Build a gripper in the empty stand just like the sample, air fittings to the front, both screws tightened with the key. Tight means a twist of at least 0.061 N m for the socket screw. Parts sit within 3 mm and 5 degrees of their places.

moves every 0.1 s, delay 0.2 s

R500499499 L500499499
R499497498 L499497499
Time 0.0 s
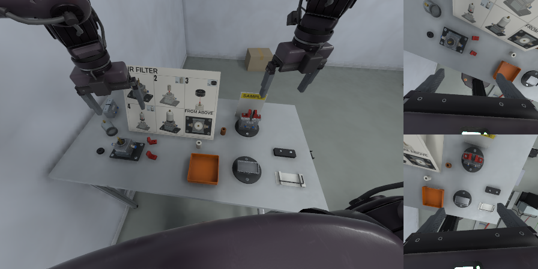C554 R557575341500600500598500520110e595497275 L440583331500600500598500520110e406502264

R499491498e498492503 L499492498e501493502
R500484498e498483503 L500484498e501484502
R500477498e498478502 L500477498e502479502
R500473498e496477502 L499473498e503478501
R499475499e496478502 L499476499e502480502
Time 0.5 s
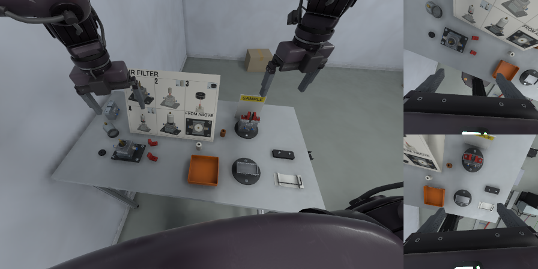C554 R557575341500600500598500520110e595498274 L441583331500600500598500520110e406503264

R499478499e497479503 L500479499e502481503
R499480499e498480503 L500481499e501481503
R500480499e498480503 L500480499e501480502
R500480498e498480503 L499480498e501480502
R500479498e498480503 L499479498e501480502
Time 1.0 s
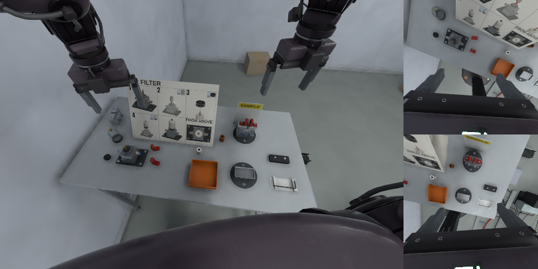C554 R557573341500600500598500520110e594497274 L441582332500600500598500520110e406502264

R499482498e499481504 L500482498e501481503
R499487499e500484505 L500488498e500485504
Re499492504 L499495498
hold
hold
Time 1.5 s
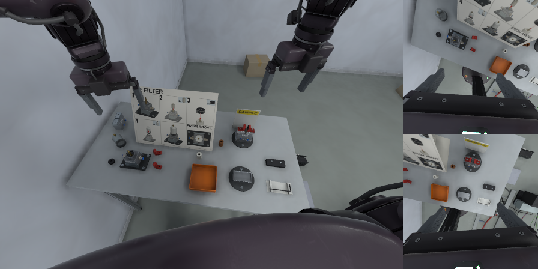C554 R557575341500600500598500520110e595498275 L440583331500600500598501520110e406502264

hold
hold
B500500499
B501501493
B502503481
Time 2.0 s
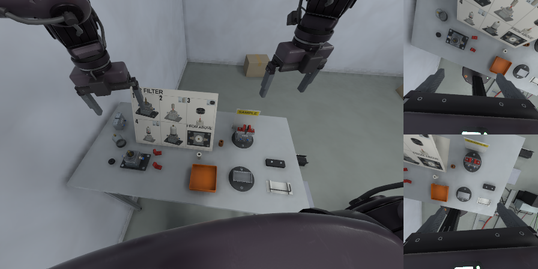C554 R557575341500600500598500520110e595497275 L440583331500600500598500520110e406502264

B504506469
B505508458
B506509448
B507511439
B508512432
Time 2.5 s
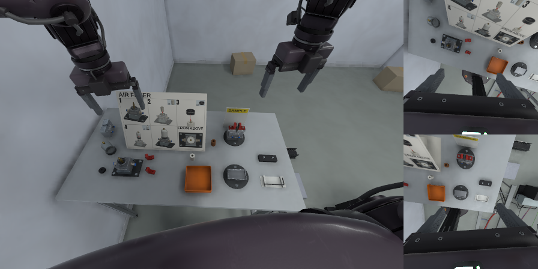C554 R557575341500600500598500520110e594497276 L440583331500600500598500520110e405502262

B509512428
R500499498 B509513426
B509513425
B509513427
B509512431
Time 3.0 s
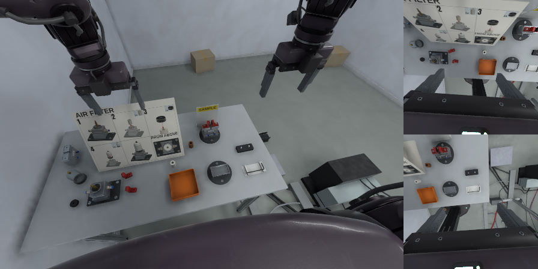C554 R557575341500600500598500520110e594497277 L440583331500600500598501520110e405501261

B508511436
B507510444
B505508453
B504506464
B503505475
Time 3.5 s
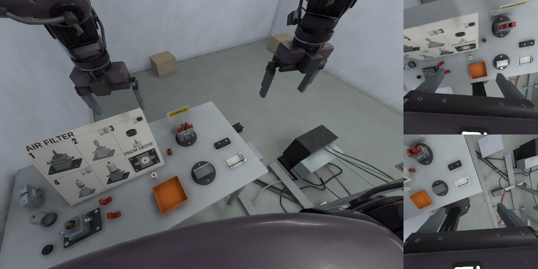C554 R557575341500600500598500520110e595497276 L440583331499600500598501520110e405501262

B501503487
hold
hold
hold
hold
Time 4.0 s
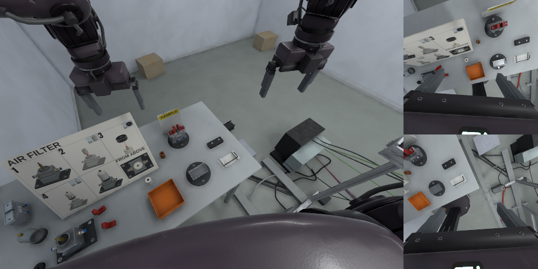C554 R557575341500600500598500520110e595497274 L440583331500600500598501520110e406501264

L500499499
L500494499
L499488498
L499483498
L500482498
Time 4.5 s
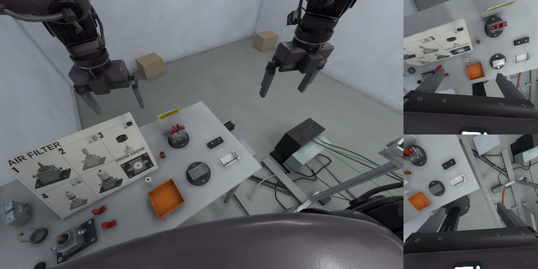C554 R557575341500600500598500520110e595497274 L440582331500600500598500520110e406501264

L500483498
L497487500500500500462
L484494510502499497500
L469499519505498494500
L459503521506497493500e482510496
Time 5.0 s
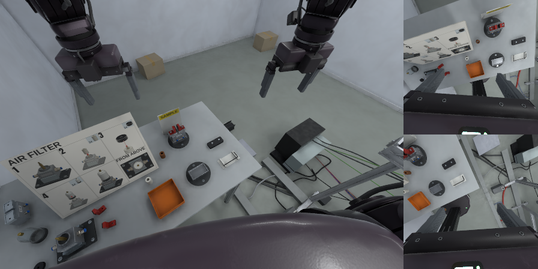C554 R557575341500600500598500520110e595497275 L439573332500600500598500520110e408498262

L456505518506496494500
L457506514505496496500
L458507510504496497500
L459509507504496497500
L459511505504496498500
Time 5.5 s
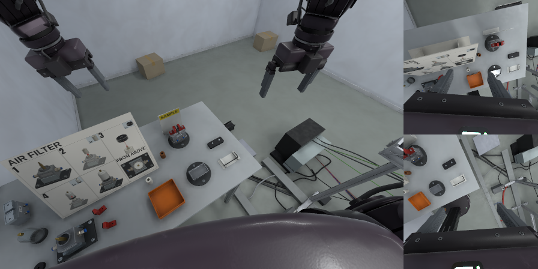C554 R557575341500600500598500520110e596497274 L417576343511599510596487525072e399504259

L457512502503495499500
L457513499502495499500
L458514496502495499500e484520500
L460515494502495500500
L460516491501495500500
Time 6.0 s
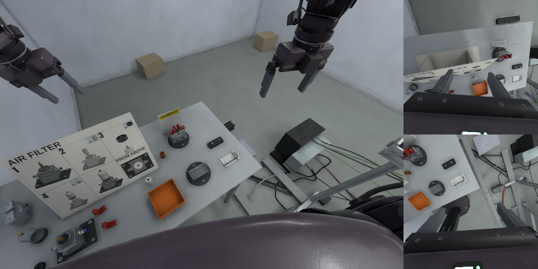C554 R557575341500600500598500520110e595497274 L394583345513598516593482533072e390511257

L460516489500495501500
L461516488500496501500e490516498
L463517486500496501500
L463518483500495501500
L464518481499495501500e491516495
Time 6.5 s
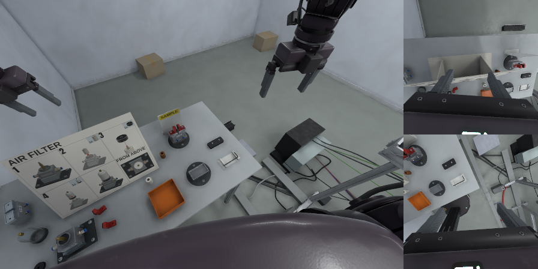C554 R557575341500600500598500520110e596497275 L371592340512598518590482541072e383520253

L465517479499495501500
L467517478499495501500
L467518476498496502500
L467519473498496502500
L470518472498495502500
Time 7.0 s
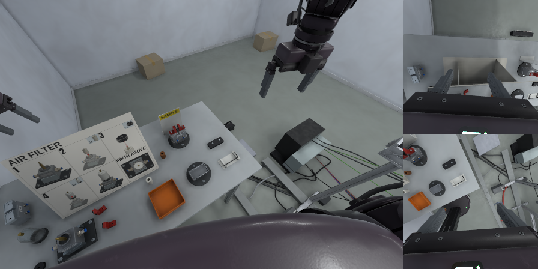C554 R557575341500600500598500520110e596497275 L351603329509598518586484549072e377528249

L473517472497495502500e494516495
L473516470497496501500e494518496
L473517467497496501500e495513494
L474517467497496502500
L476516466496496502500
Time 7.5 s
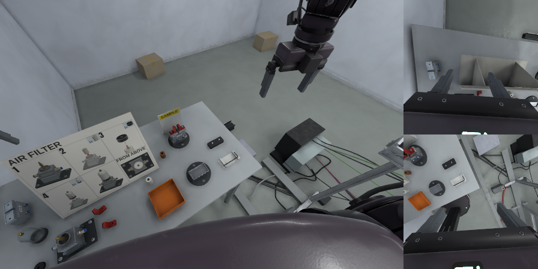C554 R557575341500600500598500520110e596497275 L333614312505599513581489557072e373537242

L477516463496496502500
L478516461496496502500
L479515460496496501500e496515492
L481514461496496501500
L483514461496496501500
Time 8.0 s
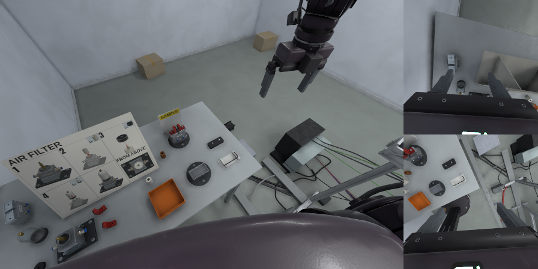C554 R557575341500600500598500520110e596497275 L319624292502600506577495564072e370543236

L486512465496497501500
L493514478497498501500
L500518493
L502523499
L502527500e499514507
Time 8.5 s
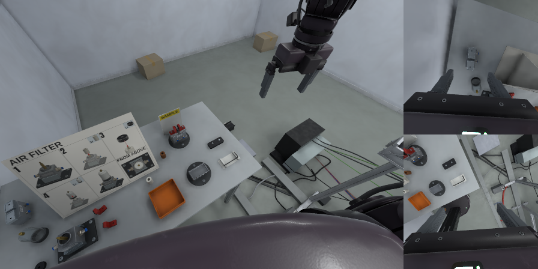C554 R557575341500600500598500520110e596497275 L313632278500600500574500567072e370547233

L502529499
L501529498
L501524500
L502520499
L502515499
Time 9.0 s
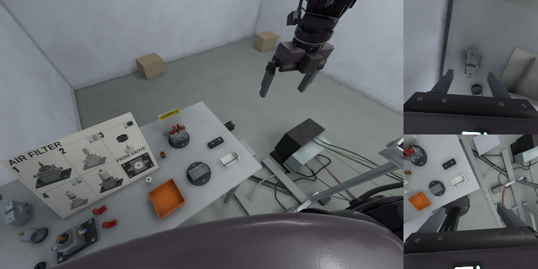C554 R557575341500600500598500520110e596497275 L313648278501600500574500568072e370553236

L502511499
L501508499
L501506499
L502503499
hold
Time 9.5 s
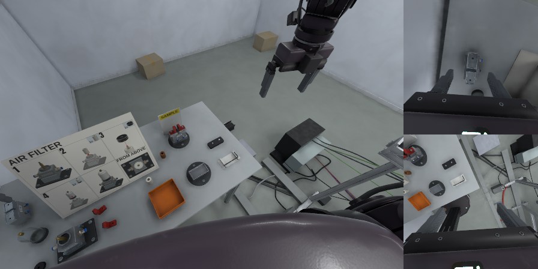C554 R557575341500600500598500520110e596497275 L313656278500600500574500567072e370557239

hold
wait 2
L502498499
L503497498
hold
hold
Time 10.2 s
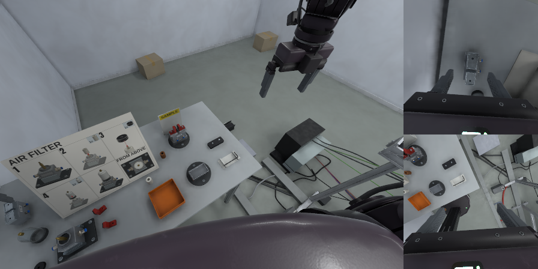C554 R557575341500600500598500520110e596497275 L313656278500600500574500567072e370557238

L503512498
L504526498500501500500
L504530498
L503528499
L502522499
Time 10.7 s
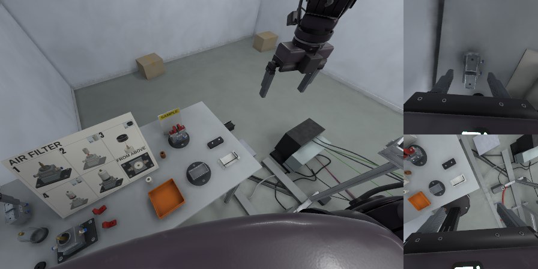C554 R557575341500600500598500520110e596497275 L314664277501600500574500567072e370559239

L502515499
L502509499
L502507499
L501503498500500501500
hold
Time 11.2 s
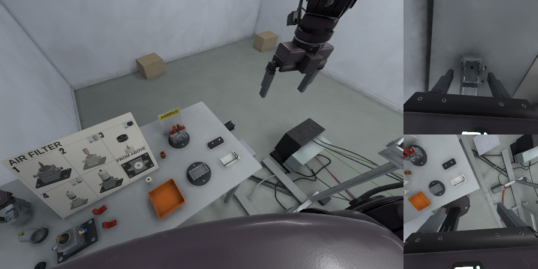C554 R557575341500600500598500520110e596497275 L314674277501600500574500567072e372566244

hold
L501499499500500500460
L502499499500500500460
L502498499500500500460
hold
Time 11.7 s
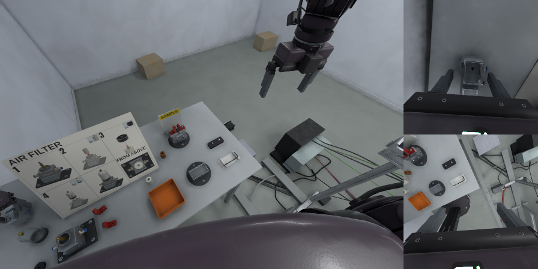C554 R557575341500600500598500520110e596497275 L314675277500600500574500567072e373567244

hold
L502499499500500500460
L502499499500500500460
L502499499500500500490
L502499499500500501490
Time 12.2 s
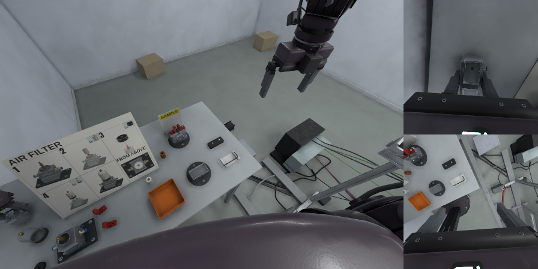C554 R557575341500600500598500520110e596497275 L314675277500600500574500567040e373567244

L501499499500500500490
hold
hold
L502499499
hold
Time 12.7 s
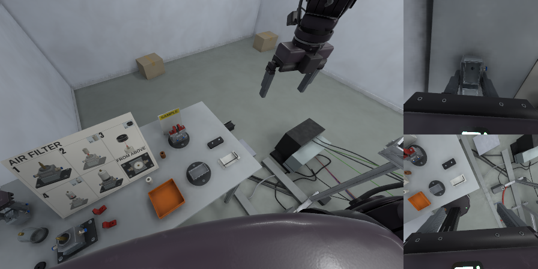C554 R557575341500600500598500520110e596497275 L314675277500600500574500567040e372567244

hold
hold
L502493499
L502486499
L502479499
L504473499
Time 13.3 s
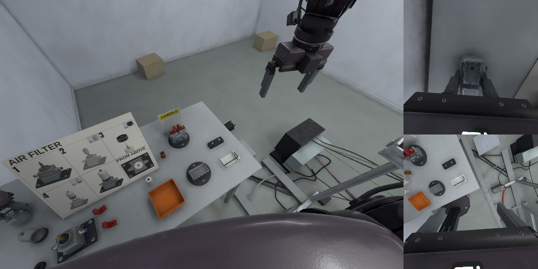C554 R557575341501600500598500520110e596497275 L314674277500600500575500567040e372566244

L509463499
L514455501
L519449501
L521448501
L520454501
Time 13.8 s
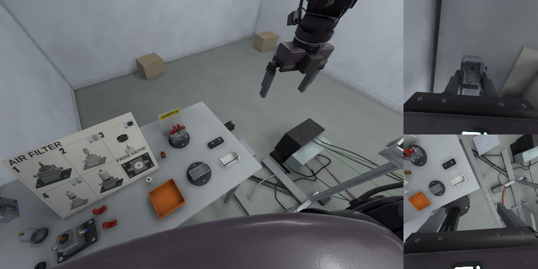C554 R557575341501600500598500520110e596497275 L317658278500600500574500567040e370557233

L517464501500500500500
L510479501
hold
hold
hold
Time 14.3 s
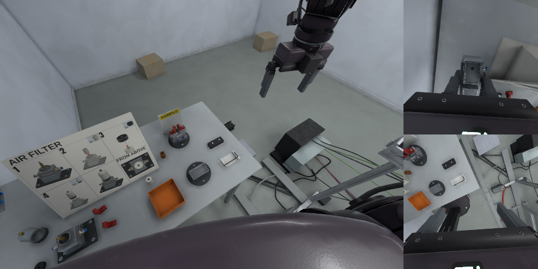C554 R557575341500600500598500520110e596497275 L325637278500600500575500567040e369553221

L502497499 B500499501
B497492508
B492479522
B487465537
B483454548
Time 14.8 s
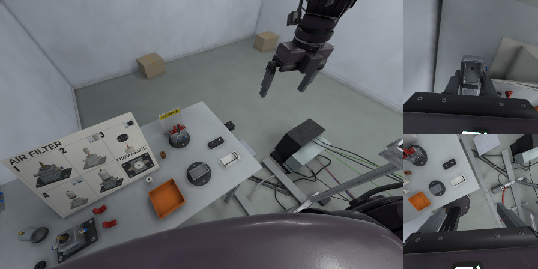C554 R557575341501600500598499520110e597497275 L326638279500600500574500567040e371553221

B482449552
B482450551
B484456546
B488466536
B494480521
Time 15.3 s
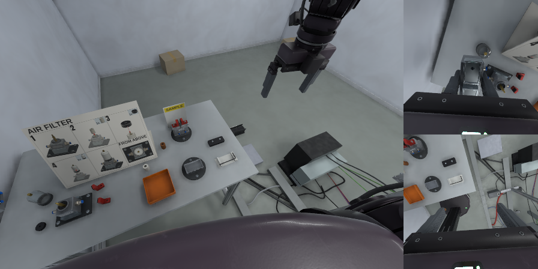C554 R558575341500600500598500520110e595497276 L326636279499600500574500567040e368553222

hold
hold
hold
hold
hold
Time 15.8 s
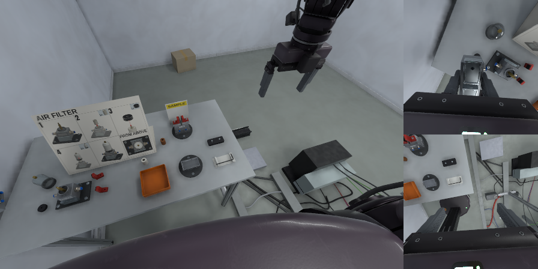C554 R556575341500600500598500520110e595497275 L325637279500600500575501567040e369553222

hold
hold
hold
hold
hold
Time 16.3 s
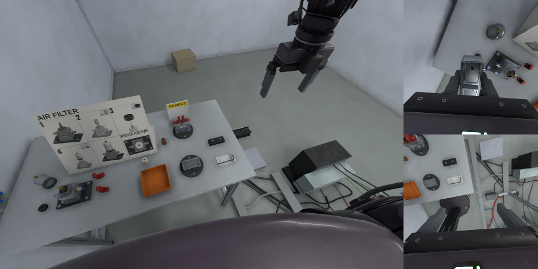C554 R557575341500600500598500520110e596497275 L326637279500600500574500567040e369553221

hold
R504499499
R506498500501499502500 L503496499
R506496502503498503500
R507494504504497504500
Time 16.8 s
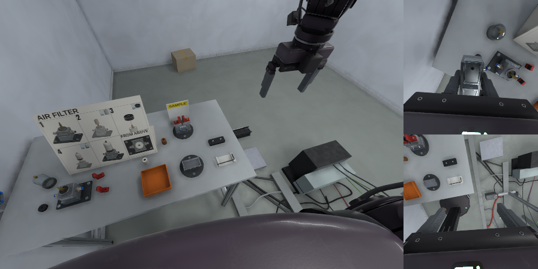C554 R558575341500600500598500520110e597497275 L326637279500600500574500567040e370553221

R509492505504496504500
R510490507505495505500
R512488508507494506500e515511493
R514488508508493507500e519514492
R515488509509492508500e519515491
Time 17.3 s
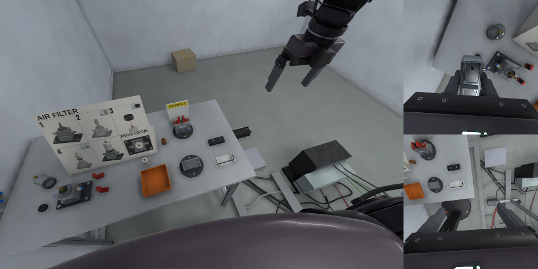C554 R561570345491599508596506528110e604501270 L326637279500600500574500567040e369553221

R516487510510491508500e519517490
R517487511512490508500e520521490
R516487511513489508500e521524490
R516487511514488508500e520527492
R516488512516487508500e520532493
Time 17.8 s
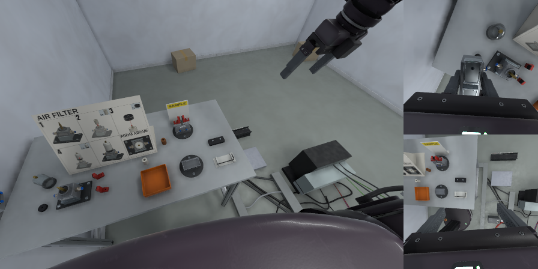C554 R568564350476594522589513544110e613510265 L325637279500600500574500567040e369553221

R515490513517487507500e519535495
R512491514518487507500
R509493515519486507500
R506495516520485506500
R502499517520486505500
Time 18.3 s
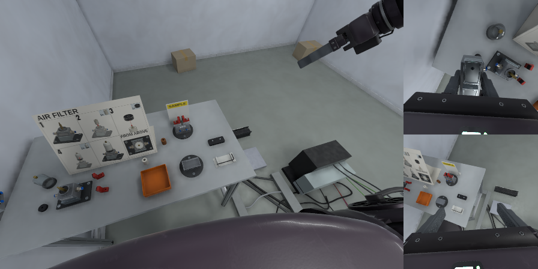C554 R575558359452577542571506570110e625533261 L325637279500600500574500567040e369553222

R496507519518487505500
R488520520515486505500e499544520
R479533520510487504500e493540523
R471543517504488502500e489533526
R466548511499489501500e487527527
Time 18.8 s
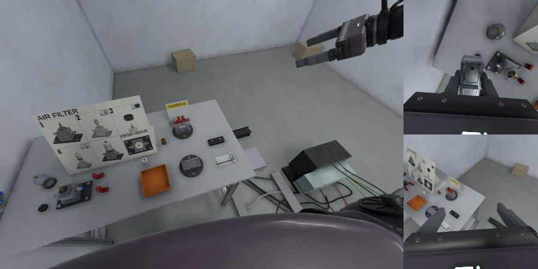C554 R573561369434558548552488585110e627553268 L325637279500600500574500567040e369553222

R463550506497490500500e487520526
R461551502496490498500e485517526
R459549499496489497500e482516529
R456547496497487495500e480512529
R456545493498487494500e480507530
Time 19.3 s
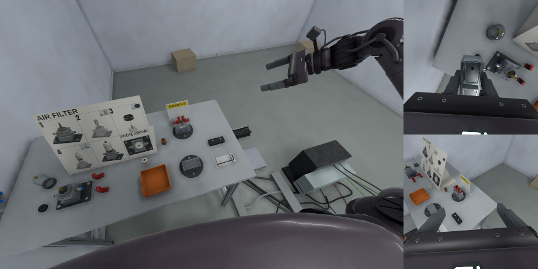C554 R554588375425557532532490594110e620567281 L325637278500600500574500567040e369553221

R458543491498487493500e479504528
R461541488499486492500e477503528
R464537486500485490500e476499526
R469536485500485489500e475495526
R474534486501486489500e475493525
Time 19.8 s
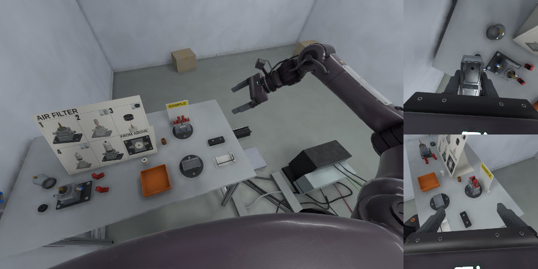C554 R529613372427567510505492600110e609571296 L325637278500600500574500567040e369553221

R479532487502486488500e474493523
R486529489503486487500e475489520
R491526490504486487500e475488520
R497524493505487487500e477487517
R502521495505488487500e478486515
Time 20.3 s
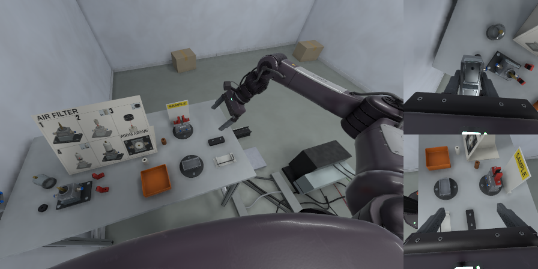C554 R515633364446584492472491596110e594565310 L326637278500600500574500567040e369553221

R506517498505489487500e477487515
R509514501505490487500e477486514
R512512503505491488500e479485512
R514509505505491488500e480485508
R515506505505492489500e482487509
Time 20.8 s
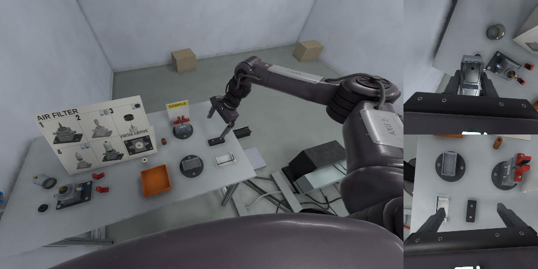C554 R516643363468594490451492587110e586559316 L326637278500600500574500567040e369553220

R515504506504493490500e483489506 Le500501504
R515502507504494491500e483488505
R515501507504495491500e487492505
R512498507504496493500e488491504
R511499505502497494500 Le500500505
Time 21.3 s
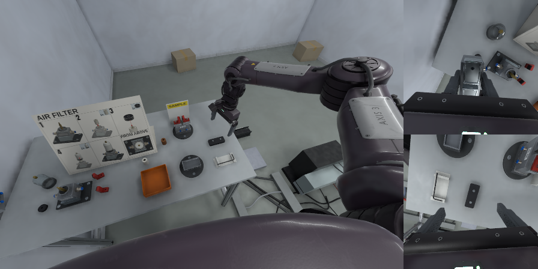C554 R523647367489599495438497578110e579552319 L326637278500600500574500567040e370553220

R509498504502497495500e489496503
R507499502502498497500e491495502
R504498501501499499500e494497501 Le500500506
R503500499
hold
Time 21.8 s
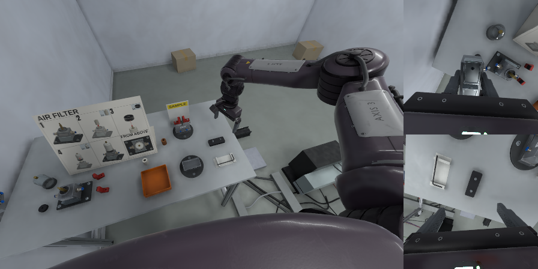C554 R528647371500600500433500574110e575549320 L326638278500600500574500567040e370554221

hold
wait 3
R502499498
R503499497
hold
hold
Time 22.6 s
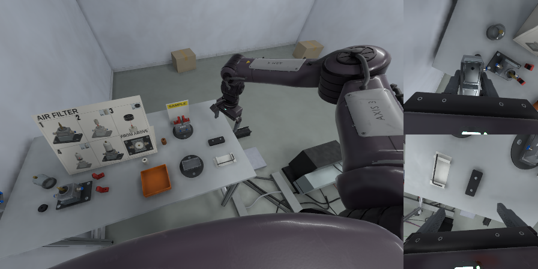C554 R528646371500600500433500574110e575548320 L326637278500600500574500567040e370553220

hold
R501516499500500500460 L520498505500506500500
R500531499500500500460 L540499511500513500500
R500533498500500500460 L553498516500517500500
R501526499501500500500 L559498518500518500500
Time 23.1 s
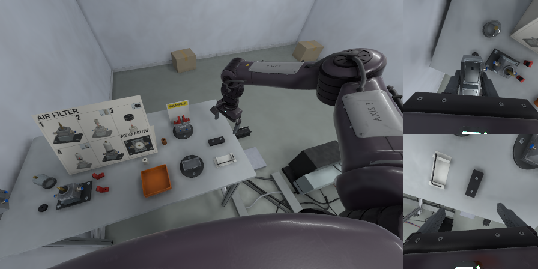C554 R529651371500600499433500574110e575549320 L331638280500600500579500562040e370553220

R501519499 L561499518500519500500
R501513499501500500460 L561500517500519499500
R500509499500500500460 L561499518500520499500
R500507499500500500460 L560499519500520500500
R501504498500500500470 L560499519500520500500
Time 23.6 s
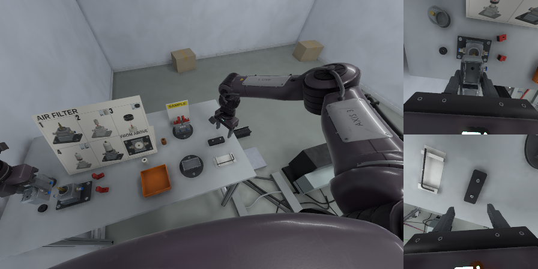C554 R527664371500600500433500574054e570558321 L366638291499600500596501527040e369554220

Re496501501 L561499518500519499500e501493534
L561498518500519499500e503492539
R501499499 L561497519500520500500e506493545
L561498518500520500500e510493549
L561498518500519499500e514487550
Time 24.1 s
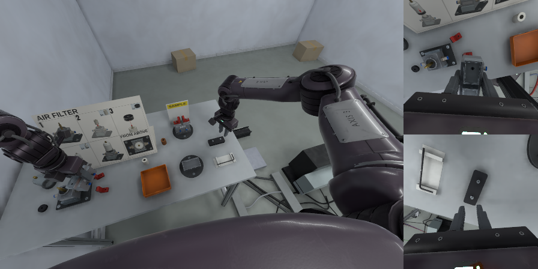C554 R527665370500600500433500574024e570558321 L395639301499600500600501493040e370551233

L561498518500519499500e520486553
L560498518501520500500e527482554
L560499518501519500500e533484554
L559501518500519500500e536493551
L559505518500519499500e540501548
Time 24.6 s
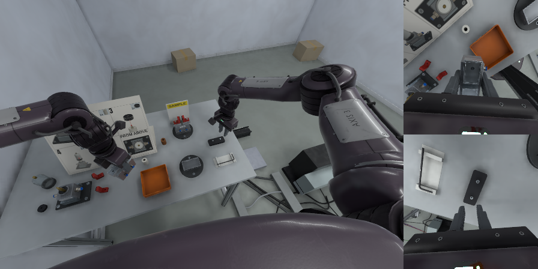C554 R527665370500600500433500574024e570558320 L432639313499600500588501453040e382542266

L558510518500519500500e542506544
L557514517500520500500e548507541
L556517517501520500500
L555518516501519500500
L555519516500519499500
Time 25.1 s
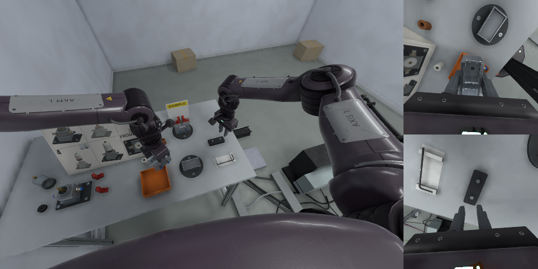C554 R527665370500600500433500574024e570558320 L460645322499600499568500426040e401544286

R500499498 L551519515500518499500e553512520
L545517513501516500500e550511514
Re496505501 L534512511501512500500e538514508
L523508507501509500500
L514504505501506499500
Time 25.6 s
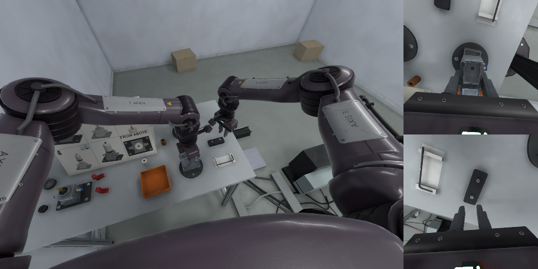C554 R527666370500600500433500574024e569558320 L488657331499600499539500408040e429551298

L508503502500504500500
L507501501500503500500
L506501501
L503500500501501500500
hold
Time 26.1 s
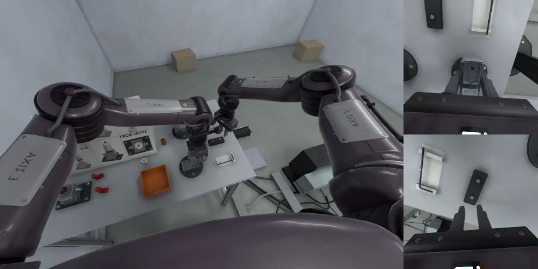C554 R527665370500600500433500574024e569558320 L496659334499600500530500405040e439555300

hold
hold
hold
hold
R498498498 L498499498
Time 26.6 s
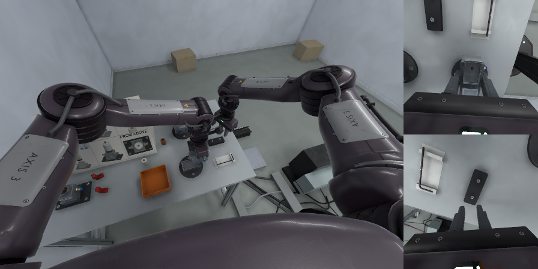C554 R527665370500600500433500574024e569558320 L496660334499600500530501405040e440556300

L497499498
hold
hold
hold
L491501496
L483505493499500500500
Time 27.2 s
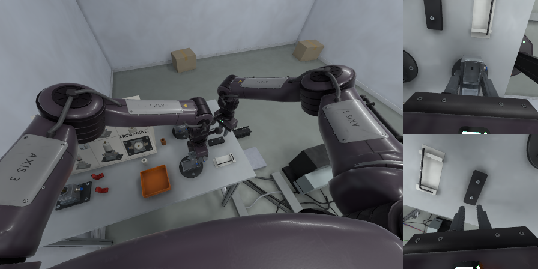C554 R526665370500600500433500574024e569558320 L496660334499600500530501405040e439556300

L479508493
L481508493
L486507494
R500499498 L492506496
L496505498
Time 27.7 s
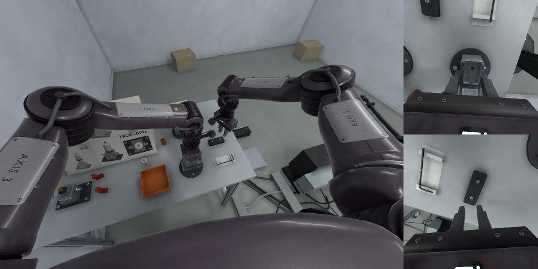C554 R526665370500600500433500574024e569558320 L488664331499600499530500405040e433557299

L498504498
L499504498
L499504499
L499504499
L499503498
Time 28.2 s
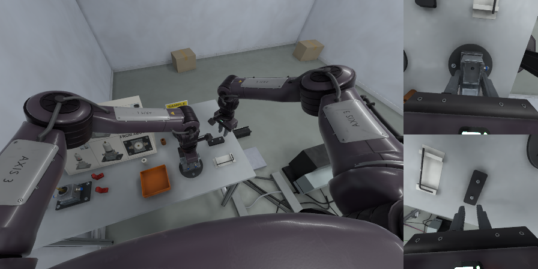C554 R526665370500600500433500574024e569558320 L486668331499600499530500405040e431559298

L499501498
hold
hold
L499501499500500500522
hold
hold
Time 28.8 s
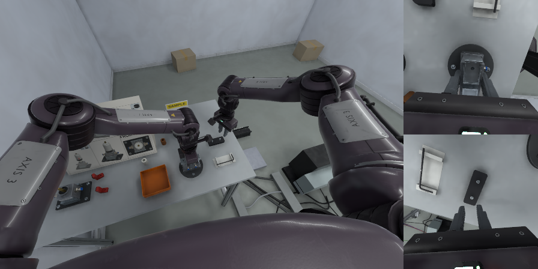C554 R526665370500600500433500574024e569558320 L486669331499600500530500404040e432561299

hold
hold
L500499498
R498505497 L500495498
R495517496501499500500 L499489498
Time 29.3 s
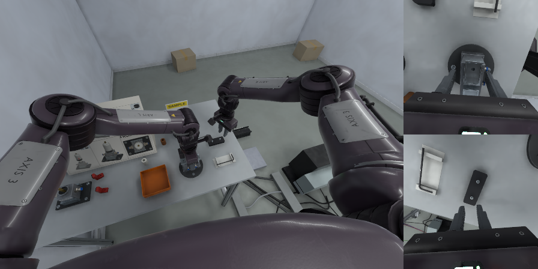C554 R526665370500600500433500574024e569558320 L486670331499600499530500405062e432561298

R493523496 L499483499
R494520497 L499478499e497484499
R496514498 L492472497500500500472
R499511498 L479468492500501500500
R499506498500500500476 L464474488500502499500
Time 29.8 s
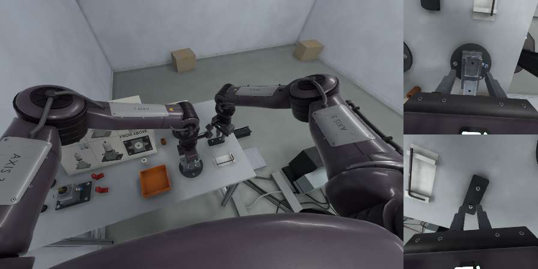C554 R524674369500600500432500573024e566563320 L486661331499600500530500404062e431556299

L451489484500502500500
L444500482500503500500e456492481
L443504482499503500500e457494478
L443504482499502500500e459496475
L444505482500502500500e460497471
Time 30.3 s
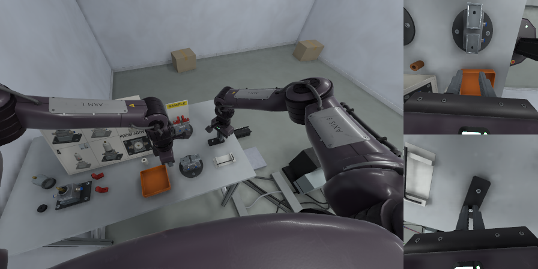C554 R524677369500600500432500573007e564566320 L462654324500600500526500403034e410547292

L444505482500503500500e462501468
L444505482500503500500e463507464
L443505481500503500500e465514460
L443505481e469513458
Re494499501 L444505482500502500500e474511459
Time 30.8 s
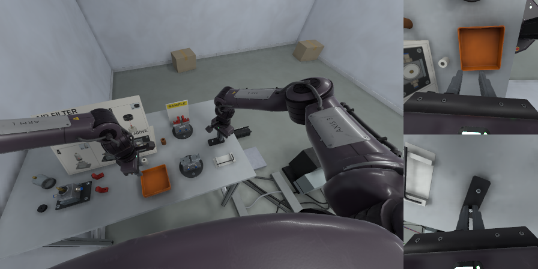C554 R524677369500600500432500573007e564566320 L431657314500600500521500402034e387547273

L444505482500503501500e479509460
L446505483500503501500
L450504485
L459503487500502500500
L469502490e495506483
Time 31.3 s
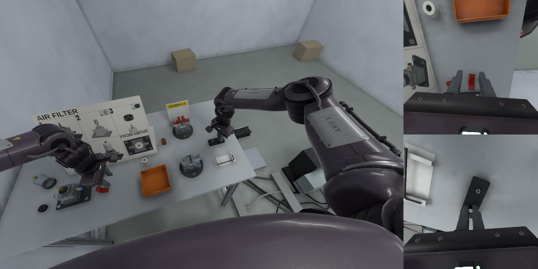C554 R524677369500600500432500574007e564565321 L400660305500600500516499401034e373552249

L479501492500501501500
L486500494
L490499496
L492500497
L495500497500501500500
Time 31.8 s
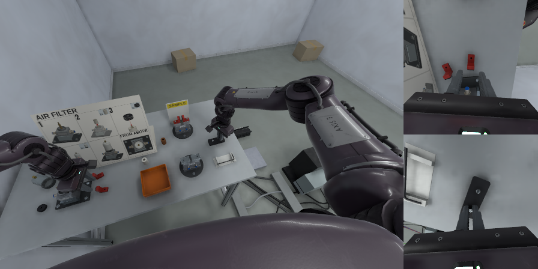C554 R524676369500600500432500573007e565565321 L386660301500600499514500401034e370554239

hold
hold
hold
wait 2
R502500499 L503499500
R503500499
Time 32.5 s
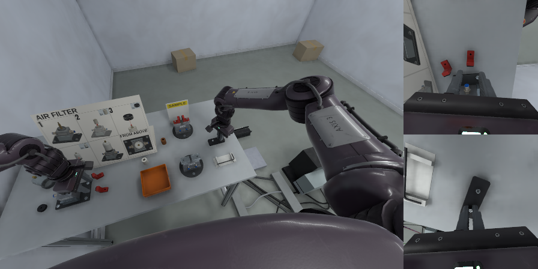C554 R524676369500600500432500573007e564565321 L384661300500600499513499401034e370554237

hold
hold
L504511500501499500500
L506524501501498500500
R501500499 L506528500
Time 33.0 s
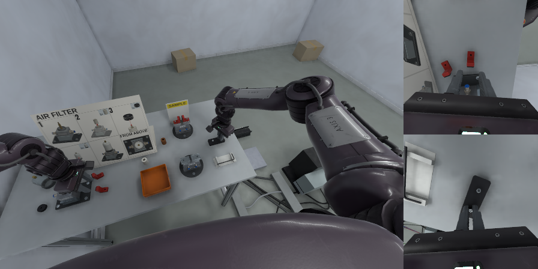C554 R525676369500600500432500573007e565565321 L384661300500600500513500401034e370554238

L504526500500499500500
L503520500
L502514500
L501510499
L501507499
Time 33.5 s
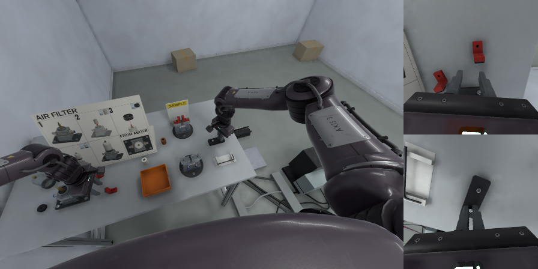C554 R525676369500600500432500573007e565565321 L386675301500600500516500401034e372558244

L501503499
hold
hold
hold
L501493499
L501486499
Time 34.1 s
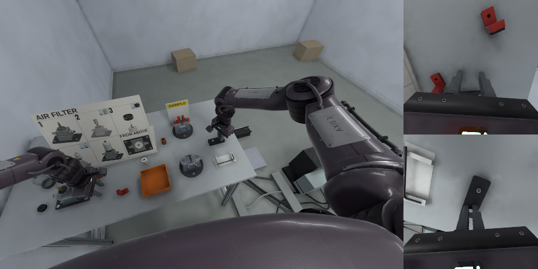C554 R525676369500600500432500573007e565565321 L386678301500600500516500401034e372560246

L501480500
L501477500
L501477499e499492497
L501478499e499491498
L501482499
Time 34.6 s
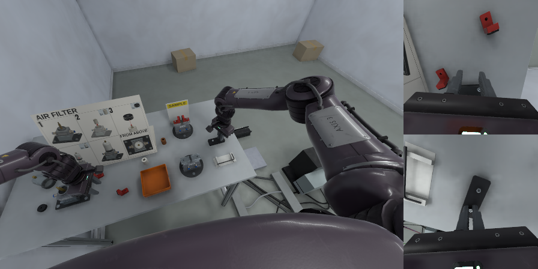C554 R525676369500600500432500573007e565565321 L386671301500600500516500401034e371557242

L501486499500500501500
L501489499
L501491499
hold
hold
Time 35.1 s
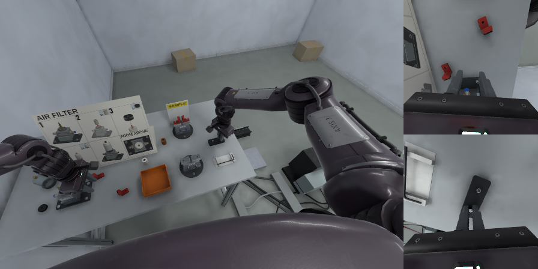C554 R525677369500600500432500573007e564565321 L386663301500600500516500401034e370555239

hold
L504499499500508500500
L506499499500517500500
L509499498500524500500
L510499498500528500500
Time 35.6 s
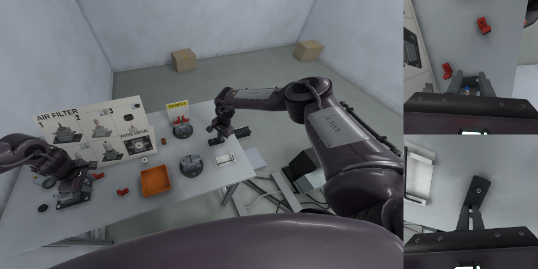C554 R525677369500600500432500573007e564565321 L387661301500600500507500400034e370554239

L511499498500530500500
L511499498500531500500
L511499497500531500500
L511499497500531500500
L511499498500531500500
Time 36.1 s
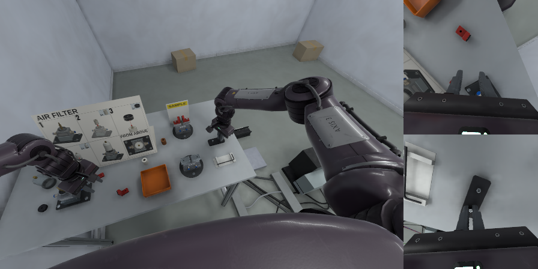C554 R525677369500600500432500573007e564565321 L392661300500600500453500412034e370554240

L510499498500531500500
L511499498500531500500
L511499497500530500500
L511499497501530500500
L511499498501531500500
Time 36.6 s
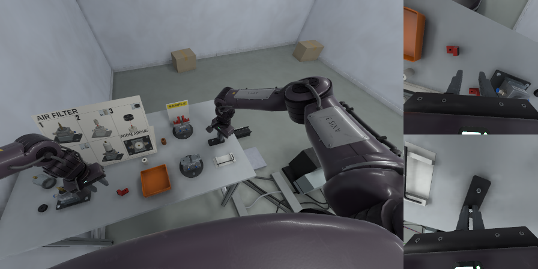C554 R525677369500600500432500573007e564565321 L397661299500600500414500449034e371554241

L511499498500531500500
Re496501500 L510499498500531500500e502503506
L511499498500531500500
L511499497500531500500
L511499498500531500500
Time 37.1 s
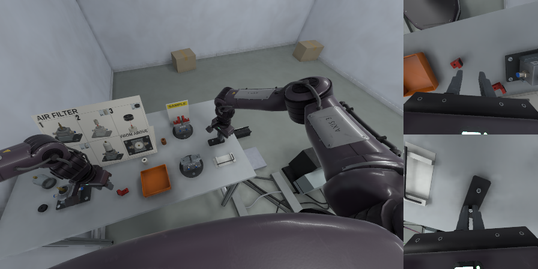C554 R525677369500600500432500573007e564565321 L402661299500600500400500506034e371554242

L511499498500530500500
L511499498500529500500
L510499497500528500500
L508500497500524500500
L506500498500519500500
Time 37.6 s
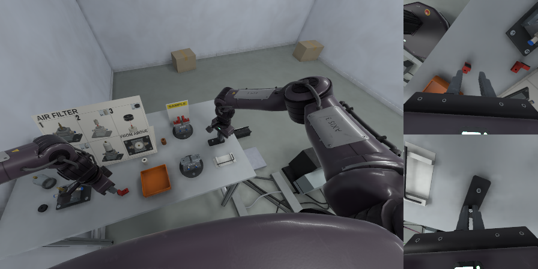C554 R525677369500600500432500573007e564565321 L409661298500600500424500565034e372554245

L504499499500510500500e502504503
L502499499500503500500
hold
hold
L500512499
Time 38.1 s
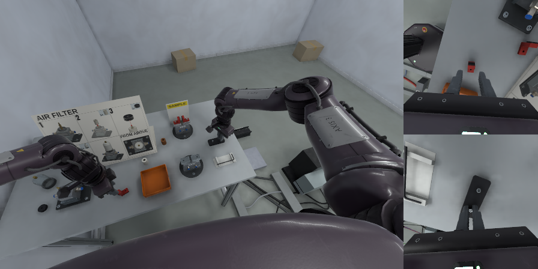C554 R525677369500600500432500573007e564565321 L410662297500600500441500581034e372555246

L500524500
L499528500
L500526500501500500500
L500520499
L501514499
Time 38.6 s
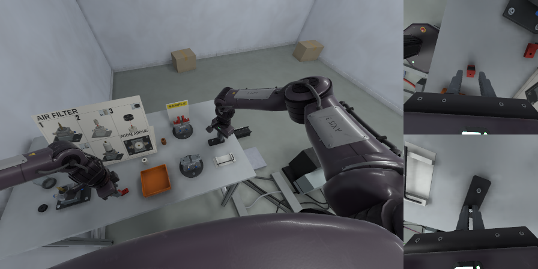C554 R525677369500600500432500573007e564565321 L410672297500600500441501580034e373559250

L501510499
L501507499
L501504499
hold
hold
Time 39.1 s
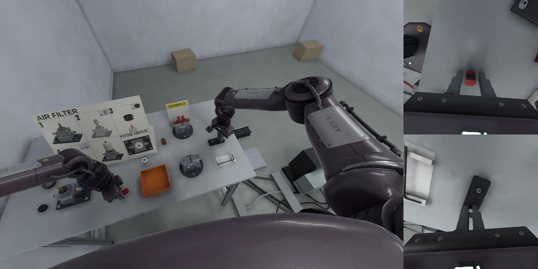C554 R525677369500600500432500573007e564565321 L410679297500600500441500580034e374562251

hold
L500499499500500500466
hold
hold
hold
hold
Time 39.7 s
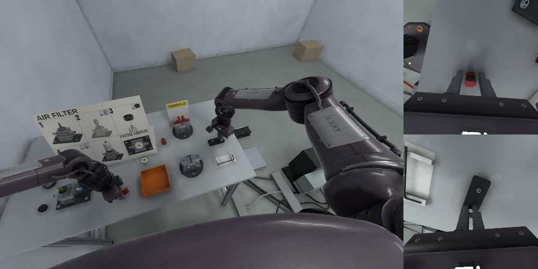C554 R525677369500600500432500573007e564565321 L410679297500600500441500580027e374562252

hold
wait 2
L501492499
L502485500
L506480502500501500500
L513478504499502500500
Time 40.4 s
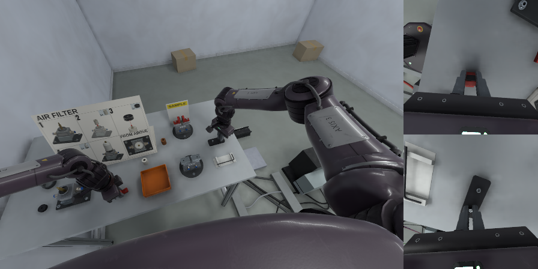C554 R525677369500600500432500573007e564565321 L410677297501600500441500580019e374561251

L527476510499504499500e508493520
L541477516499505498500e514491533
L549480521498506499500e520494542
L553483523498507499500
L555484523499506498500
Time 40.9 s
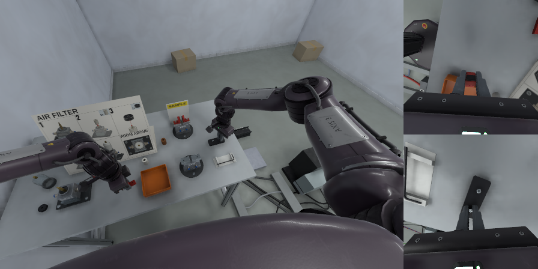C554 R525677370500600500432500573007e564565321 L424665304502600499446502584019e376557258

L555485523499506497500
L554485522499506497500
L554485523499506498500
L554485523500506498500
L553485522500506497500
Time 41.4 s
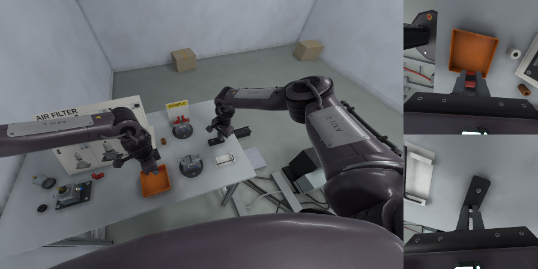C554 R525677369500600500432500573007e564565321 L453657317506600495457507590019e392556279

L549486521499506497500
L543487518499505498500
L533490514500504499500
L523493509501503499500
L515495505
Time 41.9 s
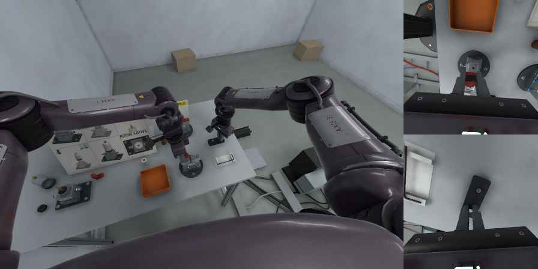C554 R524677369500600500432500573007e564565321 L480649328509599493467510594019e414555294

L510496503500501499500
L507497503
L505498503
L503499500
L501499499
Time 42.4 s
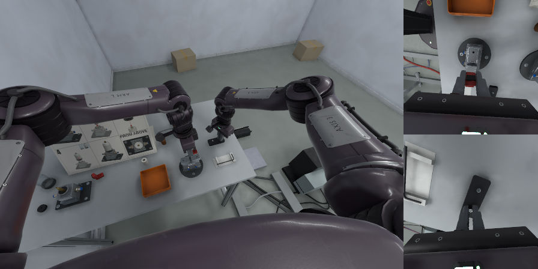C554 R524677369500600500432500573007e564565321 L487647332510599493469510595019e422555297

hold
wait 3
L499500498
L498500498
hold
L499499499500501500500
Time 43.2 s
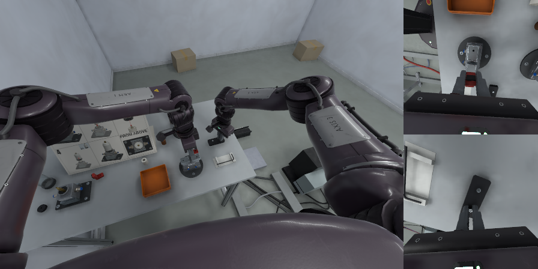C554 R524677369500600500432500573007e564565321 L488647332510599493469510595019e423555297

hold
hold
L503507497
L506514497
L505516498
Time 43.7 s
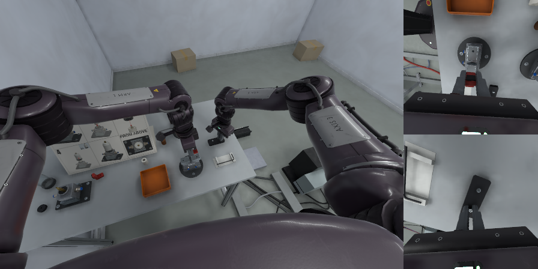C554 R524677369500600500432500573007e564565321 L487648332510599493470510595019e423555297

L502515498
L500513498
L500509499
L500506499
L499504499
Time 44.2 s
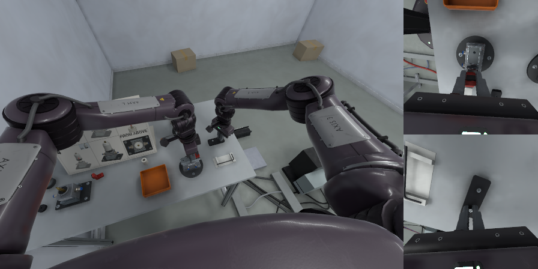C554 R524677369500600500432500573007e564565321 L489656331510599493470510595019e425559297

L498502499499500500500
L497500500
L497500500
L497500500501500500500
L498500499503500502500
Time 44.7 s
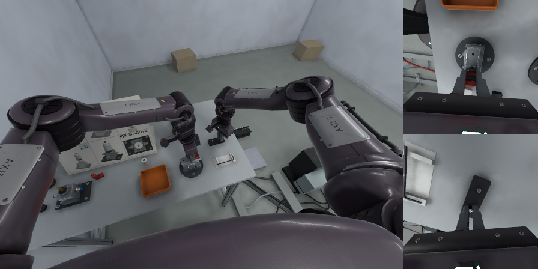C554 R524677369500600500432500573007e564565321 L488658332510599492470511595019e426560298

L498500499505500505500
L499501499505500507500e513493503
L499501498505500507500
L500501498
L501501497
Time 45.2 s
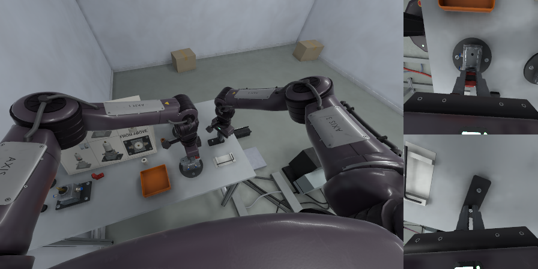C554 R524677369500600500432500573007e564565321 L488659332503600498470503595019e428559298

hold
hold
hold
L500501498499500500514
hold
hold
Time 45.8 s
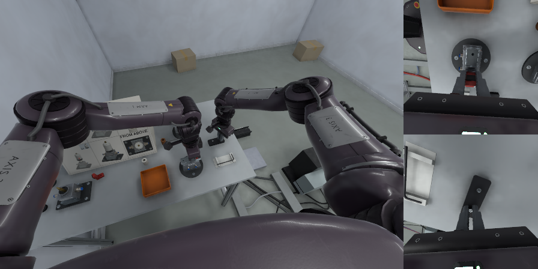C554 R525677369500600500432500574007e564565321 L489659332501600500470500595019e430558299

hold
hold
hold
R500496499 L500495499
R500490499 L500489499
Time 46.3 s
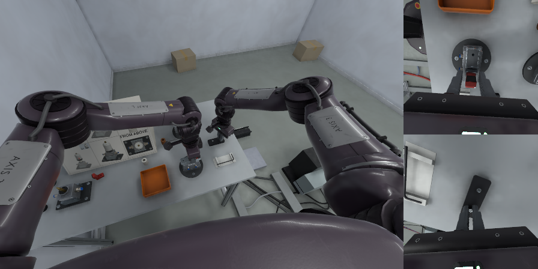C554 R524677369500600500432500574007e564565321 L489659332501600500470501595033e430559299

R500482499 L500482499
R499475498501502500500 L500475498501499500500
R494467493500505500500 L489473496
R489458485500509500500 L469476494500497500500
R481454477500511500500 L451485492500495500500e463475487
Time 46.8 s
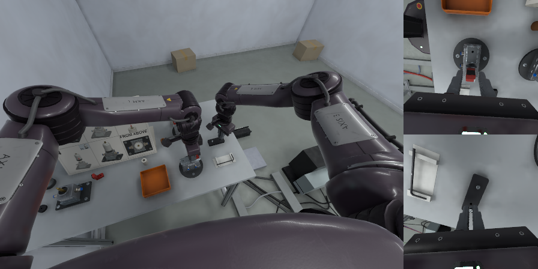C554 R524669368500600501434499575007e568559320 L488650331501600500469500595033e426553297

R474456470499511499500 L441498490500495500500e460478483
R469465464499512499500 L439506490499496500500
R464480459499512500500e488494502 L440510490499496500500
R464495457499511500500e482494504 L440510491500495500500e458507473
R467505460500510500500e478498504 L440509491500495500500
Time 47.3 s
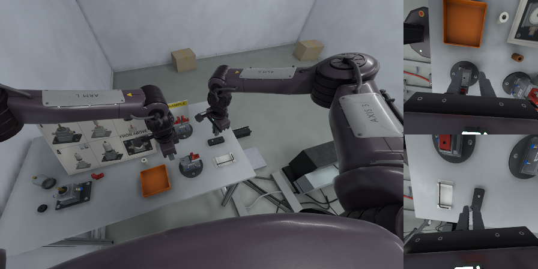C554 R514648357500600501449499586007e572551320 L463647328501600500463500593033e407545290

R473509466500509500500 L439510490500495501500
R480508475500507500500 L440509490500496501500
R487506483500504501500 L441509491500496500500
R492505489499502501500 L441510491500495500500
R495504492499502500500 L441509490500495501500e482501474
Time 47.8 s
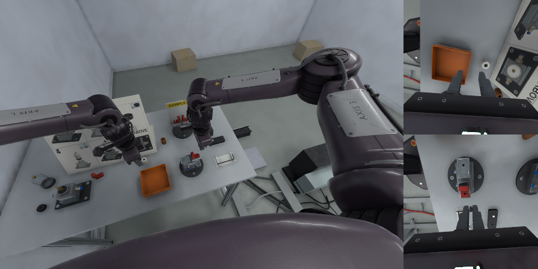C554 R498648337501600501466499594007e564550322 L430651323500600500455500589033e387547273

R496502493500502500500 L441509491500495501500e487500479
R498502495 L443509491500495500500e489505480
L445509490500496500500e491508482
L453507492500497501500
L465505494500497501500
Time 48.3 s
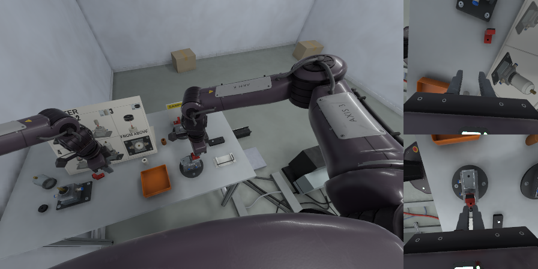C554 R494652333500600500469500595007e561553322 L397658318501600500446501584033e377550258

L476503496
L484501497500499501500
Re498501501 L489501497e499506499
L491501497501499500500e500506498
L494500498e499505500
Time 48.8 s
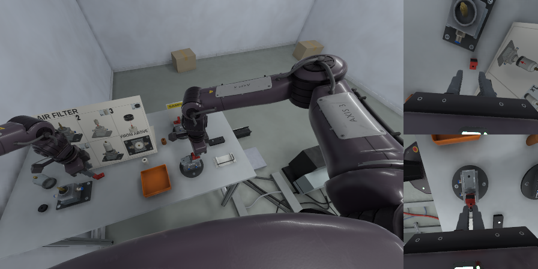C554 R494652333500600500469500595007e561553322 L378661316500600499443501582033e374552252

L498498499500499500500
L501499499
hold
hold
hold
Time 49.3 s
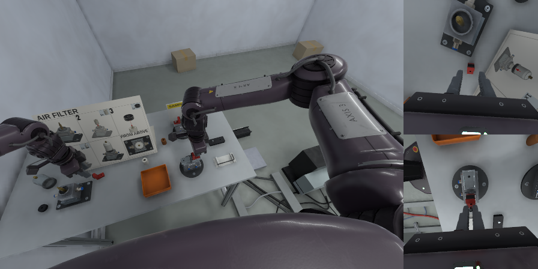C554 R494652333500600500469500595007e561553322 L375662315501600500441501581033e374554251

hold
L503498499
R501499499
hold
hold
R500503499500501500500
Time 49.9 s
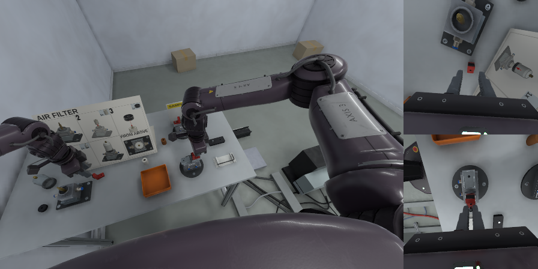C554 R494652333500600500469500595007e561553322 L376662315500600500441500581033e374554251

R499506499
R500506499
R501505500
R501504500
R501503499
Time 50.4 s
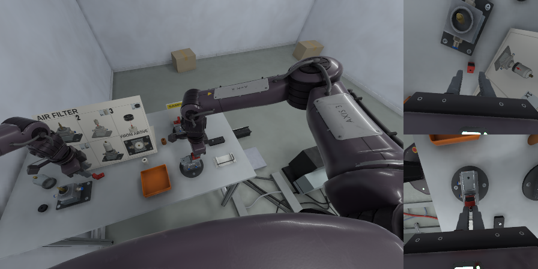C554 R494654333500600500470500595007e560554322 L376662315501600500441501581033e374554251

R502503499
R502505499
R502507499
R502509499
hold
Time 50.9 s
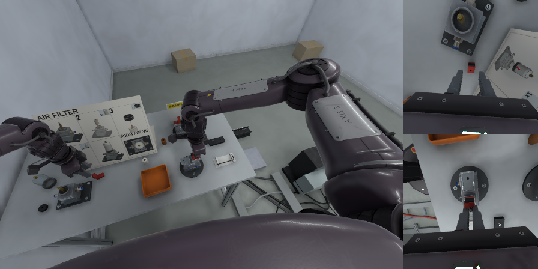C554 R494656334500600500470500595007e560555323 L376662316500600500441500581033e374554252

hold
R502509499
hold
R502507498
R502502498
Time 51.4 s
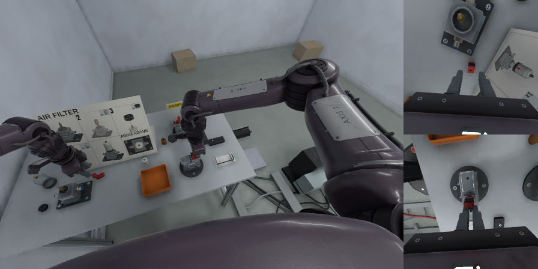C554 R493656335500600500470500595007e559556323 L375662316500600500441500581033e374554252

R502497498
R502493498
R502490498
R502491498
R502492499
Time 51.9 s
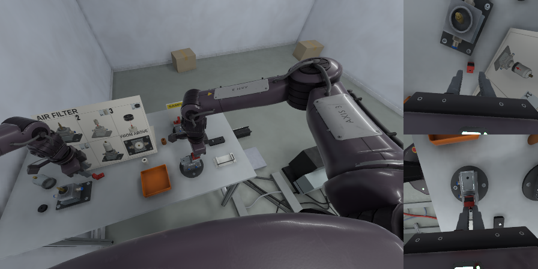C554 R494654333500600500470500595007e560555322 L376662315500600500441501581033e374554251

hold
hold
hold
hold
R501503498
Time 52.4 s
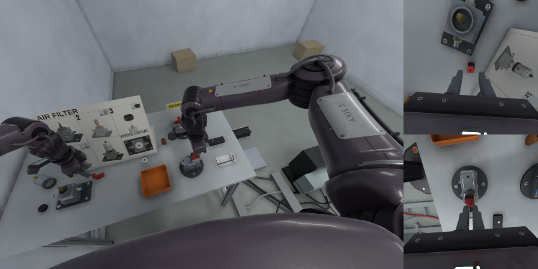C554 R494652334500600500470500595007e561553322 L376662315500600500441501581033e374554251

R501507498
R501508499
R501506499
R502504499
R502503499
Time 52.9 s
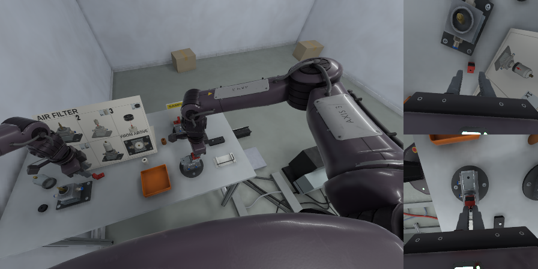C554 R494655333500600500470500595007e561555322 L376662315500600500441500581033e374554251

R501503499
R501504499
R501504499
R501504499
hold
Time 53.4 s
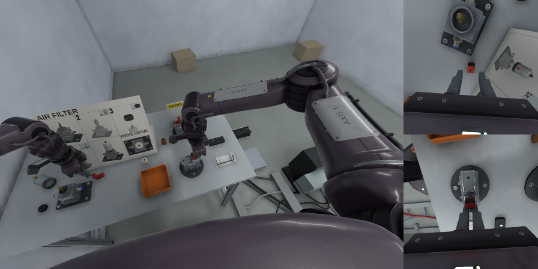C554 R494657333500600500470500595007e560556322 L376662315500600500441500581033e374554251

R501500499
hold
hold
R501500499500500501513
hold
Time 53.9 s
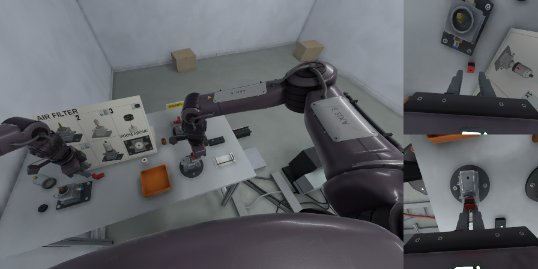C554 R494658333501600500470500595007e560557322 L376662315500600500441500581033e374554251

hold
hold
hold
hold
R502496499 L501506499
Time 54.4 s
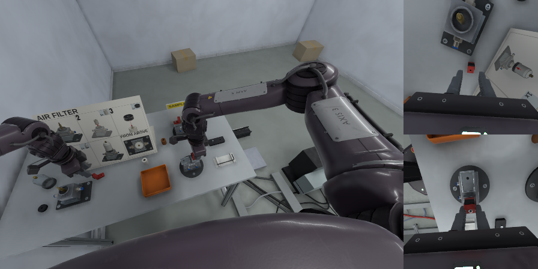C554 R494658333500600500470500595020e560557322 L376662315501600500441501581033e374554251

R502490499 L501518499500501501500
R501485499 L501525499
R501481500 L501527500501501500500
R507476501500500500520 L501523500501501500500
R518471504e513472497 L501517499
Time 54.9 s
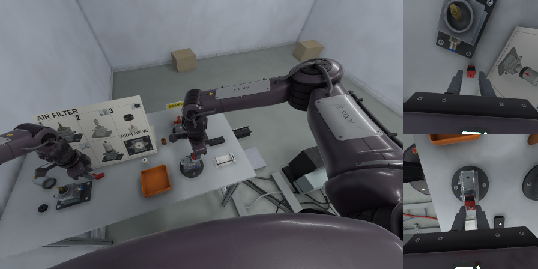C554 R494653333500600500470500595020e561555322 L375670315500600500442500582033e375557254

R532472508e524470494 L501511499
R544479511 L501507498
R551487514 L502505498
R553491515
R553492515
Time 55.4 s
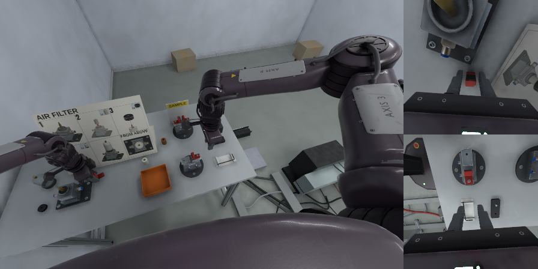C554 R510640338500600500470500595035e574544319 L376678315500600500443500582033e377561257

R552493515e533495483
R548494513e527495484 L500499499
R540494511
R528496508
R513498503
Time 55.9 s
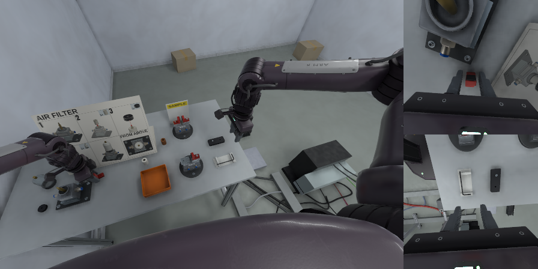C554 R537637347499600500470500595040e594542310 L375679316500600500443500582033e376561257

hold
hold
hold
hold
R500499499
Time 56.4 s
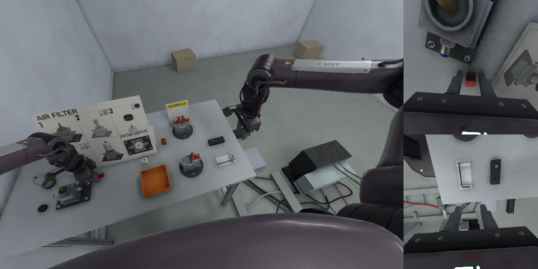C554 R542636348500600500470500595040e598541307 L375679316500600500443500582033e376561257

hold
hold
hold
L501499499500500500467
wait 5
L500499499
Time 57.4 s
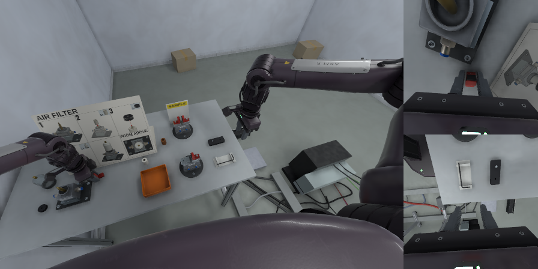C554 R541636348500600500470500595040e598541307 L375679316500600500443500582020e376561257

hold
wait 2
L501492499
L502485499500498500500
L506480500501491501500
L513479500500484501500
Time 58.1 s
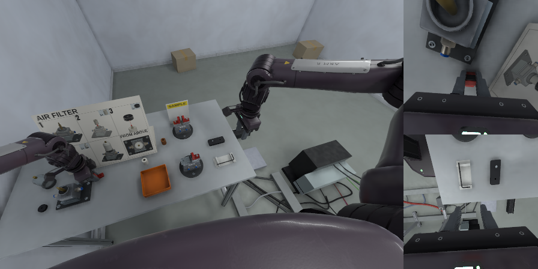C554 R541636348500600500470500595040e598541307 L375678315500600500443500582019e376561257

L525479502501476501500
L537480504501470501500
L543484505501469500500
R501500499 L545488505501468500500
L546491505501468500500e508501517
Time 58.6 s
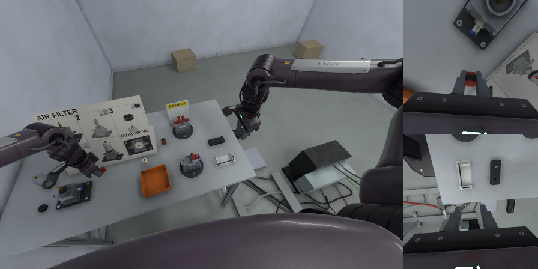C554 R541636348500600500470500595040e598541307 L386667317498600501418498557019e375558254

L546491505502468500500
L545491505502468501500
L545491504502467500500
L545491505502467500500
L545491504502468500500
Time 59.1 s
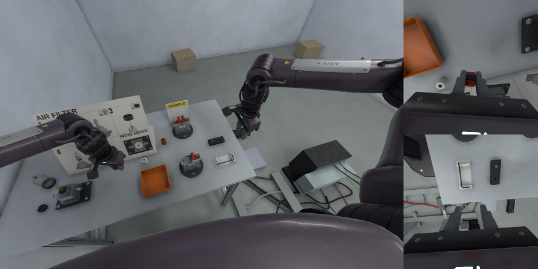C554 R541636348500600500470500595040e598541307 L413661321496600503400496493019e380560263

L545491505502468500500
L546491505503468500500e524500529
L545491505503467499500e527494530
L545491505503467499500e531489531
L545491504503468499500e535485531
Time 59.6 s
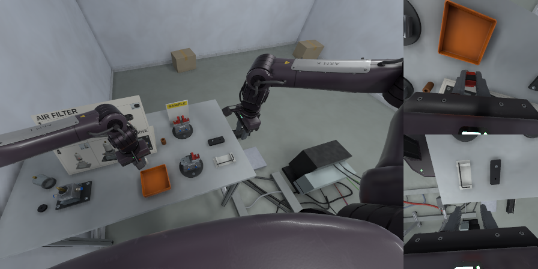C554 R541636348500600500470500595040e598541307 L435657324494600505419498441019e388562275

L544491504503468499500e538486529
L544491504503467499500e539485526
L544491504503468499500e540488523
Re497498502 L543490505504469499500e541488519
L540491504504471499500e539488515
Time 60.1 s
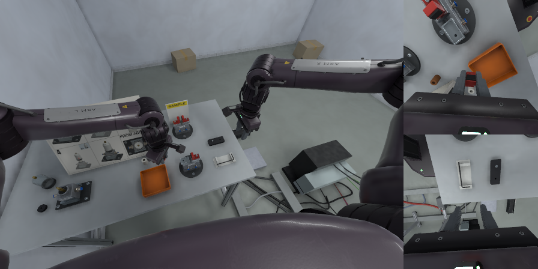C554 R541636348500600500470500595040e598541307 L460653327492599506469503405019e406554290

L532493502503476499500e534491511
L523495502502482499500e525497507
L515497501502487499500e517499504
L510498500501491499500e511497502
L508497500501494499500e512496502
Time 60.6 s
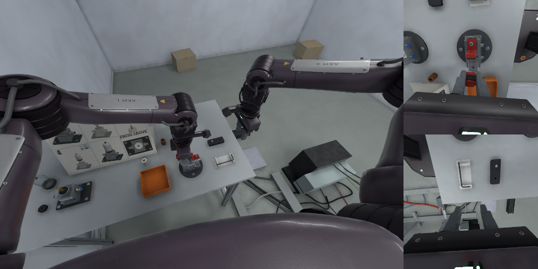C554 R541637348500600500470500595040e597541307 L480650330490599508518509402019e425550298

L507497500501495499500e511497502
hold
hold
L499499498500500500500
hold
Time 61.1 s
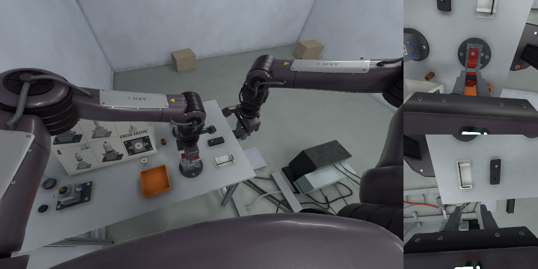C554 R541637348500600500470500595040e597541307 L485649330490599508529511405019e430548299

L498500499
L495506499
L491512499
L492515499
L496514499
L499512498
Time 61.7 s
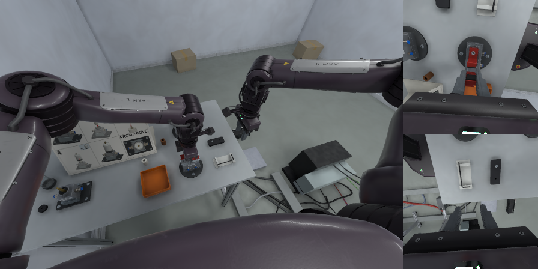C554 R541637348500600500470500595040e597541307 L483652330490599508529510405019e429550299

L500509498
L500506499
L499504499
L500502498
L501500497
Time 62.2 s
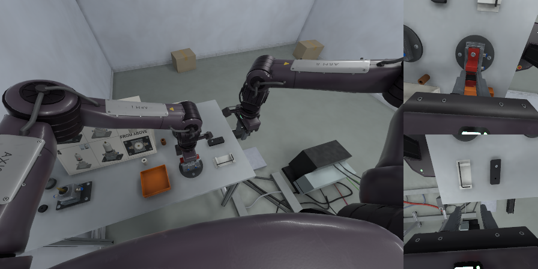C554 R541637348500600500470500595040e597541307 L482658330490599508529510405019e429553299

L502500497
L502500497
L501500498498500497500
L500500499496500494500
L499500499495500493500
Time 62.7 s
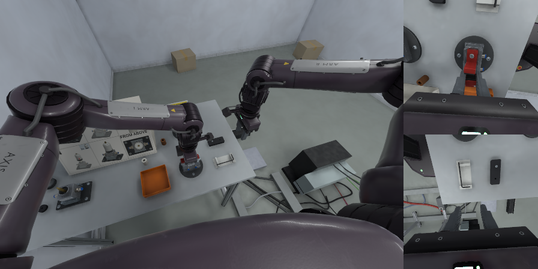C554 R541637348500600500470500595040e597541307 L483659330490599508529511405019e430554299

L498500499495500494500
L498500499
L498500499499500499500
L498500499
hold
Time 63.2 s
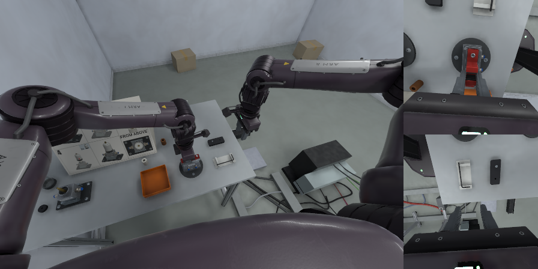C554 R541637348500600500470500595040e597541307 L483659330500600500530501405019e425555298

hold
hold
L498500499500500500514
hold
hold
hold
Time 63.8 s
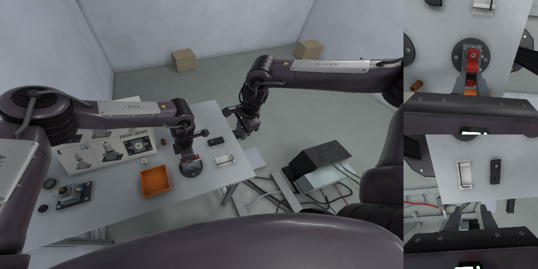C554 R541637348500600500470500595040e597541307 L482659330500600500530500405019e425556298

hold
hold
R498500499500495500484 L500496498
R496503501500487500500 L500490498
R493505502500479500500 L499483499
R492507503501472500500 L499478499e500487499
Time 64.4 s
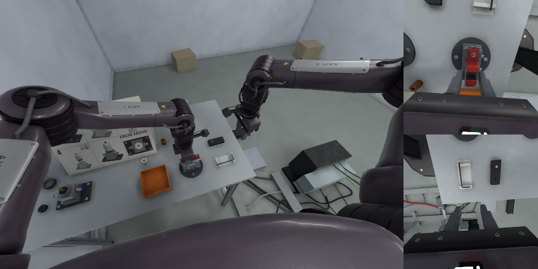C554 R541637348500600500467500594040e597541307 L482659330500600500530500405033e425555298

R491508504501468500500 L492473497500499500507e491482497
R490507505500467500500 L479468492500500500500e478481492
R490507504501467500500 L465470488e466480486
R490508504501466500500 L452481484e457487480
R490508504501466499500 L446488482e454492475
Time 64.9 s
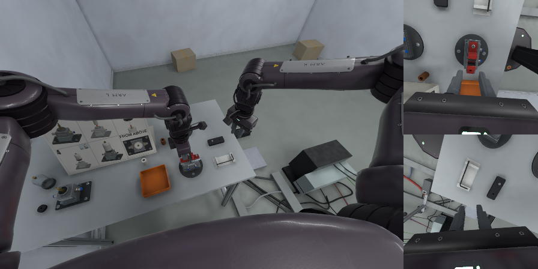C554 R536640351499600500424500565024e591541310 L478645329500600500530500405033e418546295

R490508504500467499500 L444491481e456493471
R491508505500467500500 L445492482e459494468
R491508505501467501500e487504507 L446493482e463494465
R492508504501467500500e487509507 L450493483
R492508504500467500500 L458494485
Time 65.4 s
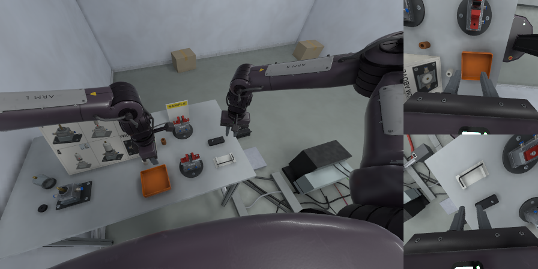C554 R532646354500600500400500505024e584540315 L450638320500600500530500405040e394541280

R492508505500467500500e487506506 L471496490
R491508505500467500500e487508506 L487498495
R492509505500466500500e486507506
R493509505500466500500e488508505
R492509504500467500500e487508505
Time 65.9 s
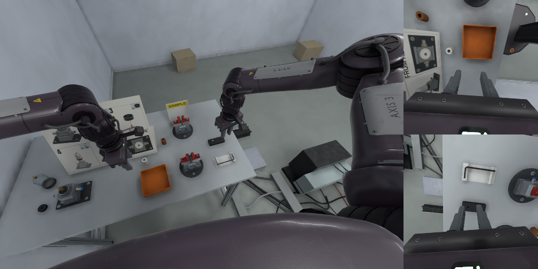C554 R527650357500600500417500445024e578543318 L431635314500600500530500405040e382539266

R492508504501467500500e486509505
R491507504501467500500e488507504
R491509504500467500500e486506504
R491508505500466500500e485511504
R492508505500467500500e486508504
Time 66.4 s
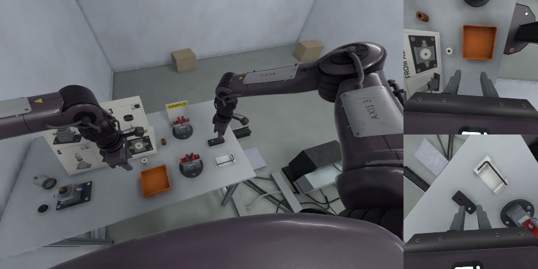C554 R522656360500600500467500406024e572547320 L431636314500600500530500405040e382539266

R493509504500467500500e485510503
R492508505500467500500e485509504
R492508504500468500500
R492506504501470500500
R494506503501474500500
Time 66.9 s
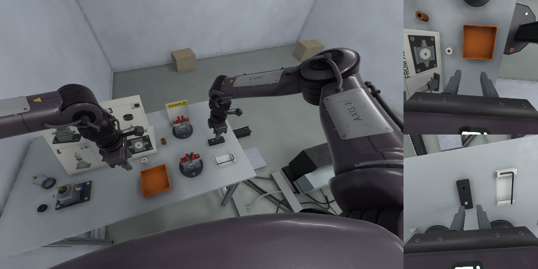C554 R517661363500600500530500405024e565551321 L431635314500600500530500405040e382539265

R495505503500478500500
R497503502500485500500
hold
hold
hold
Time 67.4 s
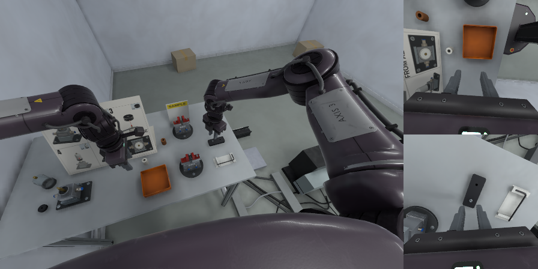C554 R513665366500600500569500428024e558551322 L431636314500600500530500405040e382539266

hold
hold
L500500499
hold
L500499499
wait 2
R502512499
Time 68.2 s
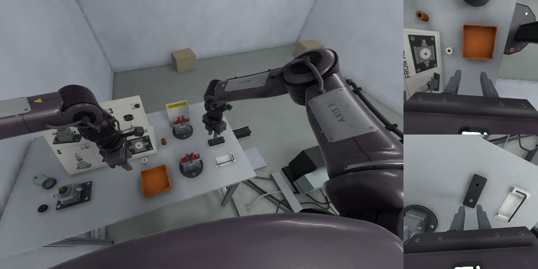C554 R513665366500600500570500428024e558551322 L431636314500600500530500405040e382540265

R503524499500499500500
R502525498
R501518499
R501513499
R501509498
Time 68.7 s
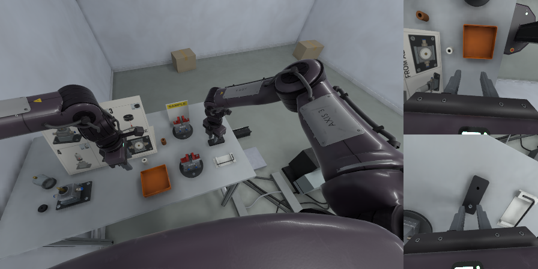C554 R514674366500600500570500429024e556556322 L431636314500600500530500405040e382539265

R501504499
hold
hold
R501499499500500501476
hold
R501499498500500500500
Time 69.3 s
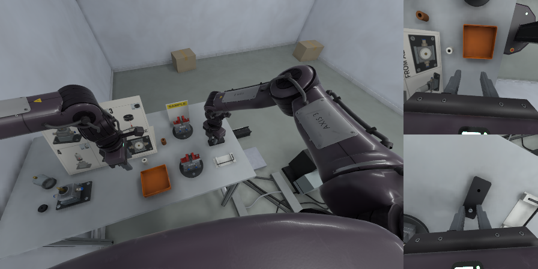C554 R514677366500600500570500429024e554560322 L431636314500600500530500405040e382539265

hold
hold
hold
hold
hold
R501493499
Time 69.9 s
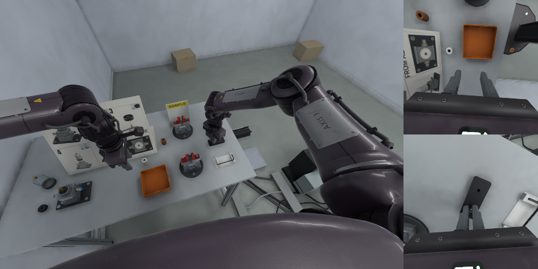C554 R514677366500600500570500429007e555560322 L431636314500600500530500405040e382539265

R501485499
R500478498500501500500
R499473497500503500500
R496462493500506500500
R492452489499508500500
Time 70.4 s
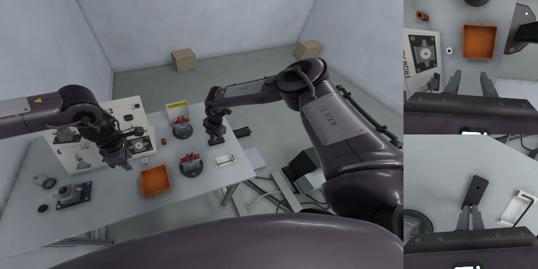C554 R514670365500600500569500428007e557556322 L431636314500600500530500405040e382539265

R488446485499508500500
R486445482500509500500
R482446479500509500500
R478450475499509500500
R471464468499509500500
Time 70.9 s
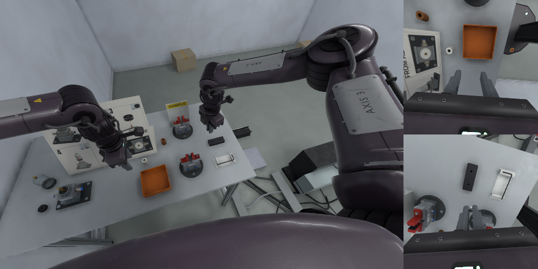C554 R508643359499600501557501418007e563540321 L431636314500600500530500405040e382539265

R466481462499509499500
R464503461499509499500
R466523463500508500500
R472534469500508501500
R479535476500507501500
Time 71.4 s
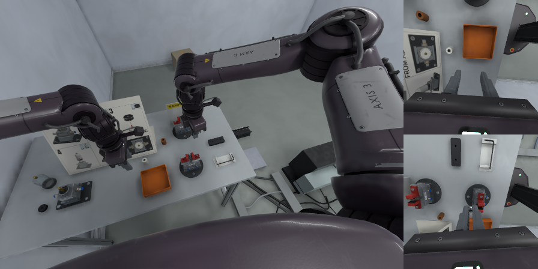C554 R490633341500600500543500410007e557534320 L431636314500600500530500405040e382539266

R486529483500506501500
R492521488500504501500
R495514492500502500500
R497510494501502500500
R497508495
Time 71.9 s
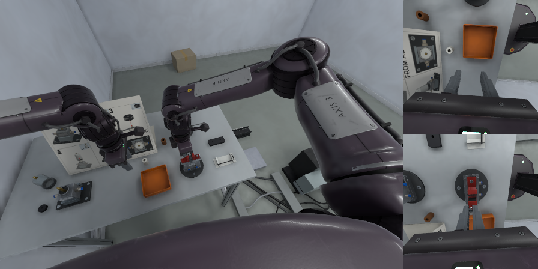C554 R481648330500600499533500405007e548546322 L431636314500600500530500405040e383539266

R498505496500501500500
R500502498
hold
hold
R501504499
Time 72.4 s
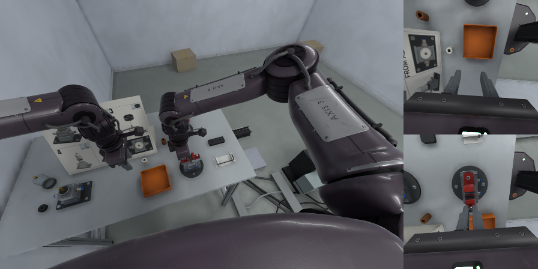C554 R479652329500600500531500405007e545548322 L431636314500600500530500405040e383539266

R501508498
R501507499
R501505499
R501504499500500501500
R501503499
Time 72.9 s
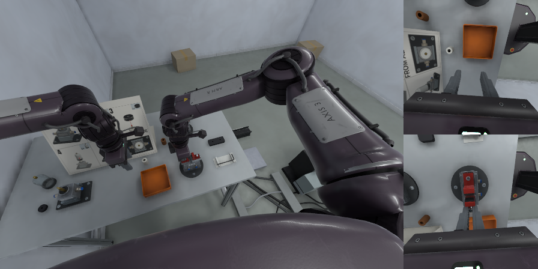C554 R479655329500600500531500405007e544550322 L431636314500600500530500405040e383540266

R502503499
R501504499
R501504499
R501504499
hold
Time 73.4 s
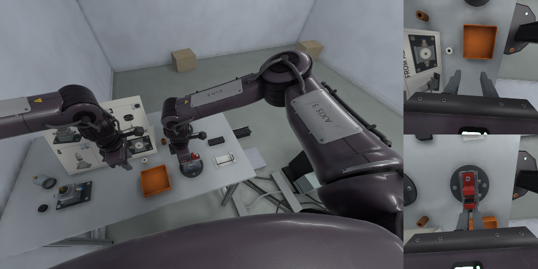C554 R479657328499600500531500405007e544551322 L431636314500600500530500405040e382539266

hold
R501501499500500500513
hold
hold
hold
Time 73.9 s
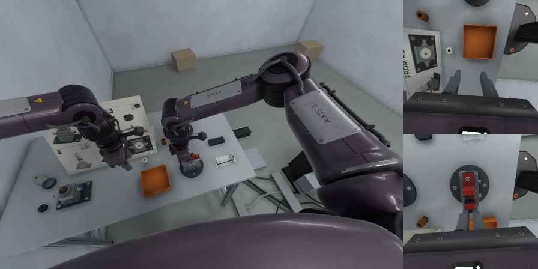C554 R479658329500600500531500405007e544552322 L431636314500600500530500405040e382540266

hold
R502499499
R502496499
R502490500
R501483500
R501477499e501484499
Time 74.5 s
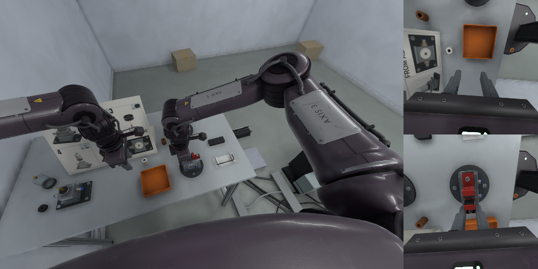C554 R479658328500600500531500405020e544552322 L431636314500600500530500405040e383539266

R510476499500500500504
R526477501
R542484503
R554496505
R559506506
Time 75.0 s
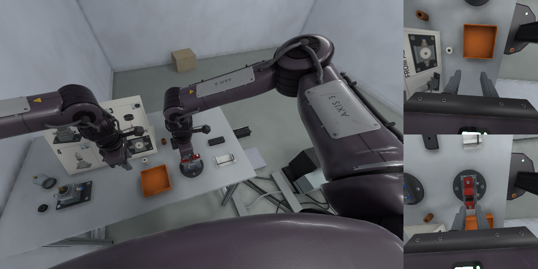C554 R484646329499600500531500405020e551543322 L431636314500600500530500405040e383539266

R558510506
R553515505
R546523504
R536526503
R525522502e517516495
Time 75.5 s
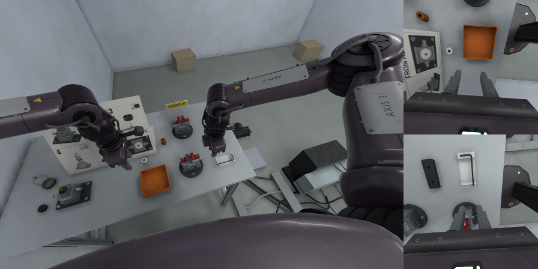C554 R516651333499600500531500405024e580544317 L431635314500600500530500405040e382539266

R517516501e512516496
R512512500
R508508500
R506505500
R505504499
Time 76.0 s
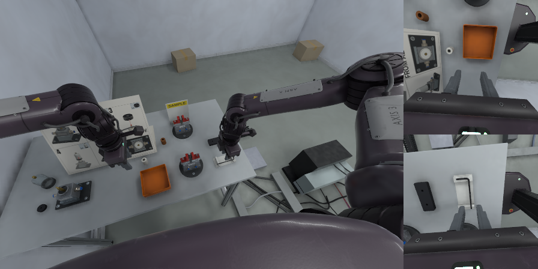C554 R527660334499600500531500405024e587549315 L431635314500600500530500405040e382539265

hold
R500500499500501500500
hold
R500499499
hold
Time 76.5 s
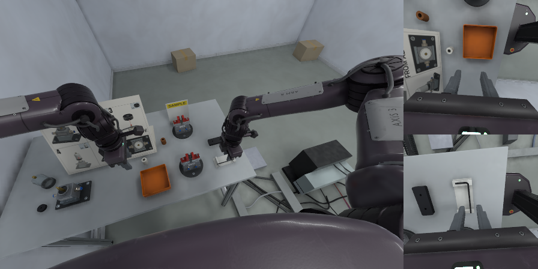C554 R529662335500600500530500405024e587550315 L431635314500600500530500405040e382539265

hold
R500499499
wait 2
R498511500
R497523500
R497526499e490520504
R498523499501500500500e493522502
R499519499e495517501
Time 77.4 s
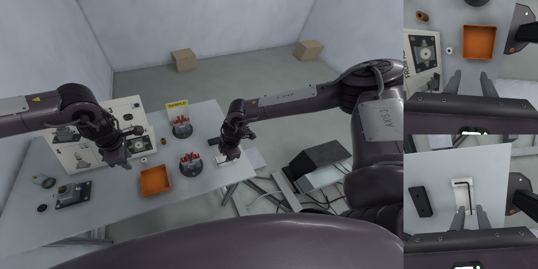C554 R528667335500600500530500405024e585553316 L431635314500600500530500405040e382539266

R499514499e493512502
R499509499e493508502
R500507498
hold
hold
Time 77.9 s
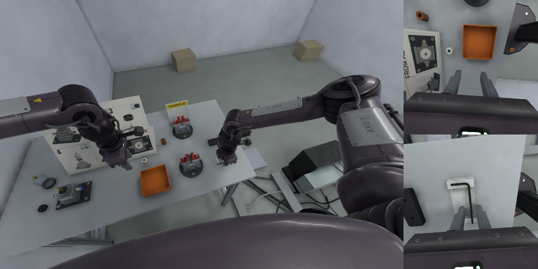C554 R527678335500600500530500405024e583562316 L431635314500600500530500405040e382539266

R501500499500500500476
hold
hold
R500499499
hold
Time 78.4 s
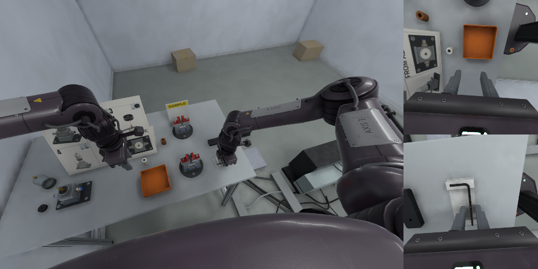C554 R527679335500600500530500405013e583562316 L431636314500600500530500405040e382539266

hold
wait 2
R500493499 L512498502501509496482
R500486499500501500500 L525497505503519491500
R500486499500508502500 L536495507505527488500
R500489499499517504500 L542494509508532486500
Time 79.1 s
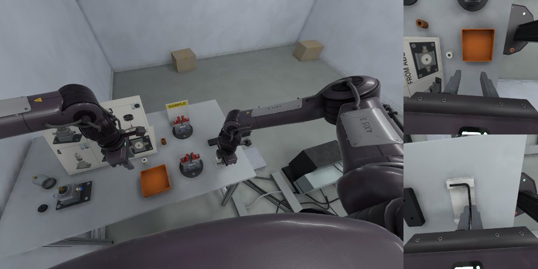C554 R527677335500600500530500405003e583562316 L435635315504600501520500402040e382540266

R499488498497527506500 L546494510510533486500e505502507
R497486498495534508500 L547494510512533486500e504502507
R496486499494537508500 L546493511514533486500e505505508
R495486498494537508500 L545492511516533486500e503506507
R493486497492537508500 L545492510518532486500e506508509
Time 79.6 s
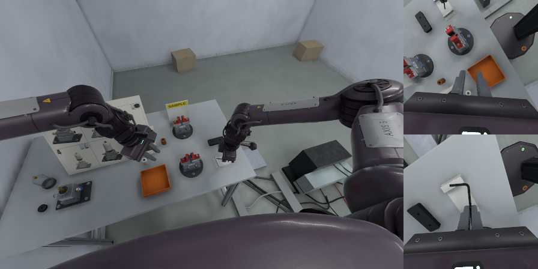C554 R526669335489599498484496401003e591561312 L458632321532595507462519409022e383541268

R491485498491537508500 L545492510521531486500e506509509
R491486498489536507500 L544493510522529487500
R490487498488536507500 L543493510523527488500
R490487498487536506500 L536493508521522490500
R490487498486536506500 L528494506517516492500
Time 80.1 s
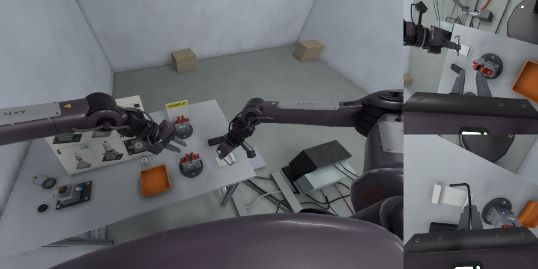C554 R521661334470595494422472444003e601563305 L485628328562578513430561465022e387546274

R489487497484535506500 L515496503510508495500
R489486497483534506500e505502495
R489486497482534506500e505502495
R489486498481533506500e505504494 L499500498500500500500
R489487498480532505500e503505496
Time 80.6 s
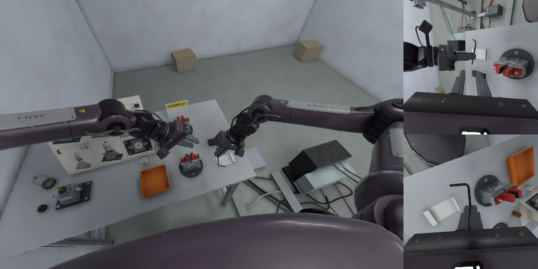C554 R515654333455589491411456515003e605565301 L493627330569571515431571486022e389548276

R490487499479532505500e504504495
R490486498477532505500
R490486497476531505500
R490486497476529504500
R490486497476527504500 L499499499
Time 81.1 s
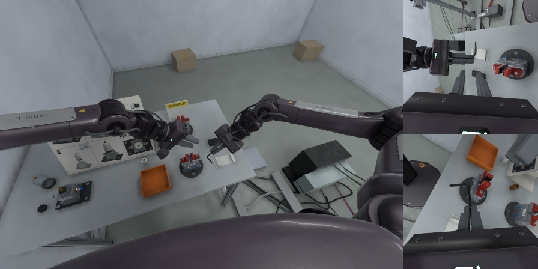C554 R510647333440579488445470578003e608568297 L493627330569571514431571486022e389548276

R491488498478523504500
R493491498483517503500
R496495499491509501500
R499498499497503500500
hold
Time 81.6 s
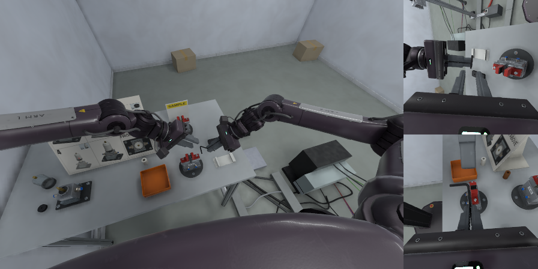C554 R506642332431571486479499598003e609570295 L493627330569571515431571486022e389548276

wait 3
R499500498
L499499498
hold
hold
R499499499 L499500499
hold
L503503499
L509509500
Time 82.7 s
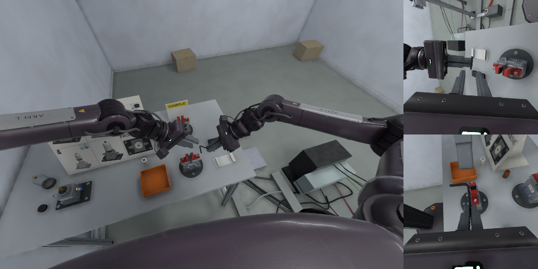C554 R506642332431571486480500598003e609570295 L493627330569571515431571486022e389548276

L514514502
L517517502
L516515502e515507514
L512512501500500500500
L509509500
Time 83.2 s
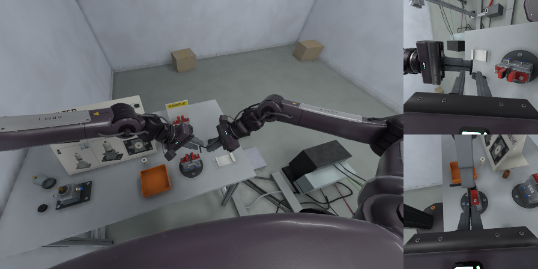C554 R505642332431571486480500598003e609570295 L498633331569571514431571486022e393552281

L506507500
L504504499
hold
hold
L499499499500500499478
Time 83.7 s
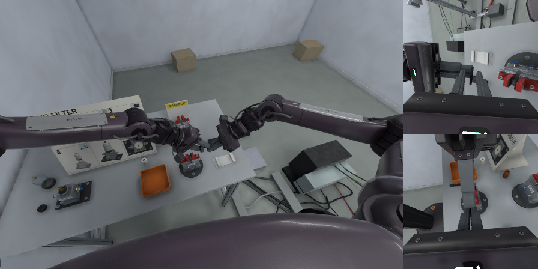C554 R505642332431571486480500598003e609570295 L504638332569571514431571486022e398554285

hold
L499499499500500500500
L499499498
hold
hold
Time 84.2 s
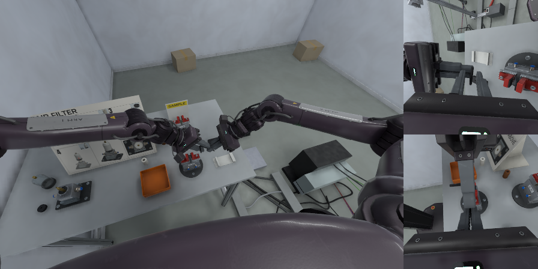C554 R505642332431571486480500598003e609570295 L504638332570570514431571486020e398555285

hold
hold
R499499499500500500515
hold
hold
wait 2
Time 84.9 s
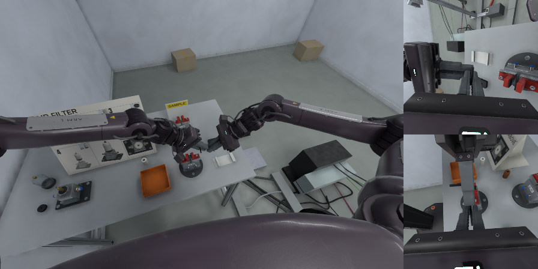C554 R505642332431571486480500598018e609570295 L504638332569571514431571486003e398555285

hold
R504496499500500500526
R511488500
R521484506500498500500 L498498499499499500500
R531485514500495500500 L495495498496497501500
R534491520500494500500 L493494498490490502500
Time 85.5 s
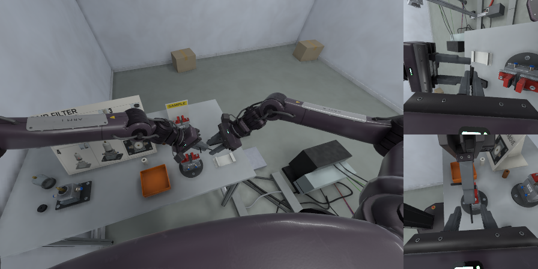C554 R508639333431571486480500598044e611569294 L504638332570571514431571486003e398555284

R530499522500494500500e493492510 L494497498483482504500
R521504517500495500500 L494498498477475505500
L494498498474470506500
R501500499 L494499498474467507500
Re498501502 L494498497475466507500e514497510
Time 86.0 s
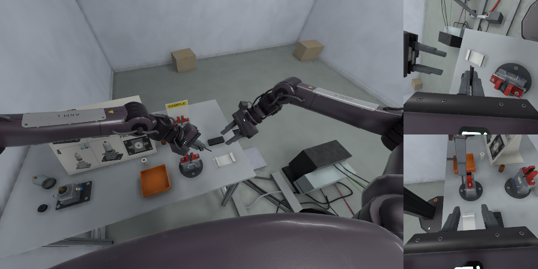C554 R524636343432570479471500596044e610564295 L501636331562577513436560452003e398554285

Re498501501 L493498497477465507500e515496510
L493498498478464508500
L493498499479462508500
L493499500481461509500
L493500501483461509500
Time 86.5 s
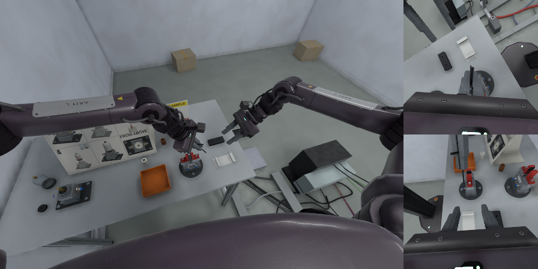C554 R524637343432571479470500595044e610565296 L497636331544590509482518403003e404553289

L494500500485461509500e522499511
Re498500503 L495501501487460509500e524498511
L496502501489460510500e527492511
R499499499 L497502501490459510500e530485510
L497502501492459511500e534479509
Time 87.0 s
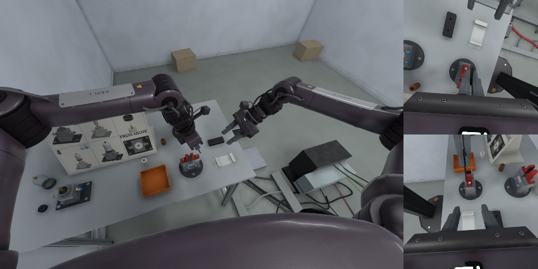C554 R524637343432571479470500595044e610564295 L494636332520598504561491421003e418552296

L496503501495463510500e531482506
L497501501497470508500e527488504
L498500499498480505500
L498499499500491502500
hold
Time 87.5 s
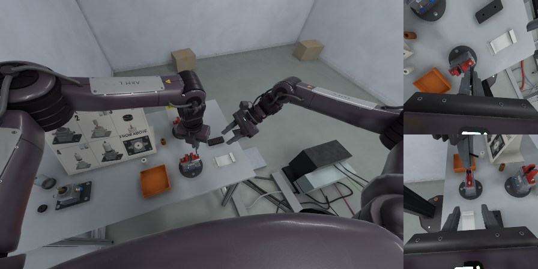C554 R524637343432571479470500595044e610564295 L493638333502600500596498473003e430544298

hold
hold
L501504498
L502509498
L500509499
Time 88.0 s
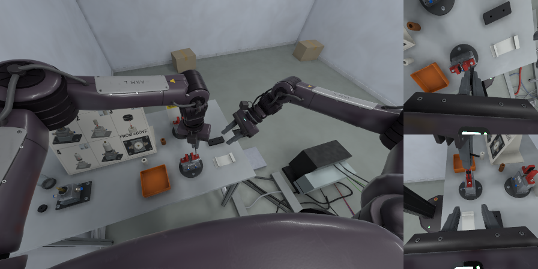C554 R524637343432571479470500595044e610564295 L493638333500600500598500481003e431544298

L499506499
L499504498
L499503498
hold
L499501499
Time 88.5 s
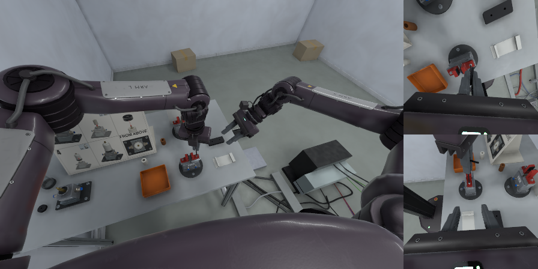C554 R524637343432571479470500595044e610564295 L493642333500600500598500481003e432547299

L500503499
L499504498
L499502498
hold
hold
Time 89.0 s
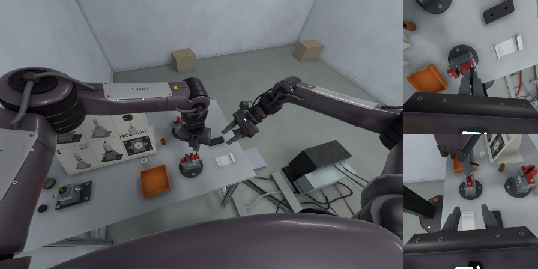C554 R524637343432571479470500595044e610564295 L493643333500600500598500481003e432548299

L500501498500522500500e507491500
L500501498500545500500
L500501498500553500500
L500501498500554500500
L499501498500554500500e509484498
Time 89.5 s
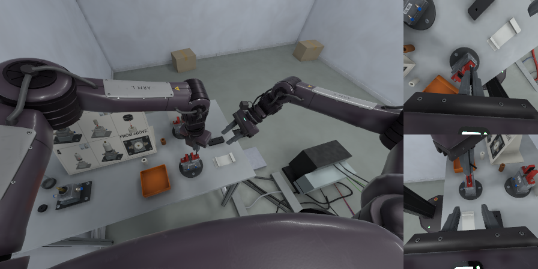C554 R524637343432571479470500595044e610564296 L493643334500600500581500442003e434544299

L499501498500554499500
L499501498500554499500
L500501498501554500500e514485497
L500501498501554500500
L499501498501554500500e509492498
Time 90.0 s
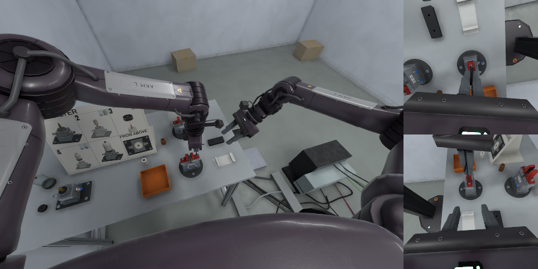C554 R524637343432571479470500595044e610564296 L493643334500600500482500402003e440534298

L499501498500554500500e504499500
L499501498500554499500e502500500
L499501498500554499500e502501500
L499501498500554499500e501503501
L499501498500554500500e501503501
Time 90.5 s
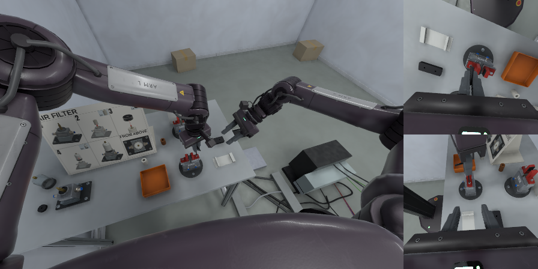C554 R524637343432571479470500595044e610564296 L493643333500600500411500455003e441531297

L499501498501553500500e502502501
L499501498501554499500e502502501
L499501499500554499500e501503501
L499501499500554499500e500507502
L500501499500554500500e500505501
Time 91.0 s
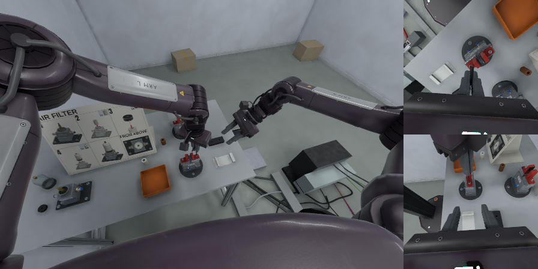C554 R524637343432571479470500595044e610564296 L493644333500600500415500553003e442531297

L500501499500554499500e503503501
L499501498500554499500e503502501
L500501498501554499500e500503501
L500501498501554499500e501503501
L500501498500553499500e504500500
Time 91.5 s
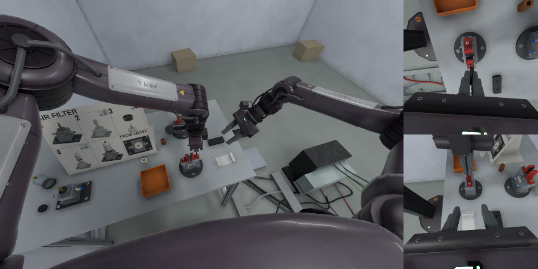C554 R524637343432571479470500595044e610564296 L493643333500600500501500600003e442531297

L500500498500550499500
L500497498500531500500
L500494498500508500500
L499494499500480500500
L499496499500458500500
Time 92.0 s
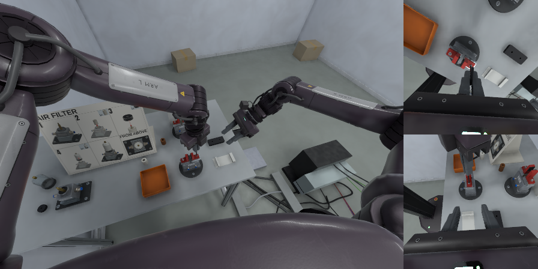C554 R524637343432571479470500595044e610564295 L493643333500600500571500571003e443528295

L498499498500449500500
L498500498500448500500
L499500499500449500500
L499500499500449500500
L499499498500448500500
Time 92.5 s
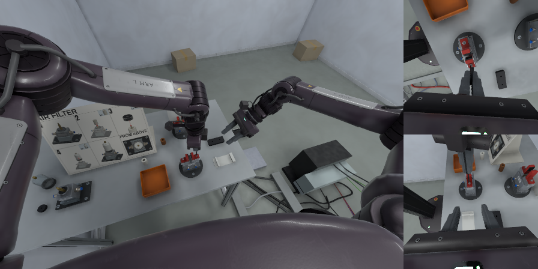C554 R524637343432571479470500595044e610564296 L493642333500600500497500600003e438534297

L499499498500448500500
L500500498500449500500e499512502
L499500498500449500500
L500499499500448500500
L499499499500448501500e500507501
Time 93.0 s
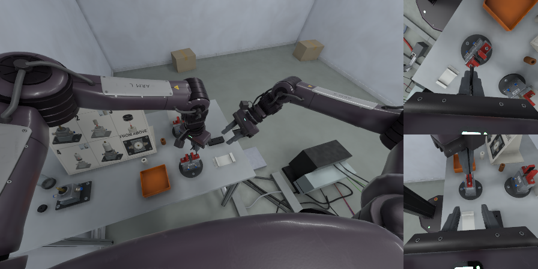C554 R524637343432571479470500595044e610564295 L493642333500600500415500552003e434542299

L499499498500448501500e504504501
L500499498500448500500e502499500
L499500498500448500500e502499500
L499499499500449500500e504502501
L500499499500448500500e504501501
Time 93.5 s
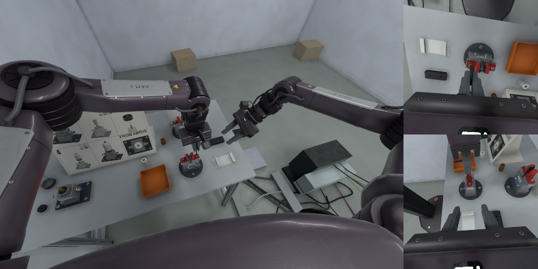C554 R524637343432571479470500595044e610564295 L493642333500600500410500456003e433545299

L499500499500448500500e502500500
L499500499500449500500e501501500
L499499498500448500500e501502500
L499499498500448500500e504502501
L499499498499448500500e503503501
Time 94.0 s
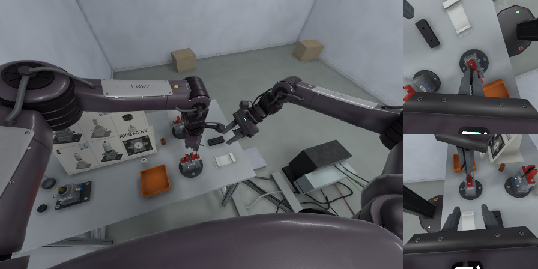C554 R524636343432571479470500595044e610564295 L493642333500600500488500401003e433545299

L499499499500448500500e502499500
L499500499500448500500e503499500
L500498499500448500500e501501500
L499499498500451500500
L499501498500463500500
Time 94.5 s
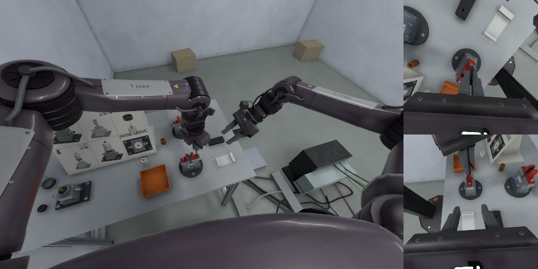C554 R524636343432571479470500595044e610564295 L493641333500600500583500444003e433545299

L498502499500477500500
L498503499500489500500
L499504498
L500504498
hold
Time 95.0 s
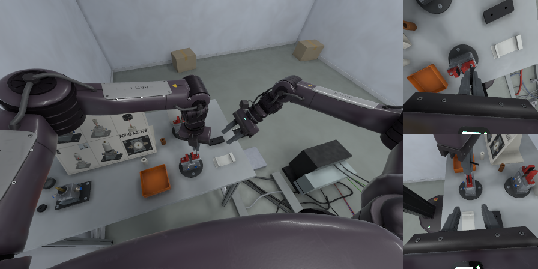C554 R524636343432571479470500595044e610564295 L493642333500600500598500481003e432549299

hold
L499503499
L499502499
hold
L499502500
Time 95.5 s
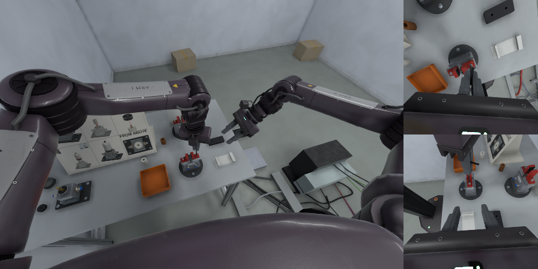C554 R524636343432571479470500595044e610564296 L493642334500600500598500481003e432549299

hold
hold
L499502499
L499502498
L499503498
L499504498
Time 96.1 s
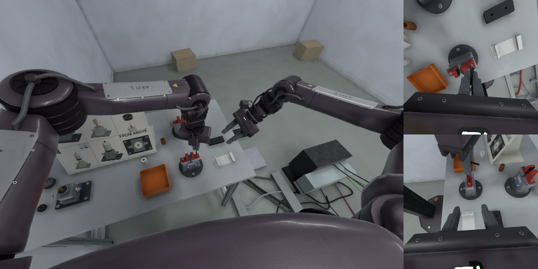C554 R524636343432571479470500595044e610564296 L493642334500600499598500481003e432549299

hold
hold
L499503498
L499502498
hold
L499502497
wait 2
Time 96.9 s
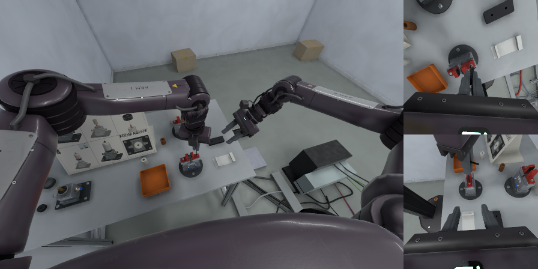C554 R524636343432571479470500595044e610564296 L493642334500600500598500481003e432549299

L499502496
hold
L499502497
L499502498
L499503498
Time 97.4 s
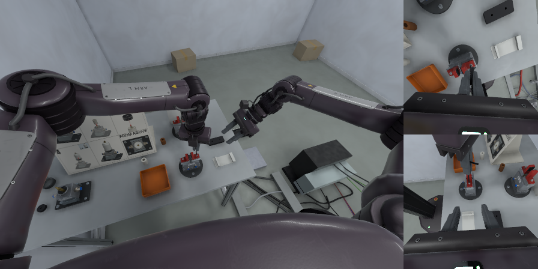C554 R524636343432571479470500595044e610564295 L493642333500600501598500481003e432549299

L499504498e504501501
Le503500501
Re497503504
hold
hold
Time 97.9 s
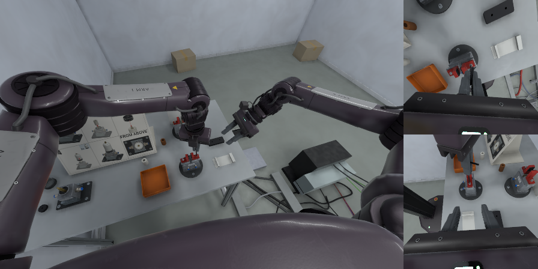C554 R524638343432571479470500595044e610565296 L493644334500600500598500481003e432550299

L499503498
L499502499
hold
hold
L499502500
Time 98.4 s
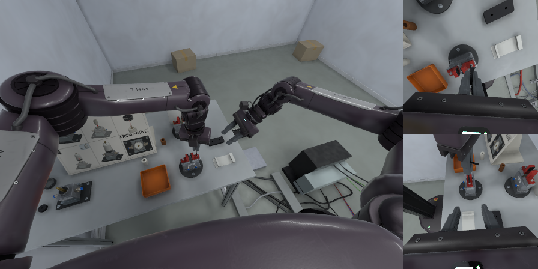C554 R524637343432571479470500595044e610565296 L493643334500600500598500481003e432549299

hold
hold
L499502500
hold
hold
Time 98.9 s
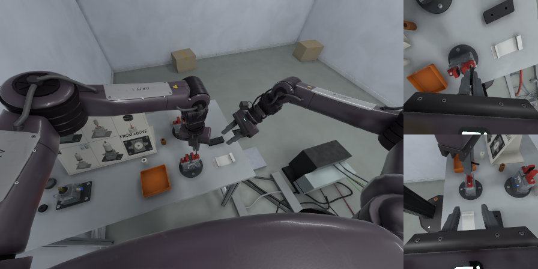C554 R524637343432571479470500595044e610565296 L493643334500600499598500481003e432549299

hold
L499499497
L499500497
L499501498
hold
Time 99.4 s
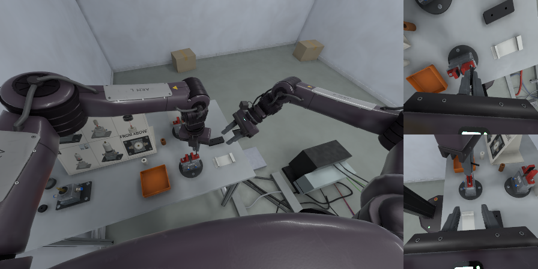C554 R524637343432571479470500595044e610565295 L493644334500600500598500481003e432550299

hold
L500501498500522500500
L500501498500545500500e508487500
L500501498500553500500
L500501498500554500500
L500501498500554500500e510486499
L500501498500554499500
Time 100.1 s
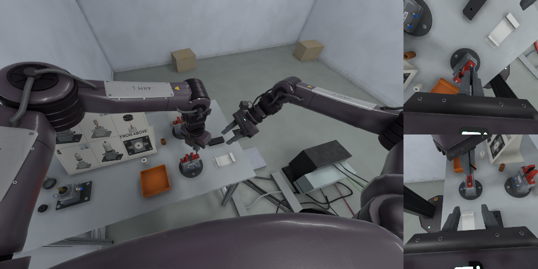C554 R524637343432571479470500595044e610565296 L493643334500600500575500433003e434545299

L499501497500554499500e511485498
L500501497500554500500
L500501497500554500500
L499501497500554499500
L499501497500554499500
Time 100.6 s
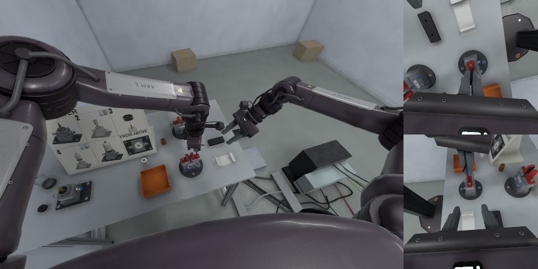C554 R524637343432571479470500595044e610565296 L493643334500600500482500402003e439536298

L499501497500554500500e506497499
L499501497500554500500e502503501
L499501498500553499500e502502501
L499501498500553499500e502502501
L499501498500553500500e501504501
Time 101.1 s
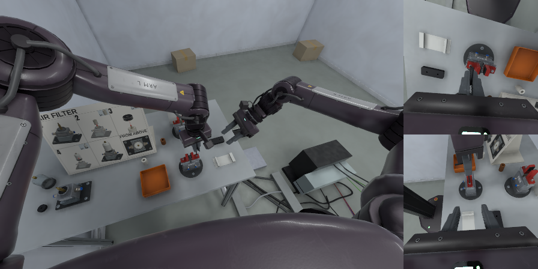C554 R524637343432571479470500595044e610565295 L493643333500600500406500465003e441531297

L499501498500553500500e502503501
L499501498500554500500e502501500
L499501498500554500500e502503501
L499501498500554500500e501503501
L499501498499553499500e502502501
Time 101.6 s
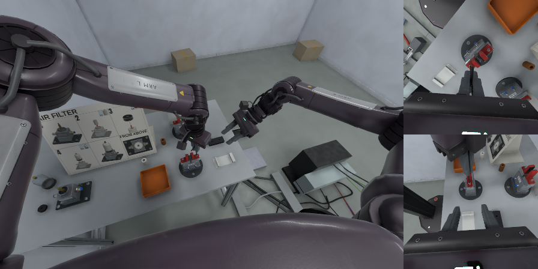C554 R524637343432571479470500595044e610565295 L493644333500600500421500561003e441531297

L499501499499553499500e503501500
L499501498500554500500e502503501
L499501498500554500500e500506502
L499501499500553500500e502506502
L499500499500549500500e503501500
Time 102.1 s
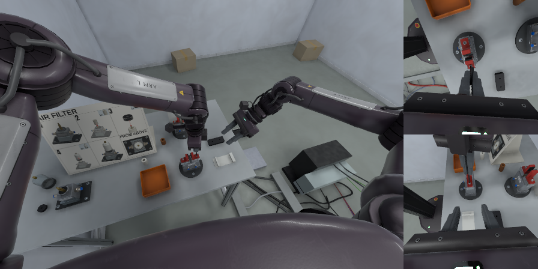C554 R524637343432571479470500595044e610565296 L493644334500600500512500599003e441531297

L499497498500531500500
L499494498500507500500
L499494499500479500500
L500496499500458499500
L499499498500450500500
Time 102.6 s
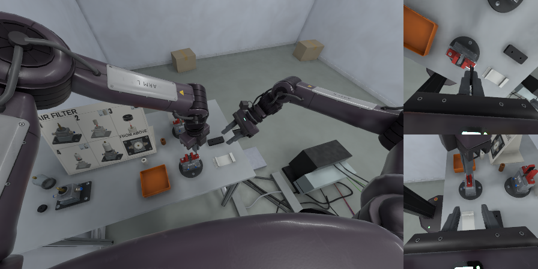C554 R524637343432571479470500595044e610565295 L493643333499600500570501571003e442530296

L499500498500449500500
L499500499500448500500
L499499498500448500500
L499499498500448500500e495513502
L499500498500449500500
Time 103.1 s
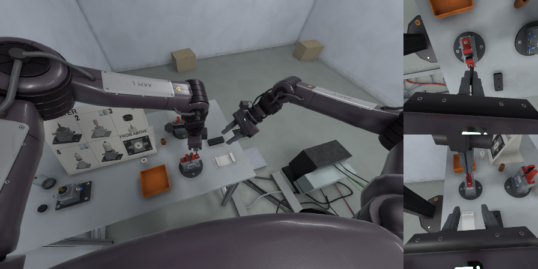C554 R524637343432571479470500595044e610565295 L493642333500600500487500599003e436538298

L500499498500449501500
L500499498500448501500e500514502
L500500498500448500500e502505501
L499500499500448500500
L500499499500448500500e501500500
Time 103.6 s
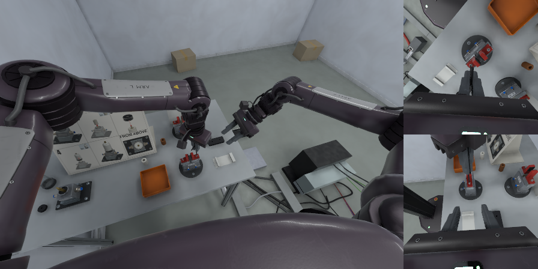C554 R524637343432571479470500595044e610565295 L493642333500600500410500543003e433546299

L499499498500448500500e503498500
L499499499500449500500e502499500
L500499499500449500500e504499500
L500499499500448500500e505503501
L500499498500448500500e504502501
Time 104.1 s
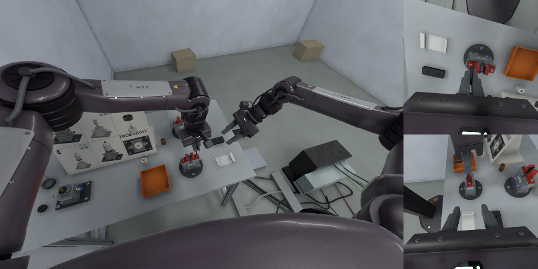C554 R524637343432571479470500595044e610565295 L493642333500600500415500448003e433545299

L499500499500448500500e504502501
L499500499500448500500e502500500
L499499499500448500500e501501500
L499499499499449500500e503504501
L499499499499448500500e504502501
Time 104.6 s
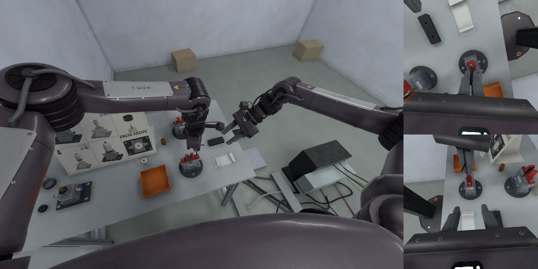C554 R524637343432571479470500595044e610565295 L493642333500600500498500400003e433545299

L499500498500448500500e501500500
L498499498500448500500e503500500
L498499499500450500500e500501500
L499500499500463500500
L499502498500477500500
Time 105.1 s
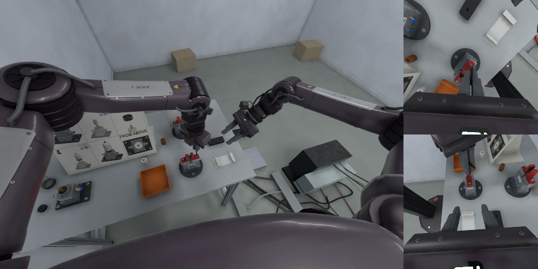C554 R524637343432571479470500595044e610565295 L493642333500600500583500444003e433545299

L499503499500489500500
L499504499500497500500
hold
hold
hold
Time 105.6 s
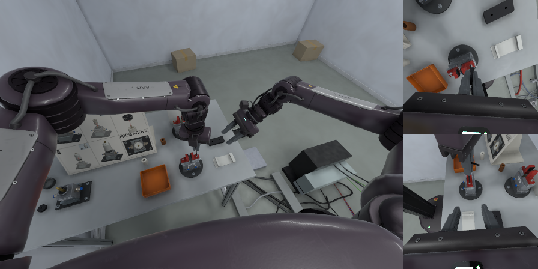C554 R524636343432571479470500595044e610565296 L493643334500600499598500481003e433548299

L500501498501523500500
L500501498501545500500
L500501498500553499500e507485499
L500501498500554499500
L500501498500555500500
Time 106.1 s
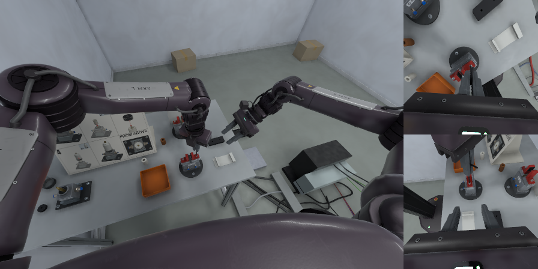C554 R524637343432571479470500595044e610565296 L493643334500600500581500442003e434544299

L500501498501555500500
L500501498501554500500e511484498
L500501498500554499500
L500501498500554499500
L500501498500555499500
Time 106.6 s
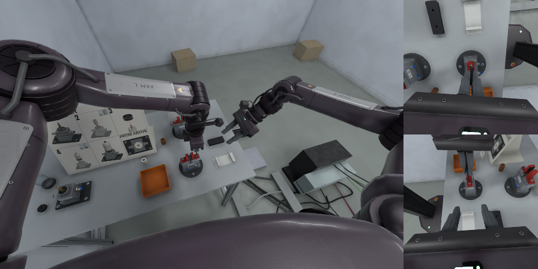C554 R524637343432571479470500595044e610565296 L493644334500600500503500400003e438537298

L499501498501555500500
L499501498501554499500e503498499
L499501498500554499500e498507502
L499501498500554500500e499506502
L499501498500554499500e501502501
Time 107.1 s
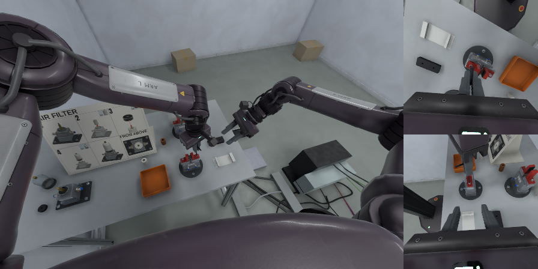C554 R524637343432571479470500595044e610565296 L493644334500600500416500446003e442531297

L499501498500554499500e502501500
L499501498500554499500e501503501
L499501498500554500500e501504501
L499501498500554500500e502503501
L499501499500554499500e502500500
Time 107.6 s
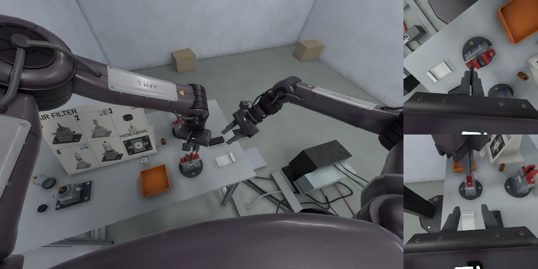C554 R524637343432571479470500595044e610565296 L493644333500600500410500544003e441531297

L499501499500554499500e501502501
L499501499500554499500e500504501
L499501499500554499500e503503501
L499501499500554499500e503500500
L500501499501554500500e502503501
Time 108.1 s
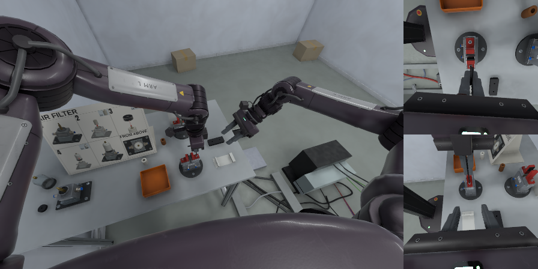C554 R524637343432571479470500595044e610565296 L493644334500600499501501600003e442531297

L500500498501550500500
L500497499500531500500
L499494498500507500500
L499494498500480500500
L499496498500458499500
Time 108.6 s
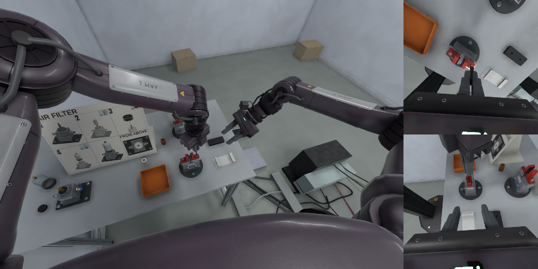C554 R524637343432571479470500595044e610565295 L493644334500600500571500571003e443529296

L498499498500450500500
L498500499500449500500
L499500499500448500500
L500499498500448500500
L500499498500448500500
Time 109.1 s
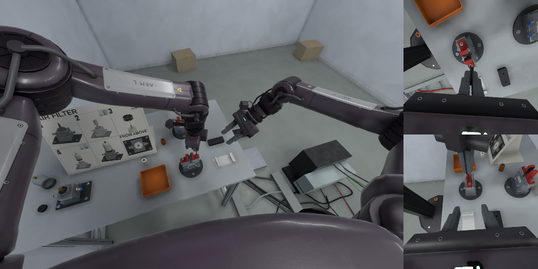C554 R524637343432571479470500595044e610565295 L493642333500600500497500600003e437537298

L499500498500448501500e497513502
L499500498500449501500
L499499498500449500500
L499499498500448500500e497511501
L499500499500448500500e504505501
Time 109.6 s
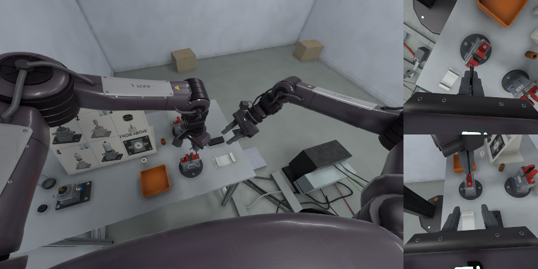C554 R524637343432571479470500595044e610565295 L493642333500600500420500560003e434543299

L501499499500448500500e506501501
L501499498500448500500e504503501
L500499498500448500500e501501500
L499500499500449500500e501501500
L499499499500448500500e502499500
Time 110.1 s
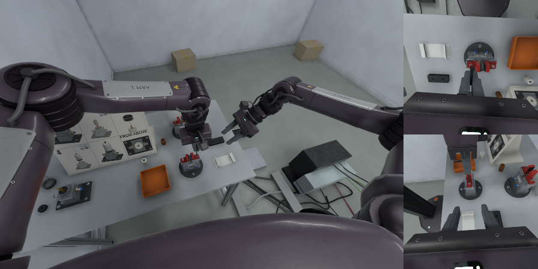C554 R524637343432571479470500595044e610565295 L493643333500600500406500465003e433546299

L499499499500448500500e504502501
L499499499499448500500e505502501
L499500499499448500500e503498500
L499500499500448500500e502500500
L499499498500449500500e502500500
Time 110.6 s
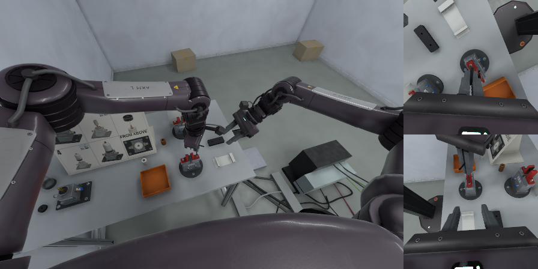C554 R524637343432571479470500595044e610565295 L493643333500600500478500402003e433546299

L499499498500448500500
L499499499500448500500e504503501
L498499499500448500500e505500501
L499499499500451500500e502498500
L499501498500463500500
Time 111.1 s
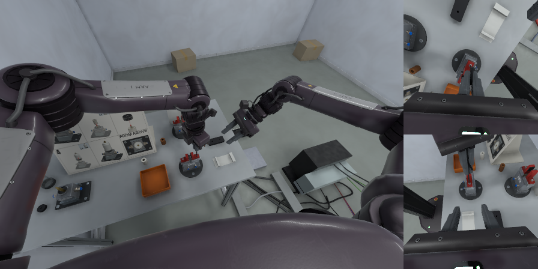C554 R524637343432571479470500595044e610565295 L493642334500600500577500436003e433546299

L499501499500477500500
L499503499500489500500
L499504498500497500500
L499503498
hold
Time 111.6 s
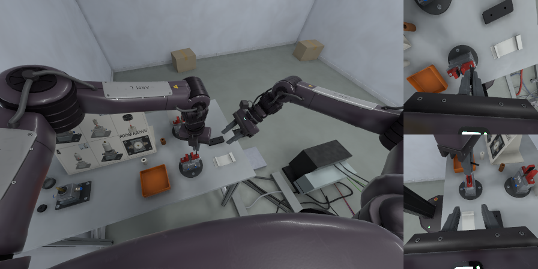C554 R524636343432571479470500595044e610565295 L493643334500600500598500481003e433547299

hold
L499501498500523500500
L500501498500546500500e509488500
L500501498500553500500
L500501498500554500500e510485499
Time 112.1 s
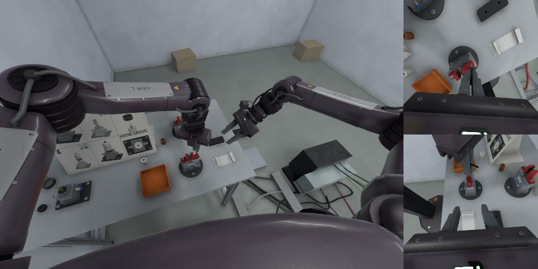C554 R524636343432571479470500595044e610565295 L493643334500600500591500459003e433547299

L500501498500554499500
L500501498500554499500e510485498
L499501498501554499500
L500501498501554500500
L500501498500554500500e514485496
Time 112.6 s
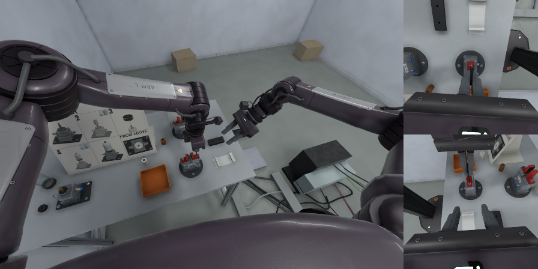C554 R524637343432571479470500595044e610565296 L493644334500600499513499401003e438538298

L499501498500555500500e510492498
L499501497501555499500e503499500
L499501498500554499500e502500500
L499501498500554499500e503501500
L499501498500554499500e501503501
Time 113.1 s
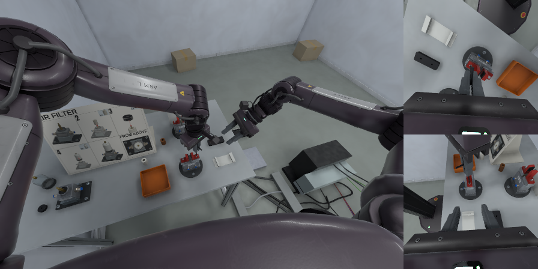C554 R524637343432571479470500595044e610565296 L493644333500600500422500438003e441532297

L499501498500554500500e501503501
L499501498501554500500e502502501
L499501498500554499500e500503501
L499501498500554499500e500504501
L499501498500553499500e500504501
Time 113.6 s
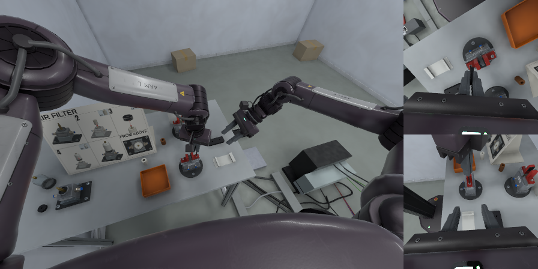C554 R524637343432571479470500595044e610565296 L493644333500600500406500535003e442531297

L499501498500554500500e501504501
L499501498500554500500e502503501
L499501499500554500500e502502501
L499501499500553499500e502503501
L499501499500553499500e501503501
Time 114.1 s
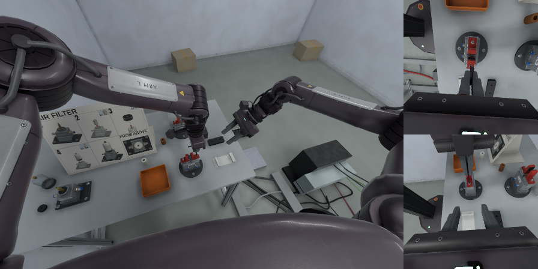C554 R524637343432571479470500595044e610565295 L493644333500600500481500598003e441531297

L499501499500554500500e504500500
L500500499500550500500
L500497498500531500500
L499494498500507500500
L499494498500480500500
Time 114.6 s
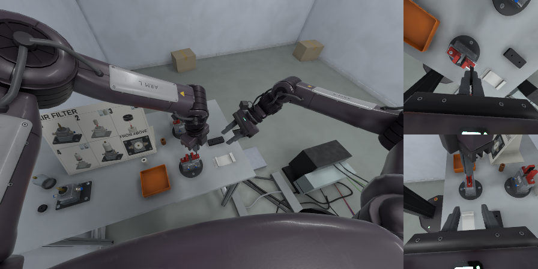C554 R524637343432571479470500595044e610565296 L493644334500600500569500573003e443530296

L499496498500459500500
L498499498500450500500
L498500499500448500500
L499500499500448500500
L500499498500448500500
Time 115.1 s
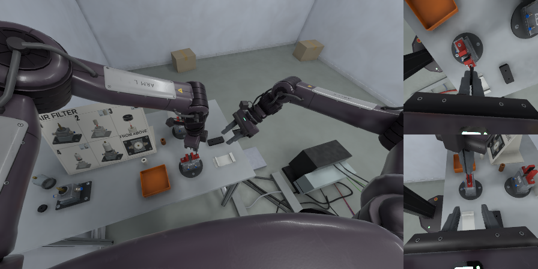C554 R524637343432571479470500595044e610565295 L493642333500600500517500599003e439532297

L500499498500448500500
L499499498500449501500
L499500498500449501500e501511502
L499500498500448500500
L500499498500448500500
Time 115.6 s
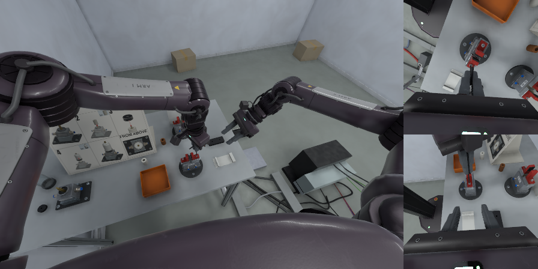C554 R524637343432571479470500595044e610565295 L493642333500600499427500568003e434542299

L499500498500448500500e501508501
L500500499500448501500e504504501
L500499499500448500500e503499500
L500499498500449500500e502499500
L499498499500448500500e504502501
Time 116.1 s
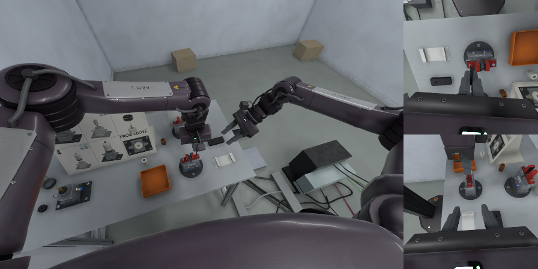C554 R524637343432571479470500595044e610565295 L493643333500600500403500475003e433546299

L499499499500448500500e504504501
L499500499500449500500e502501500
L499500499500448500500e503499500
L500498499500448500500e504502501
L500499498499448500500e505502501
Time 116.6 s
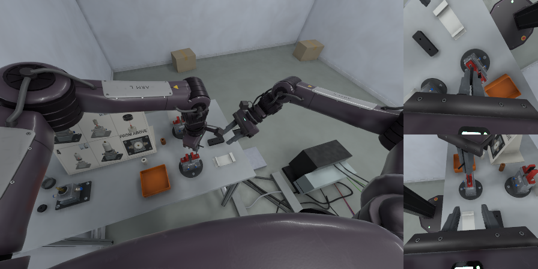C554 R524636343432571479470500595044e610565295 L493642333500600500468500405003e433546299

L499500499500448500500e502500500
L498499499500449500500e502500500
L499499499500448500500e502499500
L499499499500448500500e504503501
L499500498500450500500
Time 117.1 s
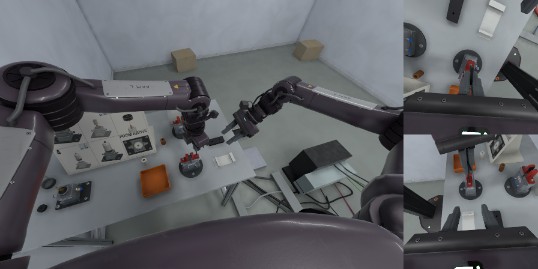C554 R524636343432571479470500595044e610565295 L493642334500600500570500429003e433545299

L498501499500463500500
L498502498500478500500
L499502499500489500500
L500504498
L499503498
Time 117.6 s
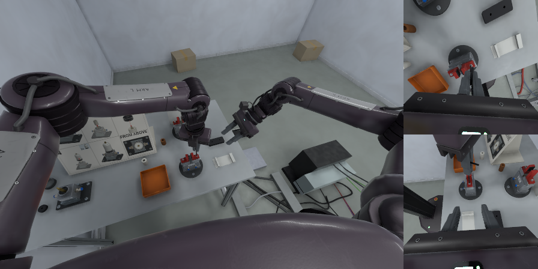C554 R524637343432571479470500595044e610565295 L493644334500600500598500481003e432550299

Le504499500
hold
L499501499500500500500
L499501498500503500504
L499501498500522500500
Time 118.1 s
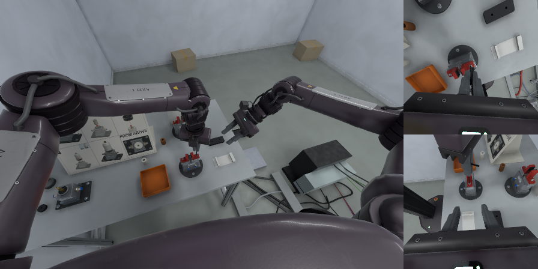C554 R524637343432571479470500595044e610565296 L493644334500600500598500481003e433549299

L500501498500541500500e506489500
L500501498500550500500
L500501498500552500500
L500501498500551499500e508486499
L499501498500551499500
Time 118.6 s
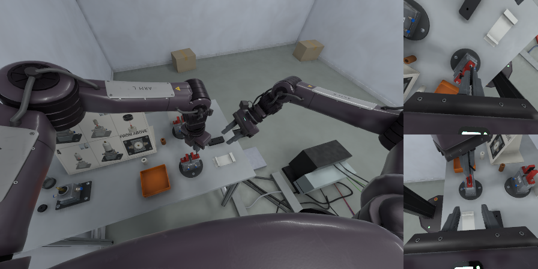C554 R524637343432571479470500595044e610565296 L493644334500600500563500422004e435544299

L499501498501552500500
L500501498501552500500e511486498
L499501498500551500500
L499501498500551500500
L499501498500551499500
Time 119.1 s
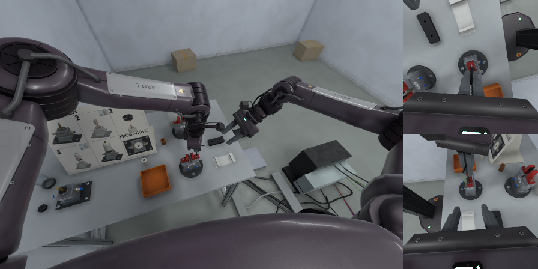C554 R524637343432571479470500595044e610565296 L493644334500600500471500404004e439536298

L499501497501552499500e507492498
L499501497501552500500e503500500
L499501498500551500500e502503501
L499501498499551499500e502503501
L499501498500551499500e502501500
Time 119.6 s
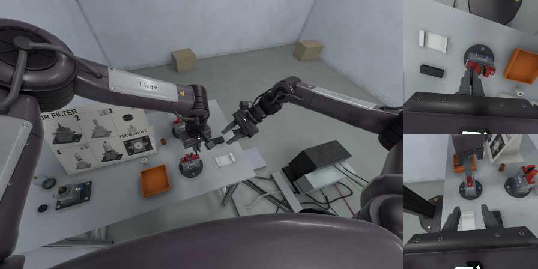C554 R524637343432571479470500595044e610565296 L493644333500600500408500461004e441532297

L499501498501552499500e502501500
L499501498500552500500e502500500
L499501498500551500500e502502501
L499501499500551499500e499503501
L499501499500551499500e500504501
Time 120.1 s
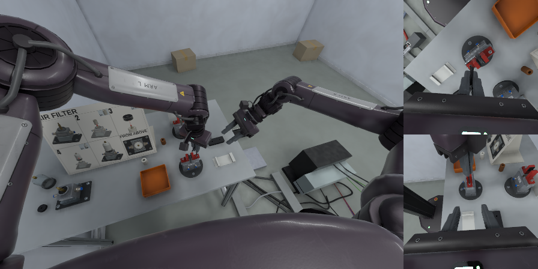C554 R524637343432571479470500595044e610565296 L493644333500600500421500562004e442531297

L499501499500551499500e501503501
L499501498500551500500e502503501
L500501498500551500500e501504501
L500501498500551499500e501504501
L499501498500548499500e502502501
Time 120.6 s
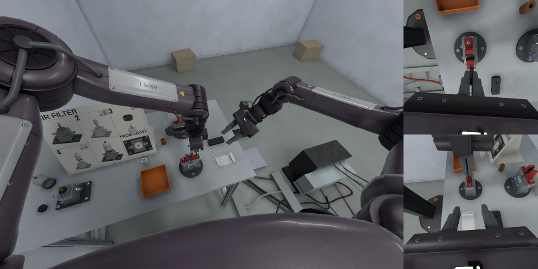C554 R524637343432571479470500595044e610565296 L493644334500600500496500600004e442531297

L499500498500531499500
L499500498499512500504
hold
hold
hold
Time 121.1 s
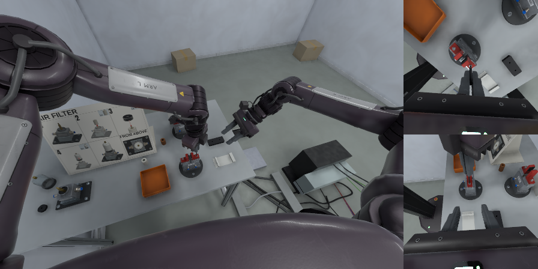C554 R524637343432571479470500595044e610565296 L493644334500600500549500587004e442531297

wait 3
L499500498500492500500
L500500498500485500500
L499500499499483500500
L499500499499484500500
L499499499500490500500
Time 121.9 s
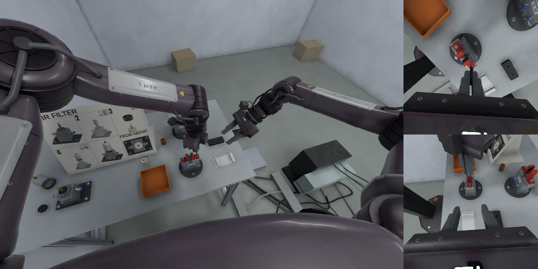C554 R524637343432571479470500595044e610565295 L493644333500600500536500593004e441532297

L499498498
L499497498
L499496499
L499495499
L499495499
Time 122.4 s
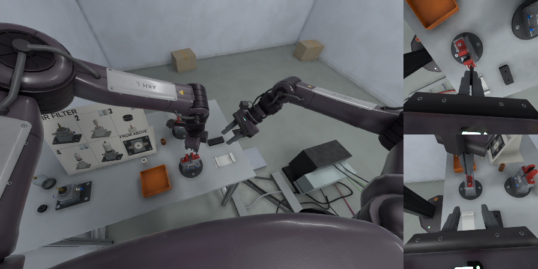C554 R524637343432571479470500595044e610565295 L493644333500600500525500597004e440533297

hold
L500499498500499500500
hold
hold
L499496499500493500490
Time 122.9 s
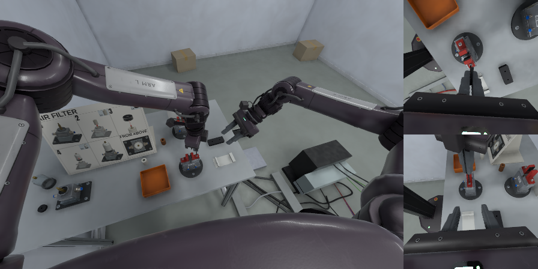C554 R524637343432571479470500595044e610565295 L493642333500600500524500597004e440532297

L499492499500484500500
L498490499500473500500
L498490498500463500500
L498491498500458500500
L498490498500457500500
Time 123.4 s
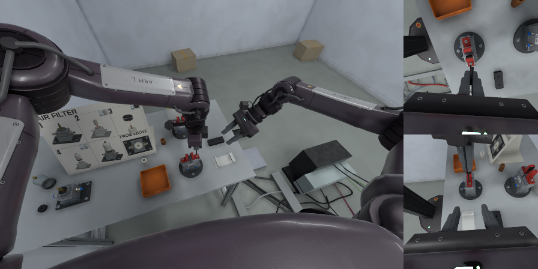C554 R524637343432571479470500595044e610565295 L493639333500600500492500600004e438533297

L497490499500456500500
L497490498500456500500
L496491497500456501500
L496491497500456501500e499501500
L495491497500456500500e498497499
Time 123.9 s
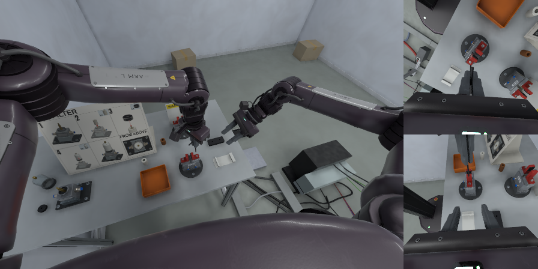C554 R524637343432571479470500595044e610565295 L492634333500600500421501561003e432537297

L494491497500456500500e496494498
L493492497500456500500e496494498
L491494496500456500500e495492497
L491495496500455500500e495496498
L491496496500456500500e495497498
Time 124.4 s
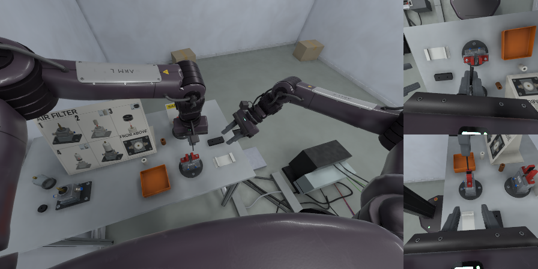C554 R524637343432571479470500595044e610565295 L489630332500600500402500481003e429536297

L491498495499456500500e495501499
L490499495499456500500e495501499
L491501496500456500500e494501499
L491503496500456500500e493506500
L492505496500455500500e496505500
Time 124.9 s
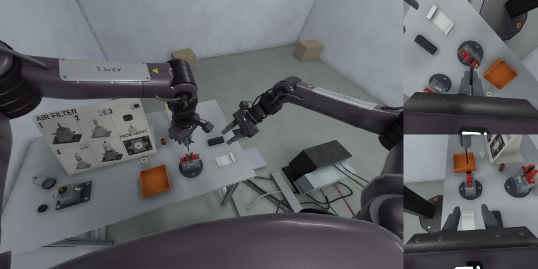C554 R524637343432571479470500595044e610565295 L485629331500600500450500413003e425534295

L492506497500456500500e497504500
L493507497500456500500e496509501
L494507496500455500500e497508501
L494507496500456500500e499506501
L494507497500456500500e497509501
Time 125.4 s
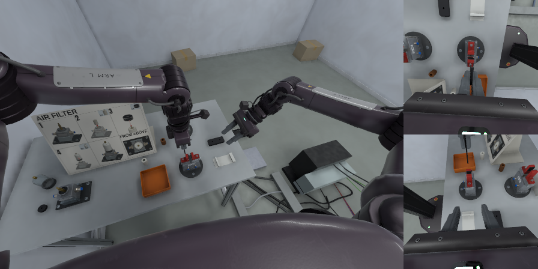C554 R524637343432571479470500595044e610565295 L481632330500600500532500405003e421536295

L495508497500456500500e499506501
L495508497500457500500e501504501
L496506498500464500500e499507501
L496505498500473500500e497510501
L497502498500484500500e499507501
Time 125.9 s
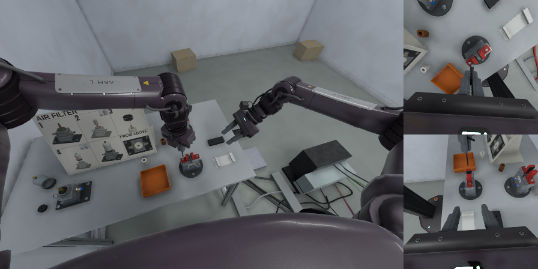C554 R524637343432571479470500595044e610565295 L478637329500600500592500460003e419539295

hold
hold
hold
L500503500
L500507501
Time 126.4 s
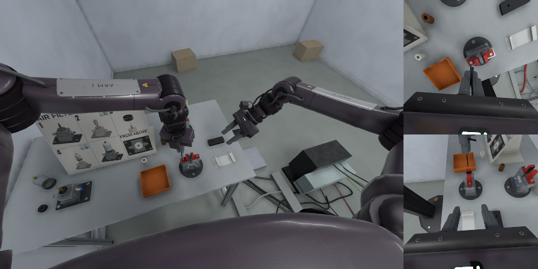C554 R524637343432571479470500595044e610565295 L478638328500600500598500479003e418542295

L499508500
L499506499501500499500
L499504498
L499502498
L499501498
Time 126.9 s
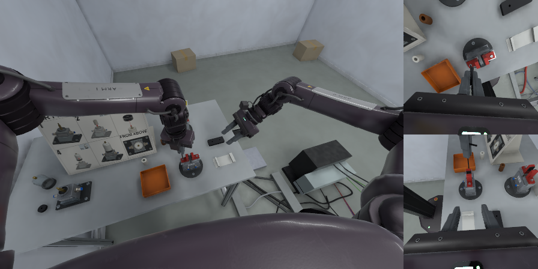C554 R524637343432571479470500595044e610565295 L478641329500600500598500479003e418544295

L500502499
L500503499
L499504499
hold
hold
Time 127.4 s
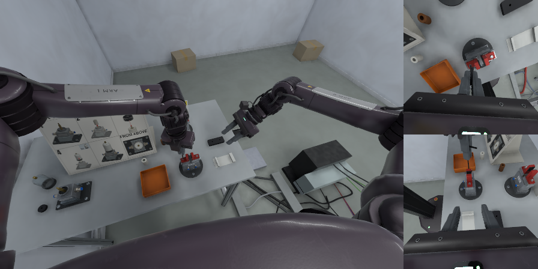C554 R524637343432571479470500595044e610565295 L478643329500600500598500479003e418545295

hold
L498502498
L498501498
hold
hold
L497501498
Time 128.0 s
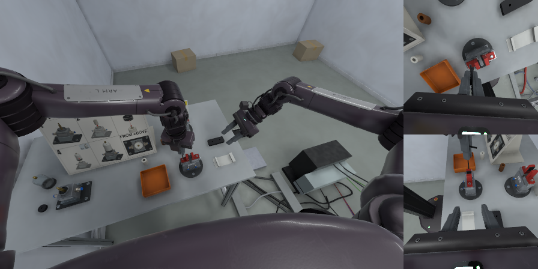C554 R524637343432571479470500595044e610565296 L478643329501600500598499479003e418545295

hold
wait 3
L499501498
L499502498
L499503498
hold
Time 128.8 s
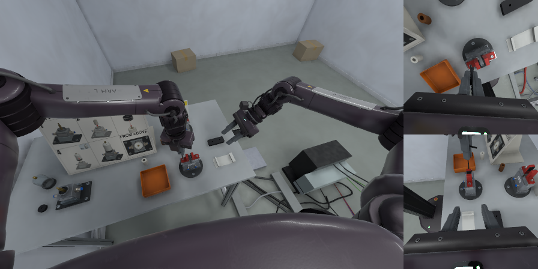C554 R524637343432571479470500595044e610565296 L478643329501600501598499479003e417545295

hold
L499502498
L498501498
hold
L498501497
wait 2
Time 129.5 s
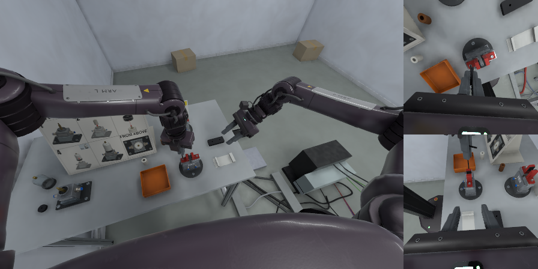C554 R524637343432571479470500595044e610565296 L478643329501600501598499479003e417545295

L498501496
hold
L499500498
L500500500
hold
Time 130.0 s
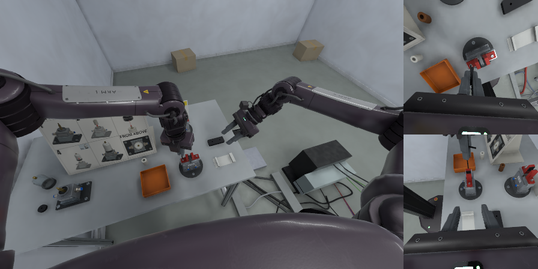C554 R524637343432571479470500595044e610565295 L478643328501600501598500479003e417545295

L500500499500500500500
hold
L499500499
L499500499
hold
L499500499500504500500
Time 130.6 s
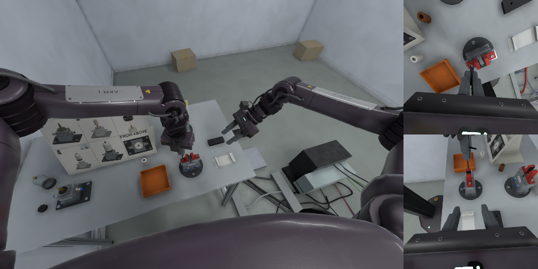C554 R524637343432571479470500595044e610565295 L478643329500600500598500479003e418545295

L499500499501523500500e506494501
L499500499501543500500
L500500499501551500500e507486500
L500500499501553500500
L500500499501553500500e511485500
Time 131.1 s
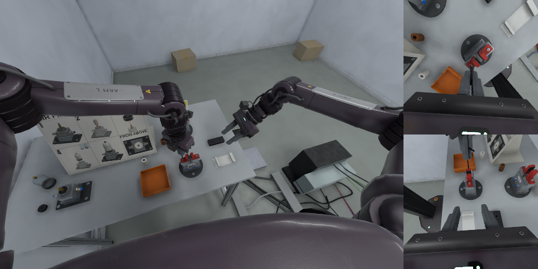C554 R524637343432571479470500595044e610565296 L478643329500600500573500431003e420541295

L500500499500553500500
L500500499501554500500
L499500499501553499500e511485499
L499500498501553499500
L499500498501553500500
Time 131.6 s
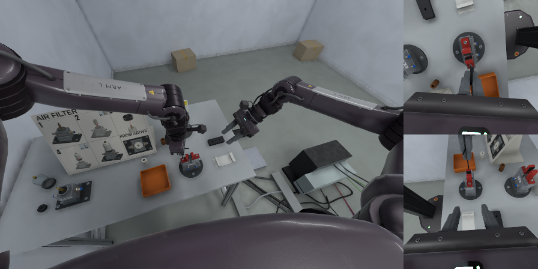C554 R524637343432571479470500595044e610565296 L478643329500600500489500401003e423534295

L499500498500553500500e508495500
L499500498500553500500e504501501
L499500498501553500500e503499500
L499500498501553500500e502501501
L499500498500553500500e500505502
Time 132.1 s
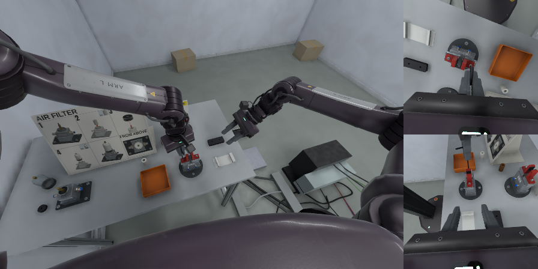C554 R524637343432571479470500595044e610565295 L478643329500600500409500458003e427528294

L499500499500553500500e502502501
L499500499500553500500e502502501
L499500498500553500500e501503501
L499500499500554500500e502501501
L499500499500554500500e502501501
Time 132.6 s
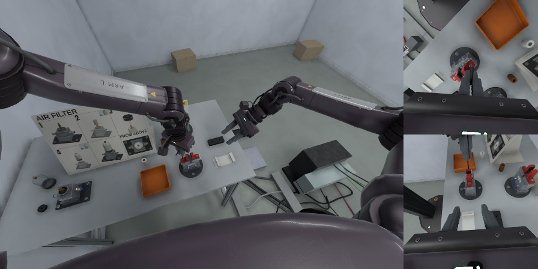C554 R524637343432571479470500595044e610565295 L478643329500600500423500563003e428528294

L499500499501553500500e500503501
L499500498501553499500e502502501
L499500499500553500500e502501501
L499500499500553500500e502504502
L499500499500553500500e503500501
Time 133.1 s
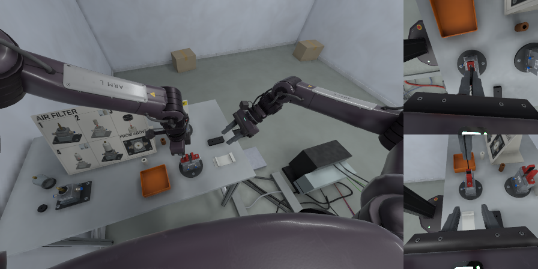C554 R524637343432571479470500595044e610565295 L478643329501600500504500600003e428528294

L499499499501550500500
L499496499501531500500
L499493499500507500500
L499494499500479500500
L499497498500458500500
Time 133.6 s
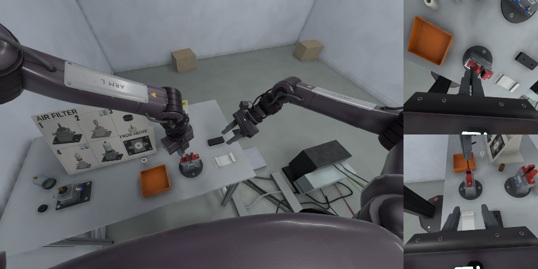C554 R524637343432571479470500595044e610565295 L478643329501600500573499568003e429526293

L499499498500450500500
L499499499500448500500
L499500499500448500500
L499500498499448500500
L500499498499448500500
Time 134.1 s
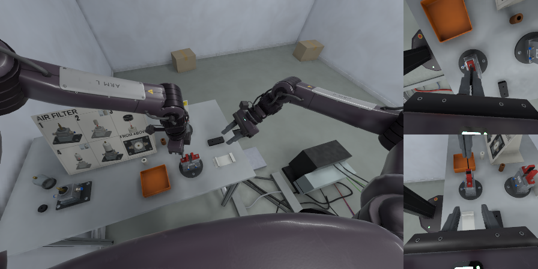C554 R524637343432571479470500595044e610565295 L478642329500600500499500600003e424531294

L499499499500448500500
L499500498500449500500e495512501
L499500498500449500500e499508501
L500499499500448500500
L500499499500448500500
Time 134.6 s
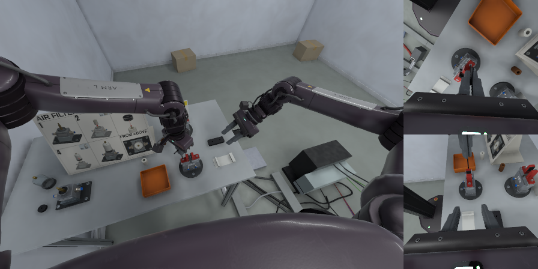C554 R524637343432571479470500595044e610565295 L478642329500600500416500554003e419539295

L499500499500448500500
L499500499500448500500e499509501
L499499498500448500500e503500501
L500499498500448500500e503500501
L500499498499448500500e503500501
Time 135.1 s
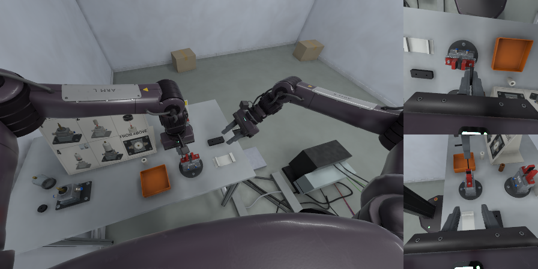C554 R524637343432571479470500595044e610565295 L478642329501600500409501458003e417545295

L499499499499449500500e502501501
L499499499500449500500e503500501
L499500499500448500500e503500501
L499500498500448500500e503500501
L499499498500448500500e502503501
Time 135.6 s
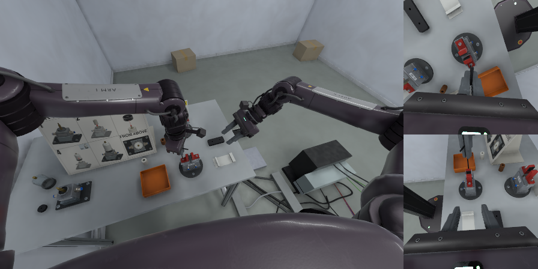C554 R524637343432571479470500595044e610565295 L478642329500600500485500401003e417544295

L499499499500448500500e503500501
L499499499500448499500
L500499499500448499500e500501500
L499500498499451500500e503500501
L499500498499463500500
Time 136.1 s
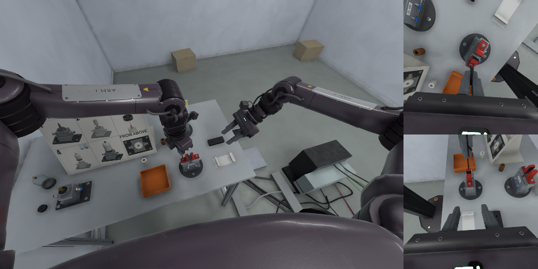C554 R524637343432571479470500595044e610565295 L478641329501600500581500442003e417545295

L499502499500476500500
L498504499500489500500
L499504499500497500500
hold
hold
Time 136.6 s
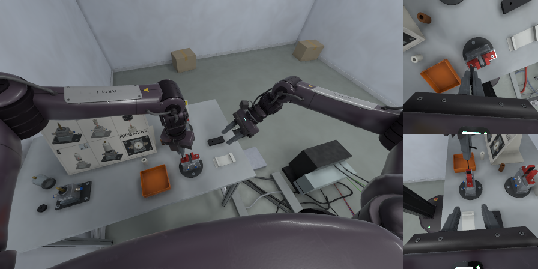C554 R524636343432571479470500595044e610565295 L478643329500600500598499479003e417547295

hold
L499500499501523500500
L499500499501546500500e506487501
L500500499501552500500
L500500499501553500500
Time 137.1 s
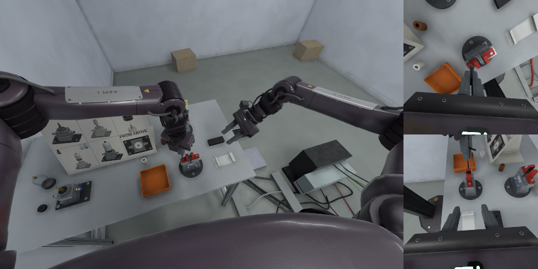C554 R524637343432571479470500595044e610565295 L478643329500600500590500456003e417547295

L500500498501553500500e508485500
L499500498501553500500
L499500499500553500500
L499500499500553500500e511486500
L500500498501553500500
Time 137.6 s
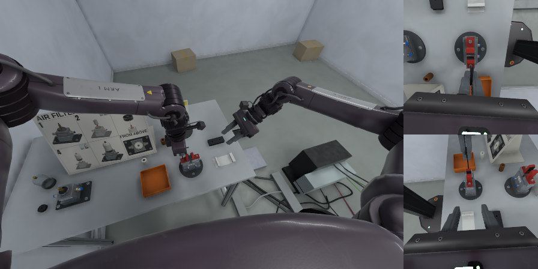C554 R524637343432571479470500595044e610565296 L478643329500600500509500400003e421538295

L500500498501553500500
L499500498500553500500e513485498
L499500498500553500500
L499500498501553500500e506496500
L499500498500553500500e499502501
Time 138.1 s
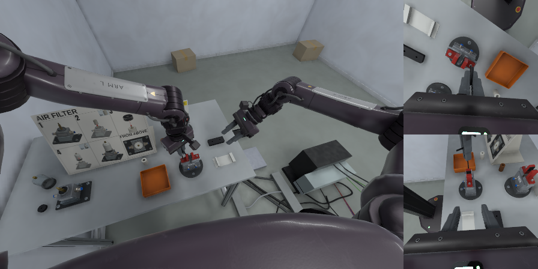C554 R524637343432571479470500595044e610565295 L478643329500600500420500440003e427530294

L499500499500554499500e501502501
L499500499500554499500e502501501
L499500499501553500500e500503501
L499500499501553500500e502502501
L499500499500553500500e502501501
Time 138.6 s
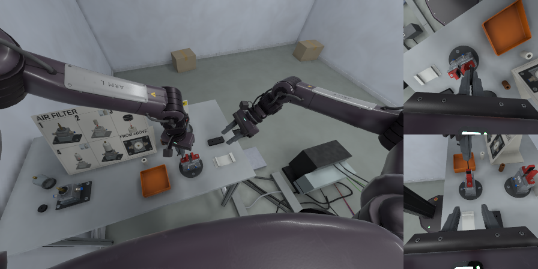C554 R524637343432571479470500595044e610565296 L478644329500600500407500538003e428528294

L499500499500553500500e499503501
L499500499500553500500e502502501
L499500499501553500500e502499500
L499500499501553500500e500503501
L499500499500553500500e502502501
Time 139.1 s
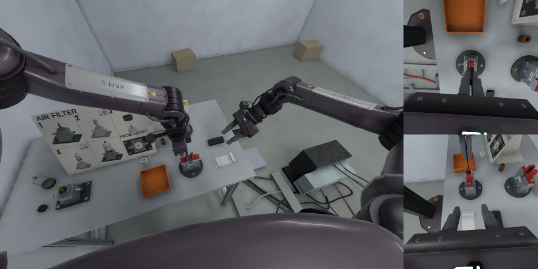C554 R524637343432571479470500595044e610565295 L478643329500600500484500599003e428528294

L499500499500553500500e503500501
L499499499500549500500
L499496499500531500500
L499493499501507500500
L499494498500479500500
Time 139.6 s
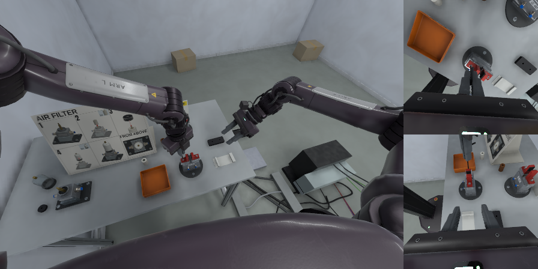C554 R524637343432571479470500595044e610565295 L478643329500600500573500568003e430526293

L499497498500458500500
L499499499500450500500
L499500499500448500500
L499500499500448500500
L499499498500448500500
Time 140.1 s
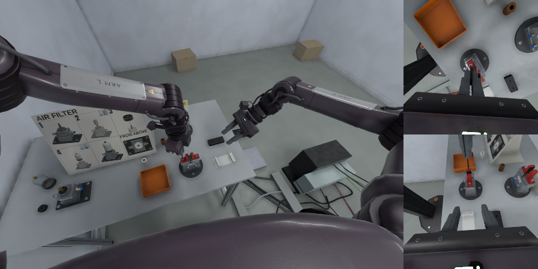C554 R524637343432571479470500595044e610565296 L478642329500600500519500598003e425529294

L500499498500449500500
L500500498500449500500
L500500498500448500500e498512502
L499499499500448500500e498508501
L499499499500448500500
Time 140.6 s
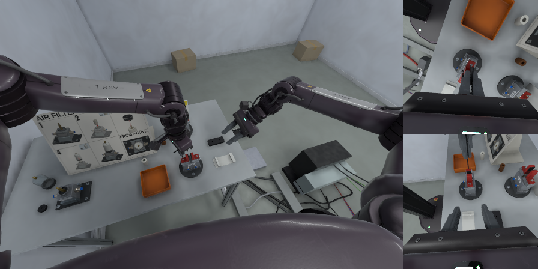C554 R524637343432571479470500595044e610565295 L478642328500600500428500570003e420539295

L499500499500449500500
L500500498500448500500
L499499499500448500500e501506501
L499499499500449500500e503500501
L500499498500449500500e503499501
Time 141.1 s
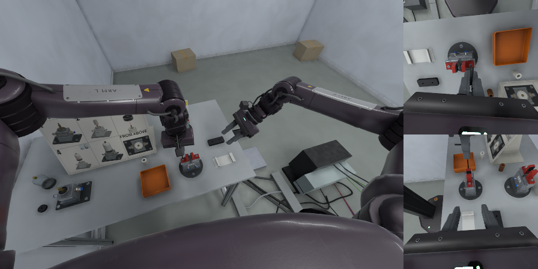C554 R524637343432571479470500595044e610565295 L478642329500600500405500468003e418545295

L500499498500448500500e503500501
L499499499500448500500e503499501
L499499499500449499500e500501500
L499500499500448499500e499504500
L499500498499448500500e502502501
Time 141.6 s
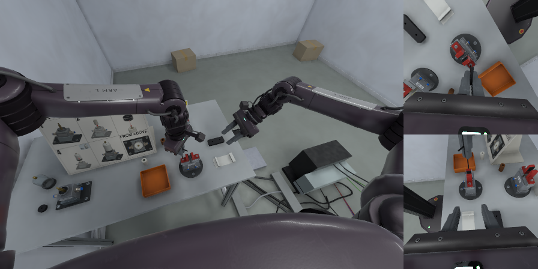C554 R524637343432571479470500595044e610565295 L478642329500600500466500406003e418545295

L499499499499448500500e502501501
L500499499500448500500e503500501
L499499498500448500500e503502501
L499499498500448500500e503500501
L499500499500451500500
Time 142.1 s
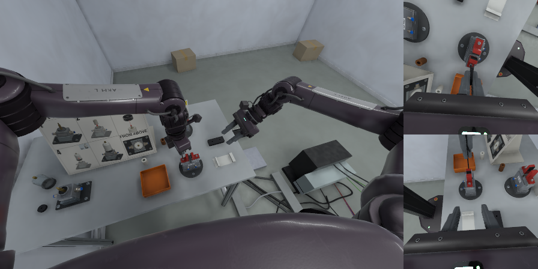C554 R524637343432571479470500595044e610565295 L478642329500600500561500421003e418545295

L499501499500463500500e501507501
L498502498500477500500
L499503499500489499500
L500504498
hold
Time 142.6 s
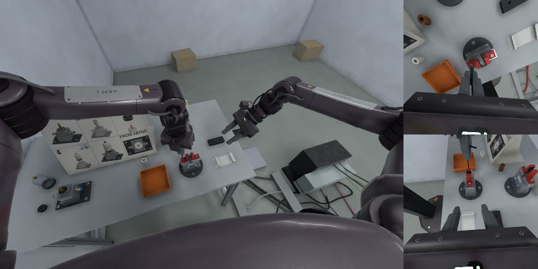C554 R524637343432571479470500595044e610565295 L478643329500600500597500477003e417547295

L499500499500500500500
L499500499
hold
L499500498500504500500
L500500498500523500500
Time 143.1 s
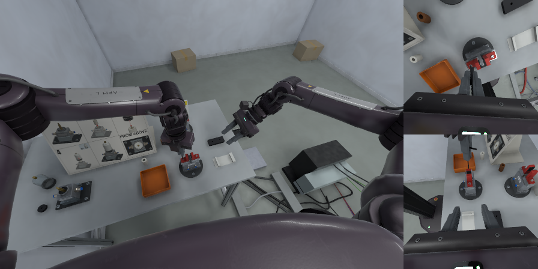C554 R524637343432571479470500595044e610565295 L478643329501600500598499479003e417548295

L500500499501543500500e506488501
L500500498501552500500
L499500499500553500500
L499500499500553500500e510487501
L499500498501553500500
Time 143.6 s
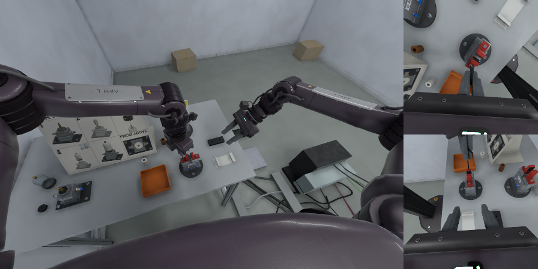C554 R524637343432571479470500595044e610565296 L478644329500600500565500424003e419544295

L500500498501553500500
L500500498500553500500e511486500
L500500498500553500500
L500500498500553499500e511486499
L499500498500553499500
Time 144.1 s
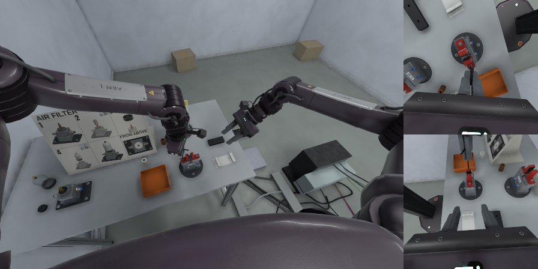C554 R524637343432571479470500595044e610565295 L478644329500600500468500405003e423536295

L499500498501553500500
L499500498501553500500e508495500
L499500499500553500500e503501501
L499500499500553500500e502502501
L499500499500553499500e502502501
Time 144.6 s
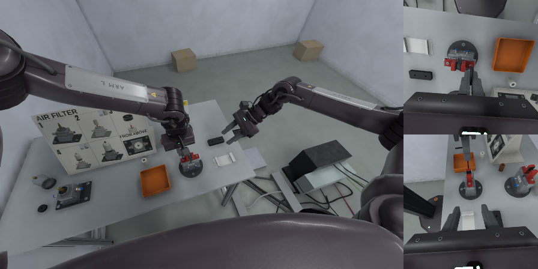C554 R524637343432571479470500595044e610565295 L478644329500600500403500477003e427528294

L499500499500553499500e501502501
L499500499501553500500e501502501
L499500499501553500500e501502501
L499500499500553500500e501502501
L499500499500553500500e502501501
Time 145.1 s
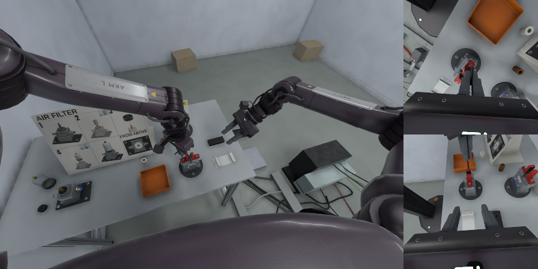C554 R524637343432571479470500595044e610565296 L478644329500600500430500571003e428528294

L499500499501553500500e501502501
L499500499501553500500e501502501
L499500499500554500500e502501501
L499500499500553500500e502501501
L499499499500549500500
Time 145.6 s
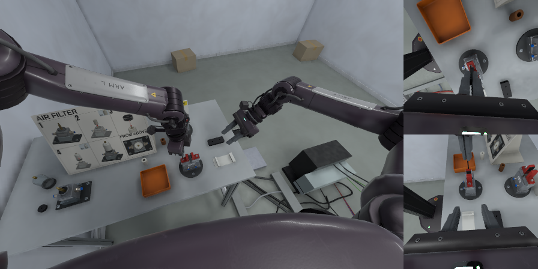C554 R524637343432571479470500595044e610565296 L478644329500600500534500594003e428528294

L499496499500530500500
L499493499500507500500
L499494498500480500500
L499497498500458500500
L499500498500449500500
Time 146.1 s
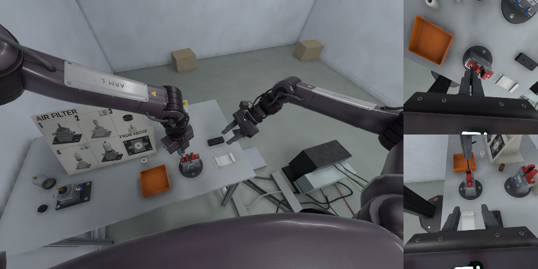C554 R524637343432571479470500595044e610565295 L478642329500600500569500573003e429526293

L499499499500448500500
L499499499500449500500
L500499499500449500500
L500500498500448500500
L499500498500448500500
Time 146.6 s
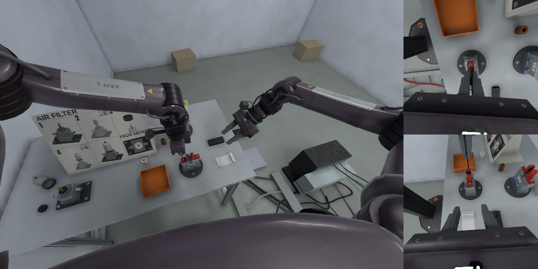C554 R524637343432571479470500595044e610565295 L478642329500600500480500598003e423534294

L499500498500449500500e496511501
L499499499500448500500
L500499499500448500500e498509501
L499500499500448500500
L499499499500448500500
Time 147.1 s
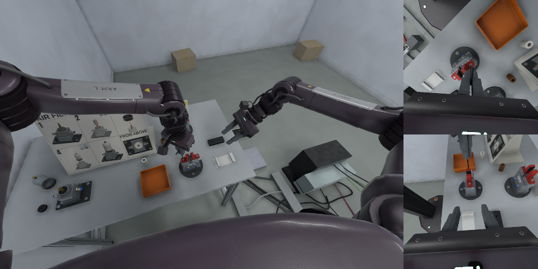C554 R524637343432571479470500595044e610565295 L478642329501600500404500527003e419542295

L499499498499449500500e501506501
L499500498499448500500e502502501
L500499499500448500500e502502501
L500499499500448500500e502502501
L499499498500448500500e503500501
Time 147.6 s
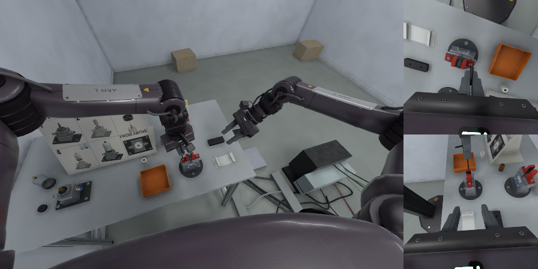C554 R524637343432571479470500595044e610565295 L478642329501600500419500441003e417545295

L499500498500449500500e503501501
L499500499500449500500e503500501
L499499499499448500500e502501501
L499499499499448500500e503499501
L499500498500448500500e503501501
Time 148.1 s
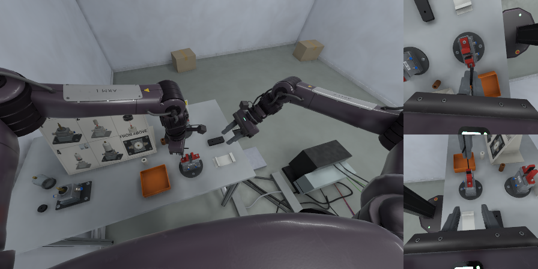C554 R524637343432571479470500595044e610565295 L478642329500600500505500400003e418545295

L500499498500448500500e500500500
L499499499500448500500e500500500
L499499499500451500500
L499500499500463500500
L498502498500477500500
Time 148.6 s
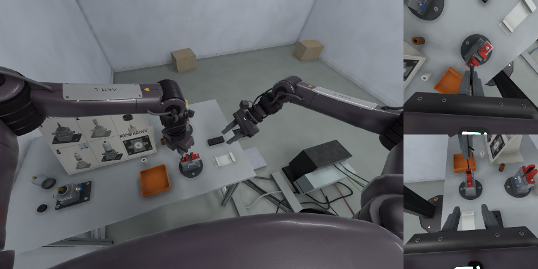C554 R524636343432571479470500595044e610565295 L478641329500600500591500458003e417545295

L499503498500489499500
L499504498
L499503499
hold
hold
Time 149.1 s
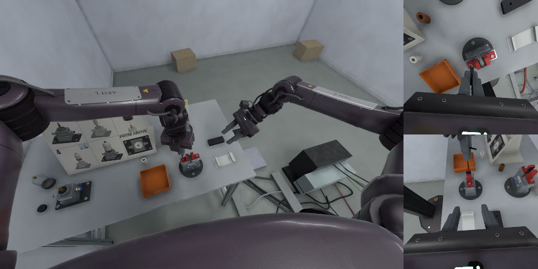C554 R524636343432571479470500595044e610565295 L478643329501600500598499478003e416548295

hold
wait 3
L499501499500522501500e506493502
L499501499501545501500
L499501498501553500500
L499501499500553500500e508486501
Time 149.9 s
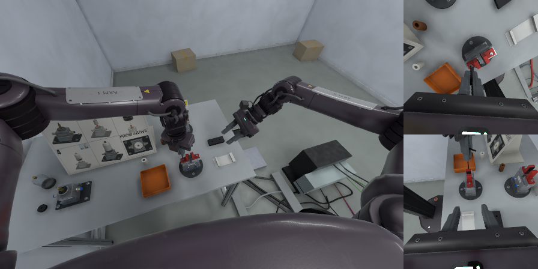C554 R524637343432571479470500595044e610565296 L478644329500600500590500456003e417548295

L499501499500554500500
L499501498501554500500
L499501498501554500500e510485500
L499501498501553500500
L499501498501553500500
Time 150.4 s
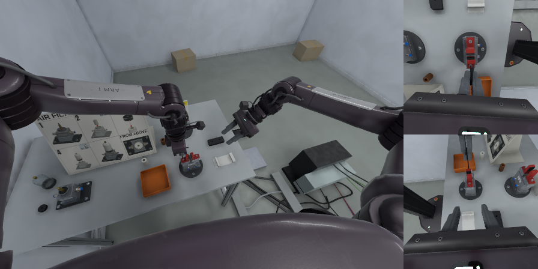C554 R524637343432571479470500595044e610565296 L478644329501600500509500400003e420540295

L499501498501554501500e514485500
L499501498501554501500
L499501498500553500500
L499501498500553500500e509492499
L499501498501554500500e504499500
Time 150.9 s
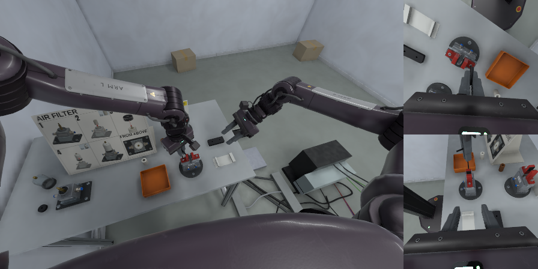C554 R524637343432571479470500595044e610565296 L478644329500600500420500440003e425531295

L499501498501554500500e503501501
L498501498500553500500e502501501
L498501498500553500500e501504502
L499501498500553500500e502502501
L499501499500553500500e503502501
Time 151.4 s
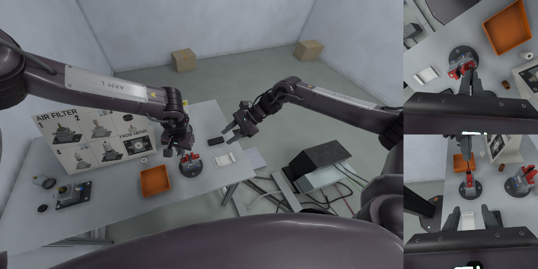C554 R524637343432571479470500595044e610565296 L478644329501600500407500537003e427528294

L499501498500553500500e501505502
L499501498501553500500e502504502
L499501498501554500500e501502501
L499501499500554500500e501502501
L499501499500553500500e502502501
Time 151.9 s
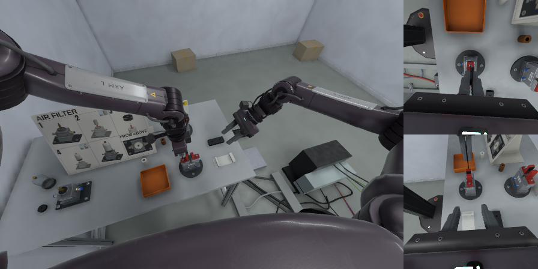C554 R524637343432571479470500595044e610565296 L478644329500600500484500599003e427528294

L499501499500553500500e502502501
L499500498501549500500
L499497498500530500500
L499494499500507500500
L499495499500480501500
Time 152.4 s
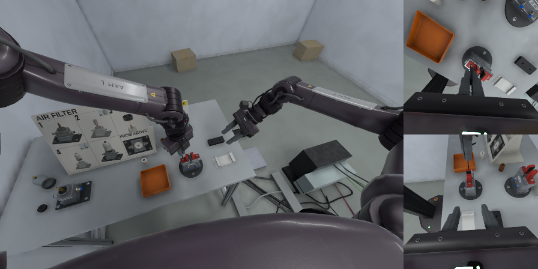C554 R524637343432571479470500595044e610565296 L478644329501600500571499571003e428527294

L499497498500458500500
L499499498500449500500
L499499499500448500500
L500499499500448500500
L499500499500448500500
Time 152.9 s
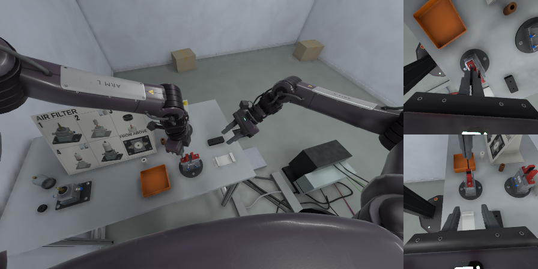C554 R524637343432571479470500595044e610565295 L478642329500600500509500600003e424532294

L499500498500449500500
L499499498500449500500
L499499498500448500500e499511502
L499500498500448500500
L500499499500449500500
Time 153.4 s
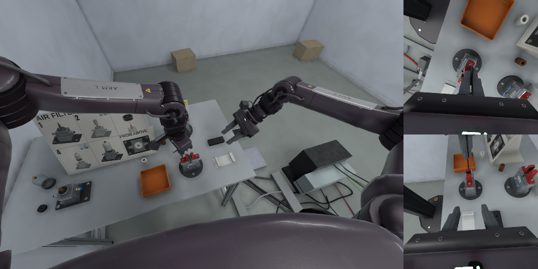C554 R524637343432571479470500595044e610565295 L478642329500600500428500569003e420539295

L499500499500448500500e498512501
L499500499500448500500
L499499498500448500500e502503501
L499499498500448500500
L500499498500449500500e503499501
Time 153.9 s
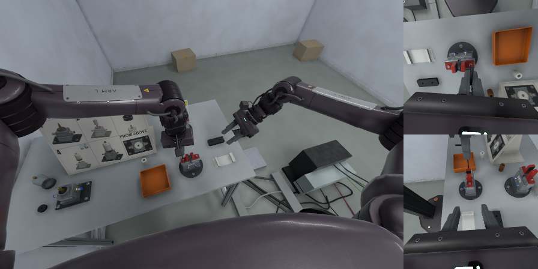C554 R524637343432571479470500595044e610565295 L478642329500600500403500477003e417545295

L500500499499449500500
L500499499500448500500e503499501
L499500499500448500500e500499500
L499499499500448500500e501497500
L499499498499448500500
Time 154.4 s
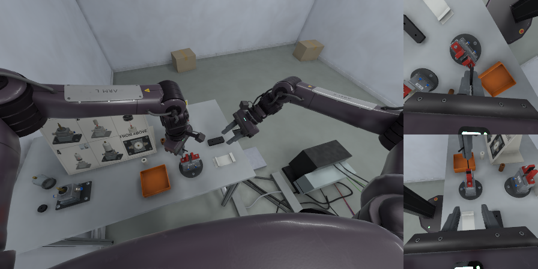C554 R524637343432571479470500595044e610565295 L478642329500600500466500406003e418545295

L499499499500448500500e501502501
L499500499500448500500e502501501
L499499499500448500500e503500501
L499500498500449500500e500500500
L499499498500451499500
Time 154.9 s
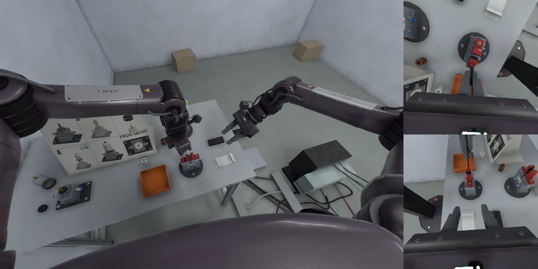C554 R524637343432571479470500595044e610565295 L478642329500600500561500421003e418546295

L499500498500463499500
L499502499500477500500
L499504499500489500500
L499504499
L499503499500499500500
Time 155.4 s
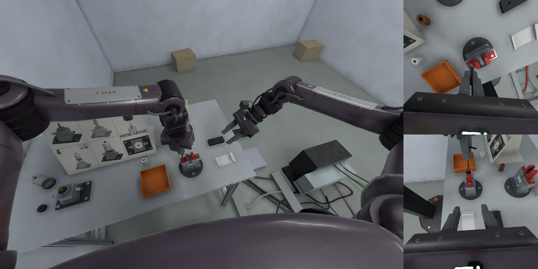C554 R524636343432571479470500595044e610565295 L478643329500600500597500477003e417548295

hold
hold
L499501499500522500504e504491501
L499501499501544500500
L499501498501551500500
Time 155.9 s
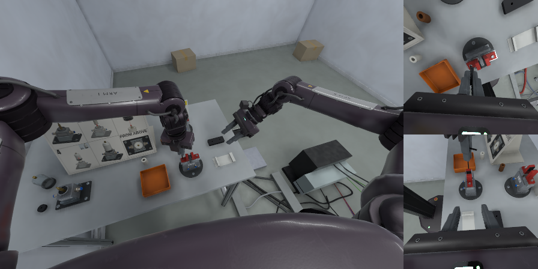C554 R524636343432571479470500595044e610565296 L478644329501600500597499475003e417549295

L499501498501551500500
L499501499501551500500e509486501
L499501499501552500500
L499501498501552500500
L499501498501551501500
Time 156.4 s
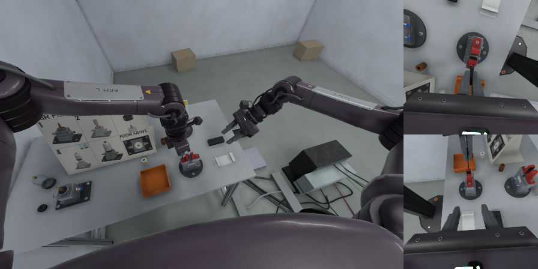C554 R524636343432571479470500595044e610565296 L478644329501600500535500406004e419542295

L499501498500551501500e512484500
L499501498500551500500
L499501498501551500500
L499501498501552500500
L499501499500551500500
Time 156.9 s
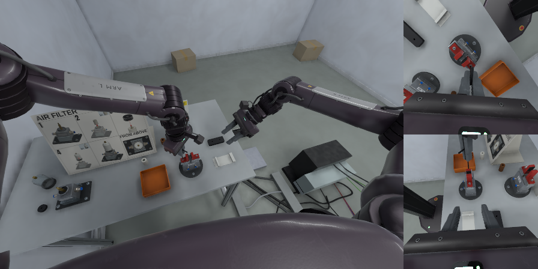C554 R524637343432571479470500595044e610565296 L478644329500600500443500418004e423534295

L499501499500551500500e509493500
L499501498501551500500e504499501
L499501498501551500500e503500501
L499501499500551500500e502502501
L499501499500551500500e503502501
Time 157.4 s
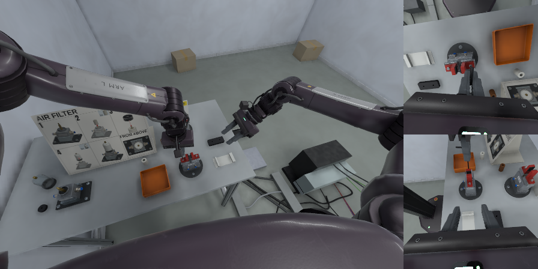C554 R524637343432571479470500595044e610565296 L478644329500600500400500501004e427529294

L499501499501551499500e501500500
L499501499501551499500e499503501
L499501499500551500500e501502501
L499501499500551500500e502502501
L499501499501551500500e501503501
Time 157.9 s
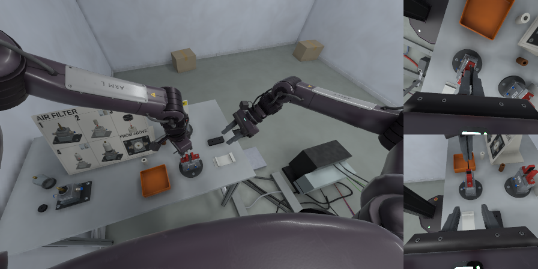C554 R524637343432571479470500595044e610565296 L478644329500600500453500588004e428529294

L499501498501551500500e502501501
L499501498500551500500e502501501
L499500498500548500500e501503501
L499500498500530500500
L499500498499511500504
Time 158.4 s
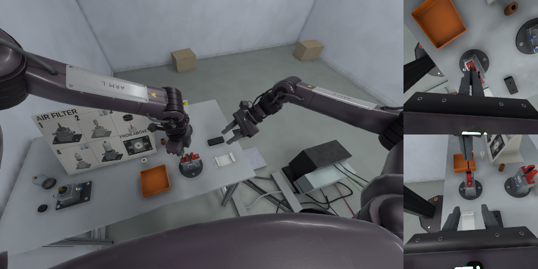C554 R524637343432571479470500595044e610565296 L478644329500600501536499593004e428528294

L499500498499503500500
hold
hold
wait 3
L499500499499493500500
L499500499499485500500
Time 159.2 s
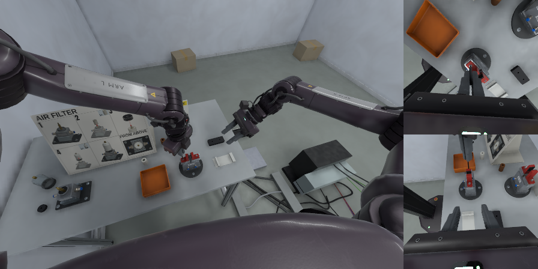C554 R524637343432571479470500595044e610565295 L478644329500600501552499586004e428528294

L499500499500482500500
L499499500500483500500
L499499500500490500500
L499498499
L499497499
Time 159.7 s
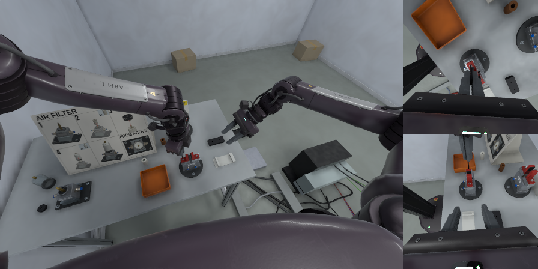C554 R524637343432571479470500595044e610565295 L478644329500600499528501596004e426530294

L499496499
L499496499
L499496499
L499497499
hold
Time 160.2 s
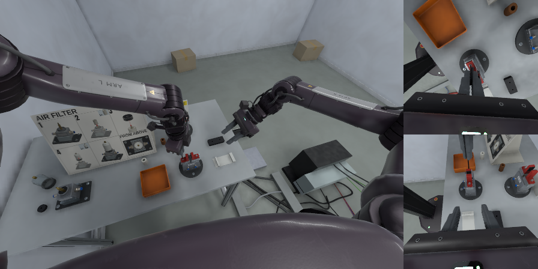C554 R524637343432571479470500595044e610565295 L478642329500600500527500596004e426530294

hold
hold
hold
L500498498
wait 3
L499493499500500500490
L499486499
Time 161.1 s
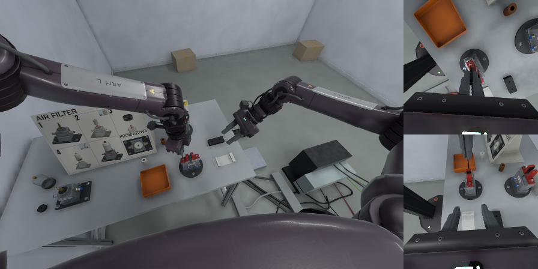C554 R524637343432571479470500595044e610565295 L478642329500600500527500596004e426529294

L501479498
L503476498500499499500
L508478499501494498500
L512483500500487495500
L515489500500477491500
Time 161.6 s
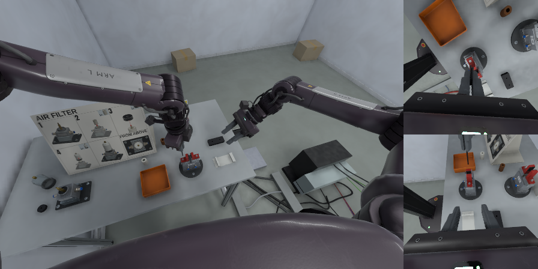C554 R524636343432571479470500595044e610565295 L479632329501600500525499597004e424524291

L515494501499469488500
L516496501498465485500
L517497500496463484500
L517500500493463484500
L517504500491463483500
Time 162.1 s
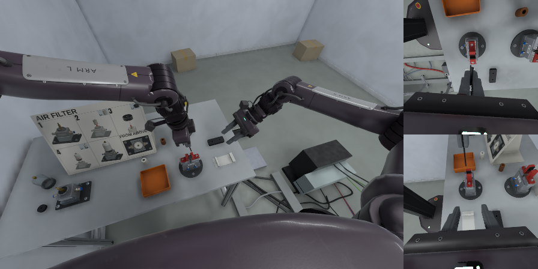C554 R524637343432571479470500595044e610565295 L487628330518598503480501598003e415530291

L516507500490464483500
R498499497500500500480 L514509501488465482500
R489496489500502500500 L512510500485466482500e481533493
R479493481500505500500 L511510499484467482500e484532490
R476491478500507500500 L510509499482468481500
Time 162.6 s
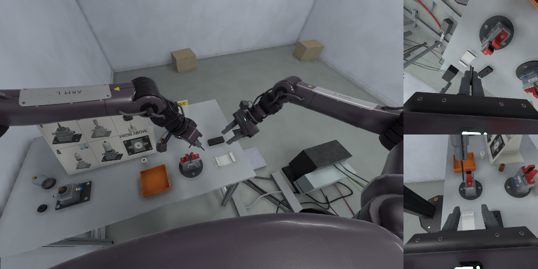C554 R523636343432571479471500596044e611565294 L497632331547588509424536554003e401550287

R478492479500507500500 L509510499481470482500
R487494487 L508508500483476484500
R495498495 L506506500487482488500
L503503501493490493500
L501501500
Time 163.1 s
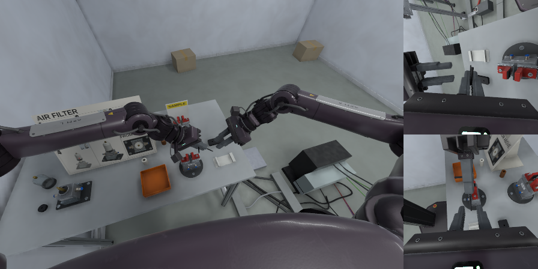C554 R514633334431571486480500598024e614565291 L503637332566574513426567497003e396565283

hold
R500499498
hold
hold
R492507498
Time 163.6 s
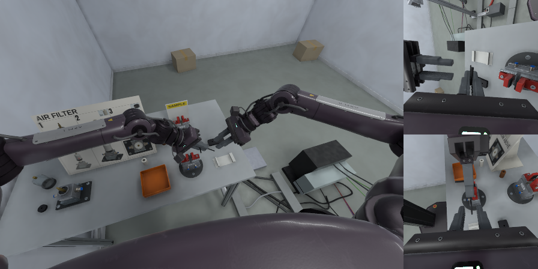C554 R514633334431571486480500598024e614565291 L504638332570570514431571486003e395568280

R485514497
R483515496
R485514496501501499500
R489511496 L499499498
R492507496
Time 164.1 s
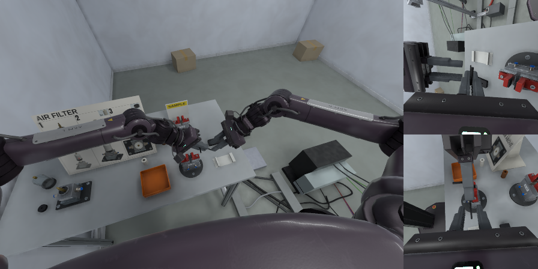C554 R509638333431571485480500598024e611568294 L503638332570570514431571486003e395568280

R496503498
hold
hold
R499499499500500500476
hold
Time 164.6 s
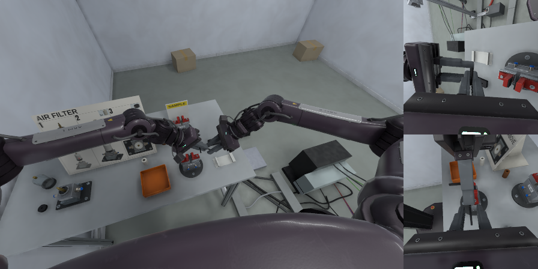C554 R505642333431571487480500598024e609570295 L503638332570570514431571487003e395568280

hold
R500499498
hold
hold
hold
hold
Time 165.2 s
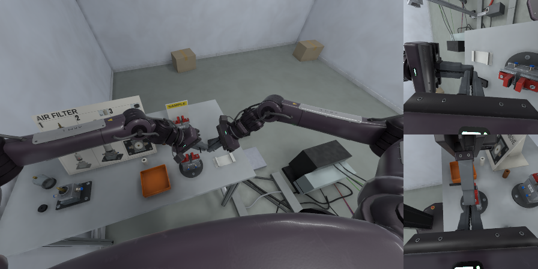C554 R506642332431571486480500598003e609570295 L503638332570570514431571487003e395568280

L499499498499500500515
hold
hold
hold
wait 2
L496495499500500500482
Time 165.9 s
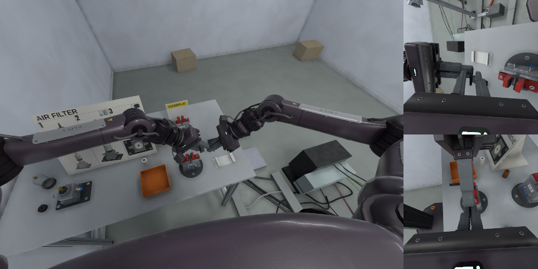C554 R506642333431571486480500598003e609570295 L503638332569571514431571486018e395568281

L489489497
R500501499504496499500 L481481495501500500522
R503505499512488498500 L474474494
R505509499519480497500 L468473493
R516520499524475493500e495493508 L460472494
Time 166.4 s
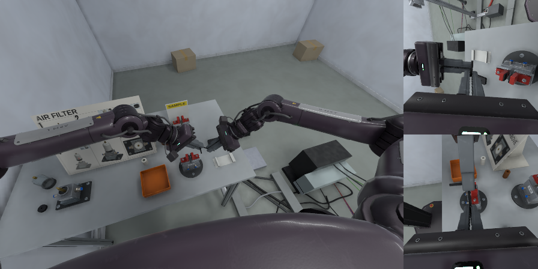C554 R505642333431571486475494597004e609570295 L498632330569571514431571486004e391566277

R514519499527469494500 L457473493e476480472
R510513500527466494500 L460479490
R510514500526466494500 L463483492
R510514500524466494500 L470487493
R510514500522465494500 L480491495
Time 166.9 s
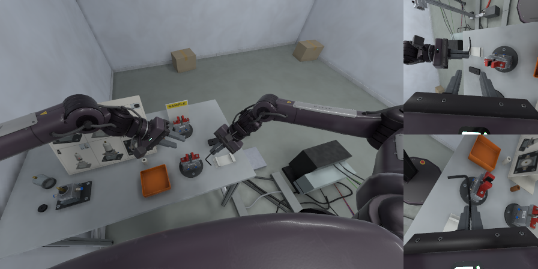C554 R511650333445583489429461558003e607567299 L477619327569571515431571486040e379557263

R511513501521464494500 L492496497
R511513500520463494500
R511514500519462494500 L501500499
R511514500517462493500e488495511
R510513500515462493500e487492512
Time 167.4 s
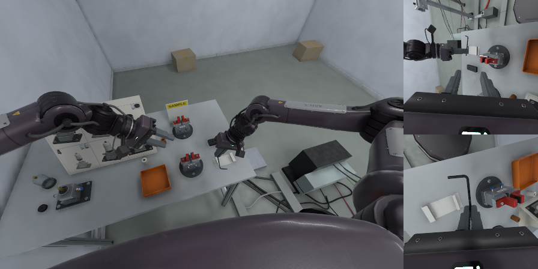C554 R517658334462592492410461482003e603565303 L470616325569571514431571486040e375555256

R509513500514461493500
R509514500513460492500
R510514500511460492500
R509513500509460492500
R509513500508460491500
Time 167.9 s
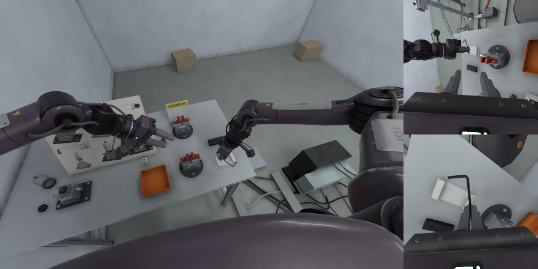C554 R522666335480598496447486416003e597563309 L470616325569571514431571486040e375555256

R508514500507460491500
R506513500505463492500
R504510500503469493500e478497511
R502509499501479495500e481497509
R501509499501491497500
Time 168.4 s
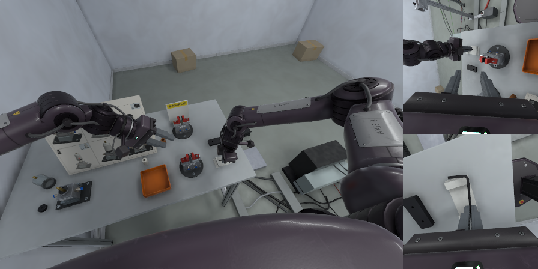C554 R526674335497600500517500401003e587561314 L470616325569571514431571486040e375555256

R501508498500498499500
R501506499
R500504499
hold
R500500499
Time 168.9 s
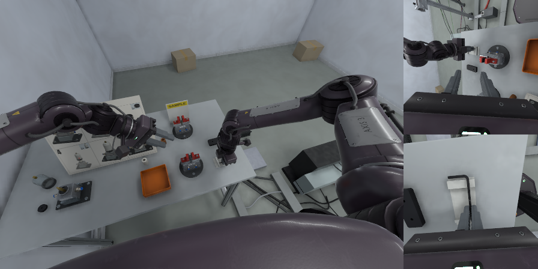C554 R527678335501600500530500405003e582562317 L470616325569571514431571486040e375555256

hold
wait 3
L502500499
hold
hold
hold
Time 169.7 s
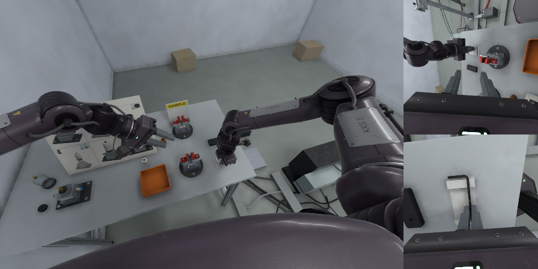C554 R527678335501600500530500405003e581562317 L471617325569571514431571486040e375555256

R501500499500500501519
hold
hold
hold
hold
R500499499
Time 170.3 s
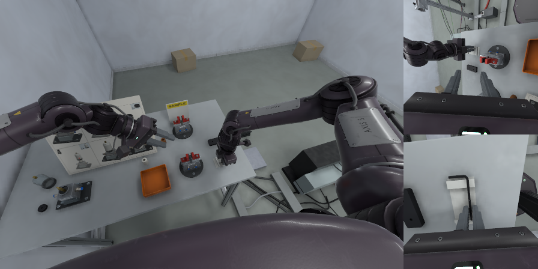C554 R527679335500600500530500404015e582562317 L471617325569571514431571486040e375555256

R500495499
R500489499 L500499499
R500482499
R500474499
R501466498
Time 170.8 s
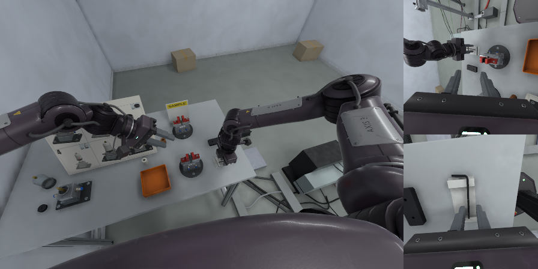C554 R527674335500600500530500405022e583560316 L471616325569571514431571486040e375555256

R501458499
R500458499
R500463498500500499500
R500475499
R501489499
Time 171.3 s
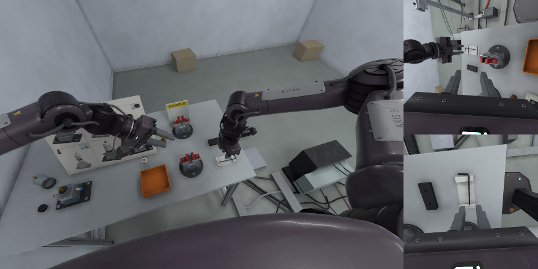C554 R526656335500600500530501405022e588551314 L471616325569571514431571486040e375555256

hold
R500500499
hold
hold
hold
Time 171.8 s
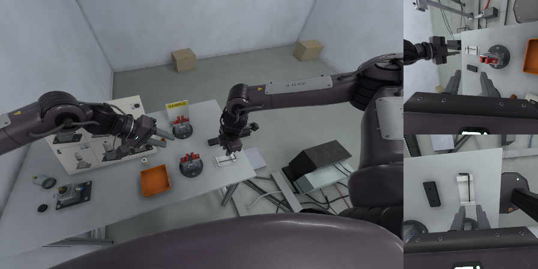C554 R527651335500600500530500405022e589548314 L471617325569571514431571486040e375555256

hold
hold
hold
hold
hold
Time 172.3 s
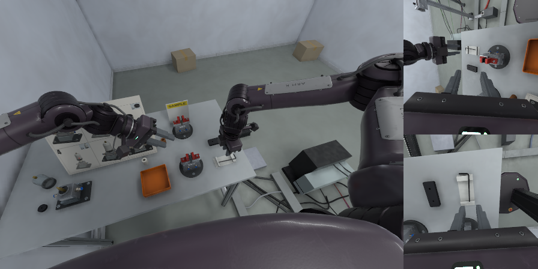C554 R527651335500600500530500405022e589548314 L471616325569571514431571486040e375555256

hold
hold
hold
hold
hold
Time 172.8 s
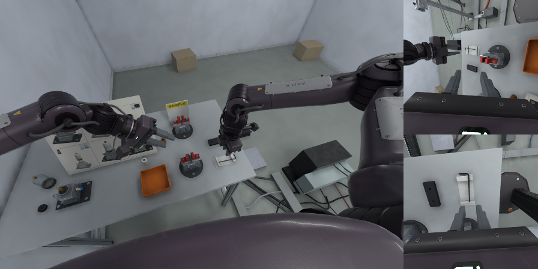C554 R527651335500600500530500405022e589548314 L471616325569571514431571486040e375555256

done
